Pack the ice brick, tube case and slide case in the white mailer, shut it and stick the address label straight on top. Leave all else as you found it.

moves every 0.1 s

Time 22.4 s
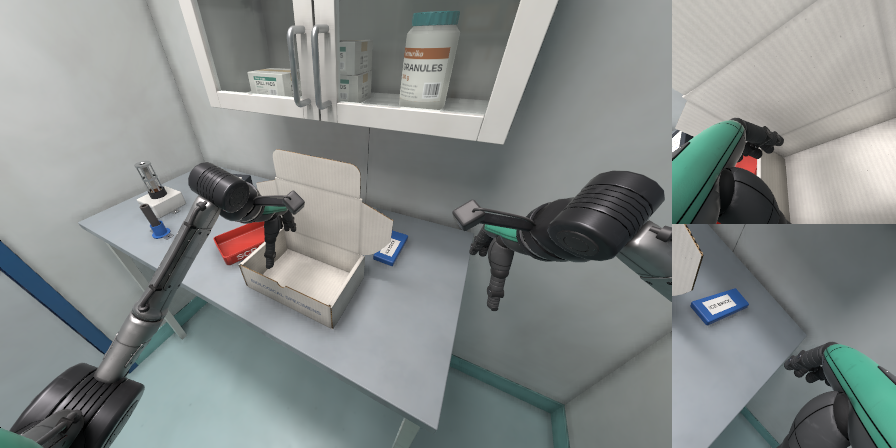C537 R560582324500600500522500598096t515488623i521606624m504606625r487607622l472604602e611571246 L468591355500600500477500403096t515512623i521394624m504394625r487393622l472396602e419592278

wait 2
Li501500500r500511501l500502501
Li502500500m501500500r500542494l502524507
Lm502500500r502564467l506554496
Li502500500m502500500r503552448l507562468
Lr502525456l504539454
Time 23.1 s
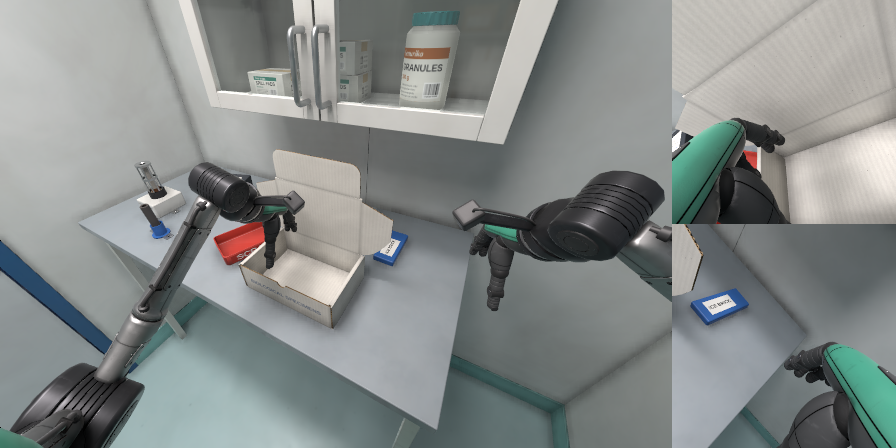C537 R560582324500600500522500598096t515488623i521606624m504606625r487607622l472604602e611571246 L468591355500600500477500403096t515512623i523394624m505394625r488449604l476436606e419593278

Ll502512462
hold
Lr500499495l501500494
Lr500500498l500500498
Ri501500500r500489501l500498501 Lr500500498l500500499
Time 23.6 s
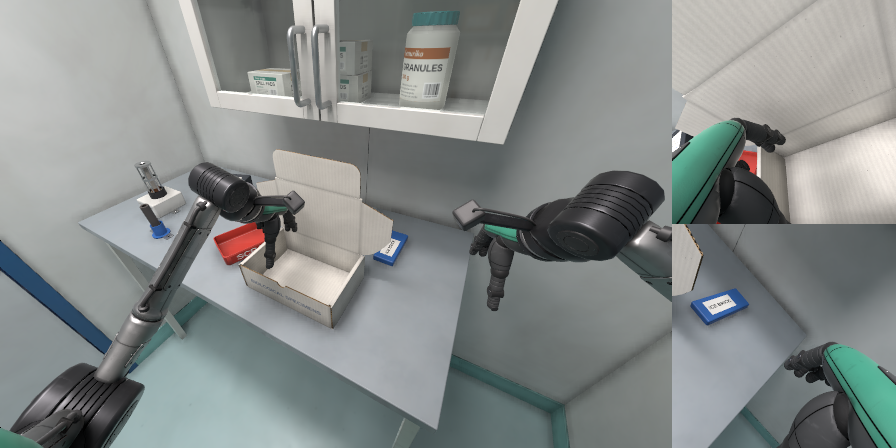C537 R560582324500600500522500598096t515488623i521606624m504606625r487607622l472604602e611571246 L468591355500600500477500403096t515512623i524395624m506394625r490460568l479461560e419592278

Ri502500500m501500500r500458494l502476507 Lr500500498
Rm502500500r502436467l506446496 Lr500500498
Rm502500500r503448447l507438468
Ri501500500r502475456l504461454 Lr500499499
Rl502488462
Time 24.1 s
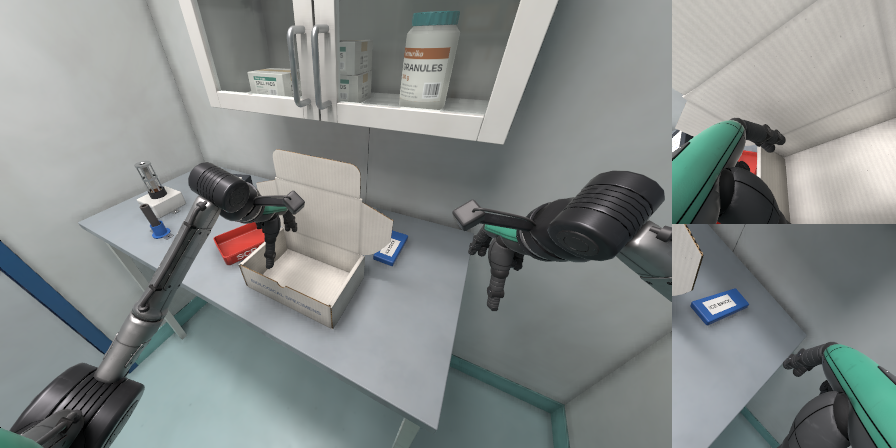C537 R560582324500600500522500598096t515488623i523606624m506606625r490540581l478542588e611571246 L468591355500600500477500403096t515512623i524395624m506394625r490460566l479461560e419592278

hold
Rr500501495l501501494
R506504506501495500500r500500498l500500498 L489499497501504500500
R515511515502487500500r500500498 L473498493503510501500
R521515521503482500500r500500498 L461496491504514502500
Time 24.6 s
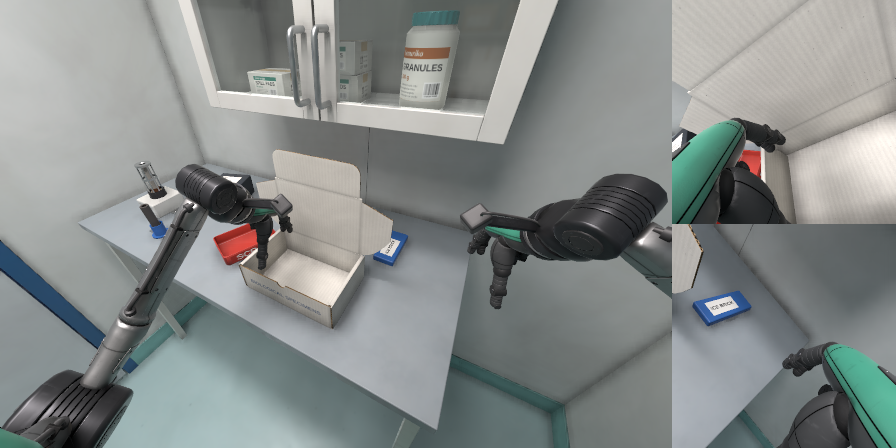C537 R562584327500600501513499599096t515488623i524605624m506606625r490539568l479539560e612570243 L463591353499600502470501404096t515512623i524395624m506394625r490460566l479461560e415592275

R522516522504481501500r500500498 L458496490504515502500
R523517523504481501500r500501499 L458497490504515502500
R524517523504480501500 L458497490504515502500
R523517524504480501500 L458497490503515502500
R523517524505481500500 L458497490503515502500
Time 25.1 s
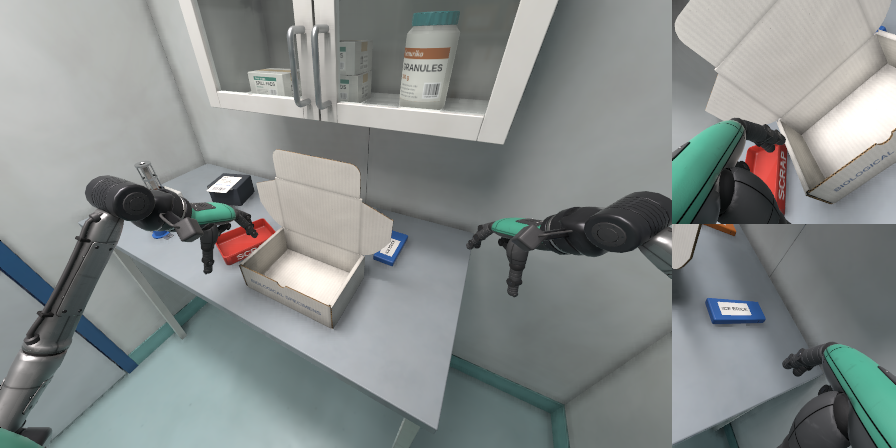C537 R573592338498600506481494598096t515488623i524605624m506606625r490540567l478539560e615570238 L443589349497600509448507415096t515512623i524395624m506394625r490460566l479461560e401590262

R523517524505481500500r500500499 L469498493503511502500
R524517523504481500500 L485499497
R523517523504480501500
R524518523504480501500
R524517524504481500500
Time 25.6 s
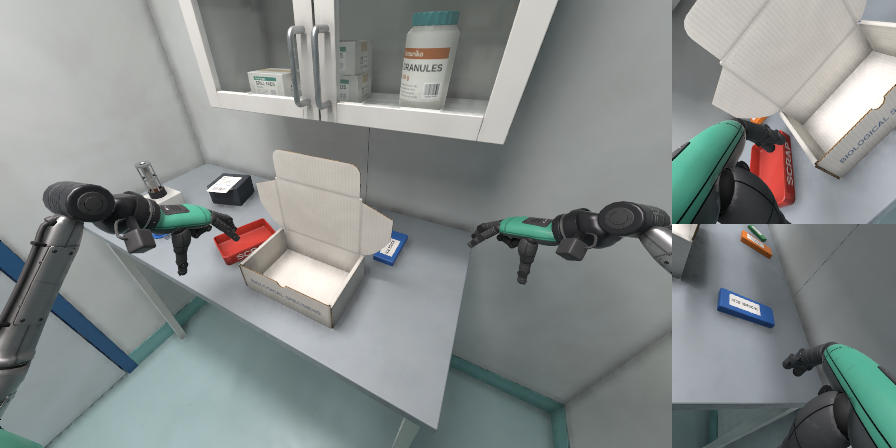C537 R585603352493599511445487582096t515488623i524605624m506606625r490540566l478539560e611571245 L432589347497599513437508422096t515512623i524395624m506394625r490460566l479461560e399590258

R523517523504481499500
R515512517503486500500
R507506508502493500500
hold
hold
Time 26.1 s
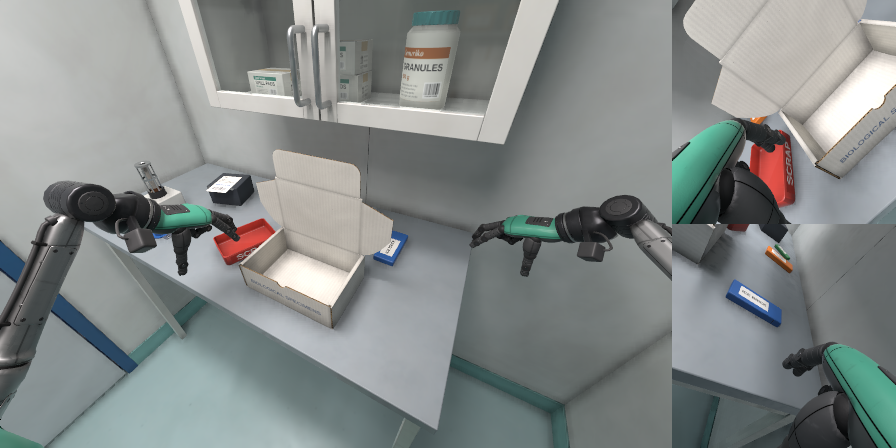C537 R592608359490599514429483569096t515488623i524605624m506606625r490540566l478539560e605570255 L433589347497599513438508422096t515512623i524395624m506394625r490460566l479461560e399590258

hold
hold
B500501500
B502506497
B506514492
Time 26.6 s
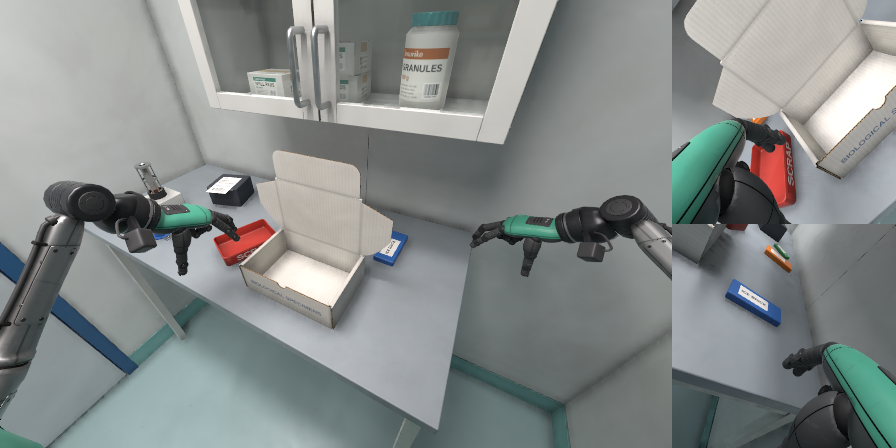C537 R592608359490599514430483569096t515488623i524605624m506606625r490540566l478539560e604570256 L432589347496599513438508422096t515512623i524395624m506394625r490460566l479461560e398590258

B510524487
B513534483
B516543478
B519550474
B522556471
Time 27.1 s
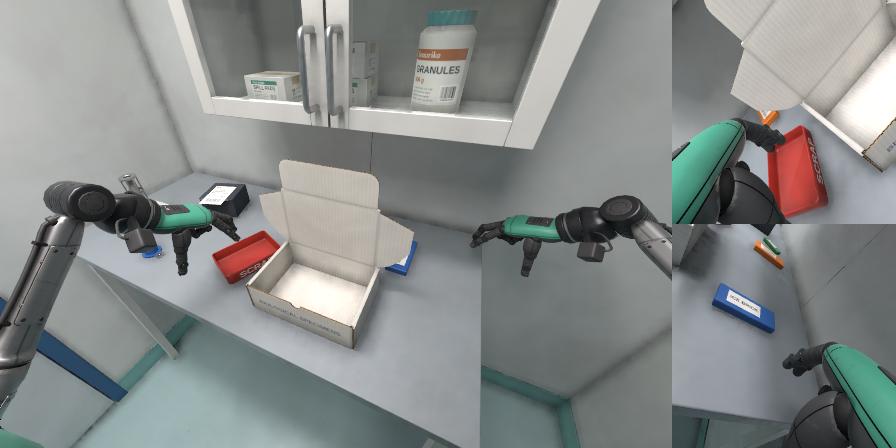C537 R592608359490599514430483569096t515488623i524605624m506606625r490540566l478539560e605570256 L433589347497599513438508422096t515512623i524395624m506394625r490460566l479461560e399590258

B524560468
B526563466
B526565466
R500500500 B526565466
B525563467
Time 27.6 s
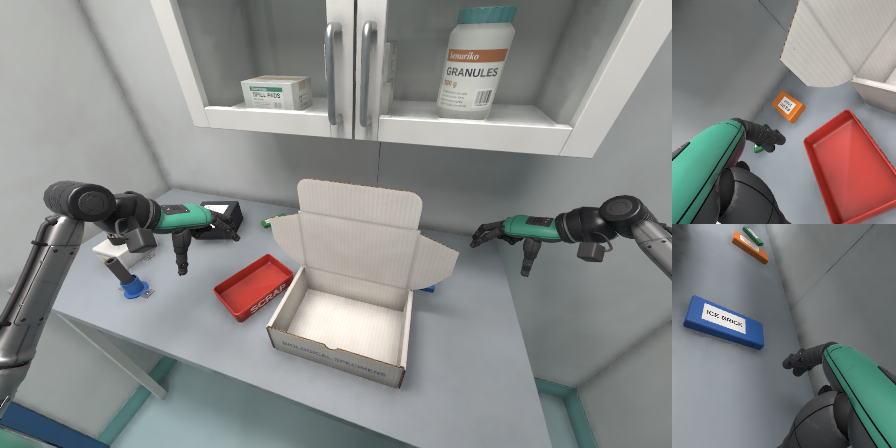C537 R592607359491599514430483569096t515488623i524605624m506606625r490540566l478539560e608570255 L433589347497599513438508422096t515512623i524395624m506394625r490460566l479461560e402590255

B524560469
B521555471
B519548475
B516540479
B512532483
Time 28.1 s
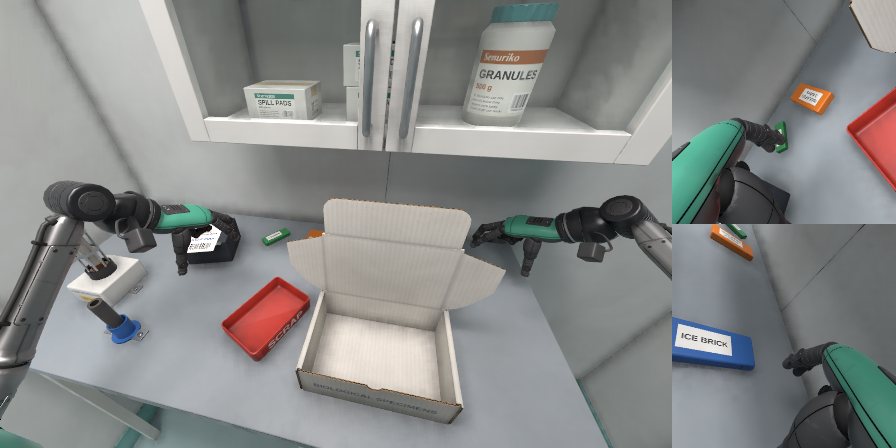C537 R592608359491599514430484569096t515488623i524605624m506606625r490540566l478539560e607570255 L433589347497599512438508422096t515512623i524395624m506394625r490460566l479461560e401590256

B508523488
R502499498500500500500 B505513494
hold
R502500499
hold
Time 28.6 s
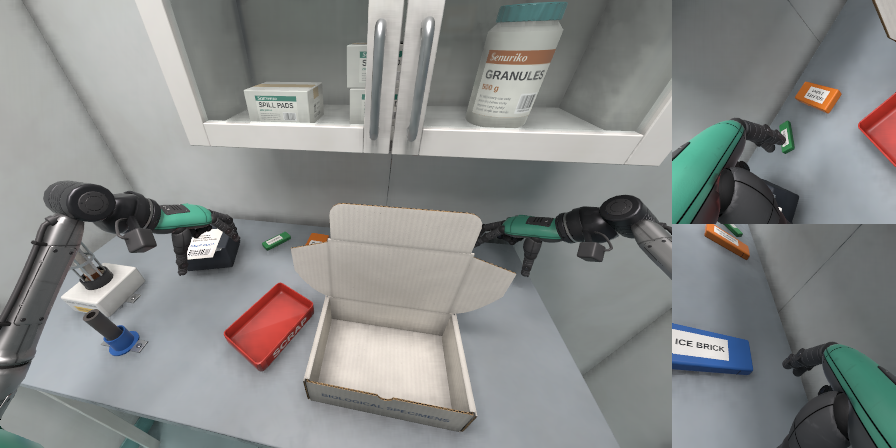C537 R592608359491599514430484569096t515488623i524605624m506606625r490540566l478539560e604570255 L432589347497599513438508422096t515512623i524395624m506394625r490460566l479461560e398590258

hold
hold
R487501498501494497500t500503501i500494501m500497500 L511506510502508501500t500497501i500506501m500503500
R477503495502488495500t500508501i500492501m500492500 L524512519504516503500t500492501i500508501m500508500
R473504493502485494500t500511501i500493501m500489500 L530514523504519503500t500488501i500507501m500512500
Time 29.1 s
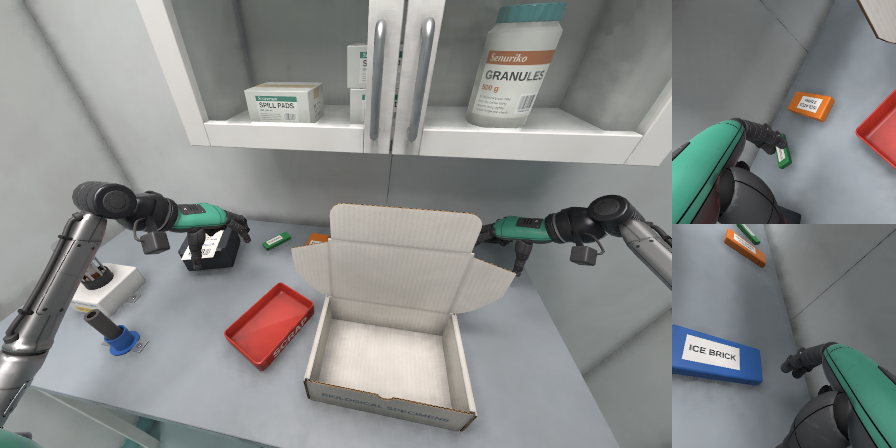C537 R586608358494599515422486561092t515493624i524598625m506601625r490540566l478539560e604571255 L439592352496599516427508432092t515507624i524402625m506399625r490460566l479461560e399589261

R473504494502484494500t500506500i500495500m500495500 L530514524504519503500t500494500i500505500m500505500
R471504494502484494500t500504500m500495500 L529514524505519503500t500496500i500504500m500505500
R470506494502485493500t500509501i500494500m500495500r500500499l501500499 L529514525505519503500t500495501m500503500
R472504494502485493500t500502500i500499500m500498500r500501500l501500500 L531515526505519502500t500484501i499507501m500509500r500500498l500500498
R474502495501485494500r500500501 L533517528505520502500t500497500i500501500m500501500r500501500l501500500
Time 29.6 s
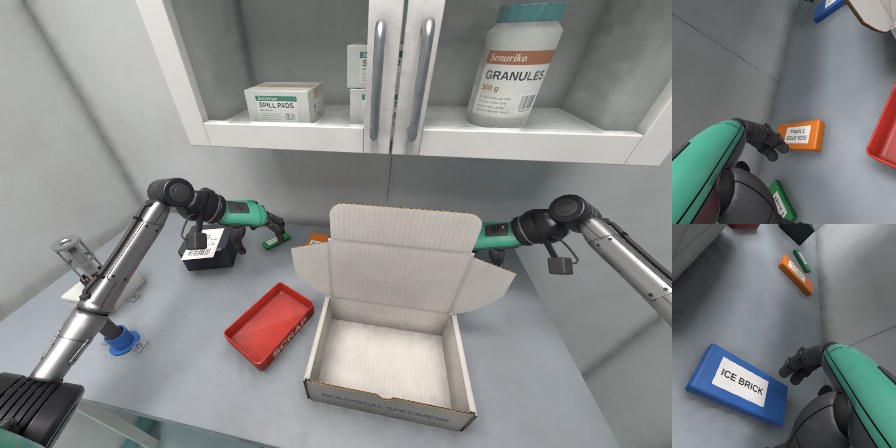C537 R573611355501598518408494539075t515503625i524593626m506593625r490540566l479539559e602572257 L453599364497597523409508458074t515497625i524407626m506407625r490460565l479461559e405587274

R476503495501485494500r500500501 L535519529505520502500t500503499r500500501
R479505496501486495500t500498500 L535519529505519502500l500500501
R487503497501491497500 L532515526505519502500
L528510523506520503500t500502500
L524506520506520503500
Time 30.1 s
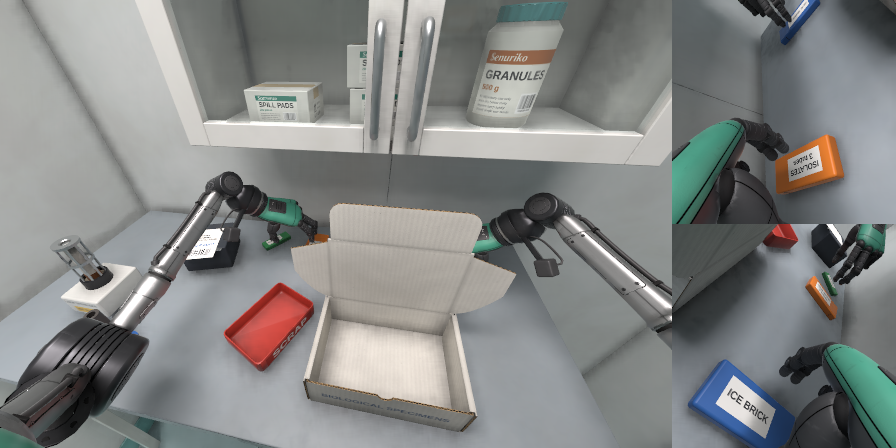C537 R565612353505598520402500520080t515499624i524594626m506595625r490540566l479539560e599572260 L471608380503595532400504497078t515500624i524407626m506407625r490460566l478461560e419583289

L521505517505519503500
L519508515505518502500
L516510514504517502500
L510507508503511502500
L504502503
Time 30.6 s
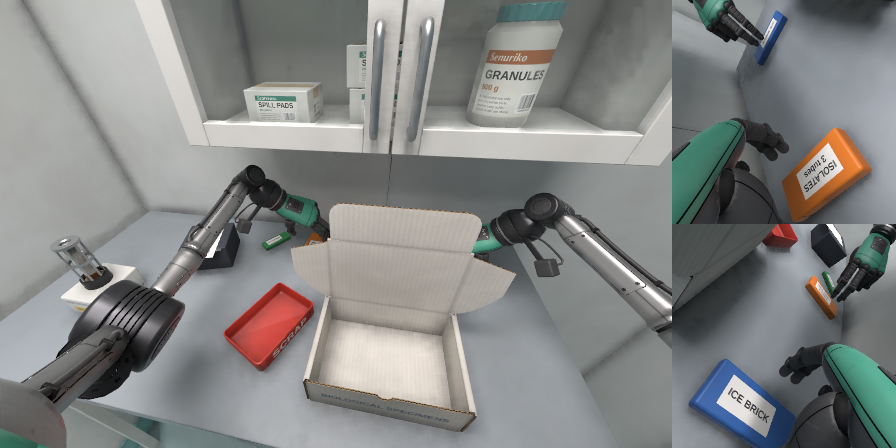C537 R565612353504598520402500521080t515499624i524594626m506595625r490540566l479539560e599572260 L479612386509593536403500524078t515500624i524407626m506407625r490460566l478461560e430576299

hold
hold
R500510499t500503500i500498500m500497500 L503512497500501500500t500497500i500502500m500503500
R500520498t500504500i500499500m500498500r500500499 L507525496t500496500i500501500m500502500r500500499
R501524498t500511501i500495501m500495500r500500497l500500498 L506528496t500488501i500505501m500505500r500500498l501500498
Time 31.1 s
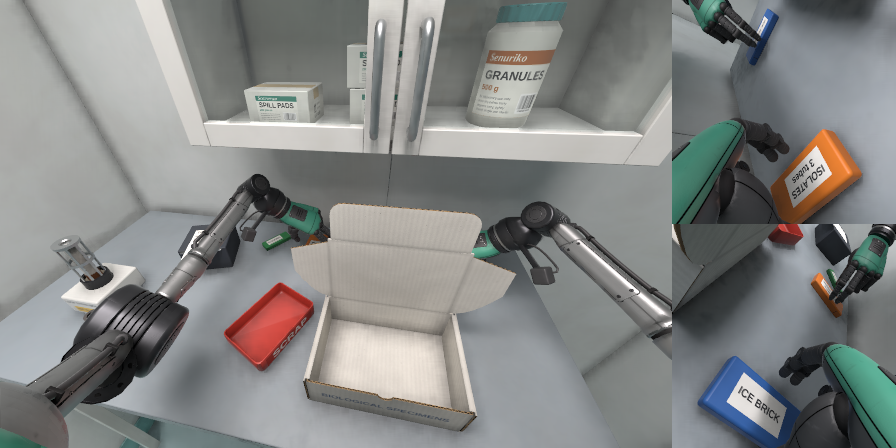C537 R565616353504598520402500521076t515502624i524593625m506593625r490540566l479539560e598574259 L481617385509593536403500525075t515498624i524408626m506408625r490460566l478461560e431578298

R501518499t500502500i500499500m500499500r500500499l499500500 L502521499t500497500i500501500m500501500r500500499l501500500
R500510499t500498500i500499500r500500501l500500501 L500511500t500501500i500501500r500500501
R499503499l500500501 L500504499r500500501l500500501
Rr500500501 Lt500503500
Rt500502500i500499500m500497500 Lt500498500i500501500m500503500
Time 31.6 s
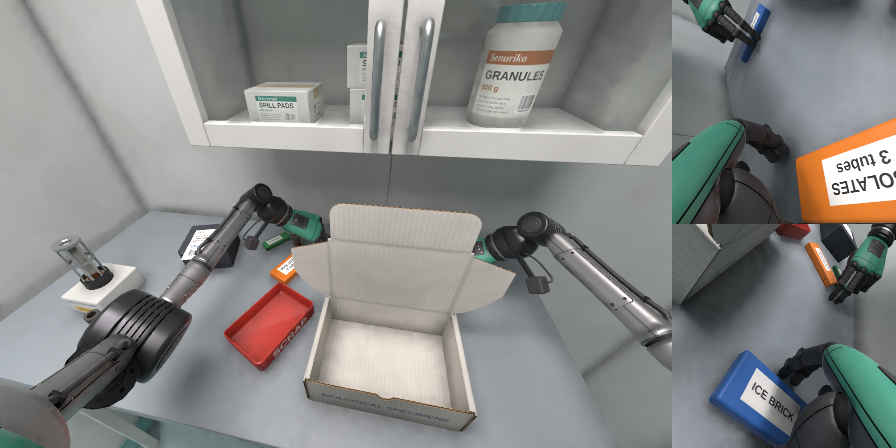C537 R565621352504598520402500521074t515502625i524591626m506591625r490540566l478539560e598576259 L481623385509593537403500525071t515496625i523410626m506410625r490460566l479461560e432579298

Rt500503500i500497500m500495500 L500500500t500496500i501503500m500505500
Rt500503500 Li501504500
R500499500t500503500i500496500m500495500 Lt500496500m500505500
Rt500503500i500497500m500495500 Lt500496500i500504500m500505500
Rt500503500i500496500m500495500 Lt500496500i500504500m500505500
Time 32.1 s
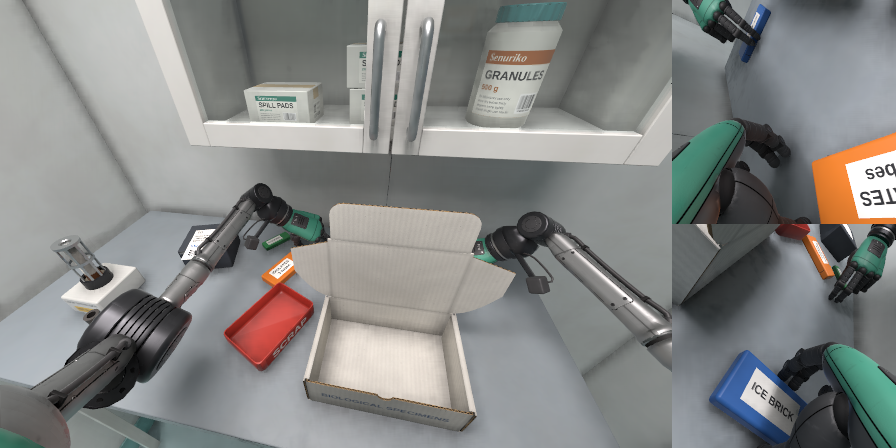C537 R565621352504598520402500521064t515506625i524587626m506585625r490540566l478539560e598576259 L481623385509593536403500525061t515491625i524413626m506417625r490460566l479461560e432579298

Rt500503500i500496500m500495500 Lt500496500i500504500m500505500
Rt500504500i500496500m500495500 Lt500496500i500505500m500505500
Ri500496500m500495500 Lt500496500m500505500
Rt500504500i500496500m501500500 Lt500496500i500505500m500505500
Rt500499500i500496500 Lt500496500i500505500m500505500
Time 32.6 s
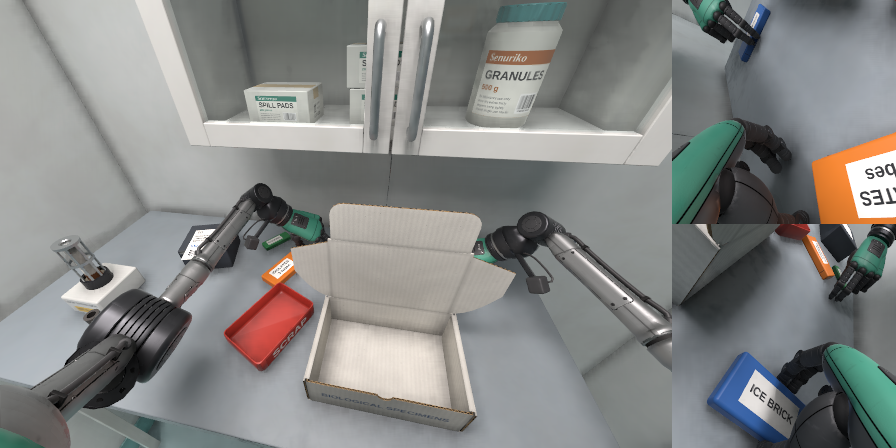C537 R565621352504598520402500521056t515509625i524581626m506580626r490540566l478539560e598576259 L481623385509593536403500525048t515485625i523418625m506425625r490460566l479461560e432579298

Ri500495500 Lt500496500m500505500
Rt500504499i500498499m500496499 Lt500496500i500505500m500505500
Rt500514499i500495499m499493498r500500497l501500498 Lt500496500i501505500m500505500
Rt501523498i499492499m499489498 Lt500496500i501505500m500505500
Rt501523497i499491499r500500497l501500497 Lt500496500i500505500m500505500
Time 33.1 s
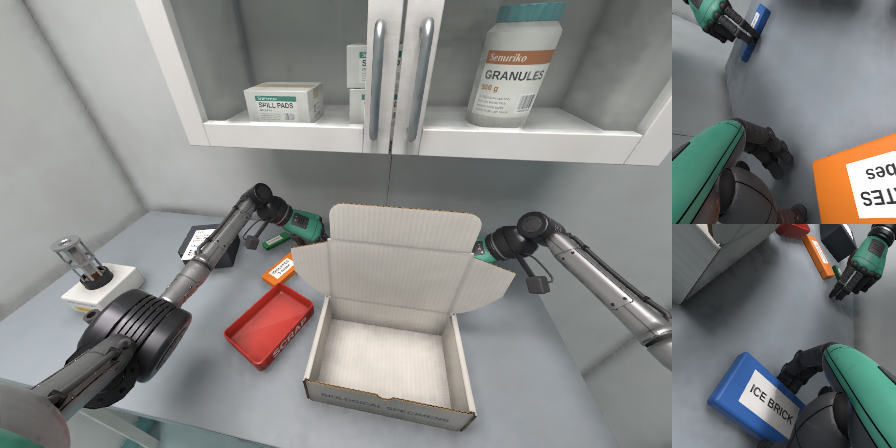C537 R565621352504598520402500521053t515511624i524579625m506579625r490540564l479539558e597576259 L481622385509593536403500525036t515479625i524423626m506433625r490460566l479461560e432579298

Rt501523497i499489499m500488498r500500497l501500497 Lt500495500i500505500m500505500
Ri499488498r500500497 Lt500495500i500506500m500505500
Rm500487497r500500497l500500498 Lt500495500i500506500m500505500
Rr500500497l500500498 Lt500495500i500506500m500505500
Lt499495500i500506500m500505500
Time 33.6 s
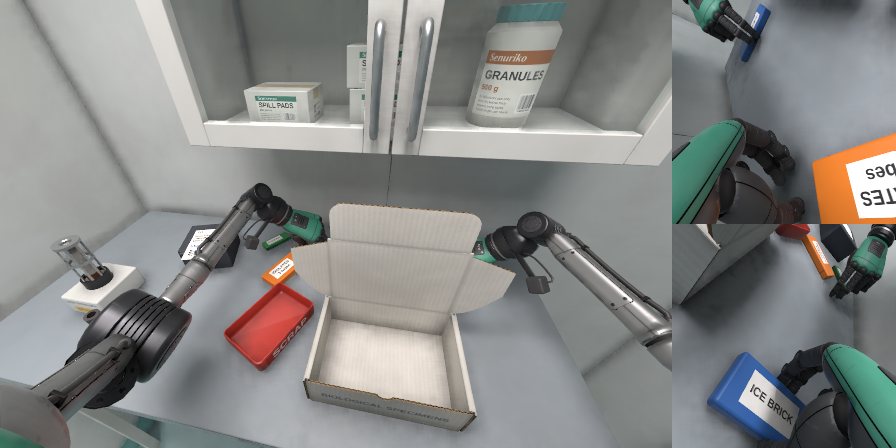C537 R565621352504598520402500521052t515511625i523579625m506579625r490540560l479539554e598576259 L481622385509593536403500525021t516472625i523431626m506440625r490460566l479461560e432579298

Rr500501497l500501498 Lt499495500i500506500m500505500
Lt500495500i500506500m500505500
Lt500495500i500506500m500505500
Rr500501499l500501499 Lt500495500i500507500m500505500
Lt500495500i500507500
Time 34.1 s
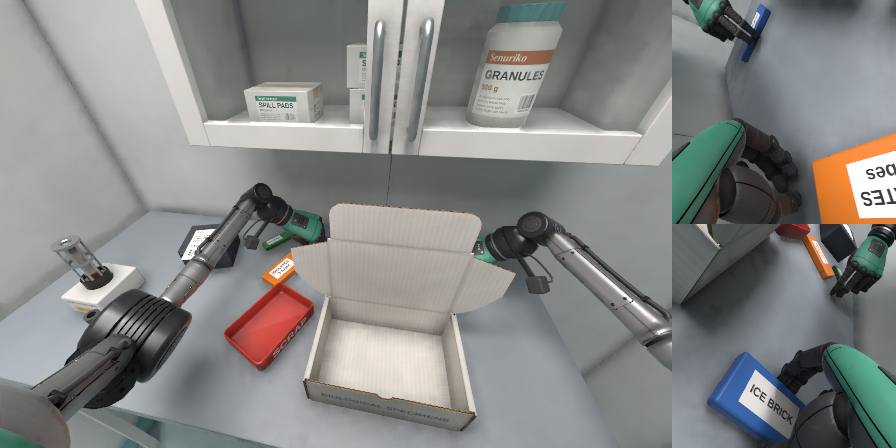C537 R565621352504598520402500521052t515511625i523579625m506579625r490541557l478541552e598576259 L481622385509593536403500525006t515465625i523439626m506448626r490460566l479461560e432579298

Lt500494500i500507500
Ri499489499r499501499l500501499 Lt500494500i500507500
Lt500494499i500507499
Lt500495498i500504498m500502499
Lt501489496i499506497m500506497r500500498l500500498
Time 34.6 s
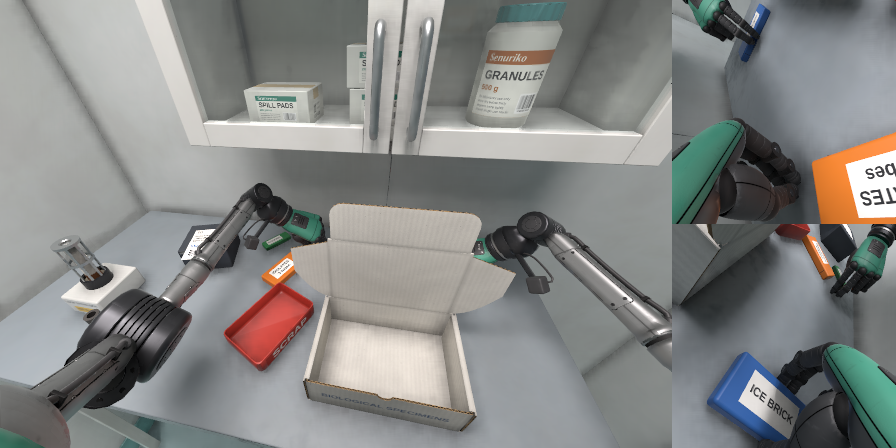C537 R565621352504598520402500521052t515511625i523579625m506579625r490542556l478542551e598576259 L481623385509593536403500525000t515458624i523448625m506449626r490460566l479461560e432579297

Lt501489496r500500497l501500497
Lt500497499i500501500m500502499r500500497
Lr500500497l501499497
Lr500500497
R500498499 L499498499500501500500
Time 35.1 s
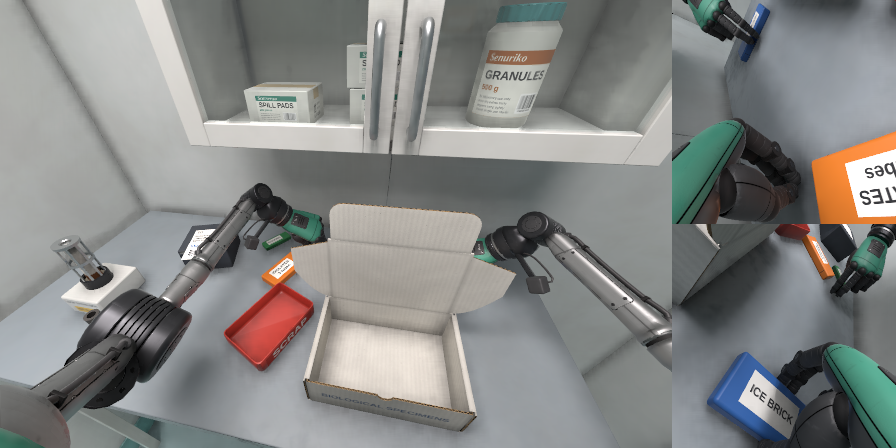C537 R565621352504598520402500521052t515511625i523579626m506579625r490542556l478542551e598576258 L481623385509593536403500525000t515458624i523448625m506450625r490460561l479460555e432579297

R504488495 L496486495498504500500t500507502i501491502m501491502r500499500l500500501
R511478489499500500500 L491474490497508501500t499527502i504474502m501472502r500500502
R521481476498499499500e522492482 L486477485496511501500t500536501i501467501m501462500r500500504
R528490463497498499500 L482489481495513502500t500535499i500469499m499471499r500500504l500500502
R531498455497497499500 L476496478494514503500i497481498m499481498r500500502
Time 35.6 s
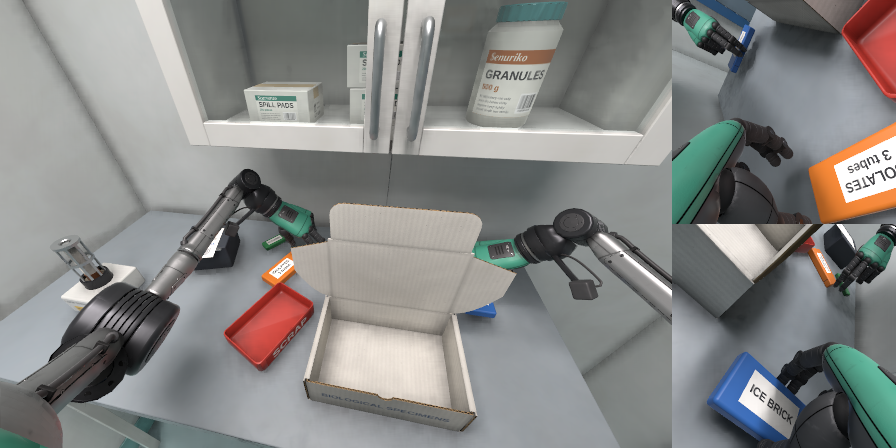C537 R573615343505598518402502519052t515511625i523579626m506579625r490542556l478542551e606573251 L476615379513595530408500539059t515490626i525416627m507415626r490460564l479460557e428577298

R529499453 L472495476494515503500r500500502l500500502
R523496450499498499500 L472492474493515503500i499497499
R517491448 L475490475493513504500
R508485447 L485493484495508503500l500501501
R500480449499500500500 L495497493
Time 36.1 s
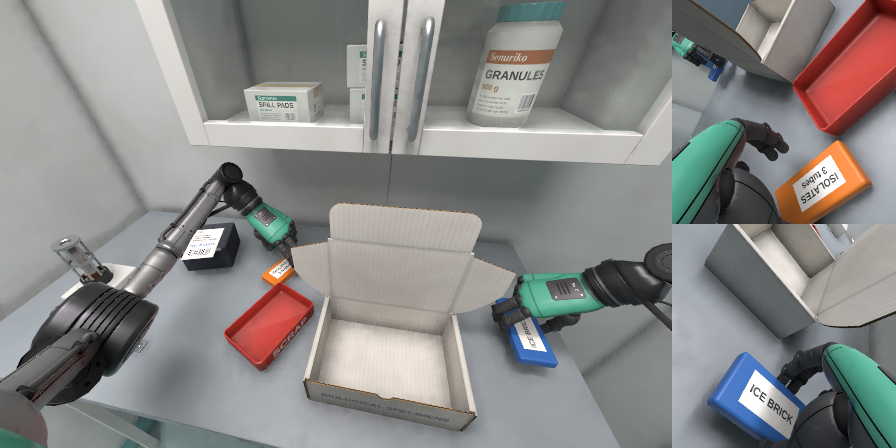C537 R583611317506598517401503517052t515511625i523579626m506579625r490542556l478542551e619567226 L463611367513598517419500559078t515500625i524407625m506407625r490460566l478461559e422575297

R490474453498500499500
R481471458496500500500
R471470464495499500500
R464471471494500501500 L499500500
R456476480495500501500e501497506
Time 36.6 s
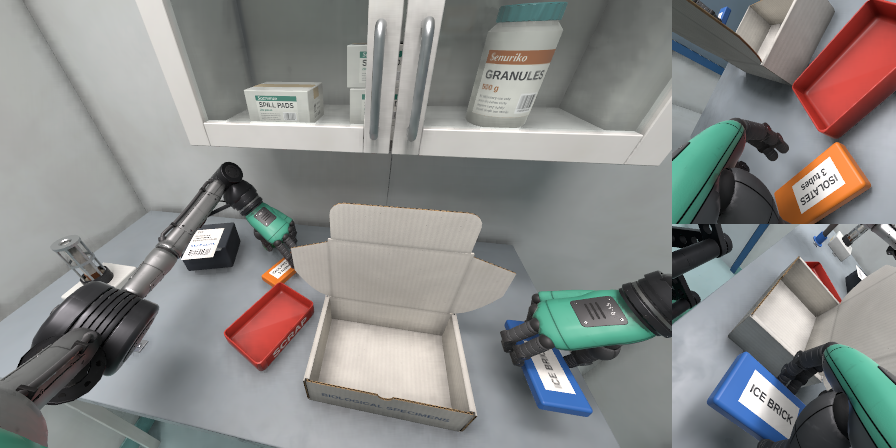C537 R570596295507599511402505517052t515511625i523579626m506579625r490542556l478542551e625553213 L463611367512598516419500559078t515500625i524407625m506407625r490460566l478461559e422575297

R450481489e496514518
R447490500500500501500e491529529
R446499508502501502500
R447506515503501502500
R449509519505501502500
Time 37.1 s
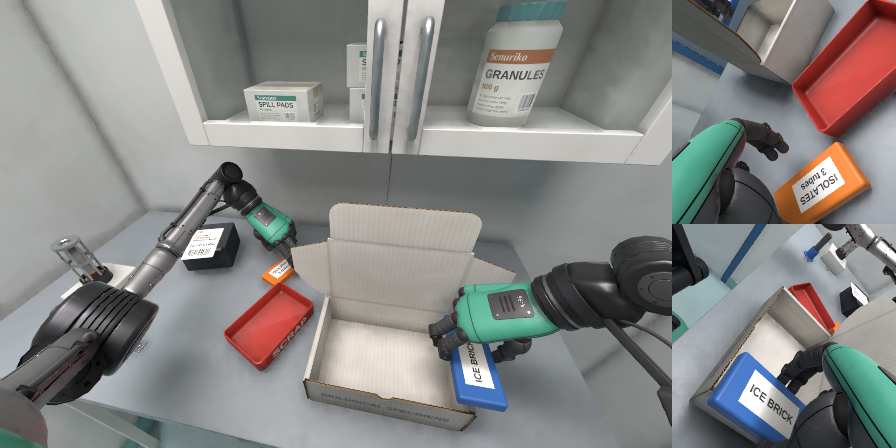C537 R543594297506599513402503518052t515511625i523579626m506579625r490542556l478542551e619566228 L463611367512598516419500559078t515500625i524407625m506407625r490460566l478461559e422575297

R451513521507501502500
R455513520507501502500
R471508513
hold
R500500501
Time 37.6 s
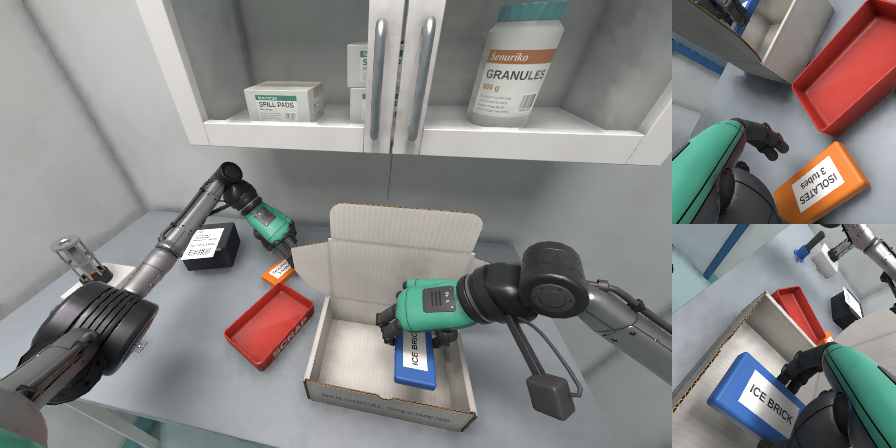C537 R528598304504598519402500519052t515511625i523579626m506579625r490542556l478542551e610576240 L463611367512598516419500559078t515500625i524407625m506407625r490460566l478461559e422575297

R501500500501500500500
R501500500501500500500
hold
R501502500 L500502500t500498500i500503500m500503500
R504516500 L500514500i500502500m500501500
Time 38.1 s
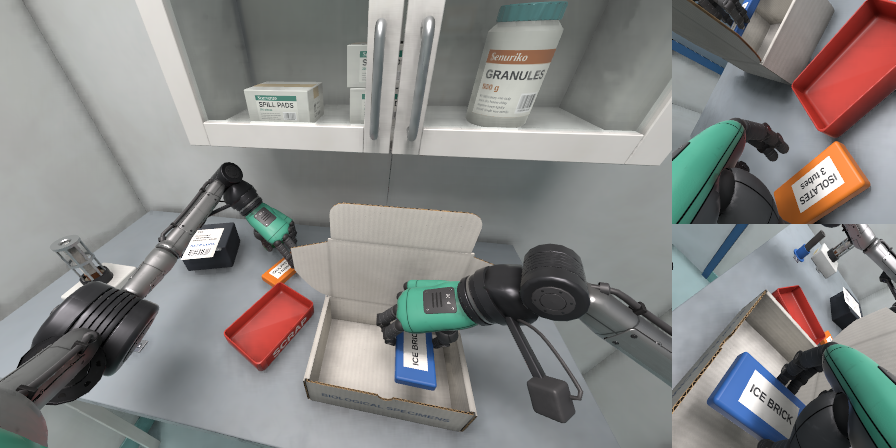C537 R528599305504598520402500519052t515511625i523579626m506579625r490542556l478542551e610576240 L463612367513598517419500559076t515499625i524408625m506408625r490460566l478461559e422575297

R507532501 L500525500t500491501i500506501m500505500r500500498l501499499
R505542500 L500527500t499500500i500501500m500501500r500500499l501500500
R502542500 L500521501t500494500i500504500m500504500r500500499l500500499
R501533499 L500512500t500502499i500500499m500502500r500500501l500500501
R500522499t501517498i499492499m500491498r500501500 Lt500499499i500505500m500505500
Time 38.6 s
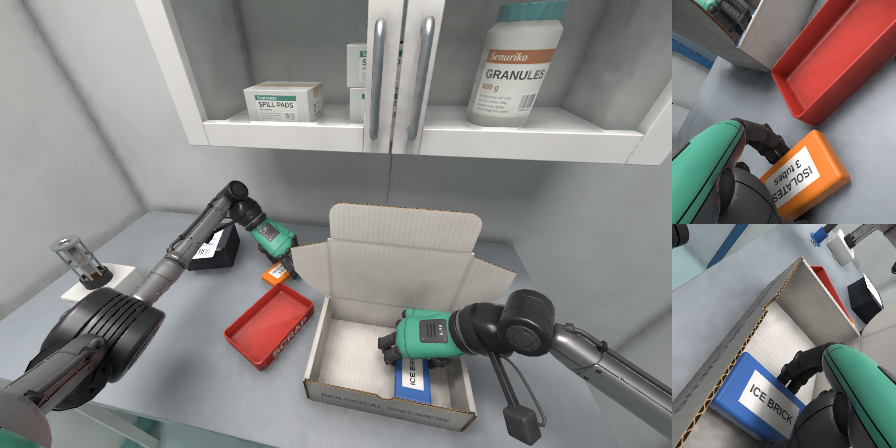C537 R530618305504598520402500519052t515511625i523579626m506579625r490542556l478542551e609580233 L463623367512598516419500559067t515494625i524413625m506412625r490460565l479461559e424577296

R500510499t500506500i500497500m500497500 Lt500497500i500505500m500505500
Rt500499500i500501500m500501500r500499500 L500500500t500495500i500506500m500505500
Rt500499500r500499500 Lt500495500i500505500m500505500
R500500500t500499500i500502500m500502500 Lt500496500i500505500m500505500
Rt500498500i500502500m500502500 Lt500496500i500505500m500505500
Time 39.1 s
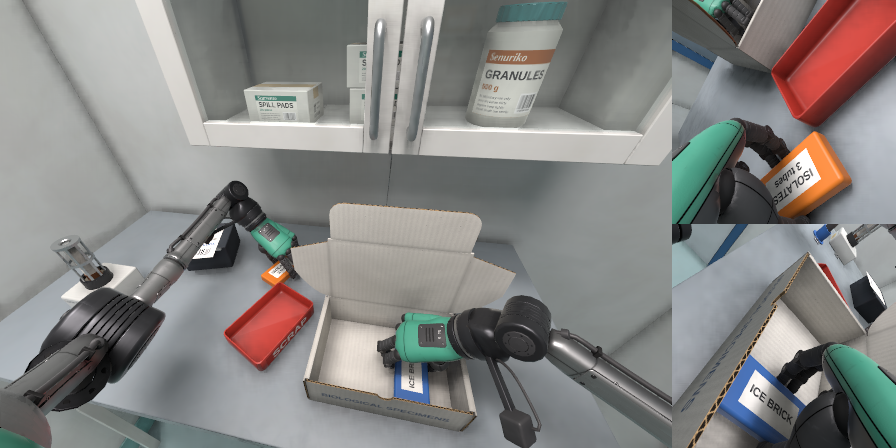C537 R530620305504598520402500519057t515509625i524581626m507581626r490541556l478542551e609581232 L463623367513598516419500559055t515489624i523419625m506420625r490460566l479461560e423577296

Rt500495500i500507500m500507500r500500501l500499501 Lt500496500i500505500m500505500
Rt500493500i500508500m500509500r500499502 Lt500501500i500505500m500500499
Rt500497500m500507500r500499506l501498505 Lt500495500i500502500m500503499r500500499
Rr500499504l501499503 Lt501485499i500505500m500506499r500500497l500500498
Rr500500503l501498504 Lt501477497i499509499m500510498l501500497
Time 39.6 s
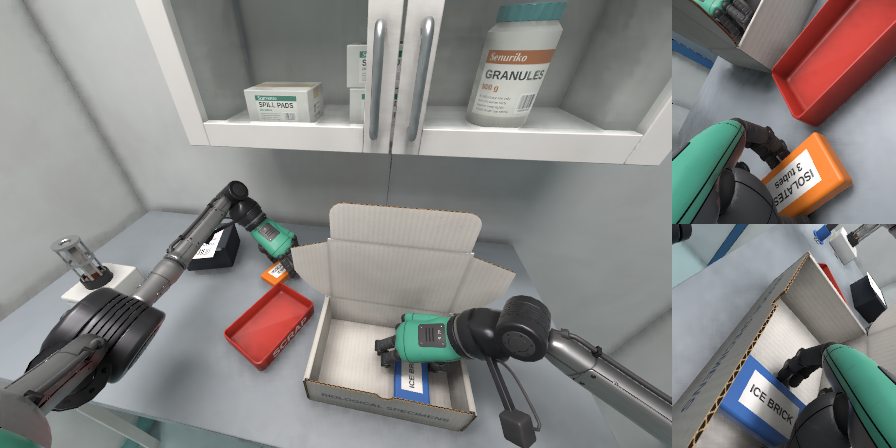C537 R530620305504598520402500519070t515504625i524589626m507589626r490540561l478540555e609581233 L463623367513598516419500559052t515488625i524421625m506421625r490460565l479461559e424577296

Rr500500502l500499504 Lt501477497i499510499m500510498r500500497
Lt501477496i499512498m500512497r500500497l501499497
Rr500500502 Lm500513497r500500497
Rr500500502l501500502 Lr500500497l500500498
Rr500500502 Lr500500497l500500498
Rr500500502
R500496500 L499498500m499512497r500499497l500499498
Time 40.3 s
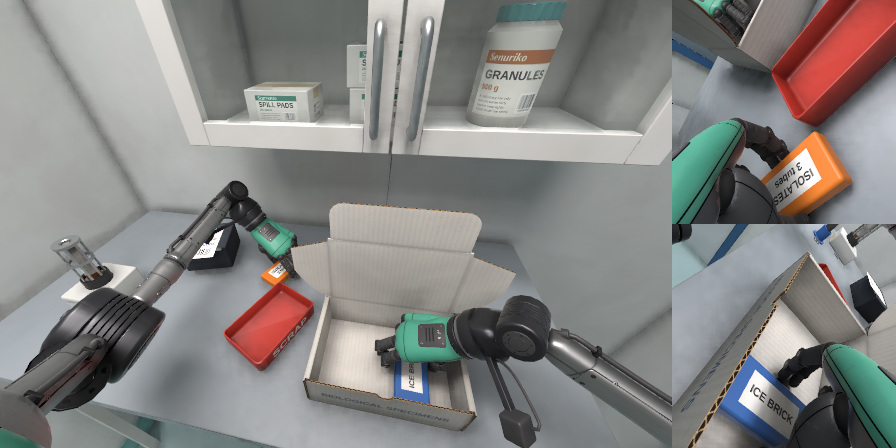C537 R530620305504598520402500519070t515504625i524589626m507589626r490540565l479539560e609581233 L463623367513598516419500559051t515487624i523422625m507422625r491460559l479460554e423577296

R500477500r500500501 L497486497501499500500
R500457500 L493473493501498499500
R502447500500500501500 L484467481501496499500r499499499l500499498
R507448499499500503500t500497500i500504500m500504500 L477469468501494498500
R522457496498501508500t500493500i500508500m500507500 L478476456500493498500
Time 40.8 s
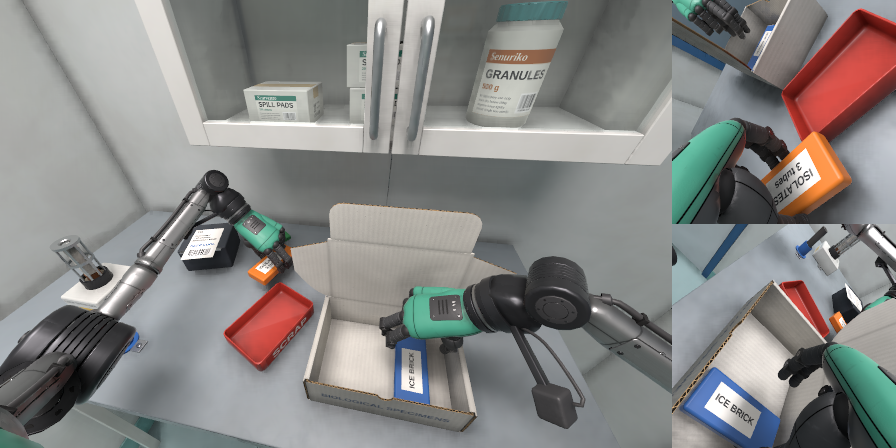C537 R530603305503598520402499519070t515504625i524589626m507590626r490540566l479539560e612576236 L459612361513597519417500556051t515487624i523422625m506422625r490459557l478459552e413579289

R536468493498502514500 L485481450500494499500r500498499
R545478492497502517500 L495483447499495500500
R549483492496502518500 L503483446499495500500
R549486492496503519500 L510484447498495501500
R545487493497503518500 L515483449498494501500
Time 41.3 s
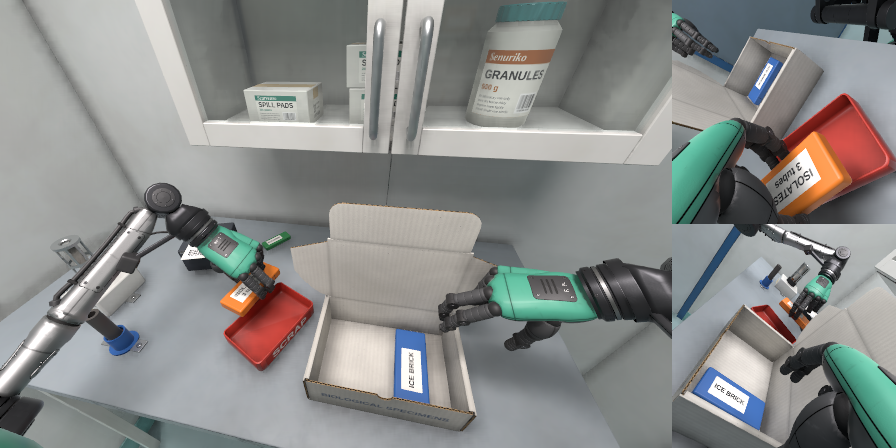C537 R552588300474595515407471523085t515497625i524597626m507596626r490540566l479539560e622563216 L455602333511597521411500545051t515487624i523422625m506422625r490457556l478458551e397583268

R529492496498502511500 L522479454499493502500e494505480
L530477459499492503500e500504491
L539479467499490504500e506503505
L546483475499490503500
L551491483499491501500
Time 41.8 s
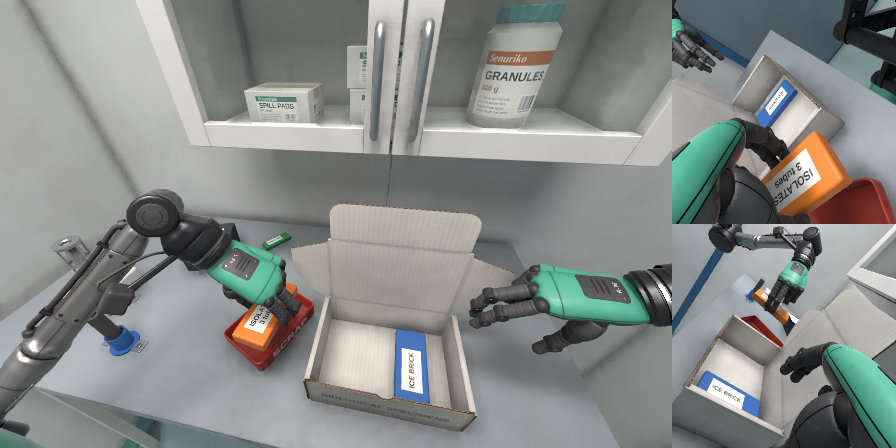C537 R559586299465593514411462525085t515497625i524597626m507596626r490540566l479539560e623559211 L472591313501598521405495531051t515487624i523422625m506422625r490457556l478458551e398585266

L554499489500492499500
L555507493500494497500
L554512495500495496500e535518514
L554515497500496496500
L550515497500497496500
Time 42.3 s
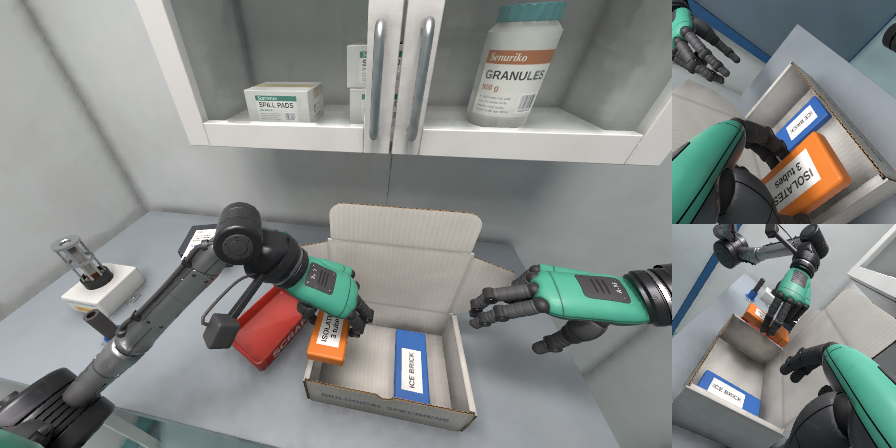C537 R559586299465593514411463525085t515497625i524597626m507596626r490540566l479539560e623559211 L497594309501598520402497521051t515487624i523422625m506422625r490457556l478458551e414591276

L532510498500498497500
L512504499
hold
hold
L500500501
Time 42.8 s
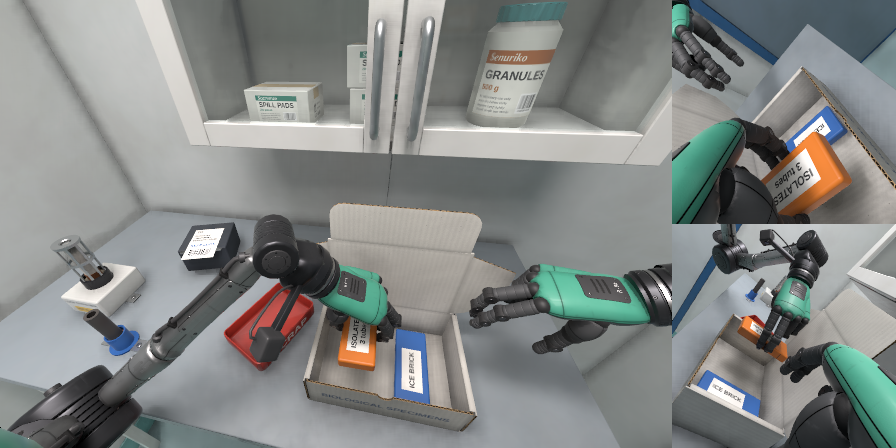C537 R559586299465593514411463525085t515497625i524597626m507596626r490540566l479539560e624559211 L508598308504598520402500518051t515487624i523422625m506422625r490457556l478458551e419594277

L501503501
L500519501
L498537500
L498546500500501499500
L499544500
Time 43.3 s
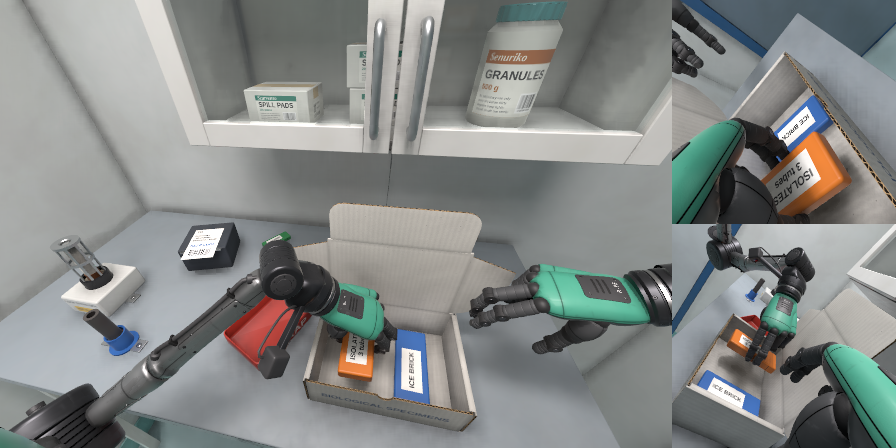C537 R559586299465593514411462525085t515497625i524597626m507596626r490540566l479539560e623559211 L508611309504598520402500519051t515487624i523422625m506422625r490457556l478458551e415595271

L500535500
L500524499t500483498i500509499m500509498
L500511500t500494500i500503500m500503500
Lt500501500i500499500m500499500
L500499500t500501500i500498500m500499500
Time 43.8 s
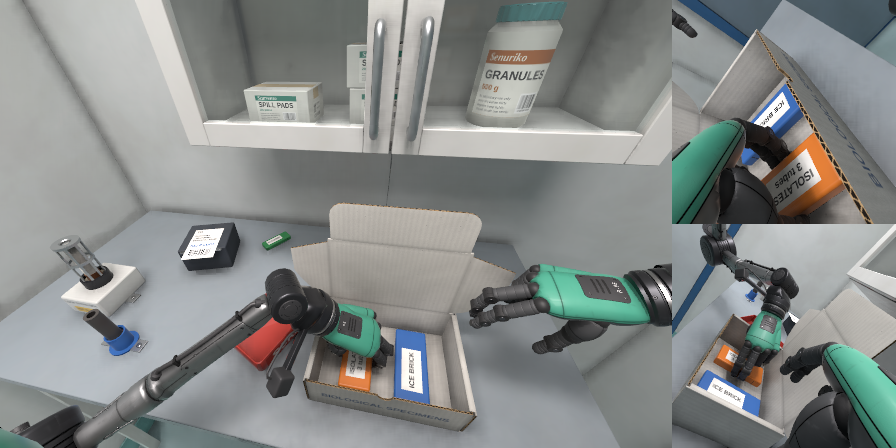C537 R559586299465593514411462525085t515497625i524597626m507596626r490540566l479539560e623559211 L508622309505598520402501519052t515488625i524421625m506421626r490457556l478458551e413596266

Lt500501500i500498500m500498500
Lt500502500i500498500m500498500
Lt500505500i500494500m500494500r500501501l500501501
Lt500506500i500493500m500492500r500501502
Lt500504500i500494500m500494500r500502506l501502505
Lr500501504l501501504
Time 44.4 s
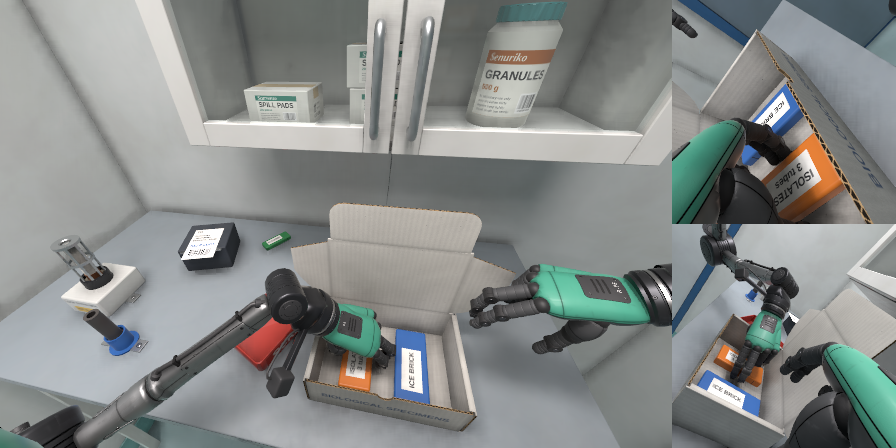C537 R559586299465593514411462525085t515497625i524597626m507596626r490540566l479539560e623559211 L508622309505598520402501519067t515495625i524413625m506412626r490458558l478460552e413596266

Lr500501507l500501503
Lr500501505l501502503
Ll501501503
hold
Lt500499500r500500501
Ll500500501
hold
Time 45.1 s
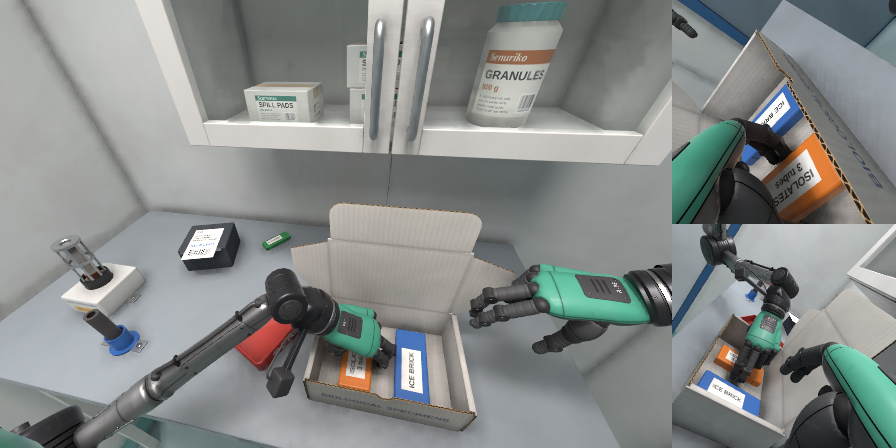C537 R559586299465593514411462525085t515497625i524597626m507596626r490540566l479539560e623559211 L508622309505598520402501519068t515495625i524412625m506412625r490460566l479462558e413596266

L500496500l500500501e503502500
L500477500e506499507
L498456500t500503500i500496500m500496500e507495516
L491447502498499499500t500509500i500491500m500491500
L481452504496498498500t500514500i500489501m500486500
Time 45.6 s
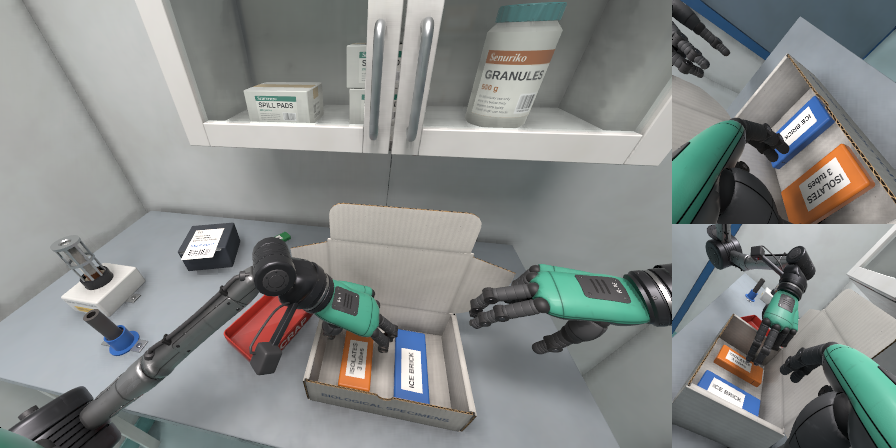C537 R559586299465593514411462525085t515497625i524597626m507596626r490540566l479539560e623559211 L505604309506598519402502518080t515500625i524405626m506406626r490460566l479461559e415595271

L465467508495497497500t500515498i500489499m500485499
L451483510496495497500i500492498e468489483
L444495512497493498500t500505499m500495500e464489472
L443501513498492499500e466488468
L444504516500491499500i500495498e472489467
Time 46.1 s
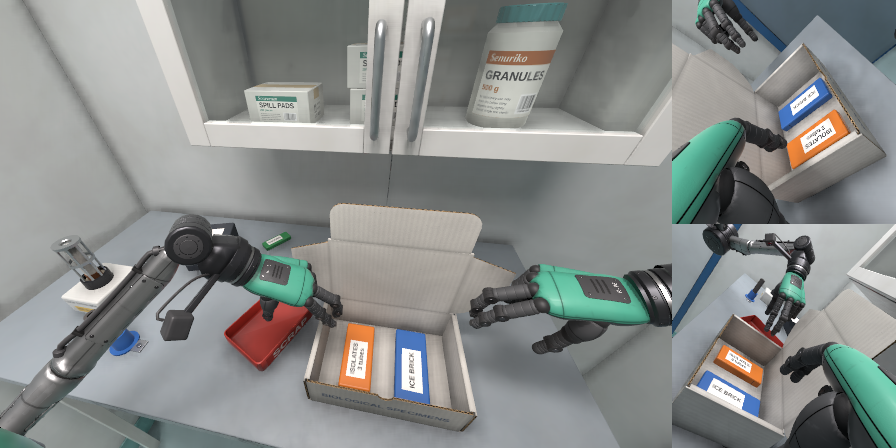C537 R559586299465593514411462525085t515497625i524597626m507596626r490540566l479539560e623559211 L480598315509598515401508507096t515513623i524399626m506393625r490460566l479461559e400589263

L446506519500489500500e479492469
L449508525500488500500
L453509531500487500500
L463509541500485500500
L475508549499483501500
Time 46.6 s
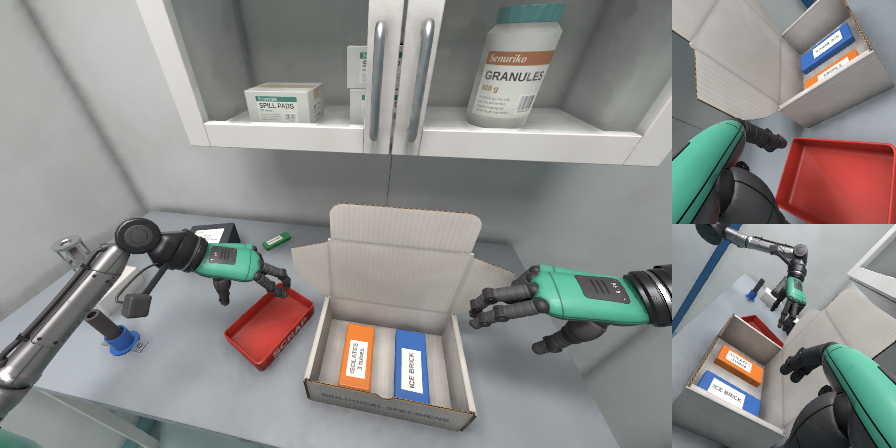C537 R559586299465593514411462525085t515497625i524597626m507596626r490540566l479539560e623559211 L457602332506598517402509483096t515513623i523399626m506393625r490460566l479461559e394587253

L488507555499482501500
L497507557499483501500
L503506558500484501500e520501538
L505505558500485501500
L504505558500486502500
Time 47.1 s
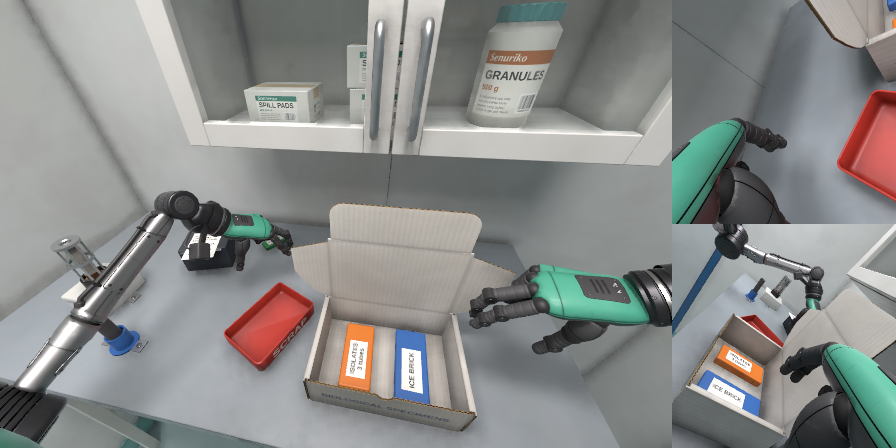C537 R559586299465593514411463525085t515497625i524597626m507596626r490540566l479539560e623559211 L456605361500599514410507456096t515513623i523399626m506393625r490460566l479461559e402586271

L502505558501487503500
L499506557502487504500
L496507557503487505500
L493511555503489505500
L492514550503490505500
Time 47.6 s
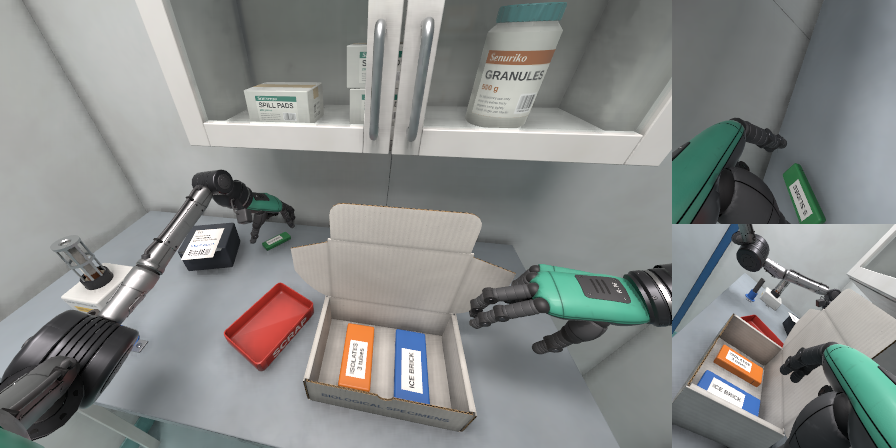C537 R559586299465593514411463525085t515497625i524597626m507596626r490540566l479539560e623559211 L454610390490598515421501438096t515513623i523399626m506393625r490460566l479461559e416580290

L494510531502494504500
hold
R500499499 L499501501
hold
L500503500
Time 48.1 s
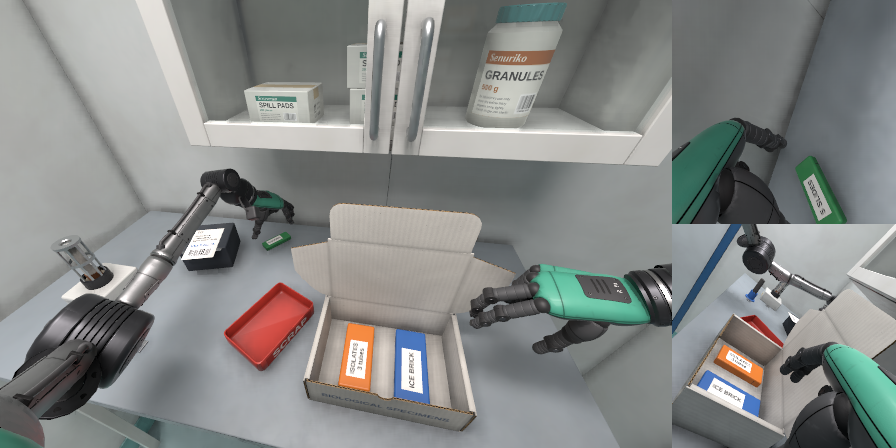C537 R559586299465593514411462525085t515497625i524597626m507596626r490540566l479539560e623559211 L453611396487598516423500436096t515513623i523399626m506393625r490460566l479461559e420577295

L499515501
L498528501
L499530501
L500523500
L500513500
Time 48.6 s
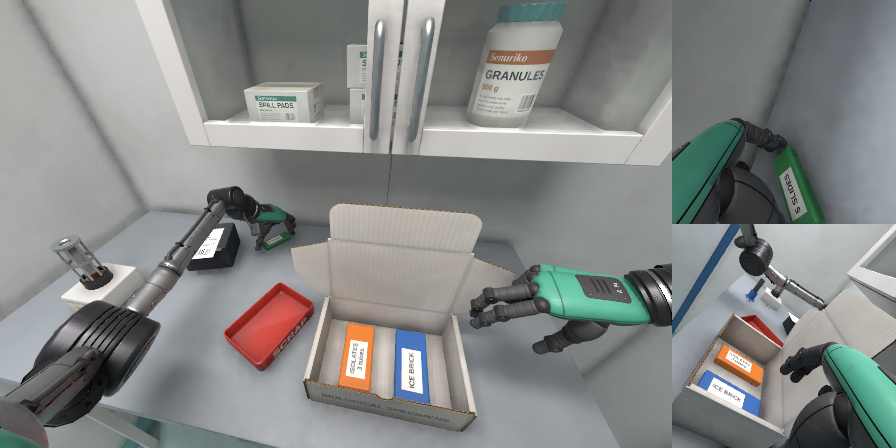C537 R559586299465593514411462525085t515497625i524597626m507596626r490540566l479539560e623559211 L452623396487598515423500436096t515513623i523399626m506393625r490460566l479461559e422580294

hold
Li501495498
Lt500497501i501499500m500503500
Lt500495502i500502500m500505500
Lm500505500
Lt500496501i500503500m500505500
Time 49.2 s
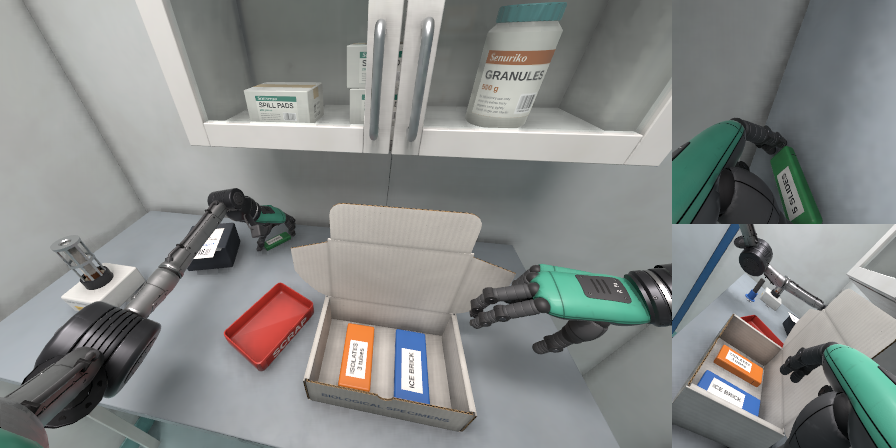C537 R559586299465593514411462525085t515497625i524597626m507596626r490540566l479539560e623559211 L452624396487598516423500436095t515508624i523399625m506398625r490460566l479461559e422580293

Lt500495500i500505500m500505500
Lt500495500m500505500
Lt500496500i500505500m500505500
Lt500496500i500506500m500505500
Lt500495500i501506500m500505500
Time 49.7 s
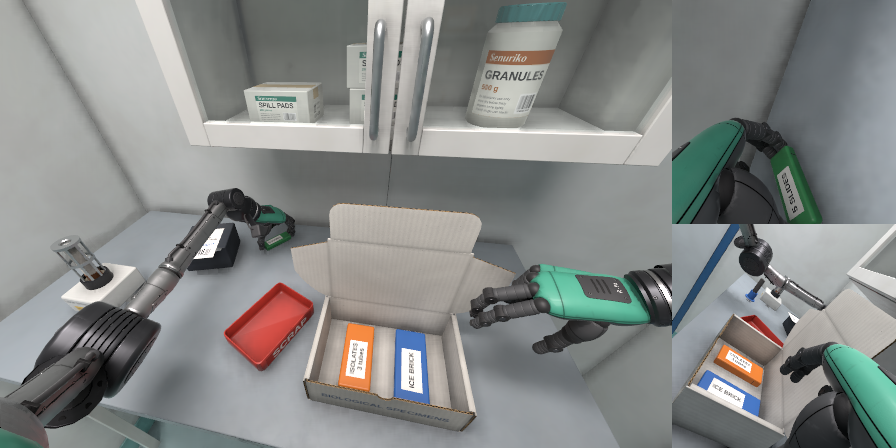C537 R559586299465593514411462525085t515497625i524597626m507596626r490540566l479539560e623559211 L452623396487598516423500436083t515502624i523403625m506405625r490460566l479461559e422580293

Lt500501500i501507501m501500500
Lt500501500i501507501m500499500
Lt500495501i500504501m500502500
Lt500484501i500507501m500506500r500500498l500499499
Lt501476501i499511501m500511500r500500497l501500497
Lt501475500i499513501m500512500
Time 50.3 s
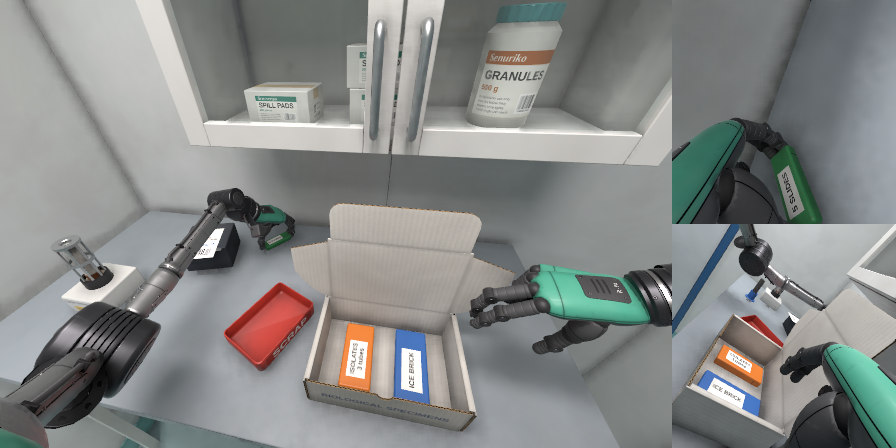C537 R559586299465593514411462525085t515497625i524597626m507596626r490540566l479539560e623559211 L452623396487598516424501436079t515500625i524405625m506405625r490460565l479461558e422580294

Lt501477500i499514501r500500497l501500497
Lm500512499r500500497l500500497
hold
Lr500500497l500500498
hold
Lr500499497l500499498
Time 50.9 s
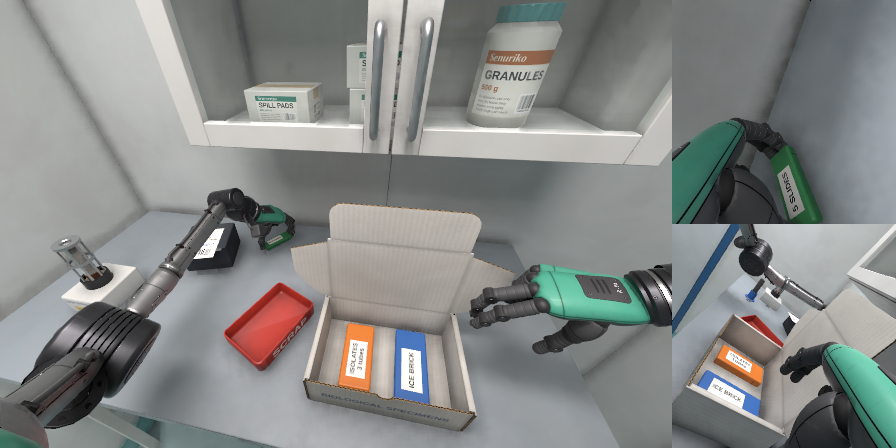C537 R559586299465593514411462525085t515497625i524597626m507596626r490540566l479539560e623559211 L452623396487598516423501436079t516499625i523406625m506406625r491460560l479461553e422580293

R502497501 L499499499
R514485504504498499500 L499489493500502501500
R525474506508496499500 L500477485500504501500r499499498l500499499
R520480504 L501473470500508501500
R507492501502499500500 L502479455499512501500
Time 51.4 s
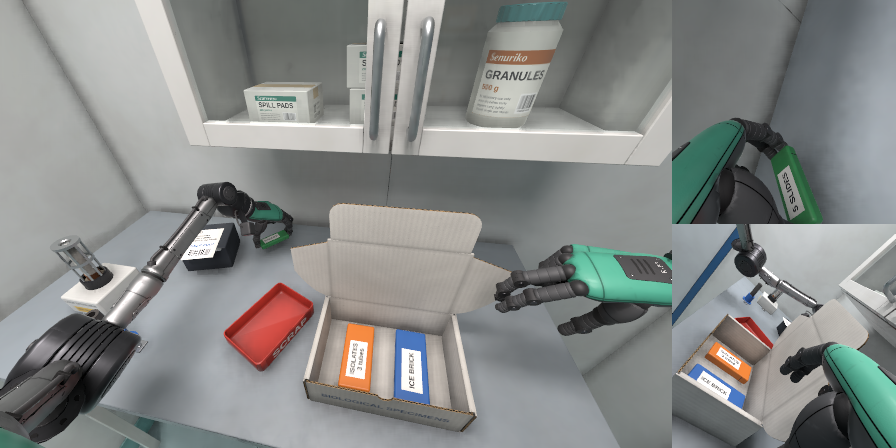C537 R566578301465592519410461519085t515497625i524597626m507596626r490540566l479539560e624557211 L452615387487598517418500442078t516499625i524406625m507406625r490459557l478459551e416581290

R500499500 L502486446499515501500
L503490445499516500500r500498499l500499500
L504490445499516500500
L504488445500516500500
L504486445500516499500
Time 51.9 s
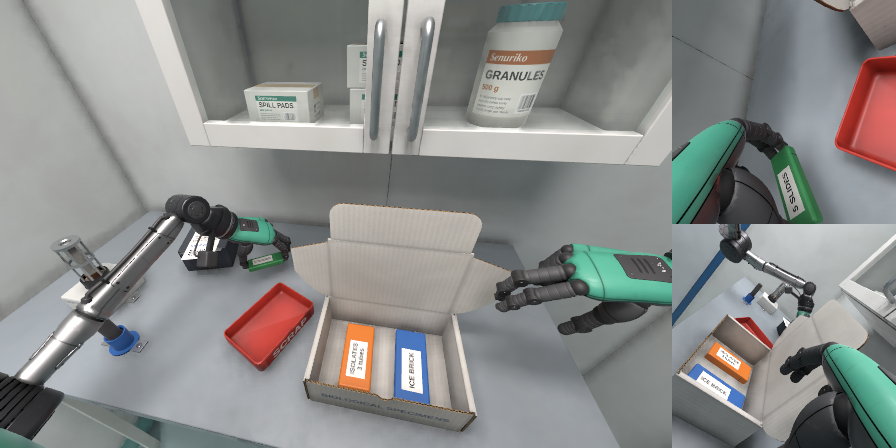C537 R566578301465592519410461519085t515497625i524597626m507596626r490540566l479539560e624557211 L454609358492597521406499467078t516499625i524406625m507406625r490457556l478458551e401584273

L504484445500517498500e479498469
L502485446499518496500
L502487446499518495500
L508489448498518495500
L518490451498517496500
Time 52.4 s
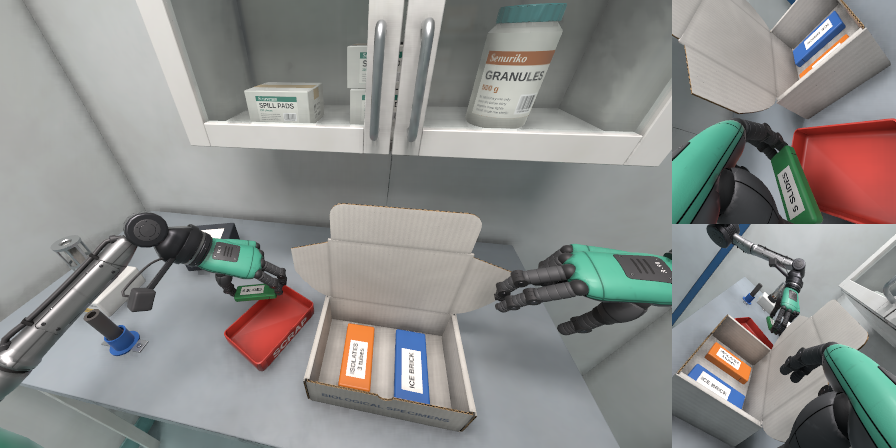C537 R566579302465592519410461519085t515497625i524597626m507596626r490540566l479539560e624558211 L457603333504597522400505495078t516499625i524406625m507406625r490457556l478458551e392583257

L530490459498514497500
L541490467498511499500
L548489474499509501500
L550489478500507501500e516506527
L551489481500505501500e524510531
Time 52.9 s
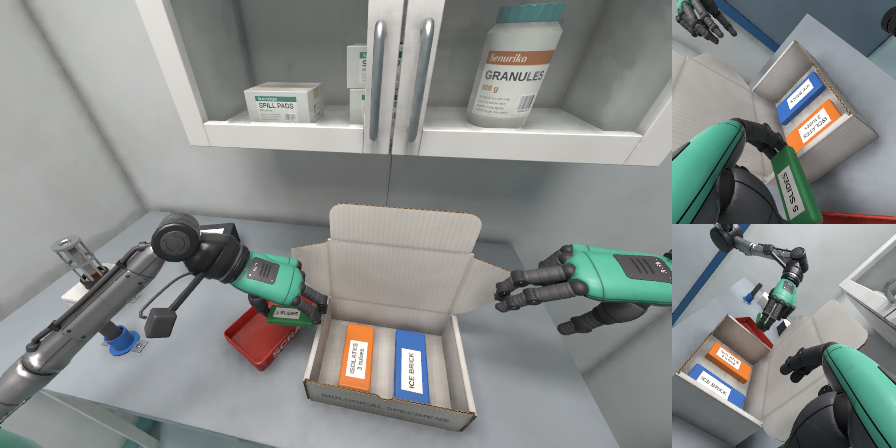C537 R566579301465592519410462519085t515497625i524597626m507596626r490540566l479539560e624557211 L481597315509598519401506515078t516499625i524406625m507406625r490457556l478458551e395584262

L553489483500504502500e530512535
L553489484501504502500e537511536
L554489485501504502500e543510535
L554489485501503502500e548508533
L550490487501503502500
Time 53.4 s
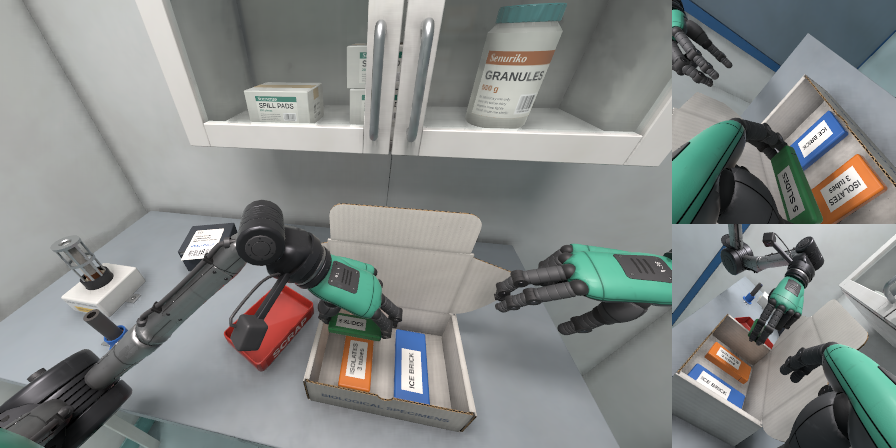C537 R566579302465592519410462519085t515497625i524597626m507596626r490540566l479539560e624557211 L508592307505598520402500522078t516499625i524406625m507406625r490457556l478458551e415589280

L532493491
L512497497
hold
R499499499
hold
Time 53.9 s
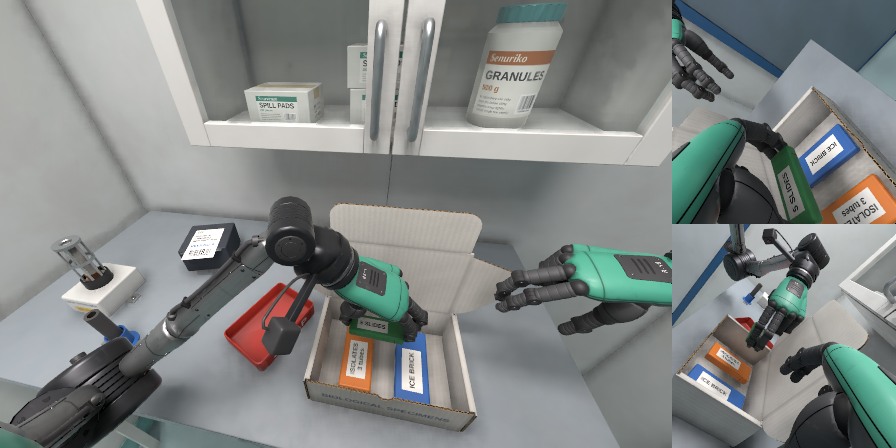C537 R566578301465592520410462519085t515497625i524597626m507596626r490540566l479539560e624557211 L514591306505598520403500523078t516499625i524406625m507406625r490457556l478458551e423590285

hold
L509519502500498500500
L516539504500496500500
L514550503
L507549501500499499500
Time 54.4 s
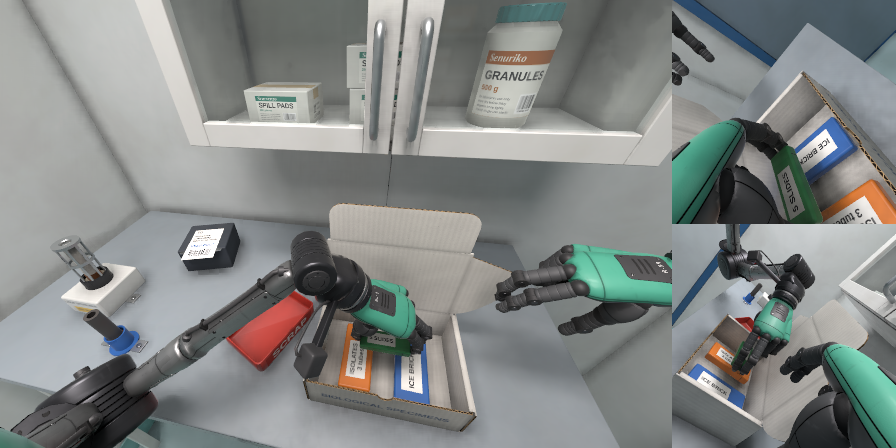C537 R566578301465592519410461519085t515497625i524597626m507596626r490540566l479539560e624557211 L518604307504598520402500519078t516499625i524406625m507406625r490457556l478458551e423593280

L501541500
L499529499t500483500i499509501m500508500
L499515500t500494500i500503500m500503500
Lt500501500i500499500m500499500
hold
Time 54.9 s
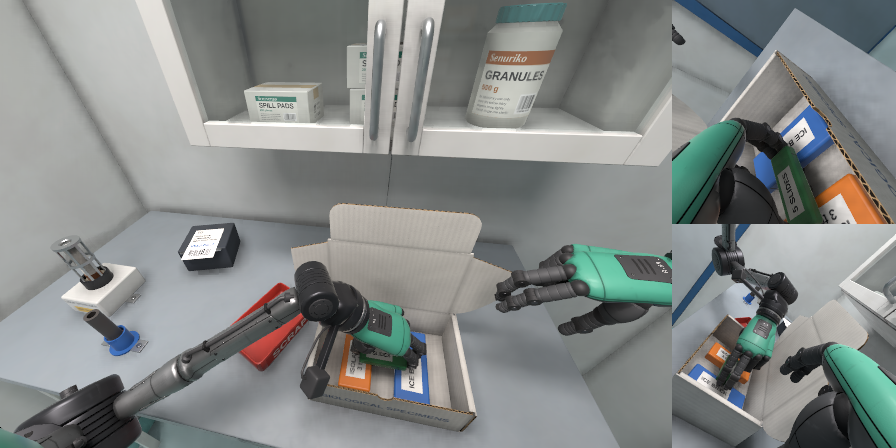C537 R566578301465592519410461519085t515497625i524597626m507596626r490540566l479539560e624557211 L519617307504598520402500519081t515501624i524405625m507405625r490457556l478458551e420595275

Lt500501500i500498500m500498500
Lt500501500i500498500m500497500
Lt500505500i500494500m500493500r500501501l500501501
Lt500506500r500501502l500500503
Li500496500m500496500r500502506l500501503
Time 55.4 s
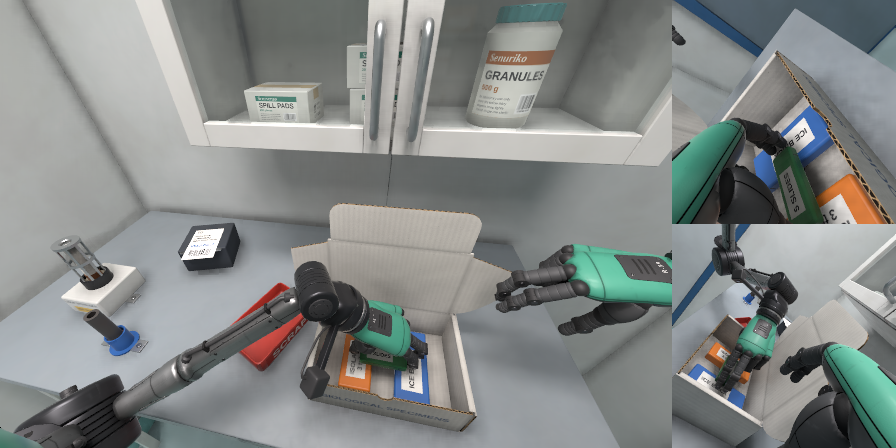C537 R566578301465592519410461519085t515497625i524597626m507596626r490540566l479539560e624557211 L519617307504598520402500519094t515508624i524398625m507398625r490458557l478459553e420595275

Lr500501504l501503504
Lr500501507l501502505
Lr500501505l500500503
Lr500501503l500499503
Lr500500502l501500502
Lr500500501l501500501
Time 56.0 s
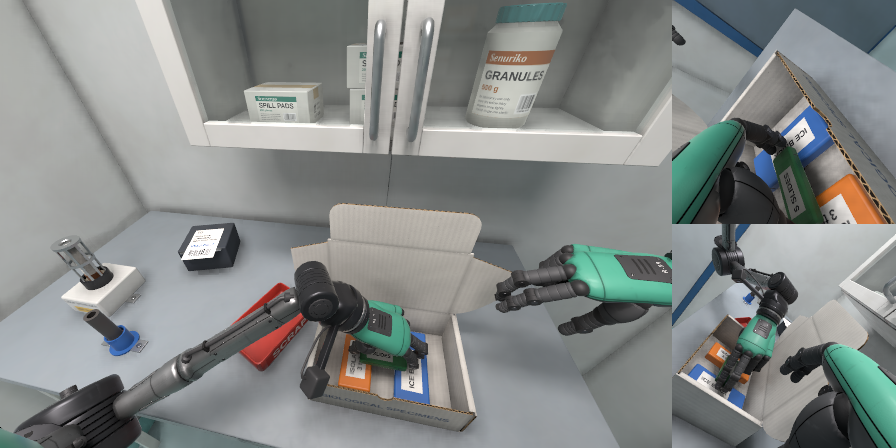C537 R566578301465592519410461519085t515497625i524597626m507596626r490540566l479539560e624557211 L519617307504598520402500519096t515508624i524398625m507397625r490460565l478460558e420595275

Ll501500501
hold
L500496500
L500477499
L499457499
L493448500500500499500e508492517
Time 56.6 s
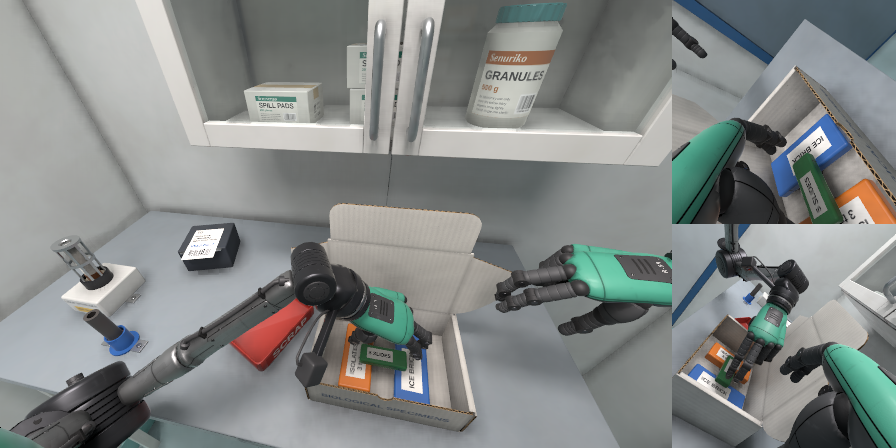C537 R566578301465592519410461519085t515497625i524597626m507596626r490540566l479539560e624557211 L518605307505598521402501519096t515508624i524398625m507397625r490460566l479461560e421594279

L484452501499501498500
L468466502497503496500
L453480503496504494500
L445489502496504492500
L447492502496504493500e457490467
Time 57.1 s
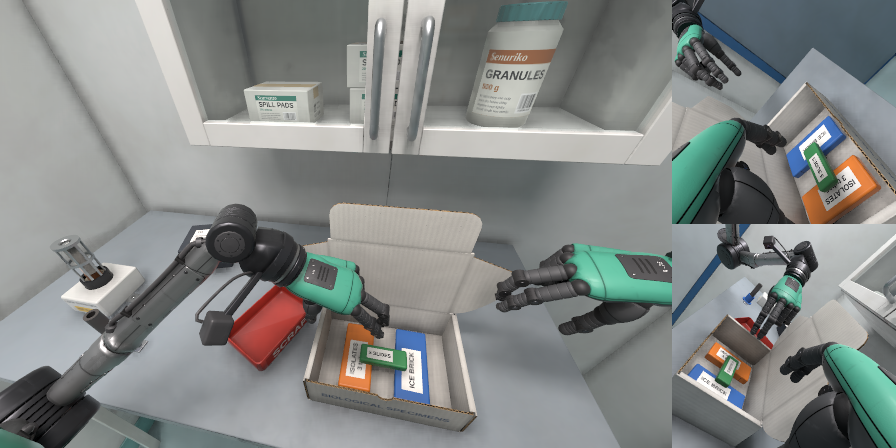C537 R566578301465592519410461519085t515497625i524597626m507596626r490540566l479539560e624557211 L498591307516597515404512524096t515508624i524398625m507397625r490460566l479461560e408589275

L466495501497503496500e476494478
Le492498492
L499501501
hold
hold
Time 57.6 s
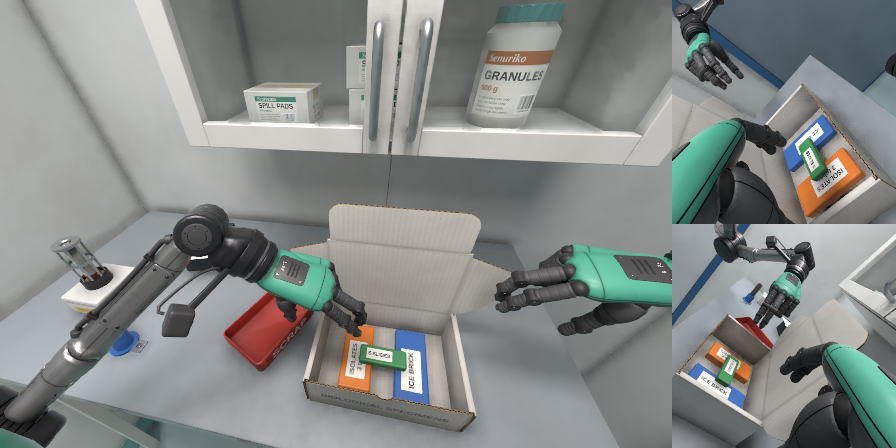C537 R566579301465592519410461519085t515497625i524597626m507596626r490540566l479539560e624557211 L493590308519597513405515526096t515508624i524398625m507397625r490460566l479461560e402587269

hold
L499500500
L499500500
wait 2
B499500500
B491501507
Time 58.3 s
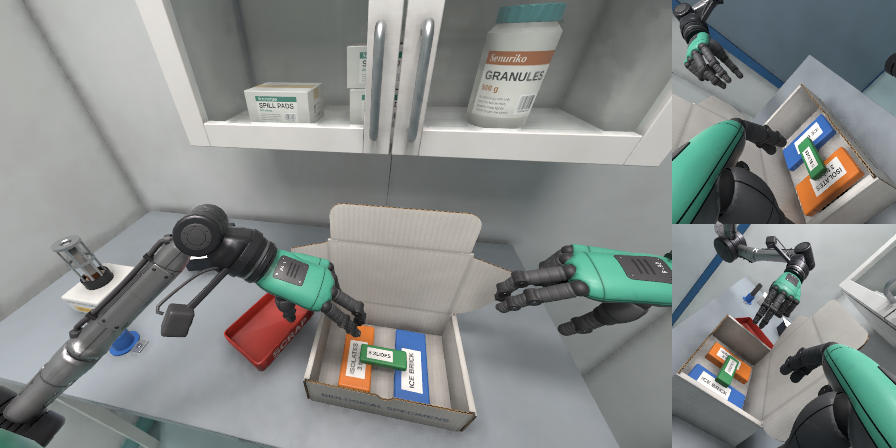C537 R566579301465592519410461519085t515497625i524597626m507596626r490540566l479539560e624557211 L492590308519597513404515526096t515508624i524398625m507397625r490460566l479461560e402587269

B476503518
B461504529
B452504534
B452504534
B460503529
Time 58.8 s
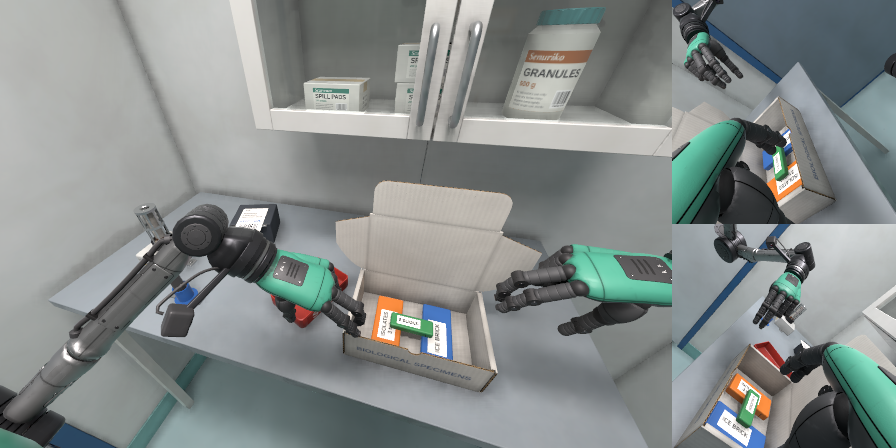C537 R566578302465592520410462519085t515497625i524597626m507596626r490540566l479539560e626558213 L493590308519597514405515526096t515508624i524398625m507397625r490460566l479461560e404587274

B476502519
hold
hold
hold
hold
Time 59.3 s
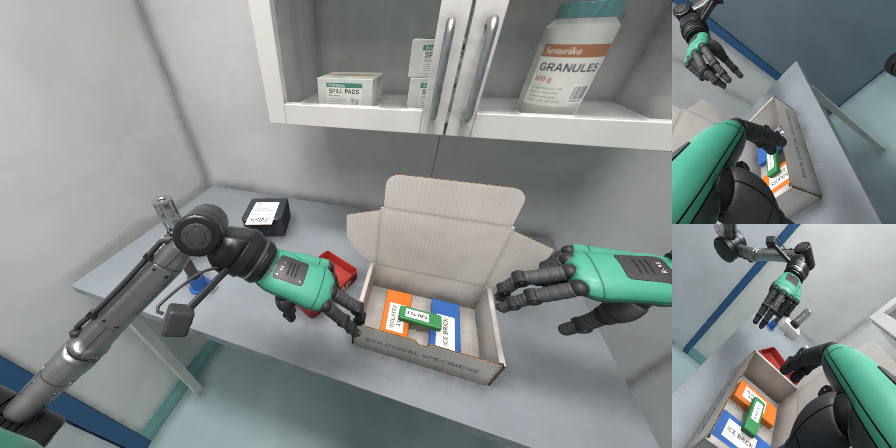C537 R566579301465592519410461519085t515497625i524597626m507596626r490540566l479539560e624557210 L492591308519597513404515526096t515508624i524398625m507397625r490460566l479461560e402587268

hold
hold
hold
hold
hold
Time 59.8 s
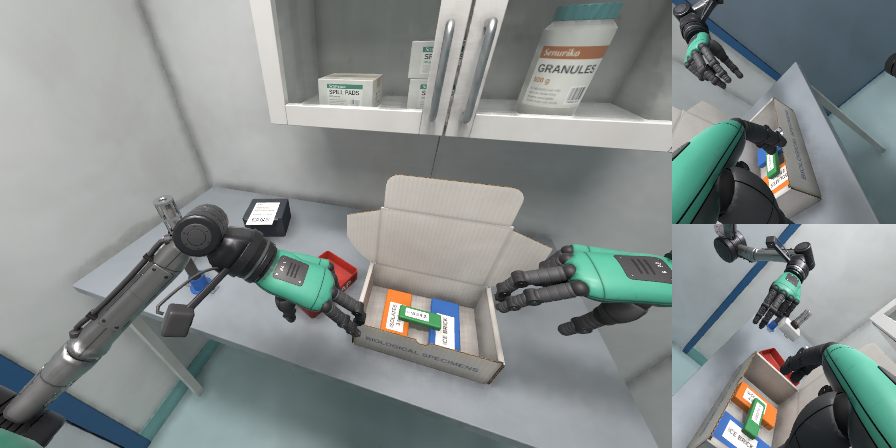C537 R566579301465592519410461519085t515497625i524597626m507596626r490540566l479539560e624557210 L492590308519597513404515526096t515508624i524398625m507397625r490460566l479461560e402587269

hold
R506499505506496499500t500501500i500499500m500498500 L502496515504506496500t500498500i500503500m500502500
R513500512512492499500t500507500i500493500m500493500 L505492531508512492500t500492500i500508500m500507500
R516501515514491498500t500511500i500489500m500489500 L507490540510514491500t500488500i500512500m500512500
R515501514514491498500t500511500i500490500m500488500 L507490541510514491500t499489500i500511500m500512500
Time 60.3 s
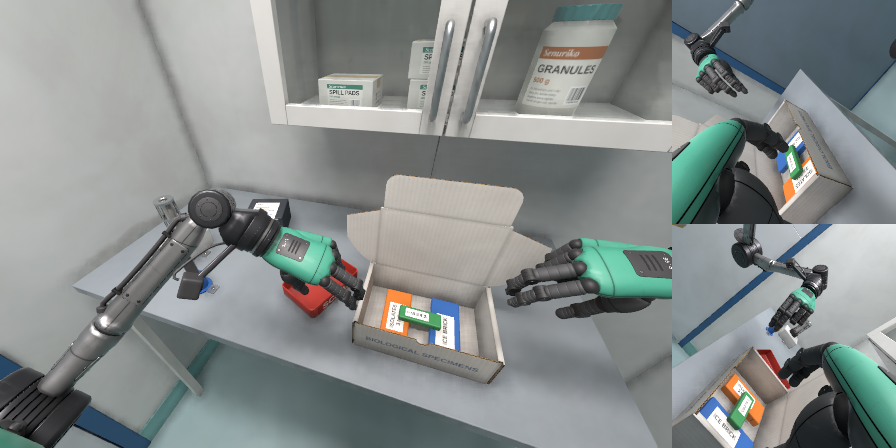C537 R570579306464589529408461506072t515503625i524590626m507590626r490540566l479539560e623562214 L494588319529594518410520540081t516501625i524406625m507404625r490460566l479461560e406587275

R515499513514491498500t500510500i500490500m500488500 L505489540510514490500t499489500i500512500m500512500
R515498513515491498500t500510500i500489500m500488500 L505489540510514490500t500488500i500512500m500512500
R520498519515491498500t500509500i500490500m500495500 L507489543510514490500t500488500i500512500m500512500
R525499525514491498500t500503500i500495500m500495500 L509489545511514491500t500490500i500505500m500510500
R525499526514491498500t500502500i500497500 L509490542511514491500t500498500i500505500
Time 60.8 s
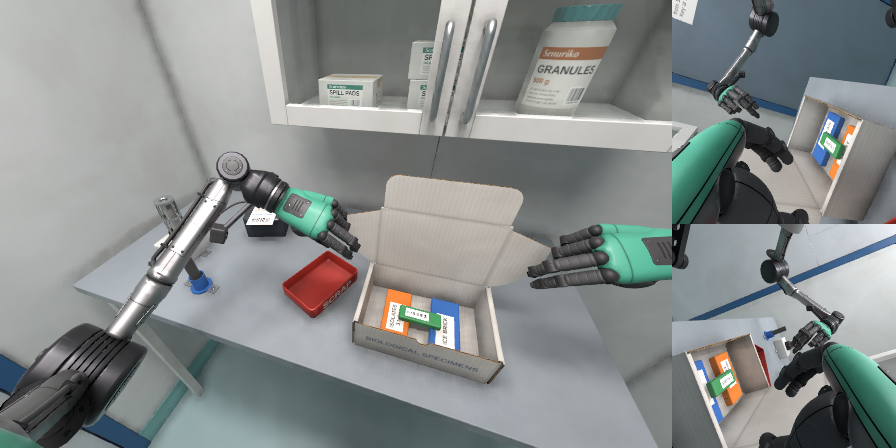C537 R581578317460579547408466478044t515516625i524576626m507575626r490540566l479539560e619569223 L500581343553581524431525568044t515483625i524423626m507424626r490460566l479461560e418584288

R523499523514491498500t500499500m500499500 L507491537510514491500t500498500
R519499518515491498500t500506499i500495499m500497499r500500499l500501499 L504493529510514491500m500502500
R514498515515492498500t500502500i500499500m500500499r500500501 L501494522511514491500t501491498i500505499m500505498r500500498l500500499
R510499515515492497500t500502500r500500501 L502496517511514491500t500499500i500501500m500501500r500500499l500501500
R507499515513492497500i500502500m500501500r500500501 L503496515510512491500t500499500m500499500r500500501
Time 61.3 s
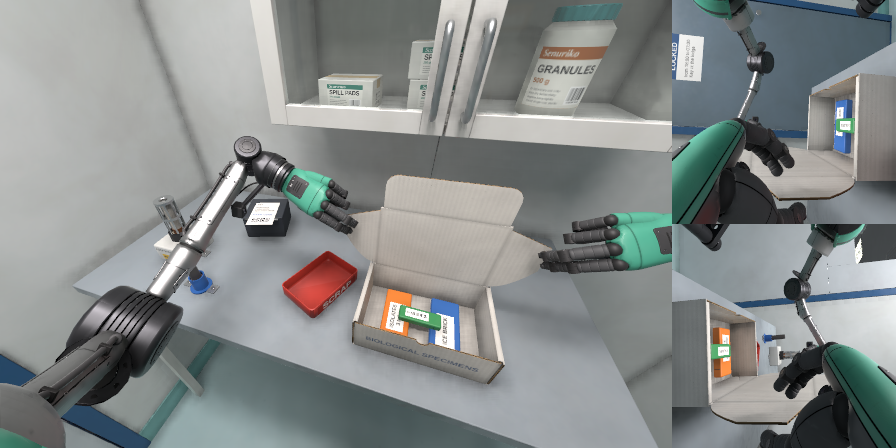C537 R589577327454566559413478456040t515519625i524573626m507574625r490540566l479539559e615571235 L502578356572566521455521587036t515479624i524427625m507428625r490460565l479461559e429578298

R503500510508495499500 L503498509506508494500t500503501r500500501l500500501
L501499504t500501500i500499500
hold
hold
hold
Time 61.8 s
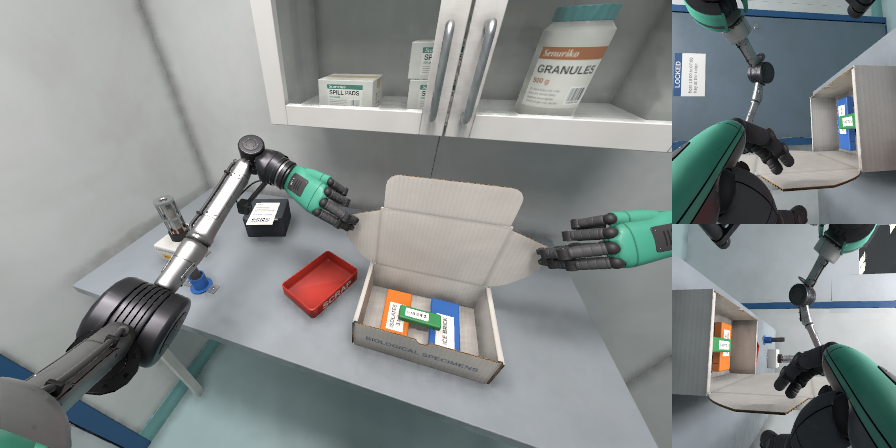C537 R589577329452563561414481452040t515519625i524574625m507574625r490540566l479539559e614571238 L503577358575563520460519590040t515481624i524426625m507426625r490460566l479461560e432576300

hold
hold
hold
hold
R483500506e499501503 L518502494
R468500512500501500500t500504500i500498500m500498500e495504506 L534503490499499500500t500497500i500503500m500503500
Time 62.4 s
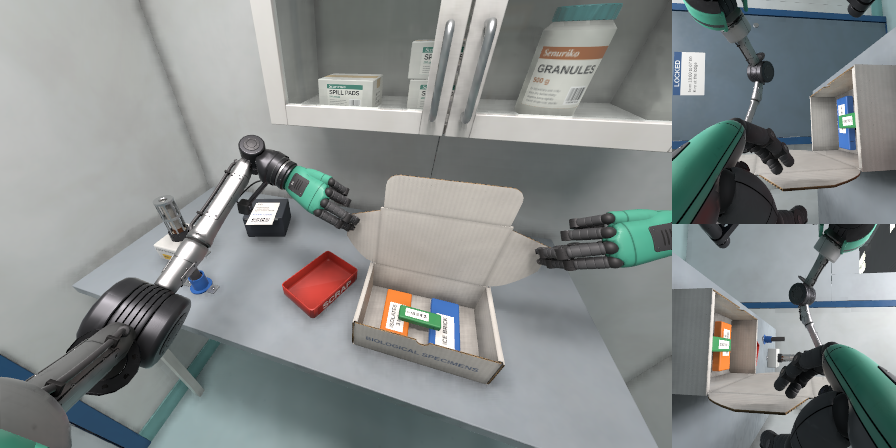C537 R587576330452563561414481453040t515519625i524574625m507574625r490540566l479539559e614571238 L505577357575563520460519590040t515481624i524426625m507426625r490460566l479461560e433576300

R471500510499506504500t500506500i500495500m500496500e496508499 L529503490496494498500t500495500i500505500m500505500
R485499504498511508500m500496500 L513499494493488495500i500505500
R495499498496514510500t500501499i500499500m500499500 L502499496491485494500t500498500i500501500m500501500
R498497497496515510500t500506499i500498500m500498500r500500499 L500498496491485494500t500494499i500502499m500502499r500500498l500500498
R497498497496516510500t501513497i500495499m499495499r500500497l500500498 L500499495491485495500t501488497i499505498m499505498r500500497
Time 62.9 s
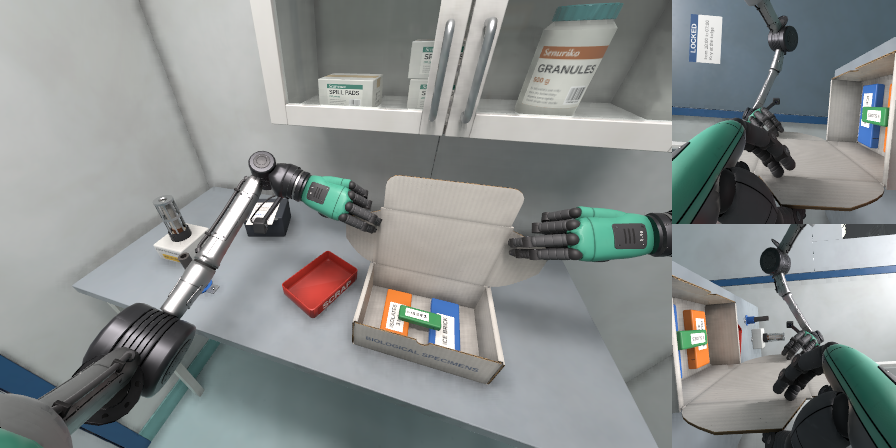C537 R579576332457561566410468471032t515524624i524570625m507571625r490540566l479540559e614575232 L513578354574561527445533577031t515476624i524431625m507430625r490460566l479461560e433584294

R496498496495516509500t501519495i499492498m499491497 L501498495491484496500t501491498i499504499m499504499l501500497
R496498496494516509500t502515496r500500497l501500497 L501497494490484496500t501496499i500502500m500504499r500500497l501499497
R495498495494516509500t501510498i499495499m499490497r500500497 L501497493490484496500t500498500i500501500m500505499r500500497
R494498495494517508500t502506499m499490497r500500497l501501498 L501498492490484497500t500496500i500502500r500500497l501500498
R493498494493517507500t502507498i500497500m499490497r500500497l500500498e505494474 L502498491490483498500t501494499i500503500m499505499r500500497l500500498
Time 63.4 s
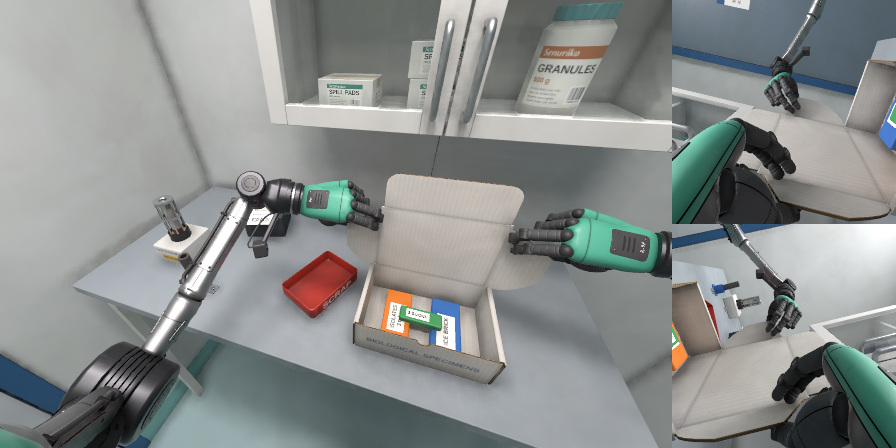C537 R577576330467563571412452502014t514535622i522561623m506567624r490540562l479540556e615577218 L514577352569562537429548551021t515470623i523435624m507433624r490460561l479460555e428592284

R492498495493517507500t503510497i500497499m500490497r500500497l500500498e507490476 L503499491490483499500t501492498m499505498l500500498
R491499495493515507500t503511497l500500498e507489480 L504499491490485499500t502491497i500503499m499506497r500499497l500500498
R491501495496505507500i500498500r500501497l500501498e501498491 L504500490492495497500t502490497l500499498
R491502494499494506500t503512497i500498500l500501498e494508501 L504501490496505496500t503488497i499505499m500508498l500499498
R491503497500489506500 L506502492497511495500m500506499r499499498
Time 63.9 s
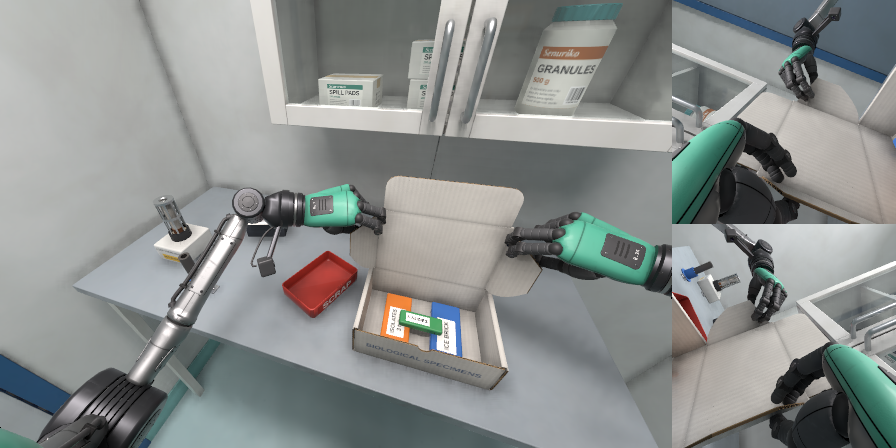C537 R574575328472566570420444521009t514536622i523558623m507562623r490540558l479541553e616575212 L515577348564566539423556531014t513467622i523439623m506437623r490459558l479459553e426596278

R489503500500488506500t503511497i500498500m499494499r500501499l500501499 L509502493497512495500t504489497l500499499
R489502502500488507500i500498500m499494499l500501499 L511501495496512495500t503489497i500502500m500504500r500499499l500499499
R490500504500489507500i500498500r499501499 L512500496496512495500i500502500r500498499
R493500503501492504500t502509497i500495499m500495498r499501499 L509499498498508496500i500502500m500503500
Ri499494498 Lt501495499i500502499m500500501r500499500
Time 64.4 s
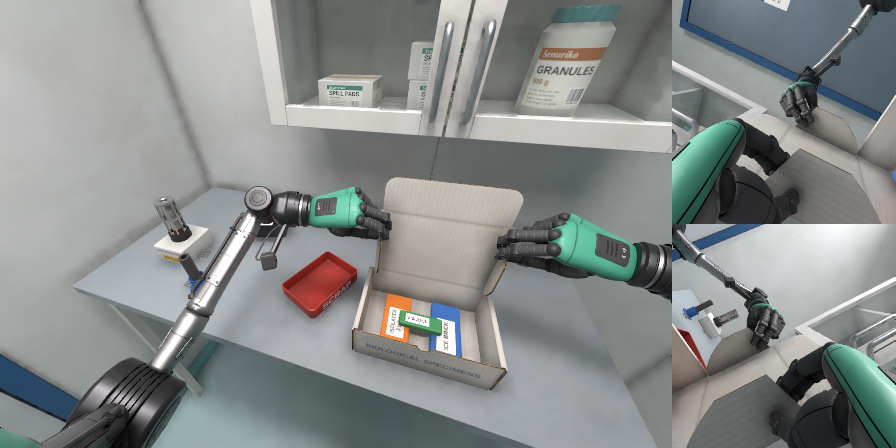C537 R569576328452562562424436505004t514538622i523558624m506557623r490542556l478542551e612581219 L519577345576562521436565541007t515464622i523441624m506443623r490457556l478458551e431595281

R495501500t503512496m500498499r500502499 Lt501499501i501500500m500496502r500500502l501501501
Lt501500501m500497501r500501503l501501503
R496501501500499501500 Lr500501504l501501503
Lr500501503l500501503
R496501500 L502502499t502497499
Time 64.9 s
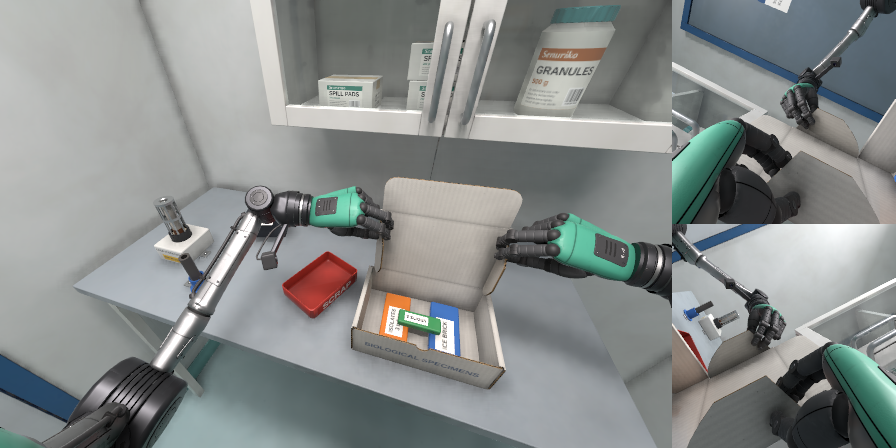C537 R569576328452562562424435505004t514538622i523557624m506557623r490543556l478542551e612581219 L519577345576562521436565541012t514467623i524440624m506440624r490458560l479459554e432595282

R495501493503496499500 L499503492503502499500i499501500
R494502483507494498500 L495505484507503497500
R490509473512492497500 L491511474512505495500t503497500r500500501
R487518466516491496500e488515471 L489518466515507494500
R487529463519491495500e483517468 L489529463518508494500
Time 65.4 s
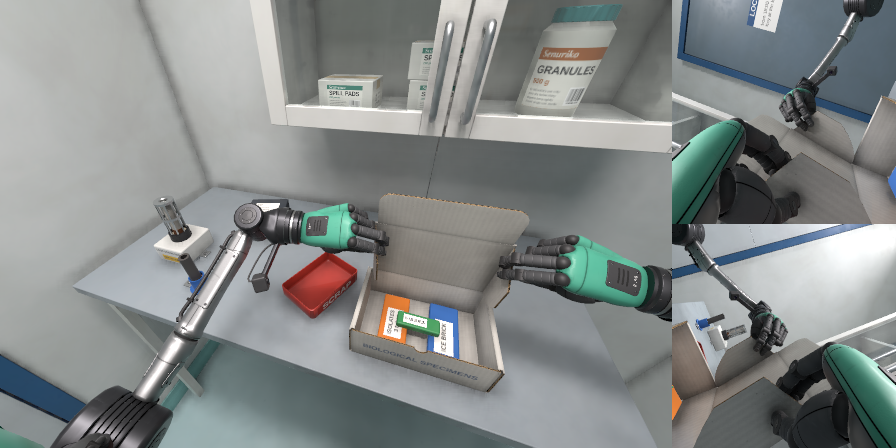C537 R566579318450554567421440489003t513539622i523557624m506558623r490543556l478542551e609584211 L516581335580554526442561554012t514467624i523440625m506440624r490458561l478460555e428600272

R487538465520490494500i499493498e478519470 L490537465520509494500
R489544471519490493500t507509497i499493497e477518478 L492541471521510495500
R491545479518490493500e480515486 L494542479519509496500
R494536489512493495500t509508498i498491496 L497533488513507497500
R496524495505495497500 L500521495506504498500t502494499i500503499m500501500
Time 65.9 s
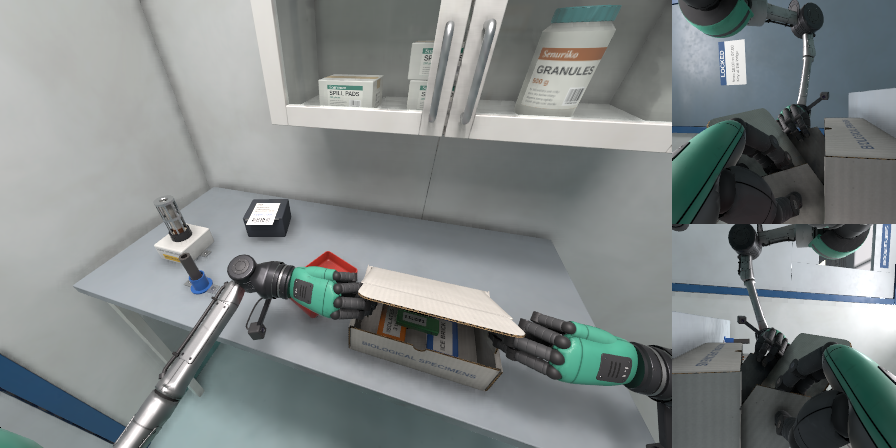C537 R562597305446537576418457463003t510541621i523559624m506559624r490543556l478542551e599592199 L511599322588537530455544578012t516467624i523440625m506440624r490458561l478460555e425605256

R499504501499497500500t511508498i498489496 L501501501500501500500
R501486505495499502500 L502483506495499501500
R504475510492502504500 L503473511491498502500t500494499i500503500m500502500
R506472512489503505500t508508498i499491497m500497499 L503471514489497503500i500503499
R506477511491502504500t502503499i500497499m500499500e513491511 L502477513491497502500t499498500i500502500m500501500
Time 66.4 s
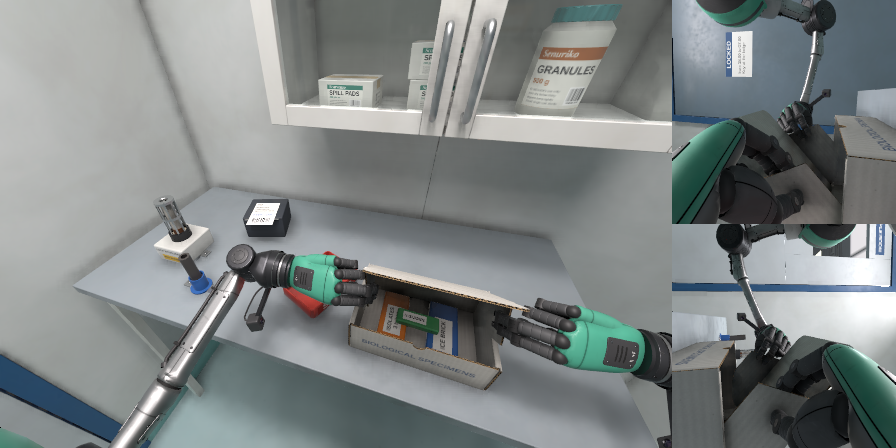C537 R563592307447541574418452468004t514540622i522559624m506559624r490543556l478542551e602590201 L512593325587541529453549573010t518466624i523441625m506442624r490458561l478460555e425604261

R504485508t497500499i500501500m500501500 L501486509t499501500i500499500m500498500
R502493504499500501500t497499499i500502500 L501493505499499500500t499502500i500498500m500497500
R501497501500500501500t497499500i500502500m500502500 Lt499503500i500497500m500496500
Rt499498500i500503500m500503500 L500499500500500500500t500503500i500497500m500496500
Rt499495501i500505501m500505500 L500500499t500505500i500495500m500495500
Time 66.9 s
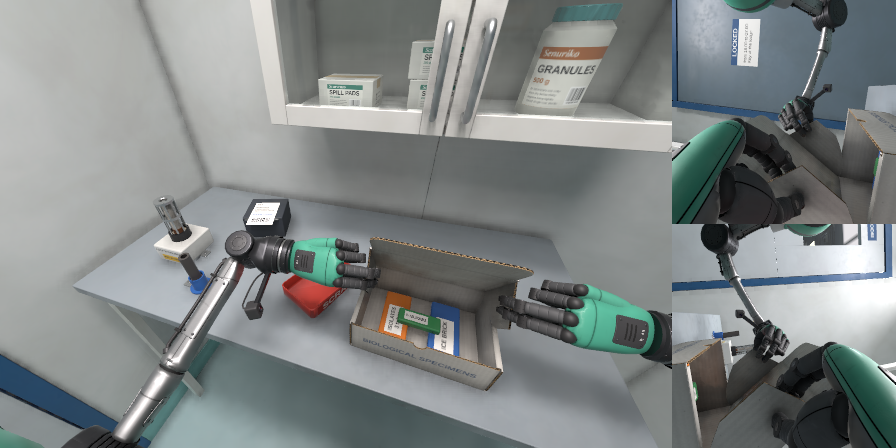C537 R565586310447544572419448472009t512537622i523561624m506561624r490543556l478542551e605588204 L512587328585544528450552569016t517469625i523439625m506438624r490458561l478460555e426603264

Rt501486502i500509501m500509501r500499502l500500503 Lt499510500i500491501m500492501r500500502l500500502
Rt502487502i501507501m500508501r500498506l501498505 Lt498510500m500492501l501501503
Rt503490501i501505500r500498504l501497505 L501501500t498509500
Ri501502500m500503500r500498506l501498505 Lt498504499i500498500r500500502l501501502
Rr500499505l500500503 L501500500t499499500l500500502
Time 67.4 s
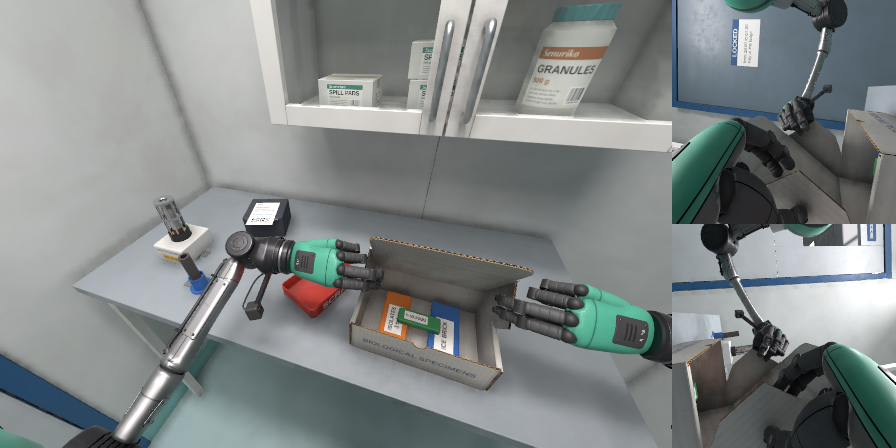C537 R565586310446544572419448472032t514523624i524570625m506571625r490541561l479539556e605588204 L512588328585544528450552569036t515481624i523430626m506429625r490458564l479461558e426603264

Rr500499505l500500503 Lt500497500
Ri500501500r500500502 Lr500501501
Rr500500501
R497493496497499502500t500494500i500506500m500505500 L499493496497502500500t500504500i500495500m500495500r500501501
R492476487492498507500t500491500i500508500m500508500 L496475489489508499500t500509500i500491500m500492500
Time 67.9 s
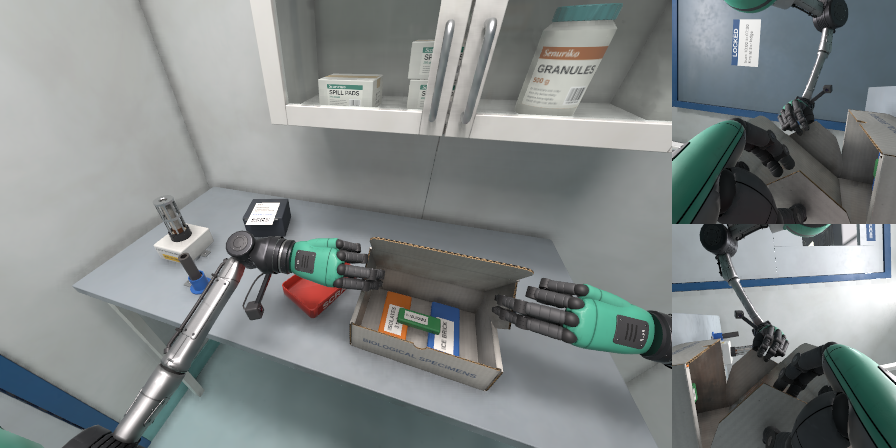C537 R565586309446545571420447472035t515522624i524572625m506572625r490540566l478539559e605588203 L512587327585545527451554568036t515479624i523429625m506428625r490459565l479461559e426603264

R487460479487497512500e508490491 L495460483482512499500t500509500
R487454479483496515500e511487494 L496455481478511499500t500505500
R488457485481496516500e511487500 L499458483476507500500t500501500
R491463494480496516500e509490506 L502464490475505501500t500499500
R493470501480497516500e503499513 L506471497474504502500t500498500
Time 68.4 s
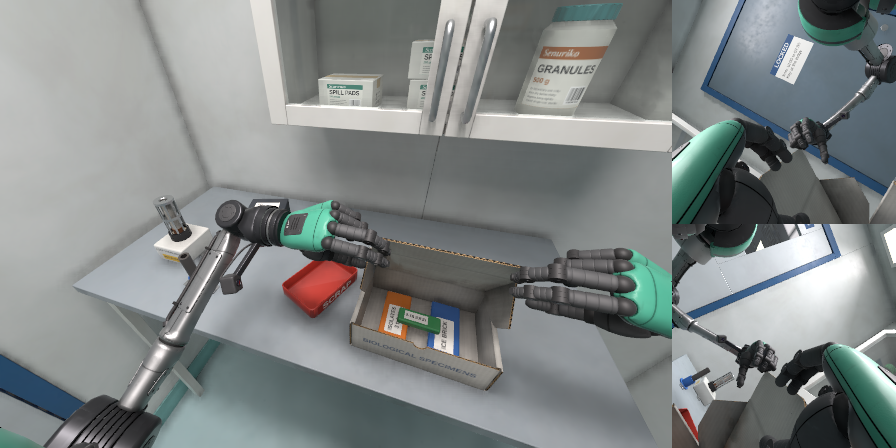C537 R558565301430548553438423488050t515514624i524579625m506579625r490540566l478539559e610582202 L511566318588548495460577550051t515487624i523421625m506421625r490460566l479461560e426599272

R497480511479498516500t500500501e499505518 L510480506474502502500
R500493519479499515500e494512522 L513493514474501502500
R504511527479499514500e491513524 L515511523474500503500
R505523524487500510500e490513519 L512523522484500501500
R501521508509500500500e487513506 L504521507508500495500
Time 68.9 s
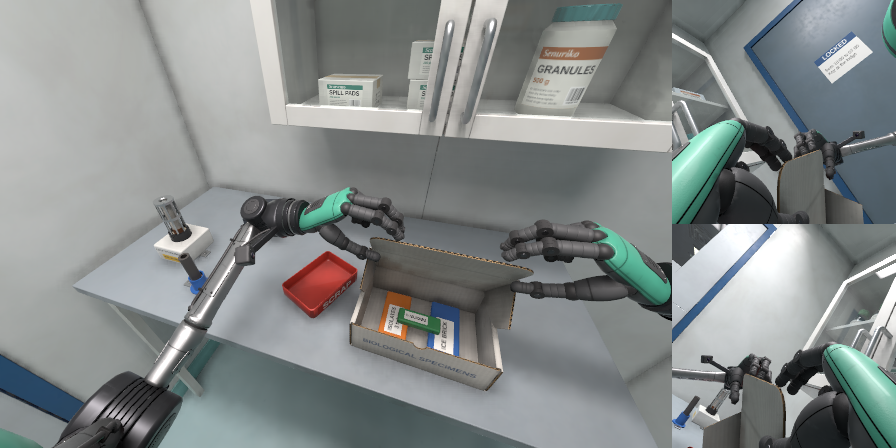C537 R558565309417545534458410516050t515514625i524579625m506579625r490540566l478539559e607587212 L517566325585544472458590514050t515486624i523421625m506421625r490460566l479461560e431598277

R496516491528500490500e484516495 L497516490528500489500
R493514481537500486500e482516489 L493514481537500486500
R492516480538500485500e482515488 L493516481538500486500i501501500
R494516484537500486500e482513490 L494516484537500487500
R495516487535499487500e483511492 L495517487535501488500
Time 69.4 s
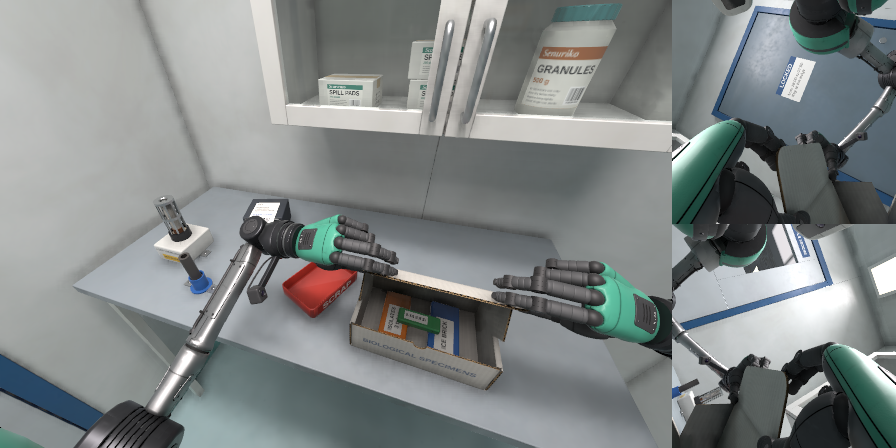C537 R555573304426533558441427466051t517513625i524579625m506579625r490540566l478539559e598595208 L515574319594533497477573564050t517486625i523420625m506421625r490460566l479461560e433602270

R495518487531499488500t498501499e485510491 L495518488531501489500
R496512491519499492500t497498499i500503500m500503500 L497513491519501493500t497503500i501499500m500497500
R499495501496500501500i500504500 L501496500496501502500t496504500
R503480510477500508500t496496499i501506500m500505500 L505481509478500509500t496506499i502497500m500495500
R505475515470500511500t496496499i501506500 L507476514471500511500t495507499i502494500m500496500
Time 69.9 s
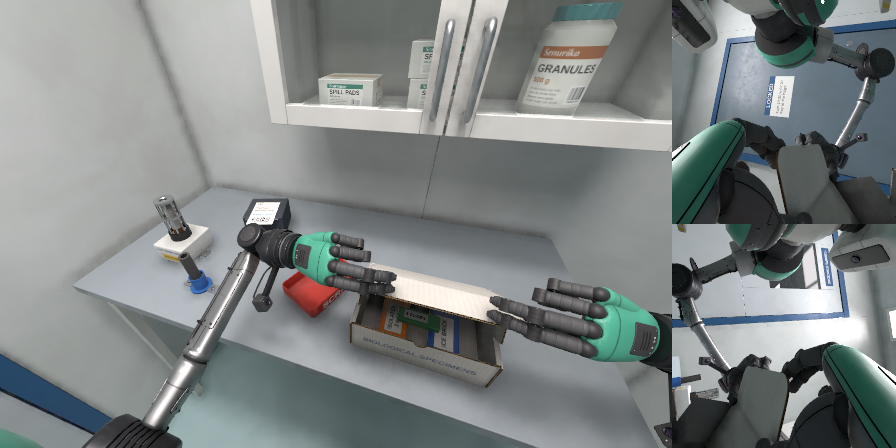C537 R555574302427529562437435457058t517510624i524583625m506582625r490540566l478539559e596596207 L515575317596529500480565573055t517488625i523419625m506418625r490460566l479461560e433603268

R507476516469500511500t496496500i500504500m500504500e520485514 L506476516469500511500t495507499
R510477515468500512500t496494500i500503500m500504500e521483511 L502477517467500512500t496508499i501491499m500495500
R514480510468501512500e520482505 L495479517468500512500i501494500m500496500
R519484503473501511500t501496500i500504500m500505500e517485498 L487484515473500510500t500506500i500493500m500494500
R523490505479502505500t502499500 L484487512478500508500t502502501i499498500
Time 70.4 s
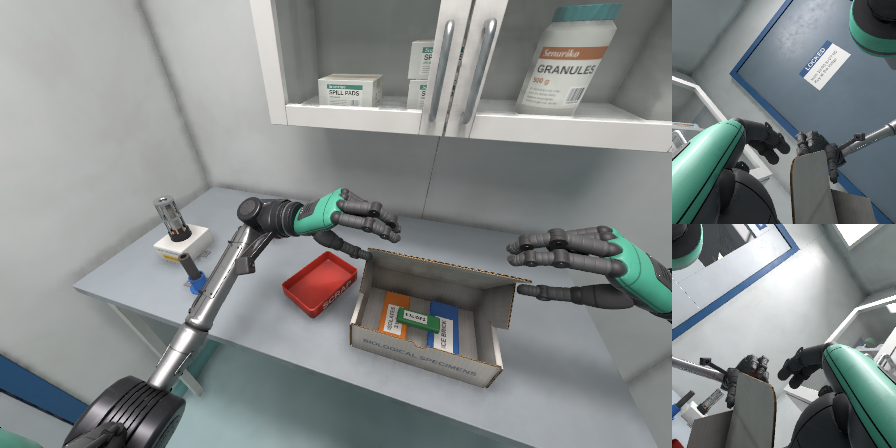C537 R561563307419543541454411501070t512503624i524589625m506588625r490540566l478539559e606588211 L514565325588543479464589530074t512499623i525408625m506411625r490460566l479461560e431598277

R526498520485503496500t503494501i500508500m500508500 L489489505481501508500t503505501i499494500m500492500
R523506534489503489500m500507500 L496490500483502508500t502509500i499494501m500488500
R514518540491502486500 L499492499484502508500t501512499i499490500m500486500
R505528540490500485500 L499491499485503508500e490491507
R497534539490500484500 L498490499485503508500i500494498
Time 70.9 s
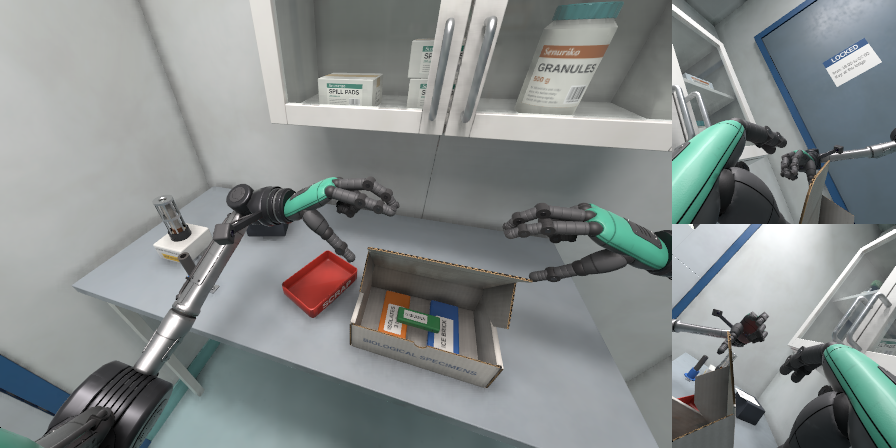C537 R570570323429564531440423522085t515497625i524596625m506597625r490540566l478539559e612579226 L510560325580546462451587503096t515512623i523397625m506395625r490460566l479461560e426594281

R492536537489499484500 L499491498484503508500i500497499
R487537537489499485500 L499491499484503509500
R483536536488499486500 L500491499485503509500
R476536534488499486500 L501491499485502509500
R471535531487499486500 L503491498485502509500
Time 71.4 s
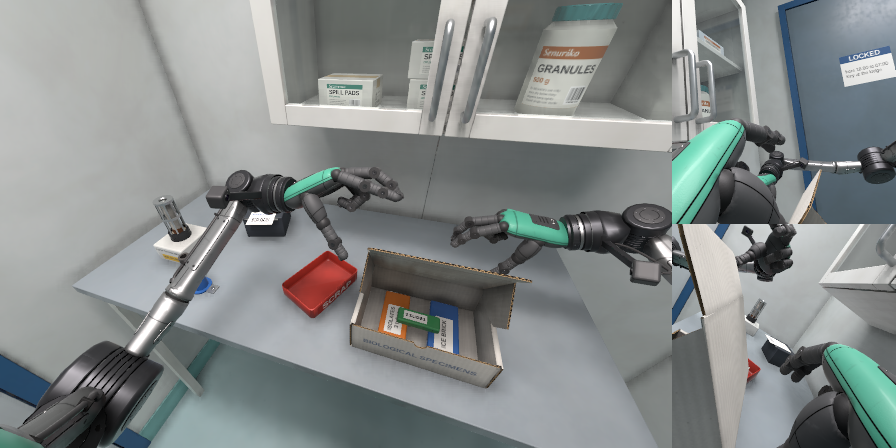C537 R563590341448584513423447534085t515497625i524596625m506597625r490540566l478539559e606575248 L510555324570545445437576482096t515513623i523394624m506394625r490460566l479461560e423590285

R467536526488499486500 L505490497485503509500
R465538519489499486500 L509490495485503509500
R466541510491499486500e481498522 L513492494485503509500
R473536504493499489500 L518494493484503509500
R486520500497499494500 L523497494484503509500
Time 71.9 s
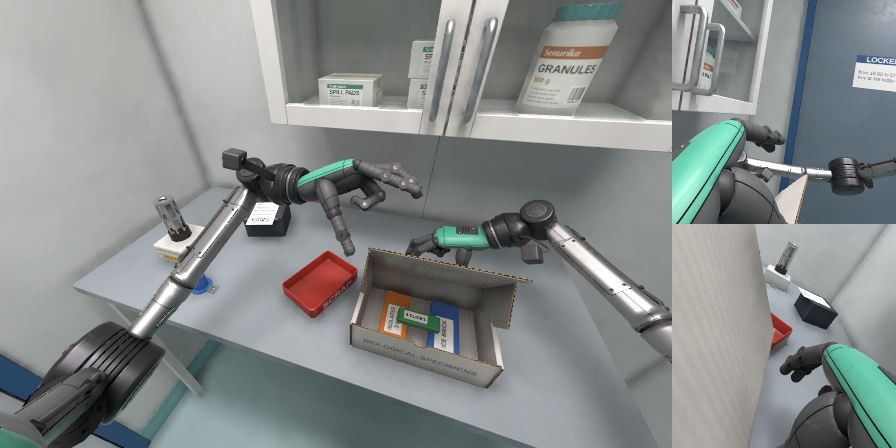C537 R549608349467594495413472541085t515497625i524596625m506597625r490540566l478539559e596573262 L514551321560539430426559469096t515513623i523394624m506394625r490460566l479461560e424586289

R495506499 L526499496485503509500
L529502497485503508500
L532504498484503508500
L533505498484503508500
L528505498487502507500
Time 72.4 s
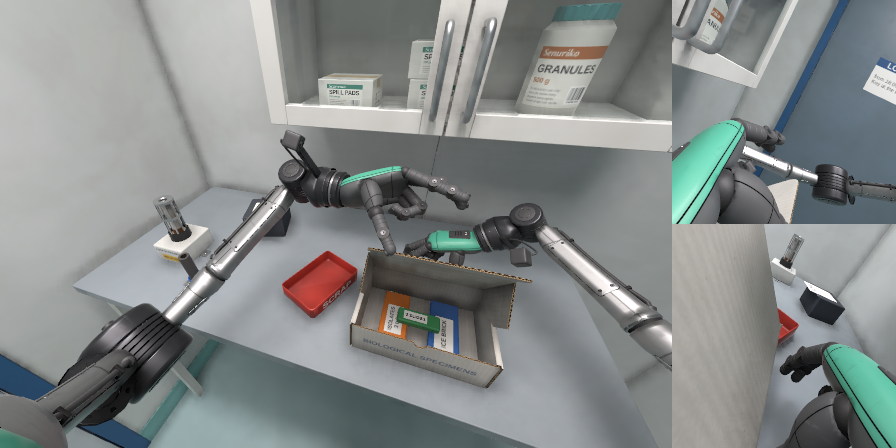C537 R547611349470595494412475540085t515497625i524596625m506597625r490540566l478539559e595574262 L530552319549524416415534459096t515513623i523394624m506394625r490460566l479461560e433583294

L515503498493501504500
L504500499
L499499500500499500500
Le496498501
hold
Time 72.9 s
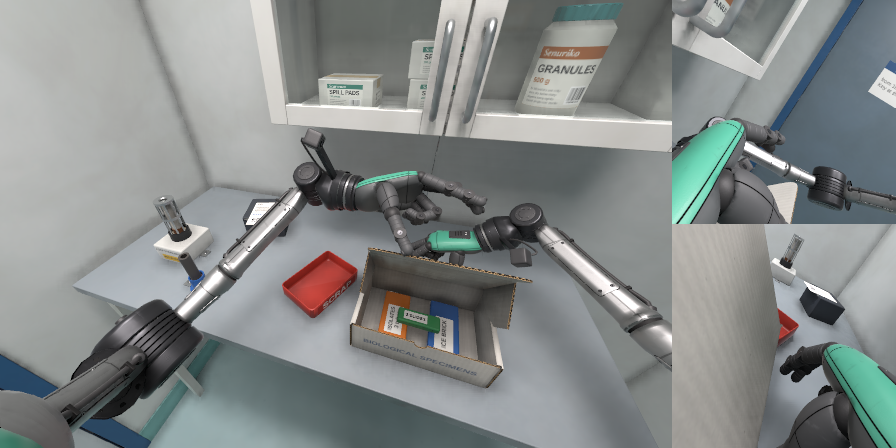C537 R547611349470595494412475540085t515497625i524596625m506597625r490540566l478539559e595574262 L534552319548520415414528458096t515513623i523394624m506394625r490460566l479461560e435583295

hold
hold
Lr500501503
Li499500500m499500500r500503518l501503510
Li498500500m498500500r497479547l500495533
Li498500500r496445552l496466547
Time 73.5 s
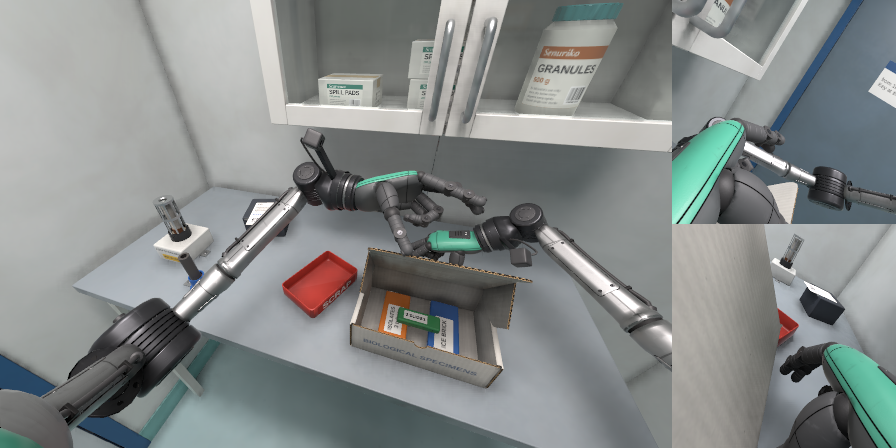C537 R547611349470595494412475540085t515497625i524596625m506597625r490540566l478539559e595574262 L534552319548520415414528458096t515512623i523394624m505394625r490462587l480464572e435583295

Lr496440537l491437533
Lr500452510l492443511
Lr501478499l498471497
Lr501490498l501490496
R498499498 L500503499501500500500
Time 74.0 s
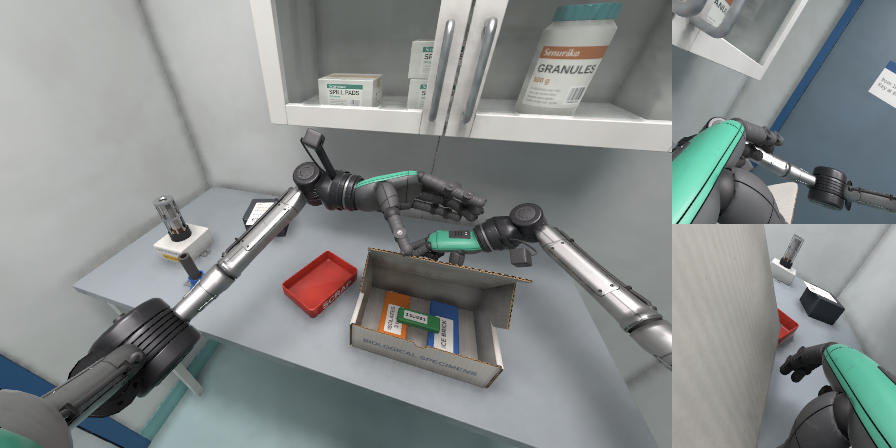C537 R547611349470595494412475540085t515497625i524596625m506597625r490540566l478539559e595574262 L534552319548520415414528458096t515513623i521394624m504394625r487395622l473401605e435583295

R494498493500499500500 L499510498503498499500l500496498
R492498491500498500500 L496517496506496498500l499497498
R495498494 L494519492509494499500l499497499
L492520488512492500500l500499500
L492523487514491500500
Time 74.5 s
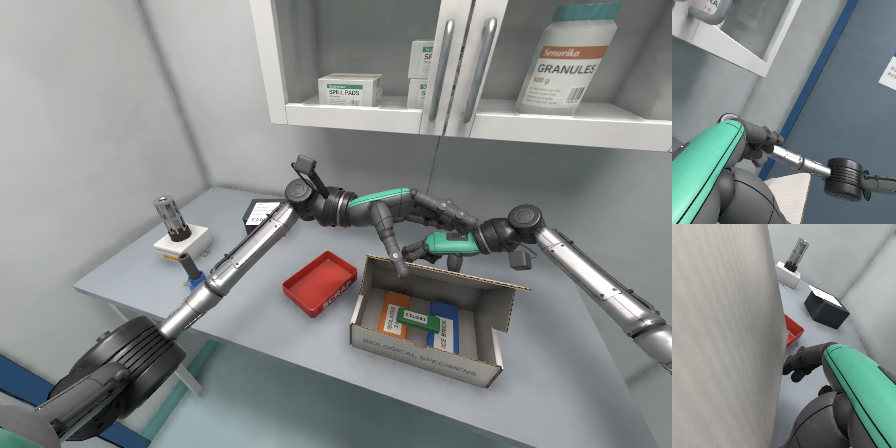C537 R545611346470595494411475539085t514497625i524596625m506597625r490540566l478539559e596575261 L532560316555530422418535455096t518513623i521394624m504394625r487394622l472396602e429587290

Rt502500500 L493527488515491501500l501500500
L494529490516490501500t494500500l500499500
Rt503500500 L494529494516490500500t490499500
Rt504501500 L496528499517491500500t487496501
Ri502501500 L498526503517491500500
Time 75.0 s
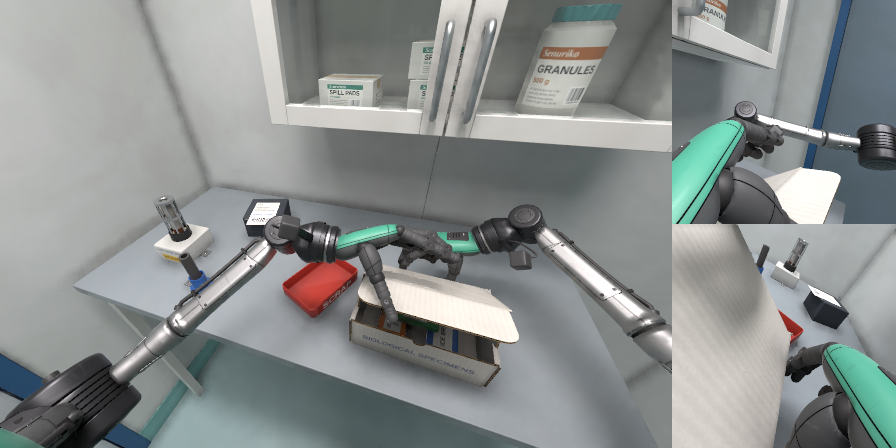C537 R545610347470595494411475539085t512496624i521596625m506597625r490540566l478539559e596575261 L529575311567549444425546452096t526518621i521394624m504394625r487394622l472396602e417591279

R498500499t505501500 L500525504518491500500t484492502
Rt506501500 L502522505518493501500t482490502
Ri504501500 L504516504517496505500t484490502
Rt506501500 L506511504517497509500t487492501e496491509
L507509504518497510500
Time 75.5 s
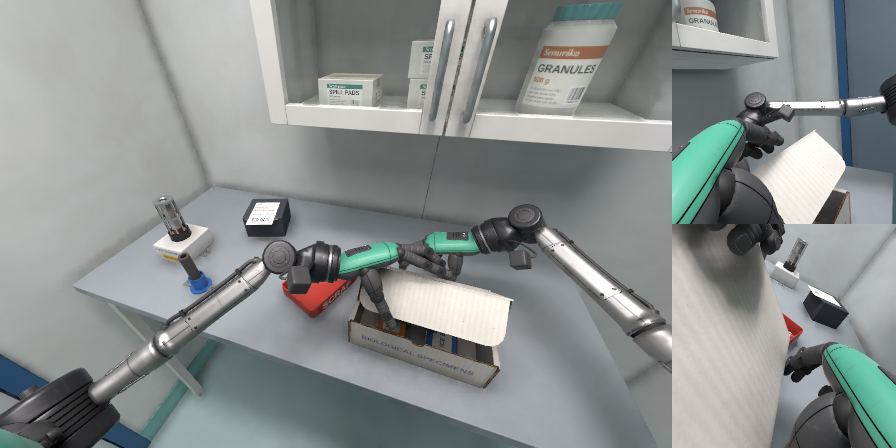C537 R545611347470595494411475539085t515497624i523596625m506597625r490540566l478539559e596574261 L530585313567568469427554459096t509511623i521394624m504394625r487394622l472395602e413591276

Rt505501501i503502500 L507507503517498510500t495495501
Rt504501501 L507506502516500511500t498497501
L508504501515502512500t500497501
L509502501514504512500t501497501
Rt503501500i501501500 L508502500513504513500t501497501i500504502
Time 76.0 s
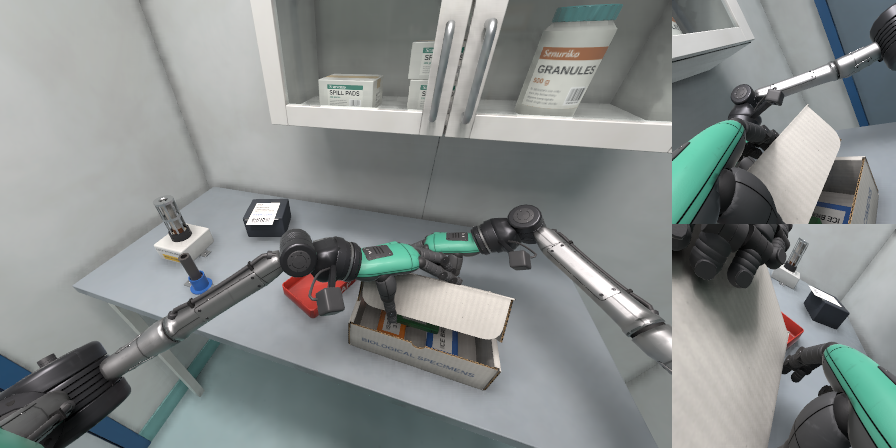C537 R545611347470595494411475539085t516497624i525597626m506597625r490540566l478539559e596575261 L534589316552585491416548474096t511512623i520390623m504394625r487394622l472395602e416587283

Rt502501500i500501500 L507503499513504513500t500496501i501506502
L507505497513503513500
L506507496513501513500t497495501i503508503
Rt501501501i500501500 L504510496514499511500i502507503
L502513495515497508500i502507503
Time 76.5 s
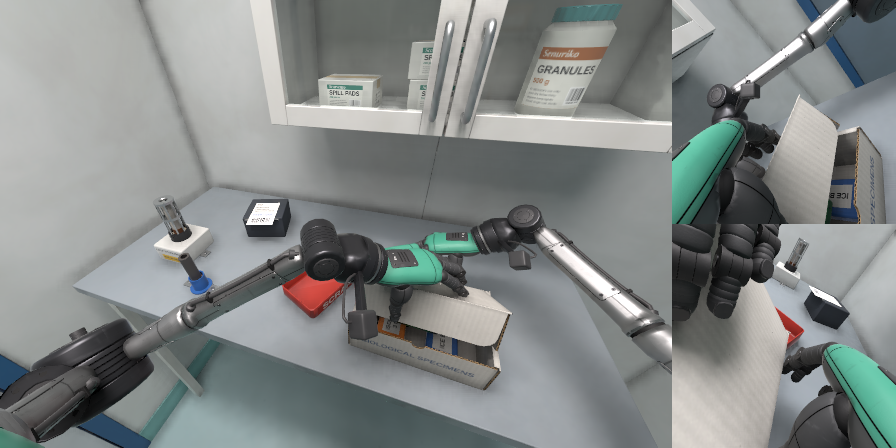C537 R545611347470595494411475539085t516497624i525597626m506597625r490540566l478539559e596575261 L536592315533594511407534484096t516512623i520393623m504394625r487394622l472395602e421584289

Ri499500500 L500516493515495506500
Rt501500500i499502500 L499517493514494504500t495497500i502507502
Rt500505500i499498500m500497500 L498515494512495502500
Rt500512501i500495501m500493500r500500497l501500498
Rt500518501i500491501m500491500 L499505500
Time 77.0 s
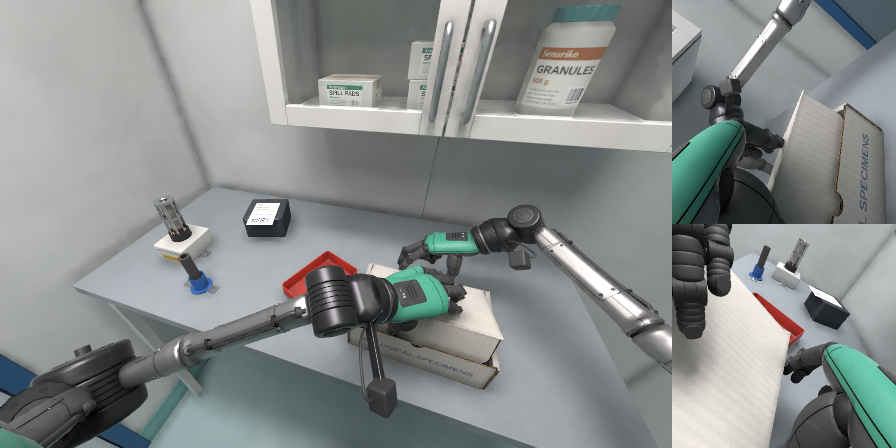C537 R545611347470595494411475539083t515499625i523597626m506596625r490540566l478539559e596575261 L535597313527590533407534484096t515512623i522398625m504394625r487394622l472395602e420589284

Rt501512501m500495500r500500497l501500497 Lt496495501i500501501
Rt500501500i501497500m500501500r500500497l501500497 L500502501500500501500i501500500
Rt500494499i501501499m500504500 Lt496494501i501500500
Rt500491499i501502499m500504500r500500497l500500498 Lt496495500i500501500
Rt500492499i501502499m500503500r500501498l500501498 Lt496496500i500501500
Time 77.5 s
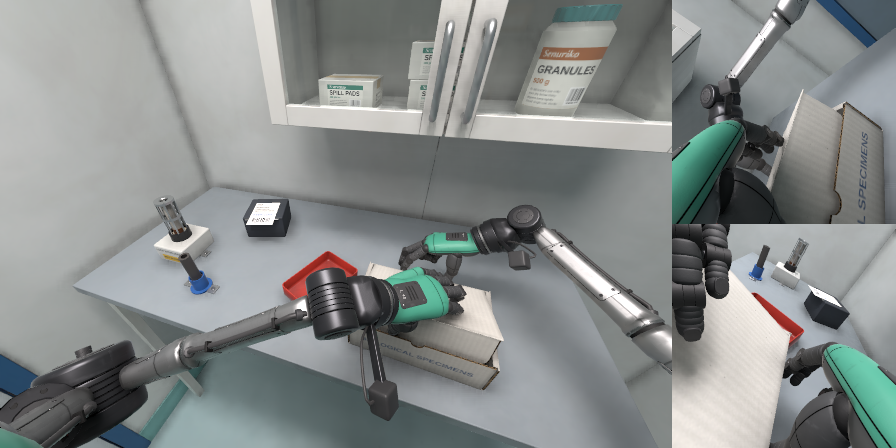C537 R545611347470595494411475539070t515507625i523592626m506592625r490540561l479539555e596575261 L535598313526590534407533483096t515511623i522395625m504394625r487394622l472395602e421589284

Rt500494500i501503500m500503500l500501499 L500501501
Rr500501501l500501501 Lt495497500i500501501
Rt501497500l500500502 Lt496497500
Rr500500502
Rt501498500r500500502l500499502
Ri501502500m500501500 Lt497497501i500502500
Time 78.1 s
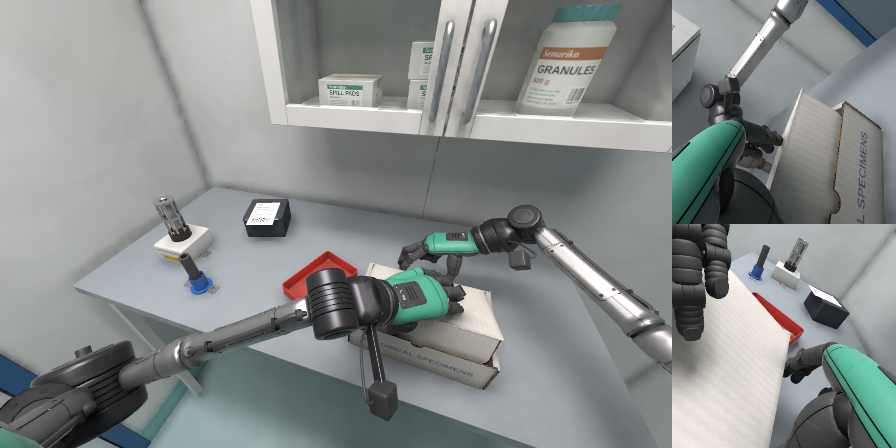C537 R545611347470595494411475539079t514500625i523594626m506595625r490541562l479540556e596575261 L535598313526590534407533483096t515510622i521394624m504394625r487394622l472395602e421589284

Rr500500502 Lt497496501
Rt501498499l500500501 Lt497496501
L500503499497497499500
Rt501499500 L499506495492492498500t497497500i500503501
L499508492489489497500i500505502
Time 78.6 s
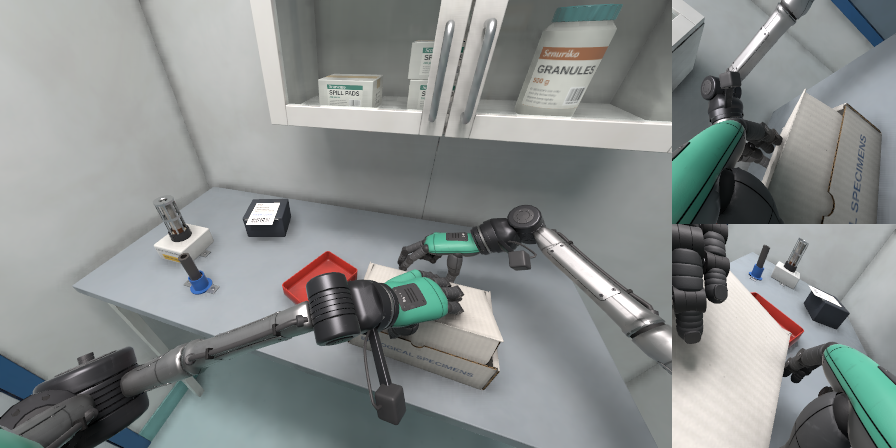C537 R545611347470595494411475539082t515498625i523595626m506596625r490541563l478540557e596575261 L535599311526592530409534474096t512508623i521393623m504394625r487394622l472395602e421591283

L500509491489488497500t501500500i500508502
L500510491489488498500t503504500i500510503
Rr500500501l501500501 L501510491489488498500i500510503
Rt500502500m500499500l501500500 L501512491491487498500t502503500i500510503
Ri500499500r500500499 L502514490494486498500i500510502
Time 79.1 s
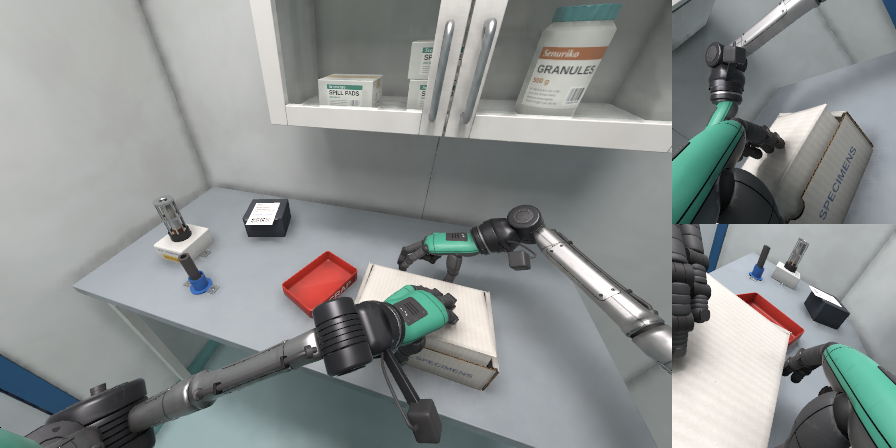C537 R545611346470595494411475539081t515500625i523595626m506596625r491541564l479540558e596575261 L536604307525595520420532449096t515512623i521399626m504394625r487394622l472395602e425597275

Rt500502500l500500498 L501515491496488499500i500510502
Rr499500498 L500515493
Rt500499500i500501500 L500511497499498500500i500507502
Rt500498500m500501500 L500504499
Rr500500501l500500501 L500491499i500505501
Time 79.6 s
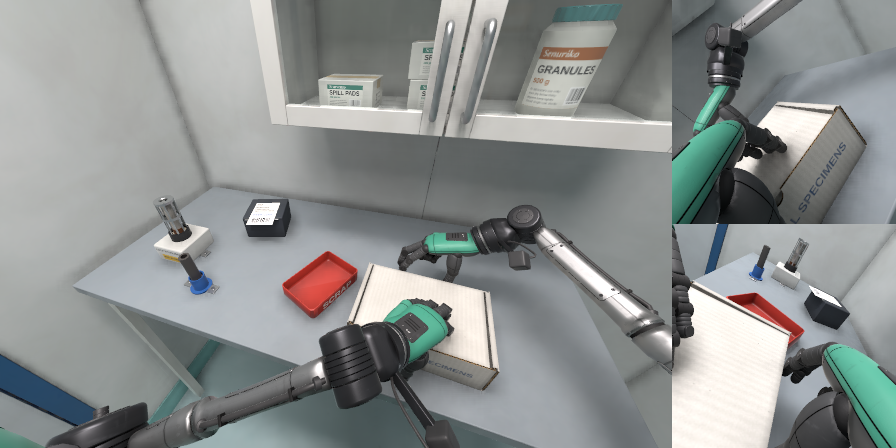C537 R545611346470595494411475539081t515499625i523595626m506595625r490541562l479540556e596575261 L536608304525595519425531442096t515512623i521405627m504394625r487394622l472395602e427601269

L500479500i500504500e507497511
L500479500i500496499e506497511
Rt500501500m500499500 Li500488497e503498506
Rt500498499i501501499m500501500r500500502l500500502 Li500487497
L500499500
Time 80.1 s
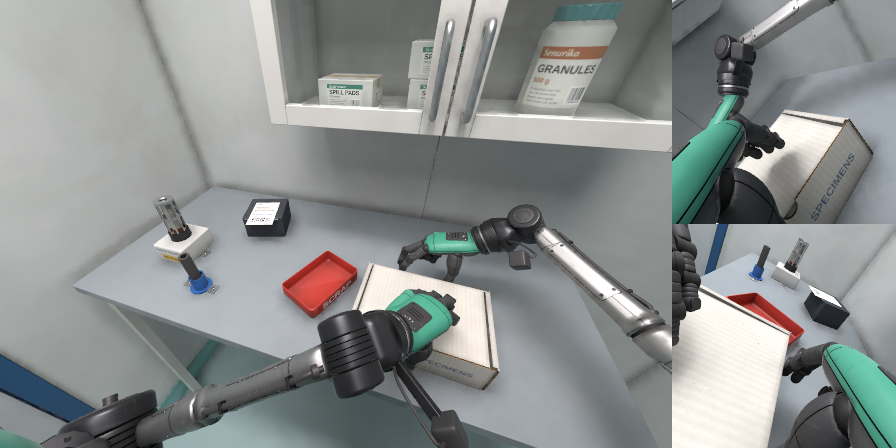C537 R545611346470595494411475539082t515499625i523596626m506596625r490541564l478539558e596575261 L536602304524595519425531442096t515512623i521396625m504394625r487394622l472395602e429600273

Rr500500502
Rt500499500i500501500l501500501
Ri500501500r500500501
L500499500
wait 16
Ri501500501
hold
hold
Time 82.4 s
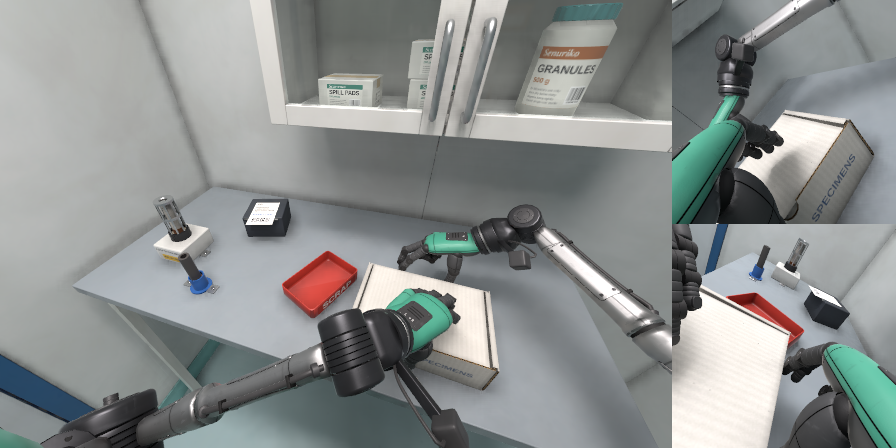C537 R545610346470595494411475539085t515497624i524597626m506597625r490541566l479539559e596575261 L536602304524595519425531442096t515512623i521395624m504394625r487394622l472395602e429600273

hold
hold
Ri500500499
hold
hold
hold
Ri500501500
hold
hold
hold
hold
hold
Ri501500500
hold
hold
Ri500499500
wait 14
Ri500500501
hold
hold
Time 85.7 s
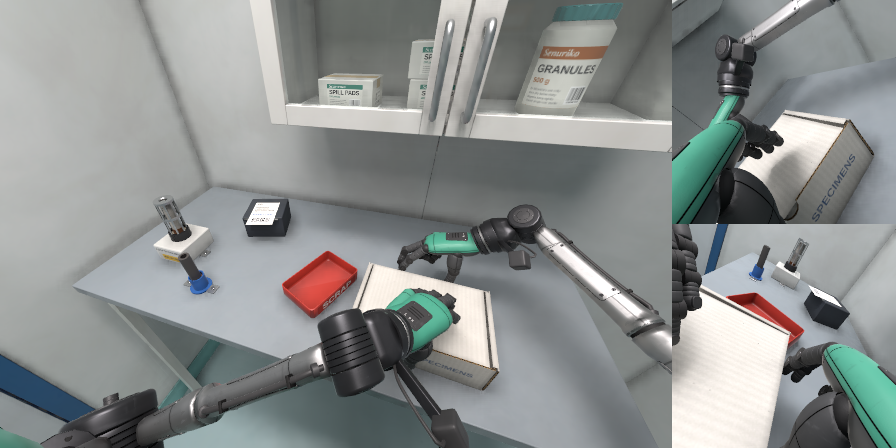C537 R545611346470595494411475539085t515497624i524597626m506597625r490541566l479539559e596575261 L536602304524595519425531442096t515512623i521395624m504394625r487394622l472395602e429600273

Li501500500r500507501l500502501
Li502500500m501500500r500535497l501519507
Ri500500499 Li503500500m502500500r502562471l505551499
Lr502555451l507563473
Lr503529450l505543454
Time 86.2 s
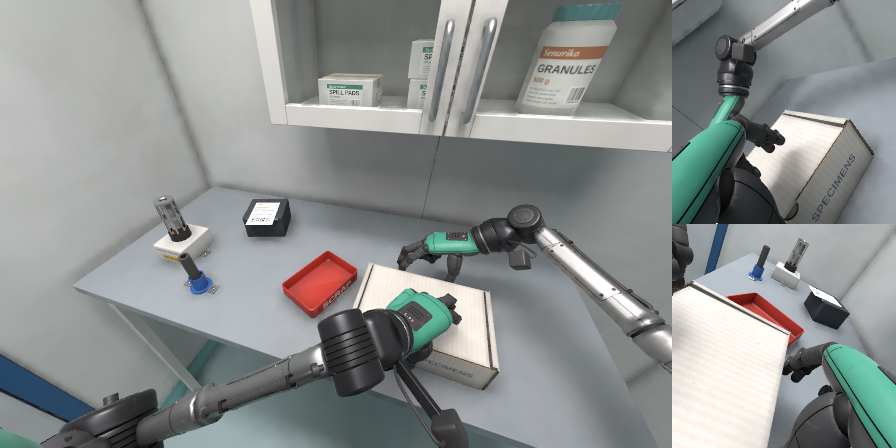C537 R545611346470595494411475539085t515497624i523597625m506597625r490541566l479539559e596575261 L536602304524595519425531442096t515512623i524395624m506394625r489454596l476446601e429600273

Lr501506470
Ll500501481
Lr500500498l501500497
Lr500500499l501500498
Ri501500500 Ll501500498
Rt500501500i501499500m500499500 Lt500498501i500501501m500501500l500500497
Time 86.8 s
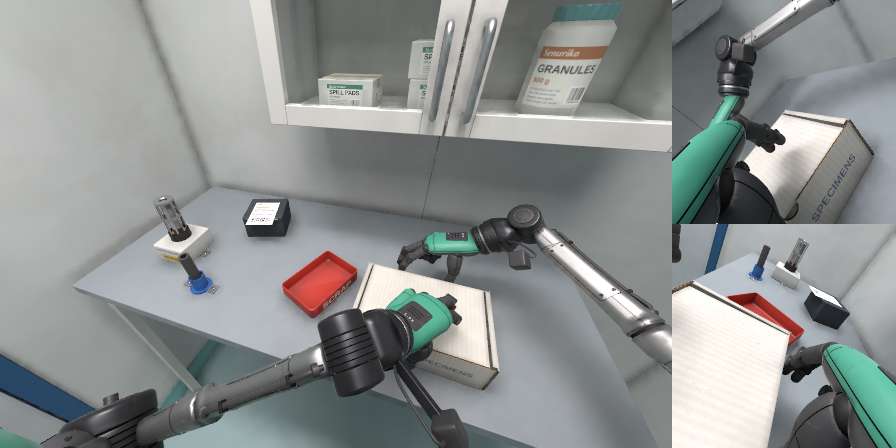C537 R545611346470595494411475539085t515497624i524597625m506597625r490541566l479539559e596575261 L536602304524595519425531442096t515512623i524395624m506394625r490460566l479461561e429600273

R506488500t500506500i500493500m500494500 L492492508501498500500t500489501i500510501m500506500l500500498
R515469500t500512500i500488500m500488500 L480481520501496500500t500483501i500515501m500512500
R526459496501501498500t500512500i500487500m500488500 L470477530502494501500m500512500
R533464489502502496500t500512500i500487500m500488500 L465483535503493501500t500489500i500510500m500512500
R538476480503504494500t500511500i500487500m500488500 L463490537504492501500t500488500i500511500m500512500
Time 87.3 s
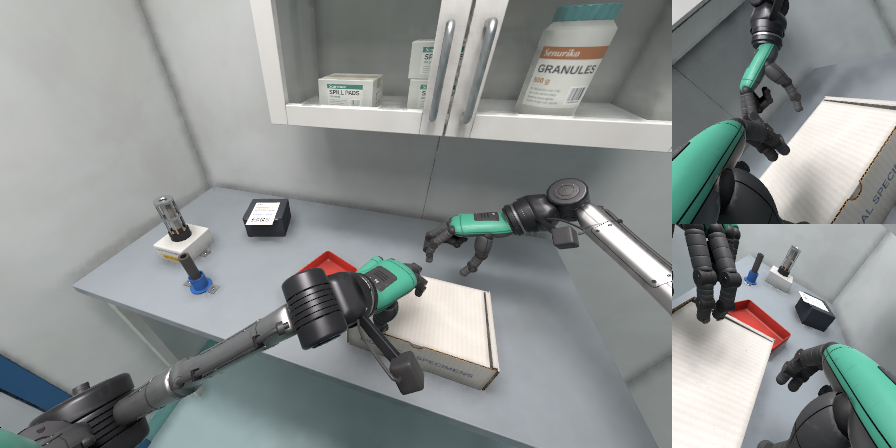C537 R556596344474596497411477540054t515512624i524580625m506582625r490541566l479539559e602570258 L523594318522595525430533436068t515494624i524412626m506409625r490460566l478461560e422596276

R541489473505505492500t500510500i500488500m500488500e532492464 L462494537504491500500t500486500i500512500m500512500
R542497470505506491500t500510500i500495500m500490500e532491457 L461497536504490500500t500488500i500511500m500512500
R542499469505506491500t500508500i500495500m500495500e529489456 L460499535505489499500t500490500i500512500m500512500
R531500477504504493500t500503500m500497500 L458501535506488498500t500491500i500511500m500512500
R514500489t500499500i500499500m500499500 L458503534506487497500i500506500m500507500
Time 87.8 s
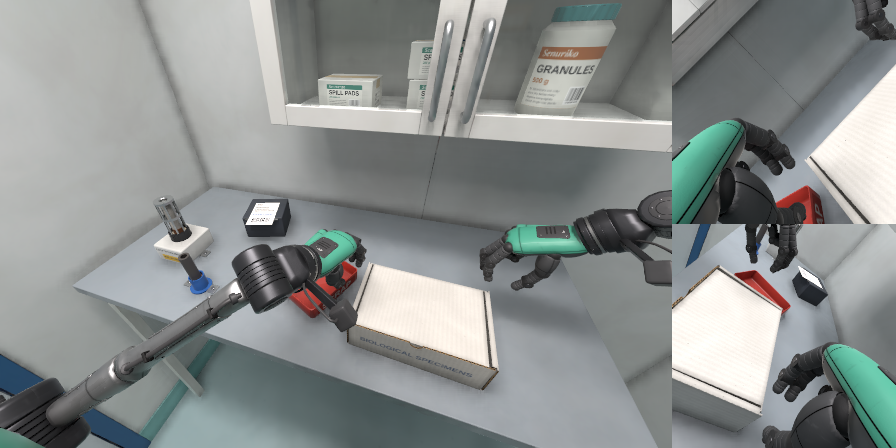C537 R576595331488599507413486547032t515523624i524570625m506570625r490541566l479539559e617565238 L501593338518592536444540427032t515476624i524430626m506428625r490460566l478461560e407590272

Rt501504499i500498500m500496499r500500499 L457505533507485496500t500498500i500504500m500505500
Rt500502500i500499500m500499500r500499500 L457507533507484495500t500501500m500501500
Rt500506499i500497499m500498499r500500499 L457508532507485494500t500496499i499504499m500503499r500500499l500500499
Rt500499500i500501500m500502500r500500501 L458507532507485494500t500498500i500501500m500502500r501500500l501500500e490500482
Rt500499500i500501500 L458507533507484495500t500495499i500503499m500503499r500500499l500500499e496503486
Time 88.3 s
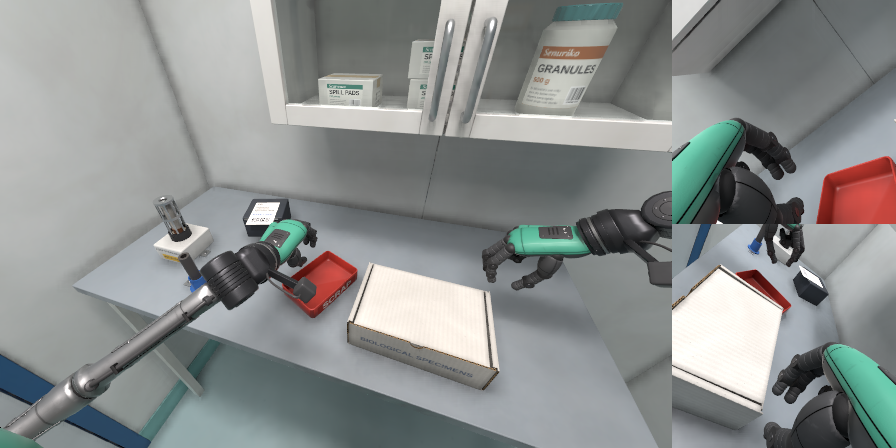C537 R576594330488599507413486547028t515526624i524568625m506568625r490540566l479539559e617565238 L479596355515585551470553421025t515473624i523434625m506432625r490460566l479461559e399588261

L459506535506485495500t501490498i500505499m500505499r500500497l501499498e503506489
L460506535505485495500t500501500i500499500m500500501r499500500l500499500e508509492
L460506535505485495500r500500501l500500501e511511496
L460506535506484496500m500497501e515513498
L460505535507484496500r500500501e519514500
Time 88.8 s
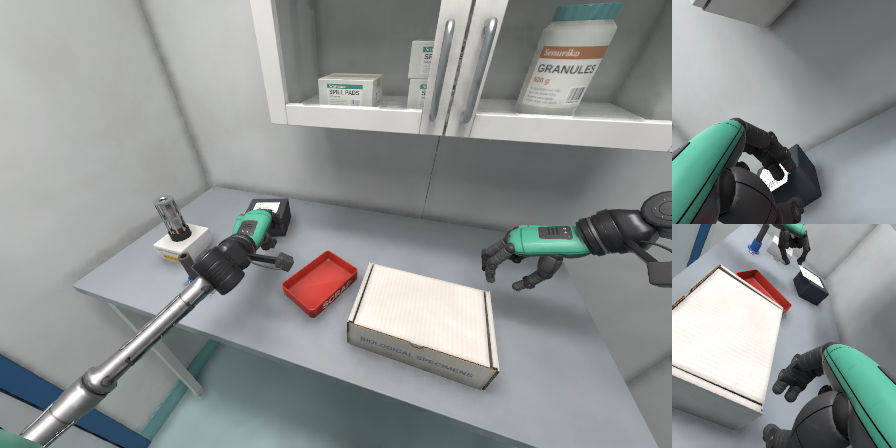C537 R576595331488599507413486547030t515525624i524569625m506570625r490540566l479539560e617565238 L457599374506578562497562422025t515473624i524433625m506433626r490460566l478461560e402593258

L460503535508484496500e523515503
L460504534508483496500e526516506
L471503525506487497500e522512506
L487501512
hold
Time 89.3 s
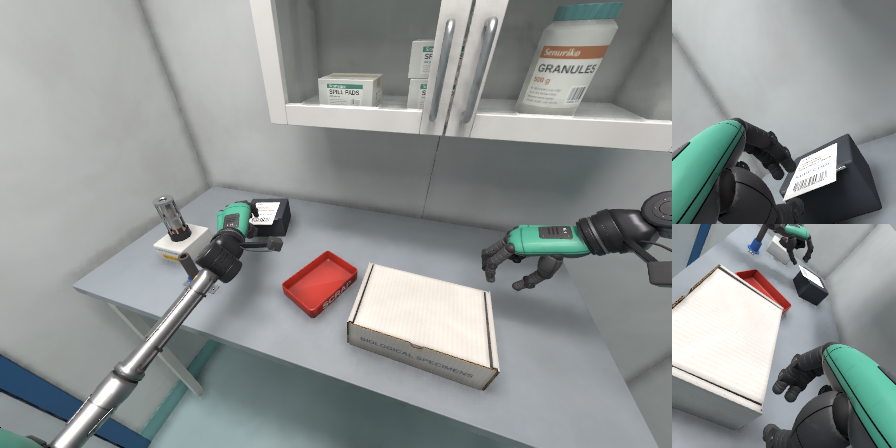C537 R576595330488599507413486547030t515525624i524569625m506570625r490540566l479539560e617565237 L442601387497572569515569429026t515473624i524433625m506432625r490460566l478461560e411598260

hold
hold
hold
L501509511
L502517521t500498500i500501500m500502500
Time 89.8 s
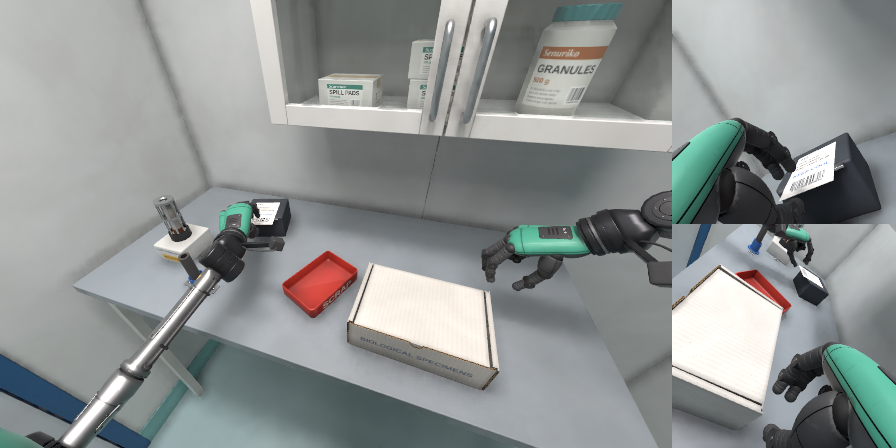C537 R576595331488599507413486547030t515525624i524569625m506570625r490540566l479539560e617565238 L443603390497572569515569429026t515473624i524433625m506432625r490460566l478461560e413598261

L502515523t500497500m500502499
L502508519t500499500m500502500
L500503510t500496499i500502499m500502499
L500500503t501491498i499505499m500505499r500500498l501500498
Lt500498500i500501500m500501500r500499500l501500500
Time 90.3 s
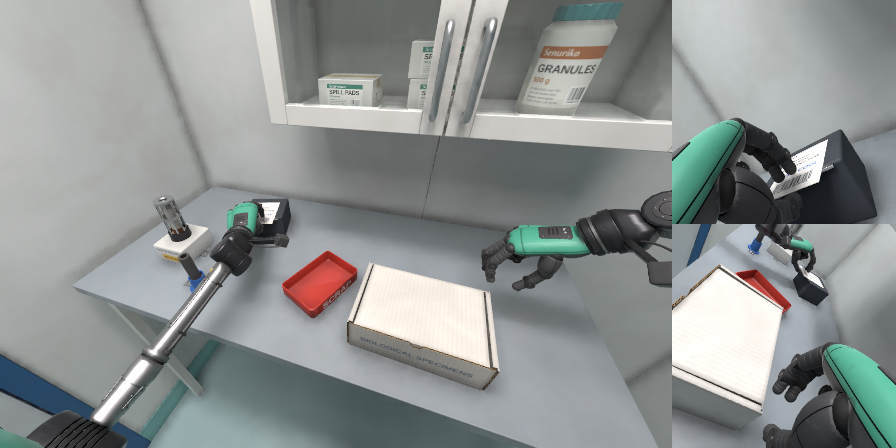C537 R576595331488599507413486547030t515525624i524569625m506570625r490540566l479539560e617565238 L443607396497572569515569429014t516466623i523437624m506437624r490460565l479461559e417599266

Lt500495499i500502500m500502499r500499498l500500498
Lt499502502i501501501m500502501r500500501l500500501
Lt499500501i500503501m500503501
Lt500500501i500503500m500503501
Lt500496500i500505500m500505500
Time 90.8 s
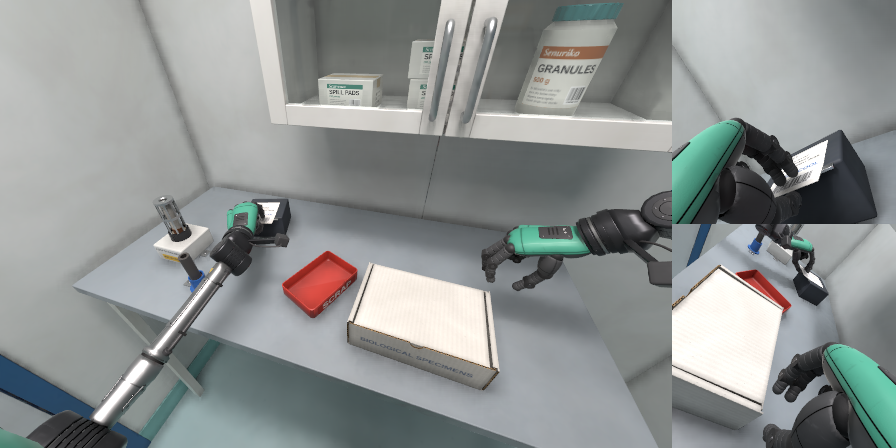C537 R576595331488599507413486547030t515525624i524569625m506570625r490540566l479539560e617565238 L443607396497572569515569429011t515466624i524440625m506440625r490460566l479461560e417599266

Li500505500m500505500
Lt500496500i500504500m500505500
Lt500496500i500505500m500500499
Lt500495500i500505500m500500499
Lt500499500i500505500
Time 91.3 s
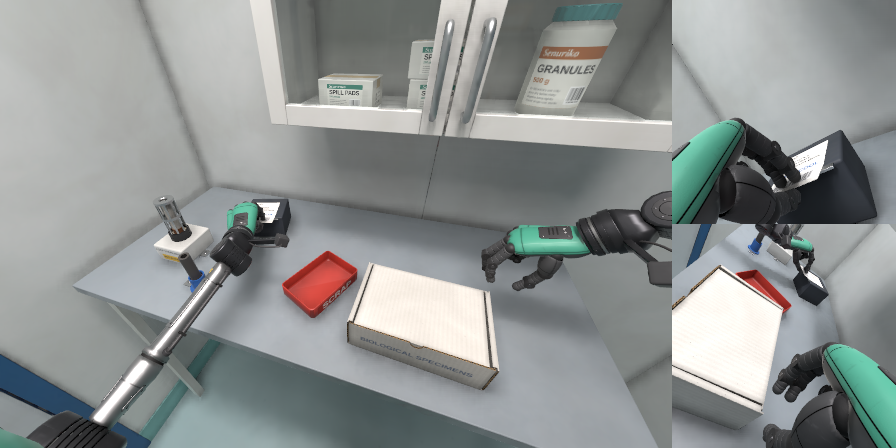C537 R576595331488599507413486547030t515525624i524569625m506570625r490540566l479539560e617565238 L443606396497572569515569429005t515464625i524446626m506442625r490460566l479461560e417599267

Lt501493498i499502499m500505499l500500499
Lt501487495i498505497m500508498r500500497l500500497
Lt502481492i498506496m500509496l501500497
Lt501488496i499504498m500506498r500500497
Lt500494498i500502499m499505498r500500497l501499498
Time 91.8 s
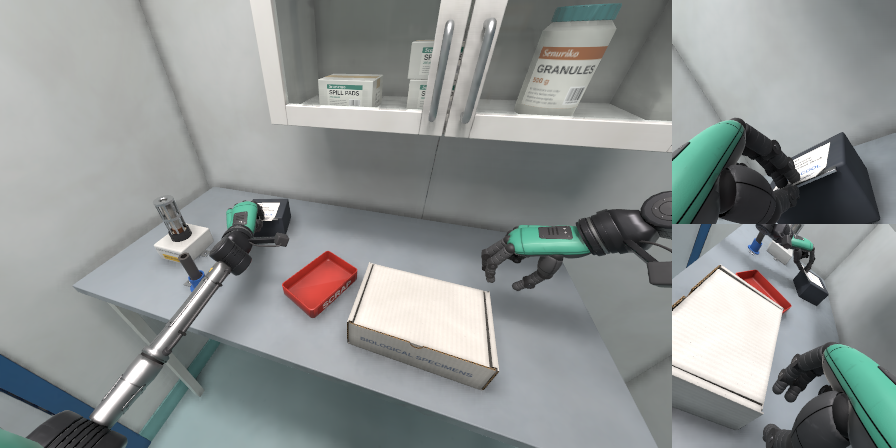C537 R576595331488599507413486547030t515525624i524569625m506570625r490540566l479539560e617565238 L443606396496571570515570430000t516460623i523447625m507443625r490460563l479461557e417599267

Lt500494498i499503499m499506498l500499498
Lt500492497r500499497
Lt501491497i499504498m499507497l500499498
Lt501490496i499505498r500499498
L500501500t502489496m499508497r500499498l500499498
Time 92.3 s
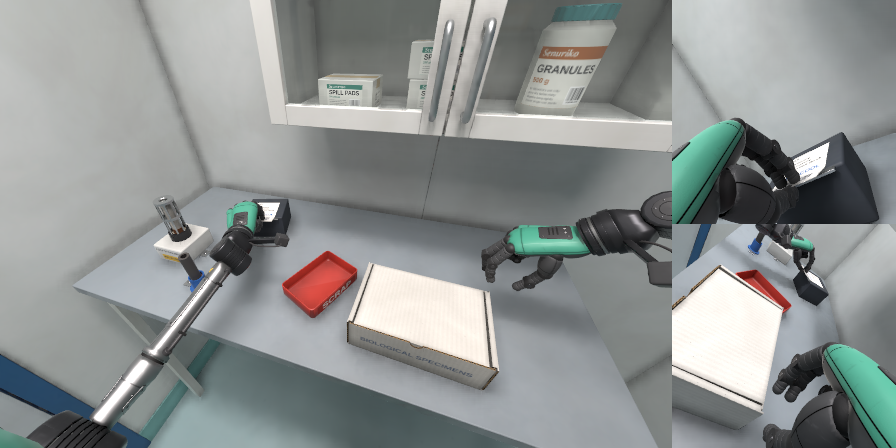C537 R576595331488599507413486547030t515525624i524569625m506570625r490540566l479539560e617565238 L443606396497571570515570430000t515460623i523447624m506443625r490459559l479459554e417599267

L500492500t502488495i499505498m500509496
L501480500
L506465498t502488496i499507498m500509496r499499498l500500499
L511453496e491488513
L515450494i498508497m499505497l500499499e493488515
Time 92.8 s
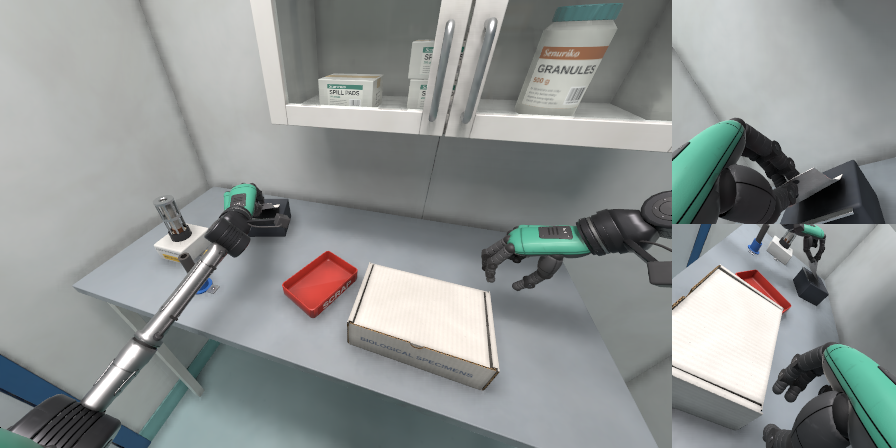C537 R576595331488599507413486547030t515525624i524569625m506570625r490540566l479539560e617565238 L446590396497572570515569429000t516458623i524447625m507446624r490458557l478459552e415596270

L519452491500501500500
L528463484500502500500
L536474477500503500500
L541487472499504500500
L542495469500505500500e510507496
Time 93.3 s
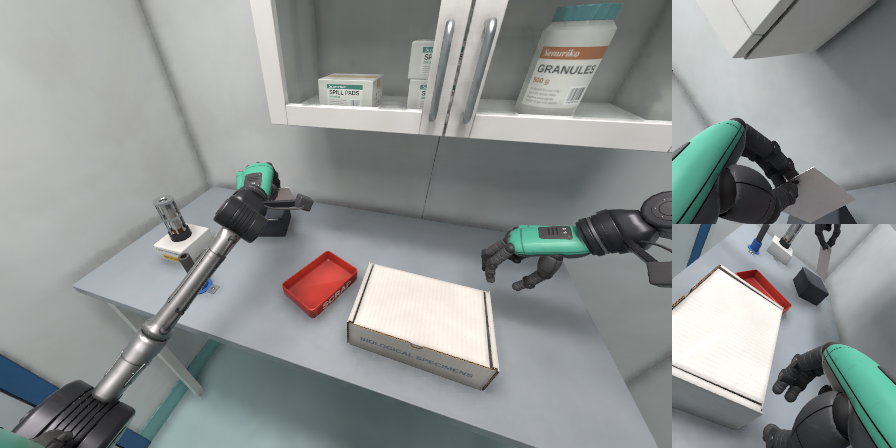C537 R576595331488599507413486547030t515525624i524569625m506570625r490540566l479539560e617565238 L463576385500572569512569428000t516458623i523447625m506446624r489458556l478458551e417595274

L543500468500505500500e511509494
L543501469500505500500e514509494
L543500469500505500500e517509495
L543500469500505500500e518509495
L543501469499504500500e520509496
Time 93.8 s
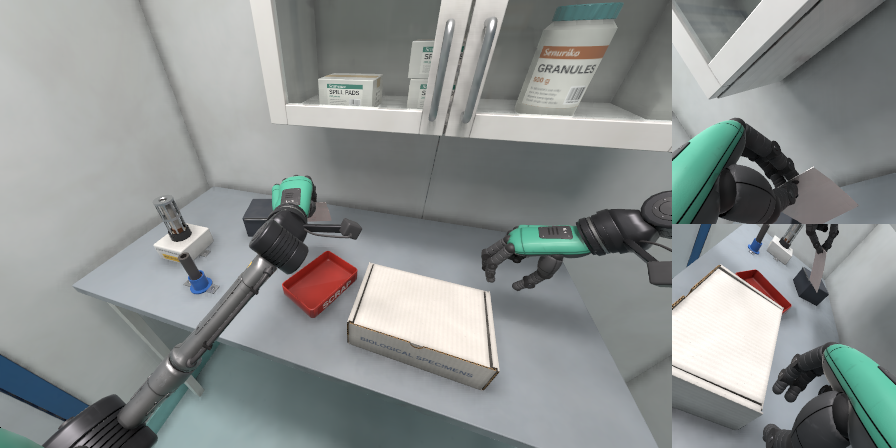C537 R576595330488599507413486547030t515525624i524569625m506570625r490540566l479539560e617565238 L486576368506572569505569428000t516458623i523447625m506446624r489458556l478458551e425600270

L543501469500504500500e521508496
L543500469500505500500e521507495
L543501468500505500500e522507495
L543500468500505500500e524506496
L543500469499505500500e525505496
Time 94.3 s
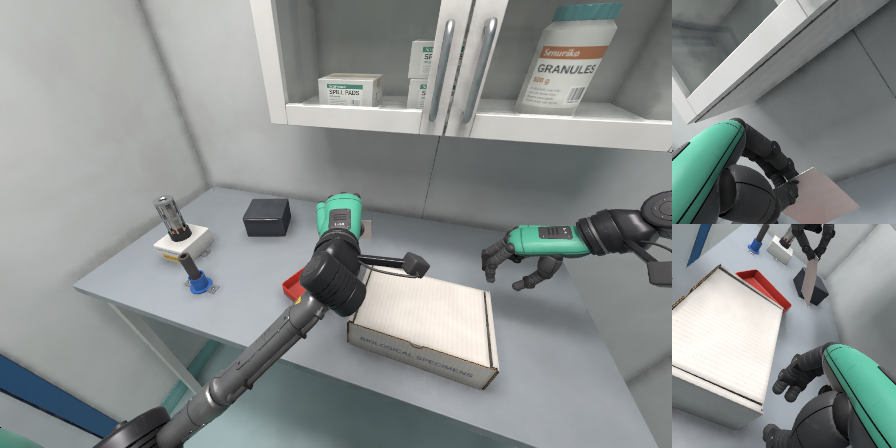C537 R576595331488599507413486547030t515525624i524569625m506570625r490540566l479539560e617565238 L507576353511572569500569428000t516458623i523447625m506446624r489458556l478458551e437604268

L543500469499505500500e521500503
L543500469500505500500e513494516
L543501469500505499500e510488526
L542501470500505500500e516489523
L542501469499505500500e526494510
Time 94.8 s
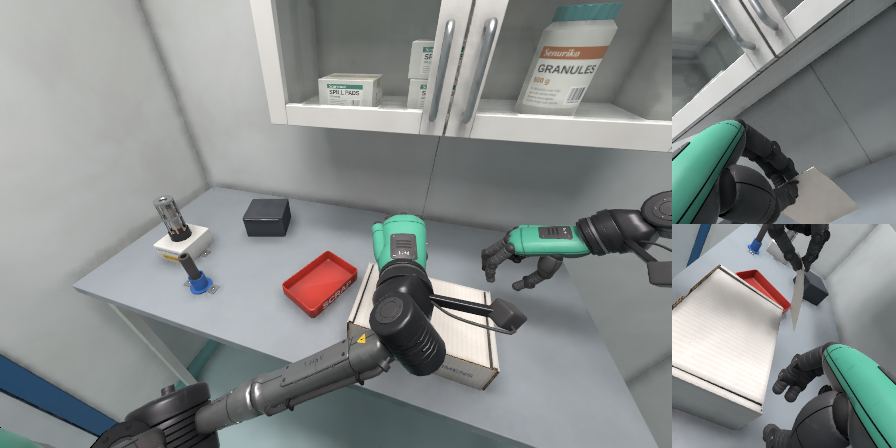C537 R576595330488599507413486547030t515525624i524569625m506570625r490540566l479539560e617565237 L532576335517572568493569428000t516458623i523447625m506446624r489458556l478458551e446600275

L540501470499505500500e530499499
L526499481e520499497
hold
L500500500t501490496i498508496m500505498r500499499l500500499
hold
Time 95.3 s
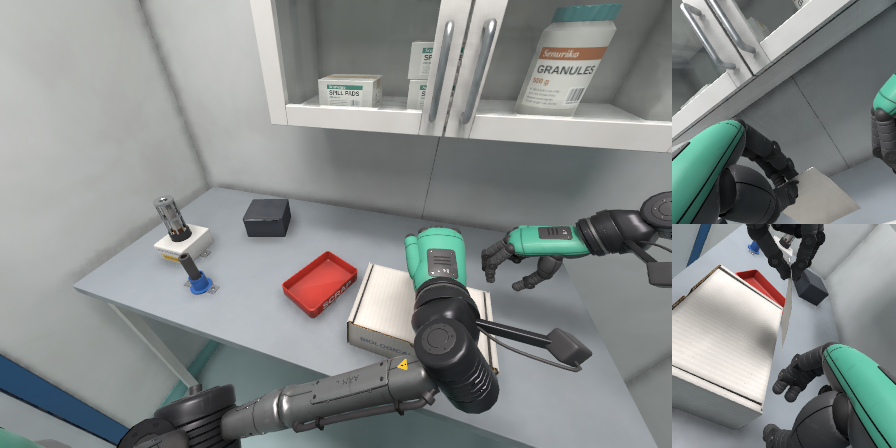C537 R576595331488599507413486547030t515525624i524569625m506570625r490540566l479539560e617565238 L541577328520572566491569428000t515458623i523448625m507446624r490457556l478458551e454600275

hold
hold
L499505496501502502500
L498511493502505504500
L497515492502506506500
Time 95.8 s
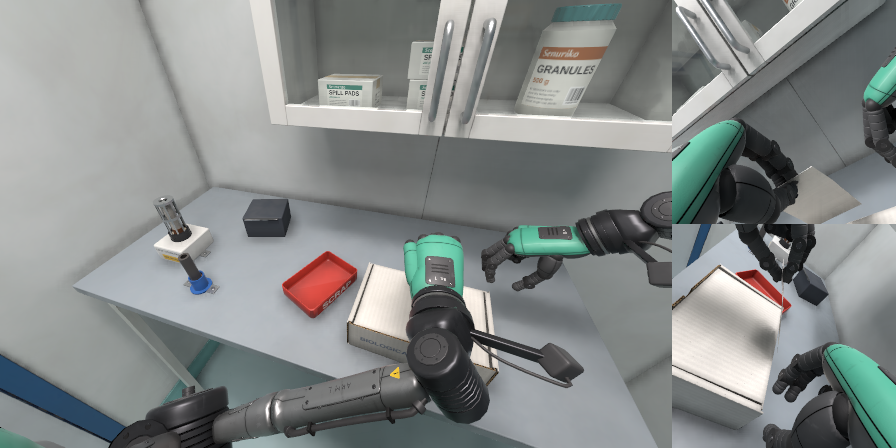C537 R576595331488599507413486547030t515525624i524569625m506570625r490540566l479539560e617565238 L540580326520572567485570430000t515458623i522447624m507446625r490457556l478458551e451601275

L497515492502506505500
L497516491501504503500
R497500500 L496517489
R477501503497501498500 L495518487
R455502506494502496500 L495518487t501489496i499509497
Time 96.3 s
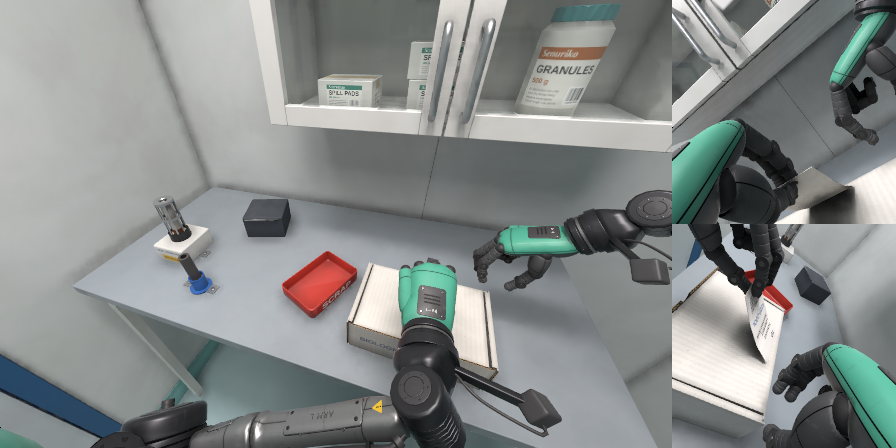C537 R573595331489599505413488548030t515525624i524569625m506570625r490540566l479539560e616565239 L539588322520572567479570431000t515458623i522448624m507446625r490457556l478458551e444603272

R443501508493502495500 L495518489e491503494
R442502508492502494500 L495519490e491502495
R444507508493501493500 L496519490t501488496m499506498e491502494
R449510507494500493500 L497517490
R468507504496500495500 L498512494
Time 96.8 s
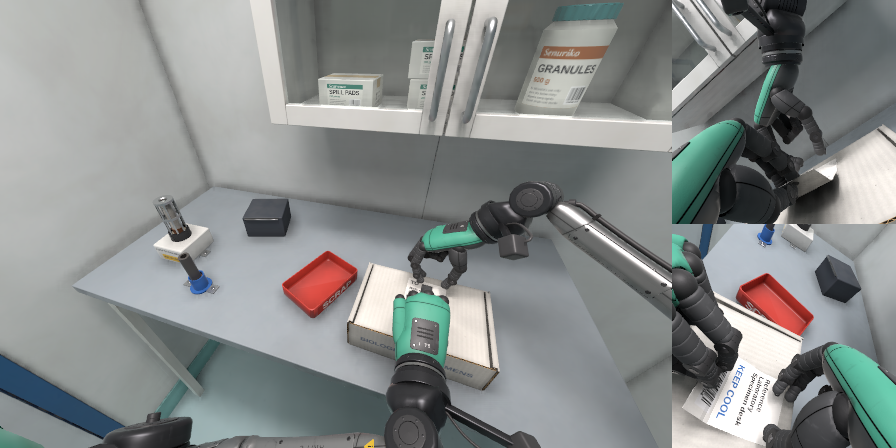C537 R544598334500600492414504550030t515525624i524569625m506570625r490540566l479539560e605568256 L537597316520572567479570431000t515458623i523449625m507446625r490457556l478458551e439604268

R488502501
hold
hold
R500500500 L501500500500496500500
L501500500500494500500
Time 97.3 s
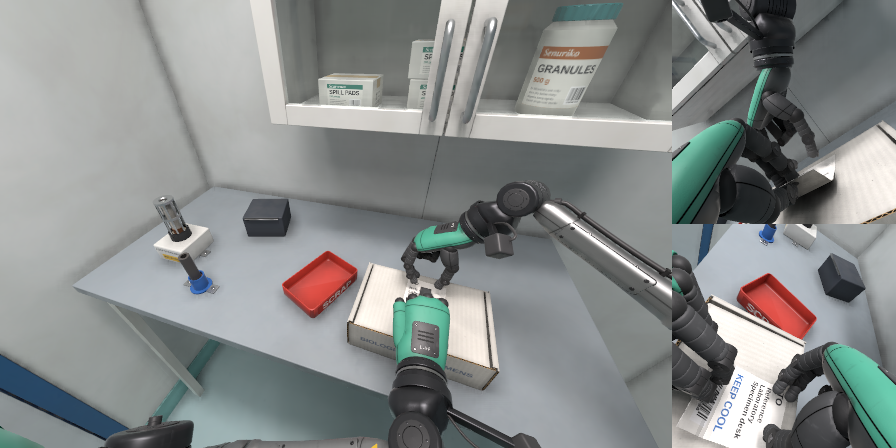C537 R541598335502600491414507550030t515525624i524569625m506570625r490540566l479539560e604568258 L537599315518572568482570431000t515458623i523449625m506446625r490457556l478458551e440604267

L501499500500495500500
hold
L500500500
hold
hold
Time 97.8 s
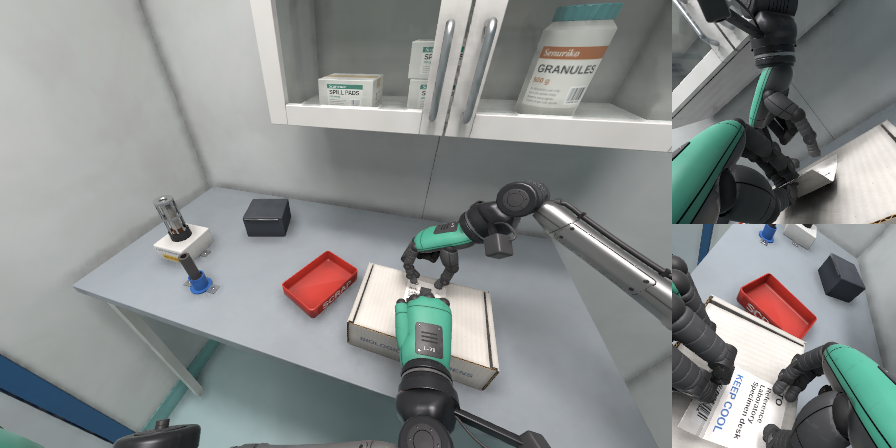C537 R541599335502600491414506550030t515525624i524569625m506570625r490540566l479539560e603568258 L537599315516572568484570430000t515458623i523449625m506446626r490457556l478458551e442605266

hold
R501502500 L502499499
R502505499 L503499498
R502509499 L503499498
R501512499 Lt501490496i499505497m499505497
R501511500 Lt500497499i500502499m500502499
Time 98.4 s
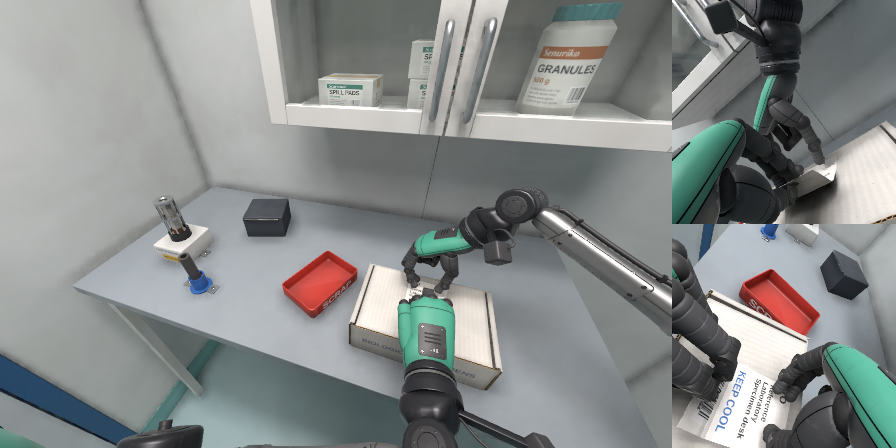C537 R542602334502600491414506550030t515525624i524569625m506569624r490540566l479539560e603569257 L537598315516572568484570430000t515458623i523449624m506446625r490457556l478458551e443605266

R501508500m500500501 L500499499t500501500i500499500m500499500
Lt500502500i500499500m500499500
Rm500502502 L500500499t500502500i500498500m500498500
Ri500501501m500502503 L498501495t500502500i500497500m500497500
Rm501503503 L496501490t500506500i500494500m500493500r500501501l500501501
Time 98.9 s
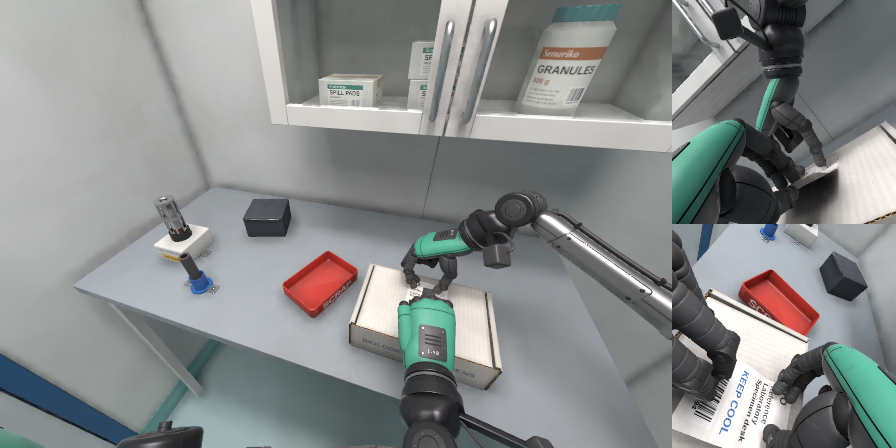C537 R542602335501600492414505550028t515524624i524568625m506567624r490540566l479539560e604570257 L537598314516572568484570430001t515461624i523446624m506444625r490457556l478458551e443605266

Ri500502501 L496501487t500512500i500490501m500490500r500501502l501503503
Ri500503501m500506503 L496499485t500514500i500491501m500492500r500502506l501503504
L495501487t500507501i500493501m500496500r500501504l501500504
Rm500507503 L495502489t500501501r500503504l501500503
Ri500503500 Lr500501505e497500500
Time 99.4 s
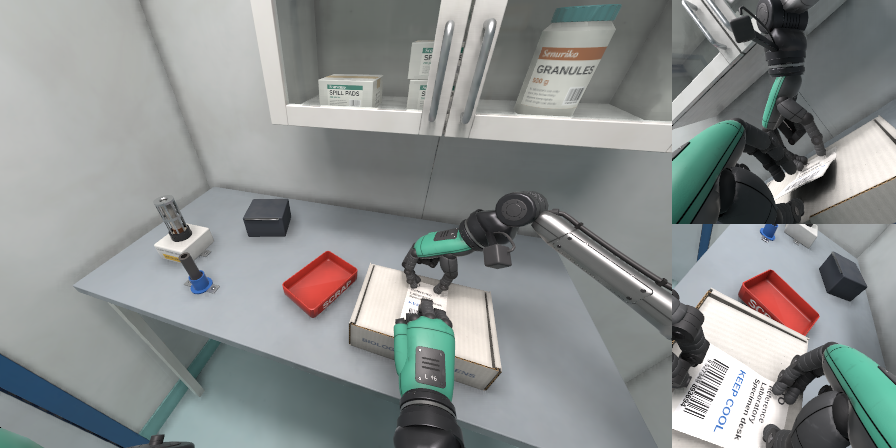C537 R542602335501600492414505550028t515524624i524568625m506567624r490540566l479539560e604570257 L535599307516572568484570430024t515473624i523435626m506435625r490459561l478460555e440606262

Rm500508504 L499500499l500500502
Ll500500502
Rm500509504
Ri500502501 Lr500500501l500500502
Ri500501501m500510504
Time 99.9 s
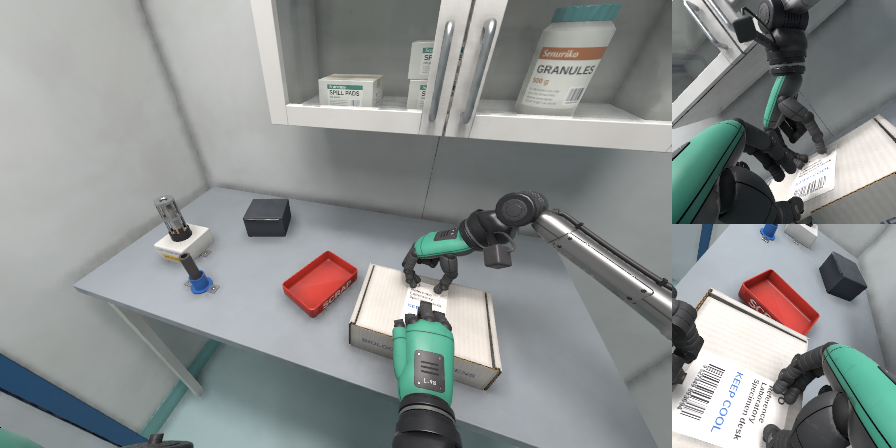C537 R542602335501600492414505550029t515524624i524570625m506567624r490540566l479539560e604570257 L534599307516572568484570430022t515472625i523435626m506435625r490460565l478460558e440606263

L501501502
Rm500511504 Ll501501501
hold
Rm500512504
Ri500500499
hold
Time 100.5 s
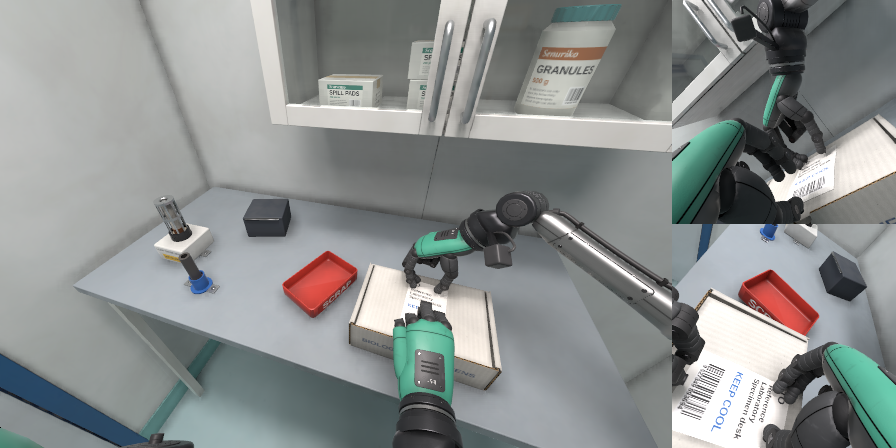C537 R542602335501600492414505550029t515524624i524570625m506567625r490540566l479539560e604569257 L534599307516572568484570430022t515472625i523435626m506435625r490460566l479461560e440606263

R501507500499500500500m500513504 L491500507
R502506500501500502500i500499500 L474498518
R502506500501500503500m500513504 L461497525e458489509
Rm500513504 L456497528e453484510
L463502525
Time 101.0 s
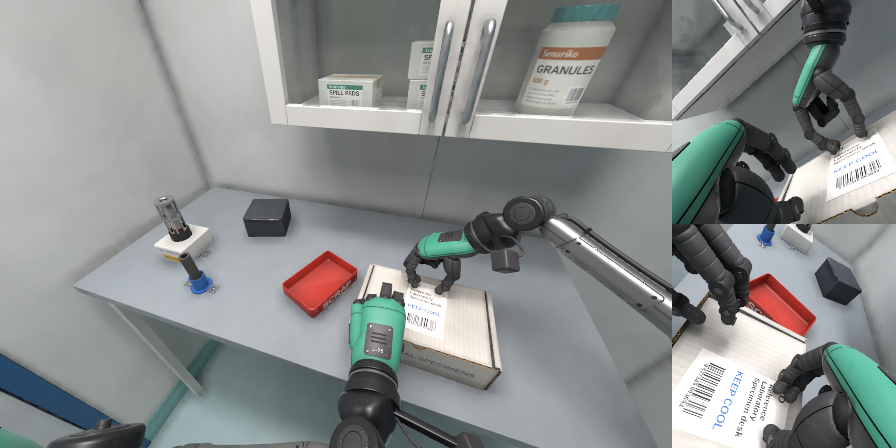C537 R542602335498600495414501550030t515524624i524569625m506569625r490540566l479539560e605570255 L518598317516572568483570430022t515472625i523435626m506435625r490460566l479461560e425602266

L475511519
R498505496 L487514511
R495506487500499499500m501513504 L495509505
R492506480501499499500 L499503502t500501500
R491507477
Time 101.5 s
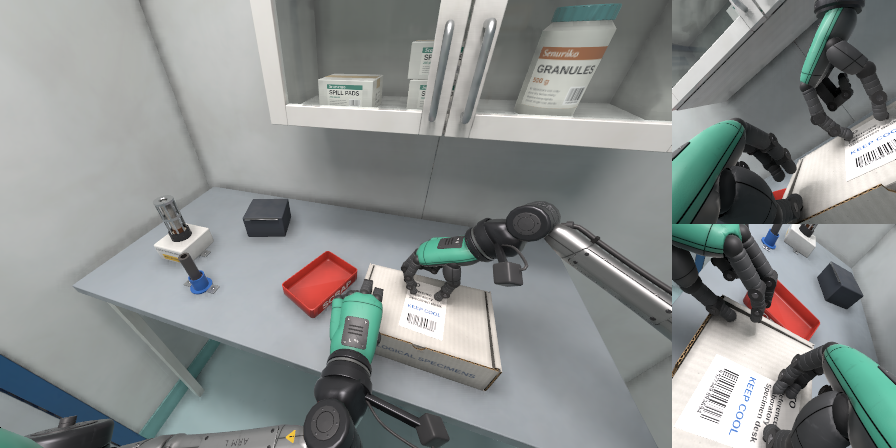C537 R540602330498600497414500550033t515524624i524569625m506576627r490540566l479539560e607571252 L513602320516572568484570430020t515469624i523435626m506435625r490460566l479461560e416599266

R491507477500500499500m501506502 Lt499503500
R491508477m502503502 Lt499504501
R492508477499499499500m502501502 Lt499505501
R492507476499499498500m502499501e508498488
R492507476499499498500m501497501 Lt499505501
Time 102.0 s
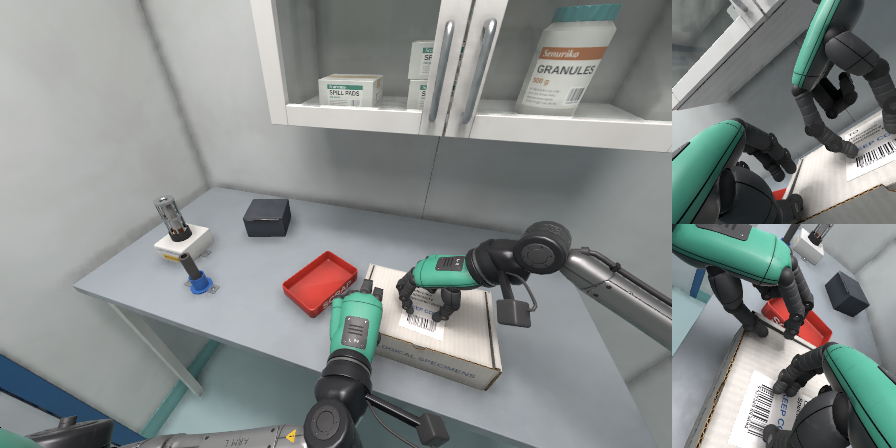C537 R537602320499600500414499550034t515524624i524569625m506577627r490540566l479539560e611571245 L513602321516572568484570430020t516469624i523435626m506435625r490460566l479461560e417599266

R492507477500499498500m501496501 Lt499506501
R493507481m501495500
Rm501496500 Lt498507501
hold
Rm500498500
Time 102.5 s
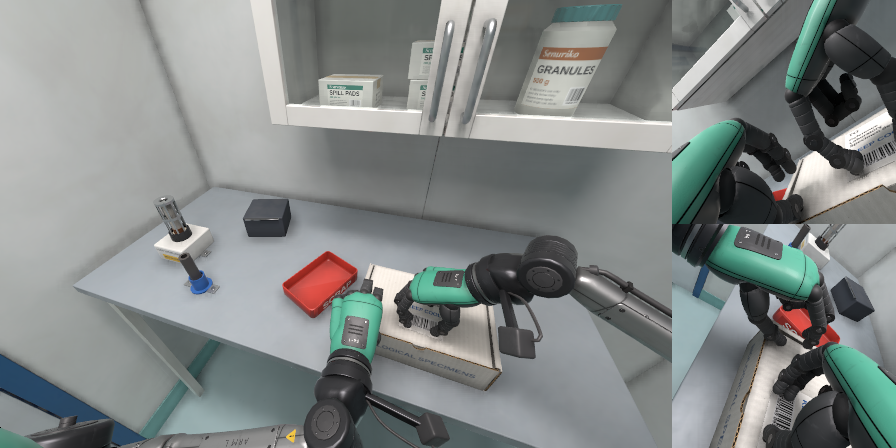C537 R534603313500600502413499550031t515524624i524569625m507571626r490540566l479539560e613571242 L513602321516572568484570430021t516470624i523435626m506435625r490460566l479461560e417599266

Lt498507501
R500503498 L500500500
R500499499m500498500 L501498500t498508501
R505487499t500494500i500506500m500505500 L500489501t498514501i501495500m500495500
R514471498t500490500i500510500m500511500 L498475502t498520500i501489500m500489500
R527465494m500510500 L492468507t500515499i500487500m500487500e497493511
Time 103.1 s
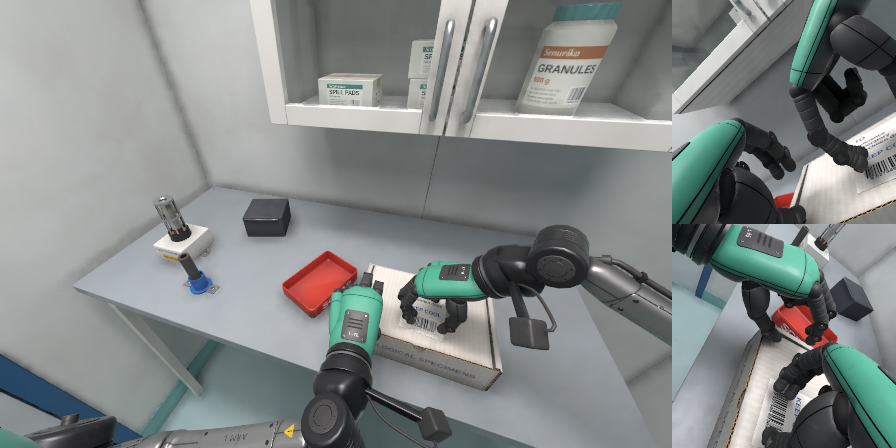C537 R536599313500600501413500550035t515522624i524572625m507572626r490540566l479539560e614568241 L513598321516572568484570430032t514480625i524432626m506432625r490460566l479461560e417598266

R541473490 L483471514t501504499e488488512
R550482489 L477476519t502498500e480484510
R553485488 L475478520t501496500e477483508
R553484488 L480482516e482485506
R553484488 L490491507
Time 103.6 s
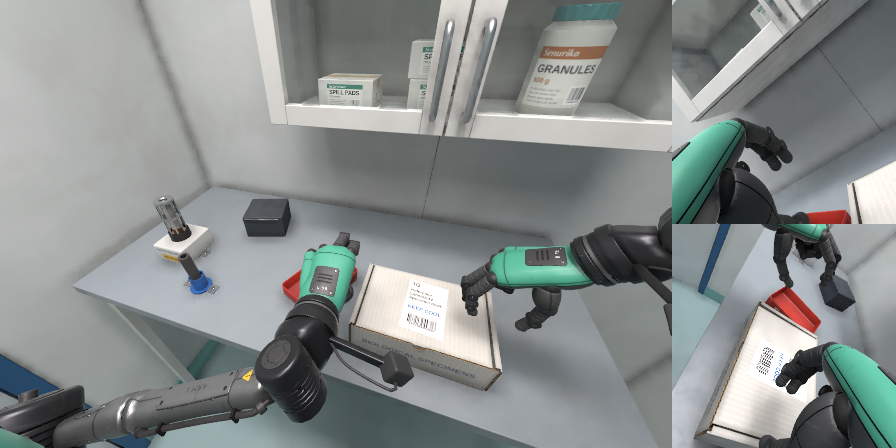C537 R561587307500600501413500550050t515514624i524579625m507580626r490540566l479539560e624556225 L503584330516572568484570430050t515486624i523421626m506421625r490460566l479461560e408591272

R542487491
R521494495 L500500500
hold
R500501501
R500500501500501500500
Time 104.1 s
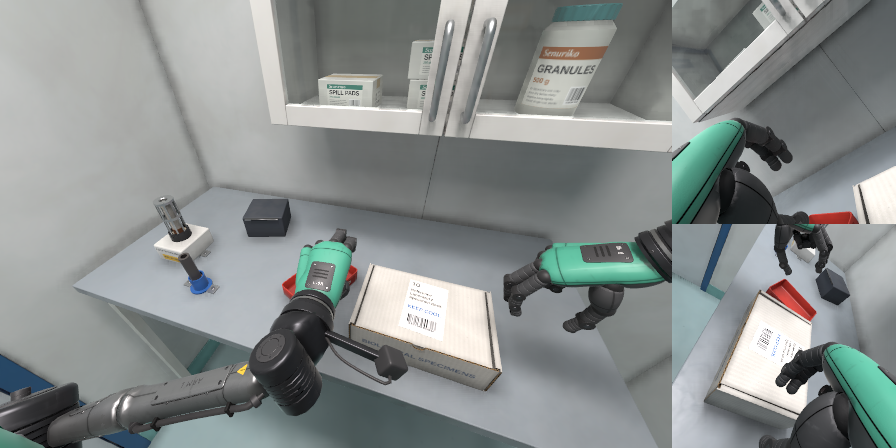C537 R572583305500600500413500549050t515514624i524579625m507580626r490540566l479539560e626551219 L502584330516572568484570430050t515486624i523421626m506421625r490460566l479461560e408590272

hold
R500500499
hold
hold
hold
L500500499
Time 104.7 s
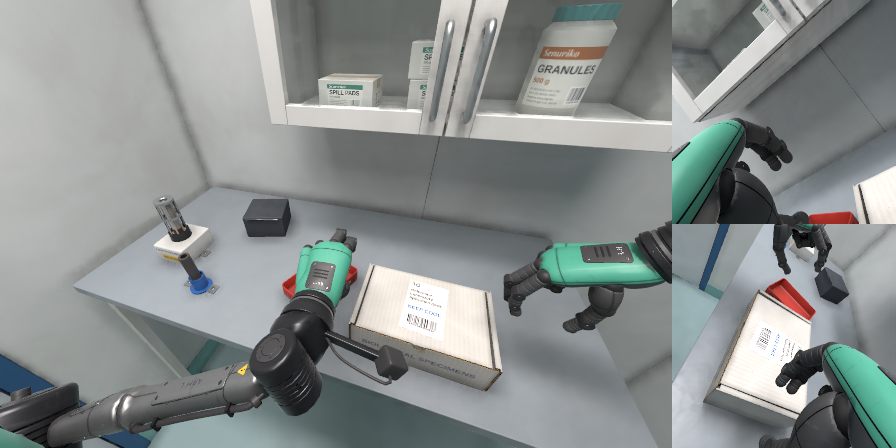C537 R572584305500600500414500550050t515514624i524579625m507580626r490540566l479539560e626550219 L502584330516572568484570430050t515486624i523421626m506421625r490460566l479461560e408590272

hold
hold
L499500500
hold
hold
hold
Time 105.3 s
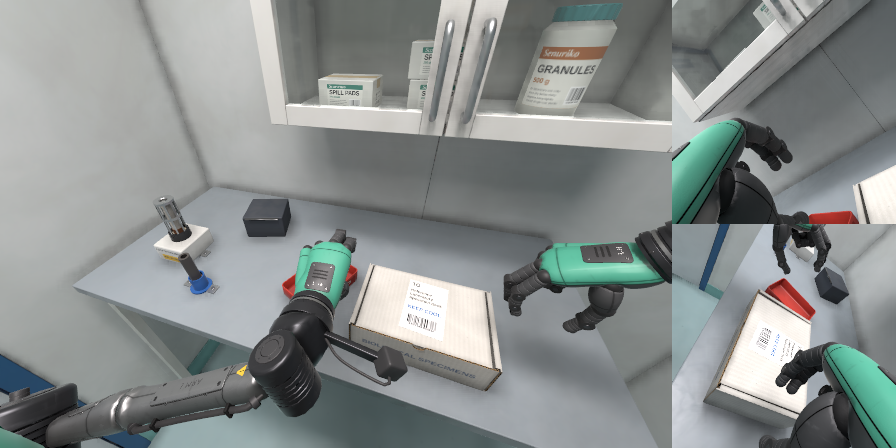C537 R572584305500600500414500550050t515514624i524579625m507580626r490540566l479539560e626550219 L502584330516572568484570430050t515486624i523421626m506421625r490460566l479461560e408590271

hold
hold
hold
hold
hold
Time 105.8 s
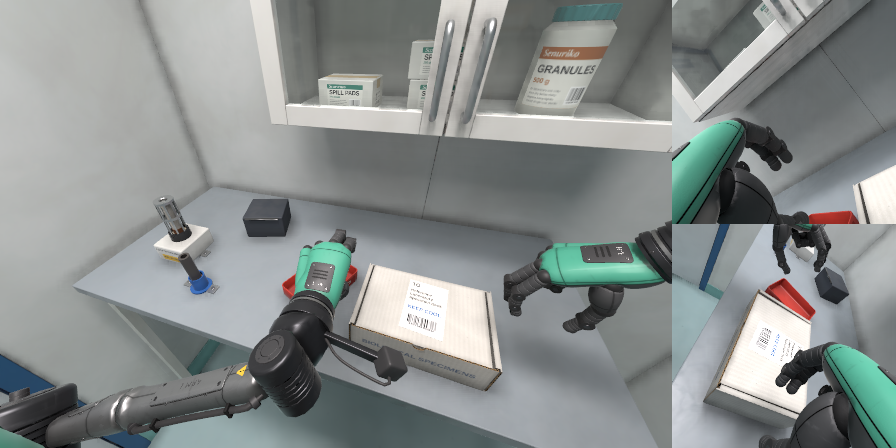C537 R572584305500600500414500550050t515514624i524579625m507580626r490540566l479539560e626550219 L502584330516572568484570430050t515486624i523421626m506421625r490460566l479461560e408590272

done
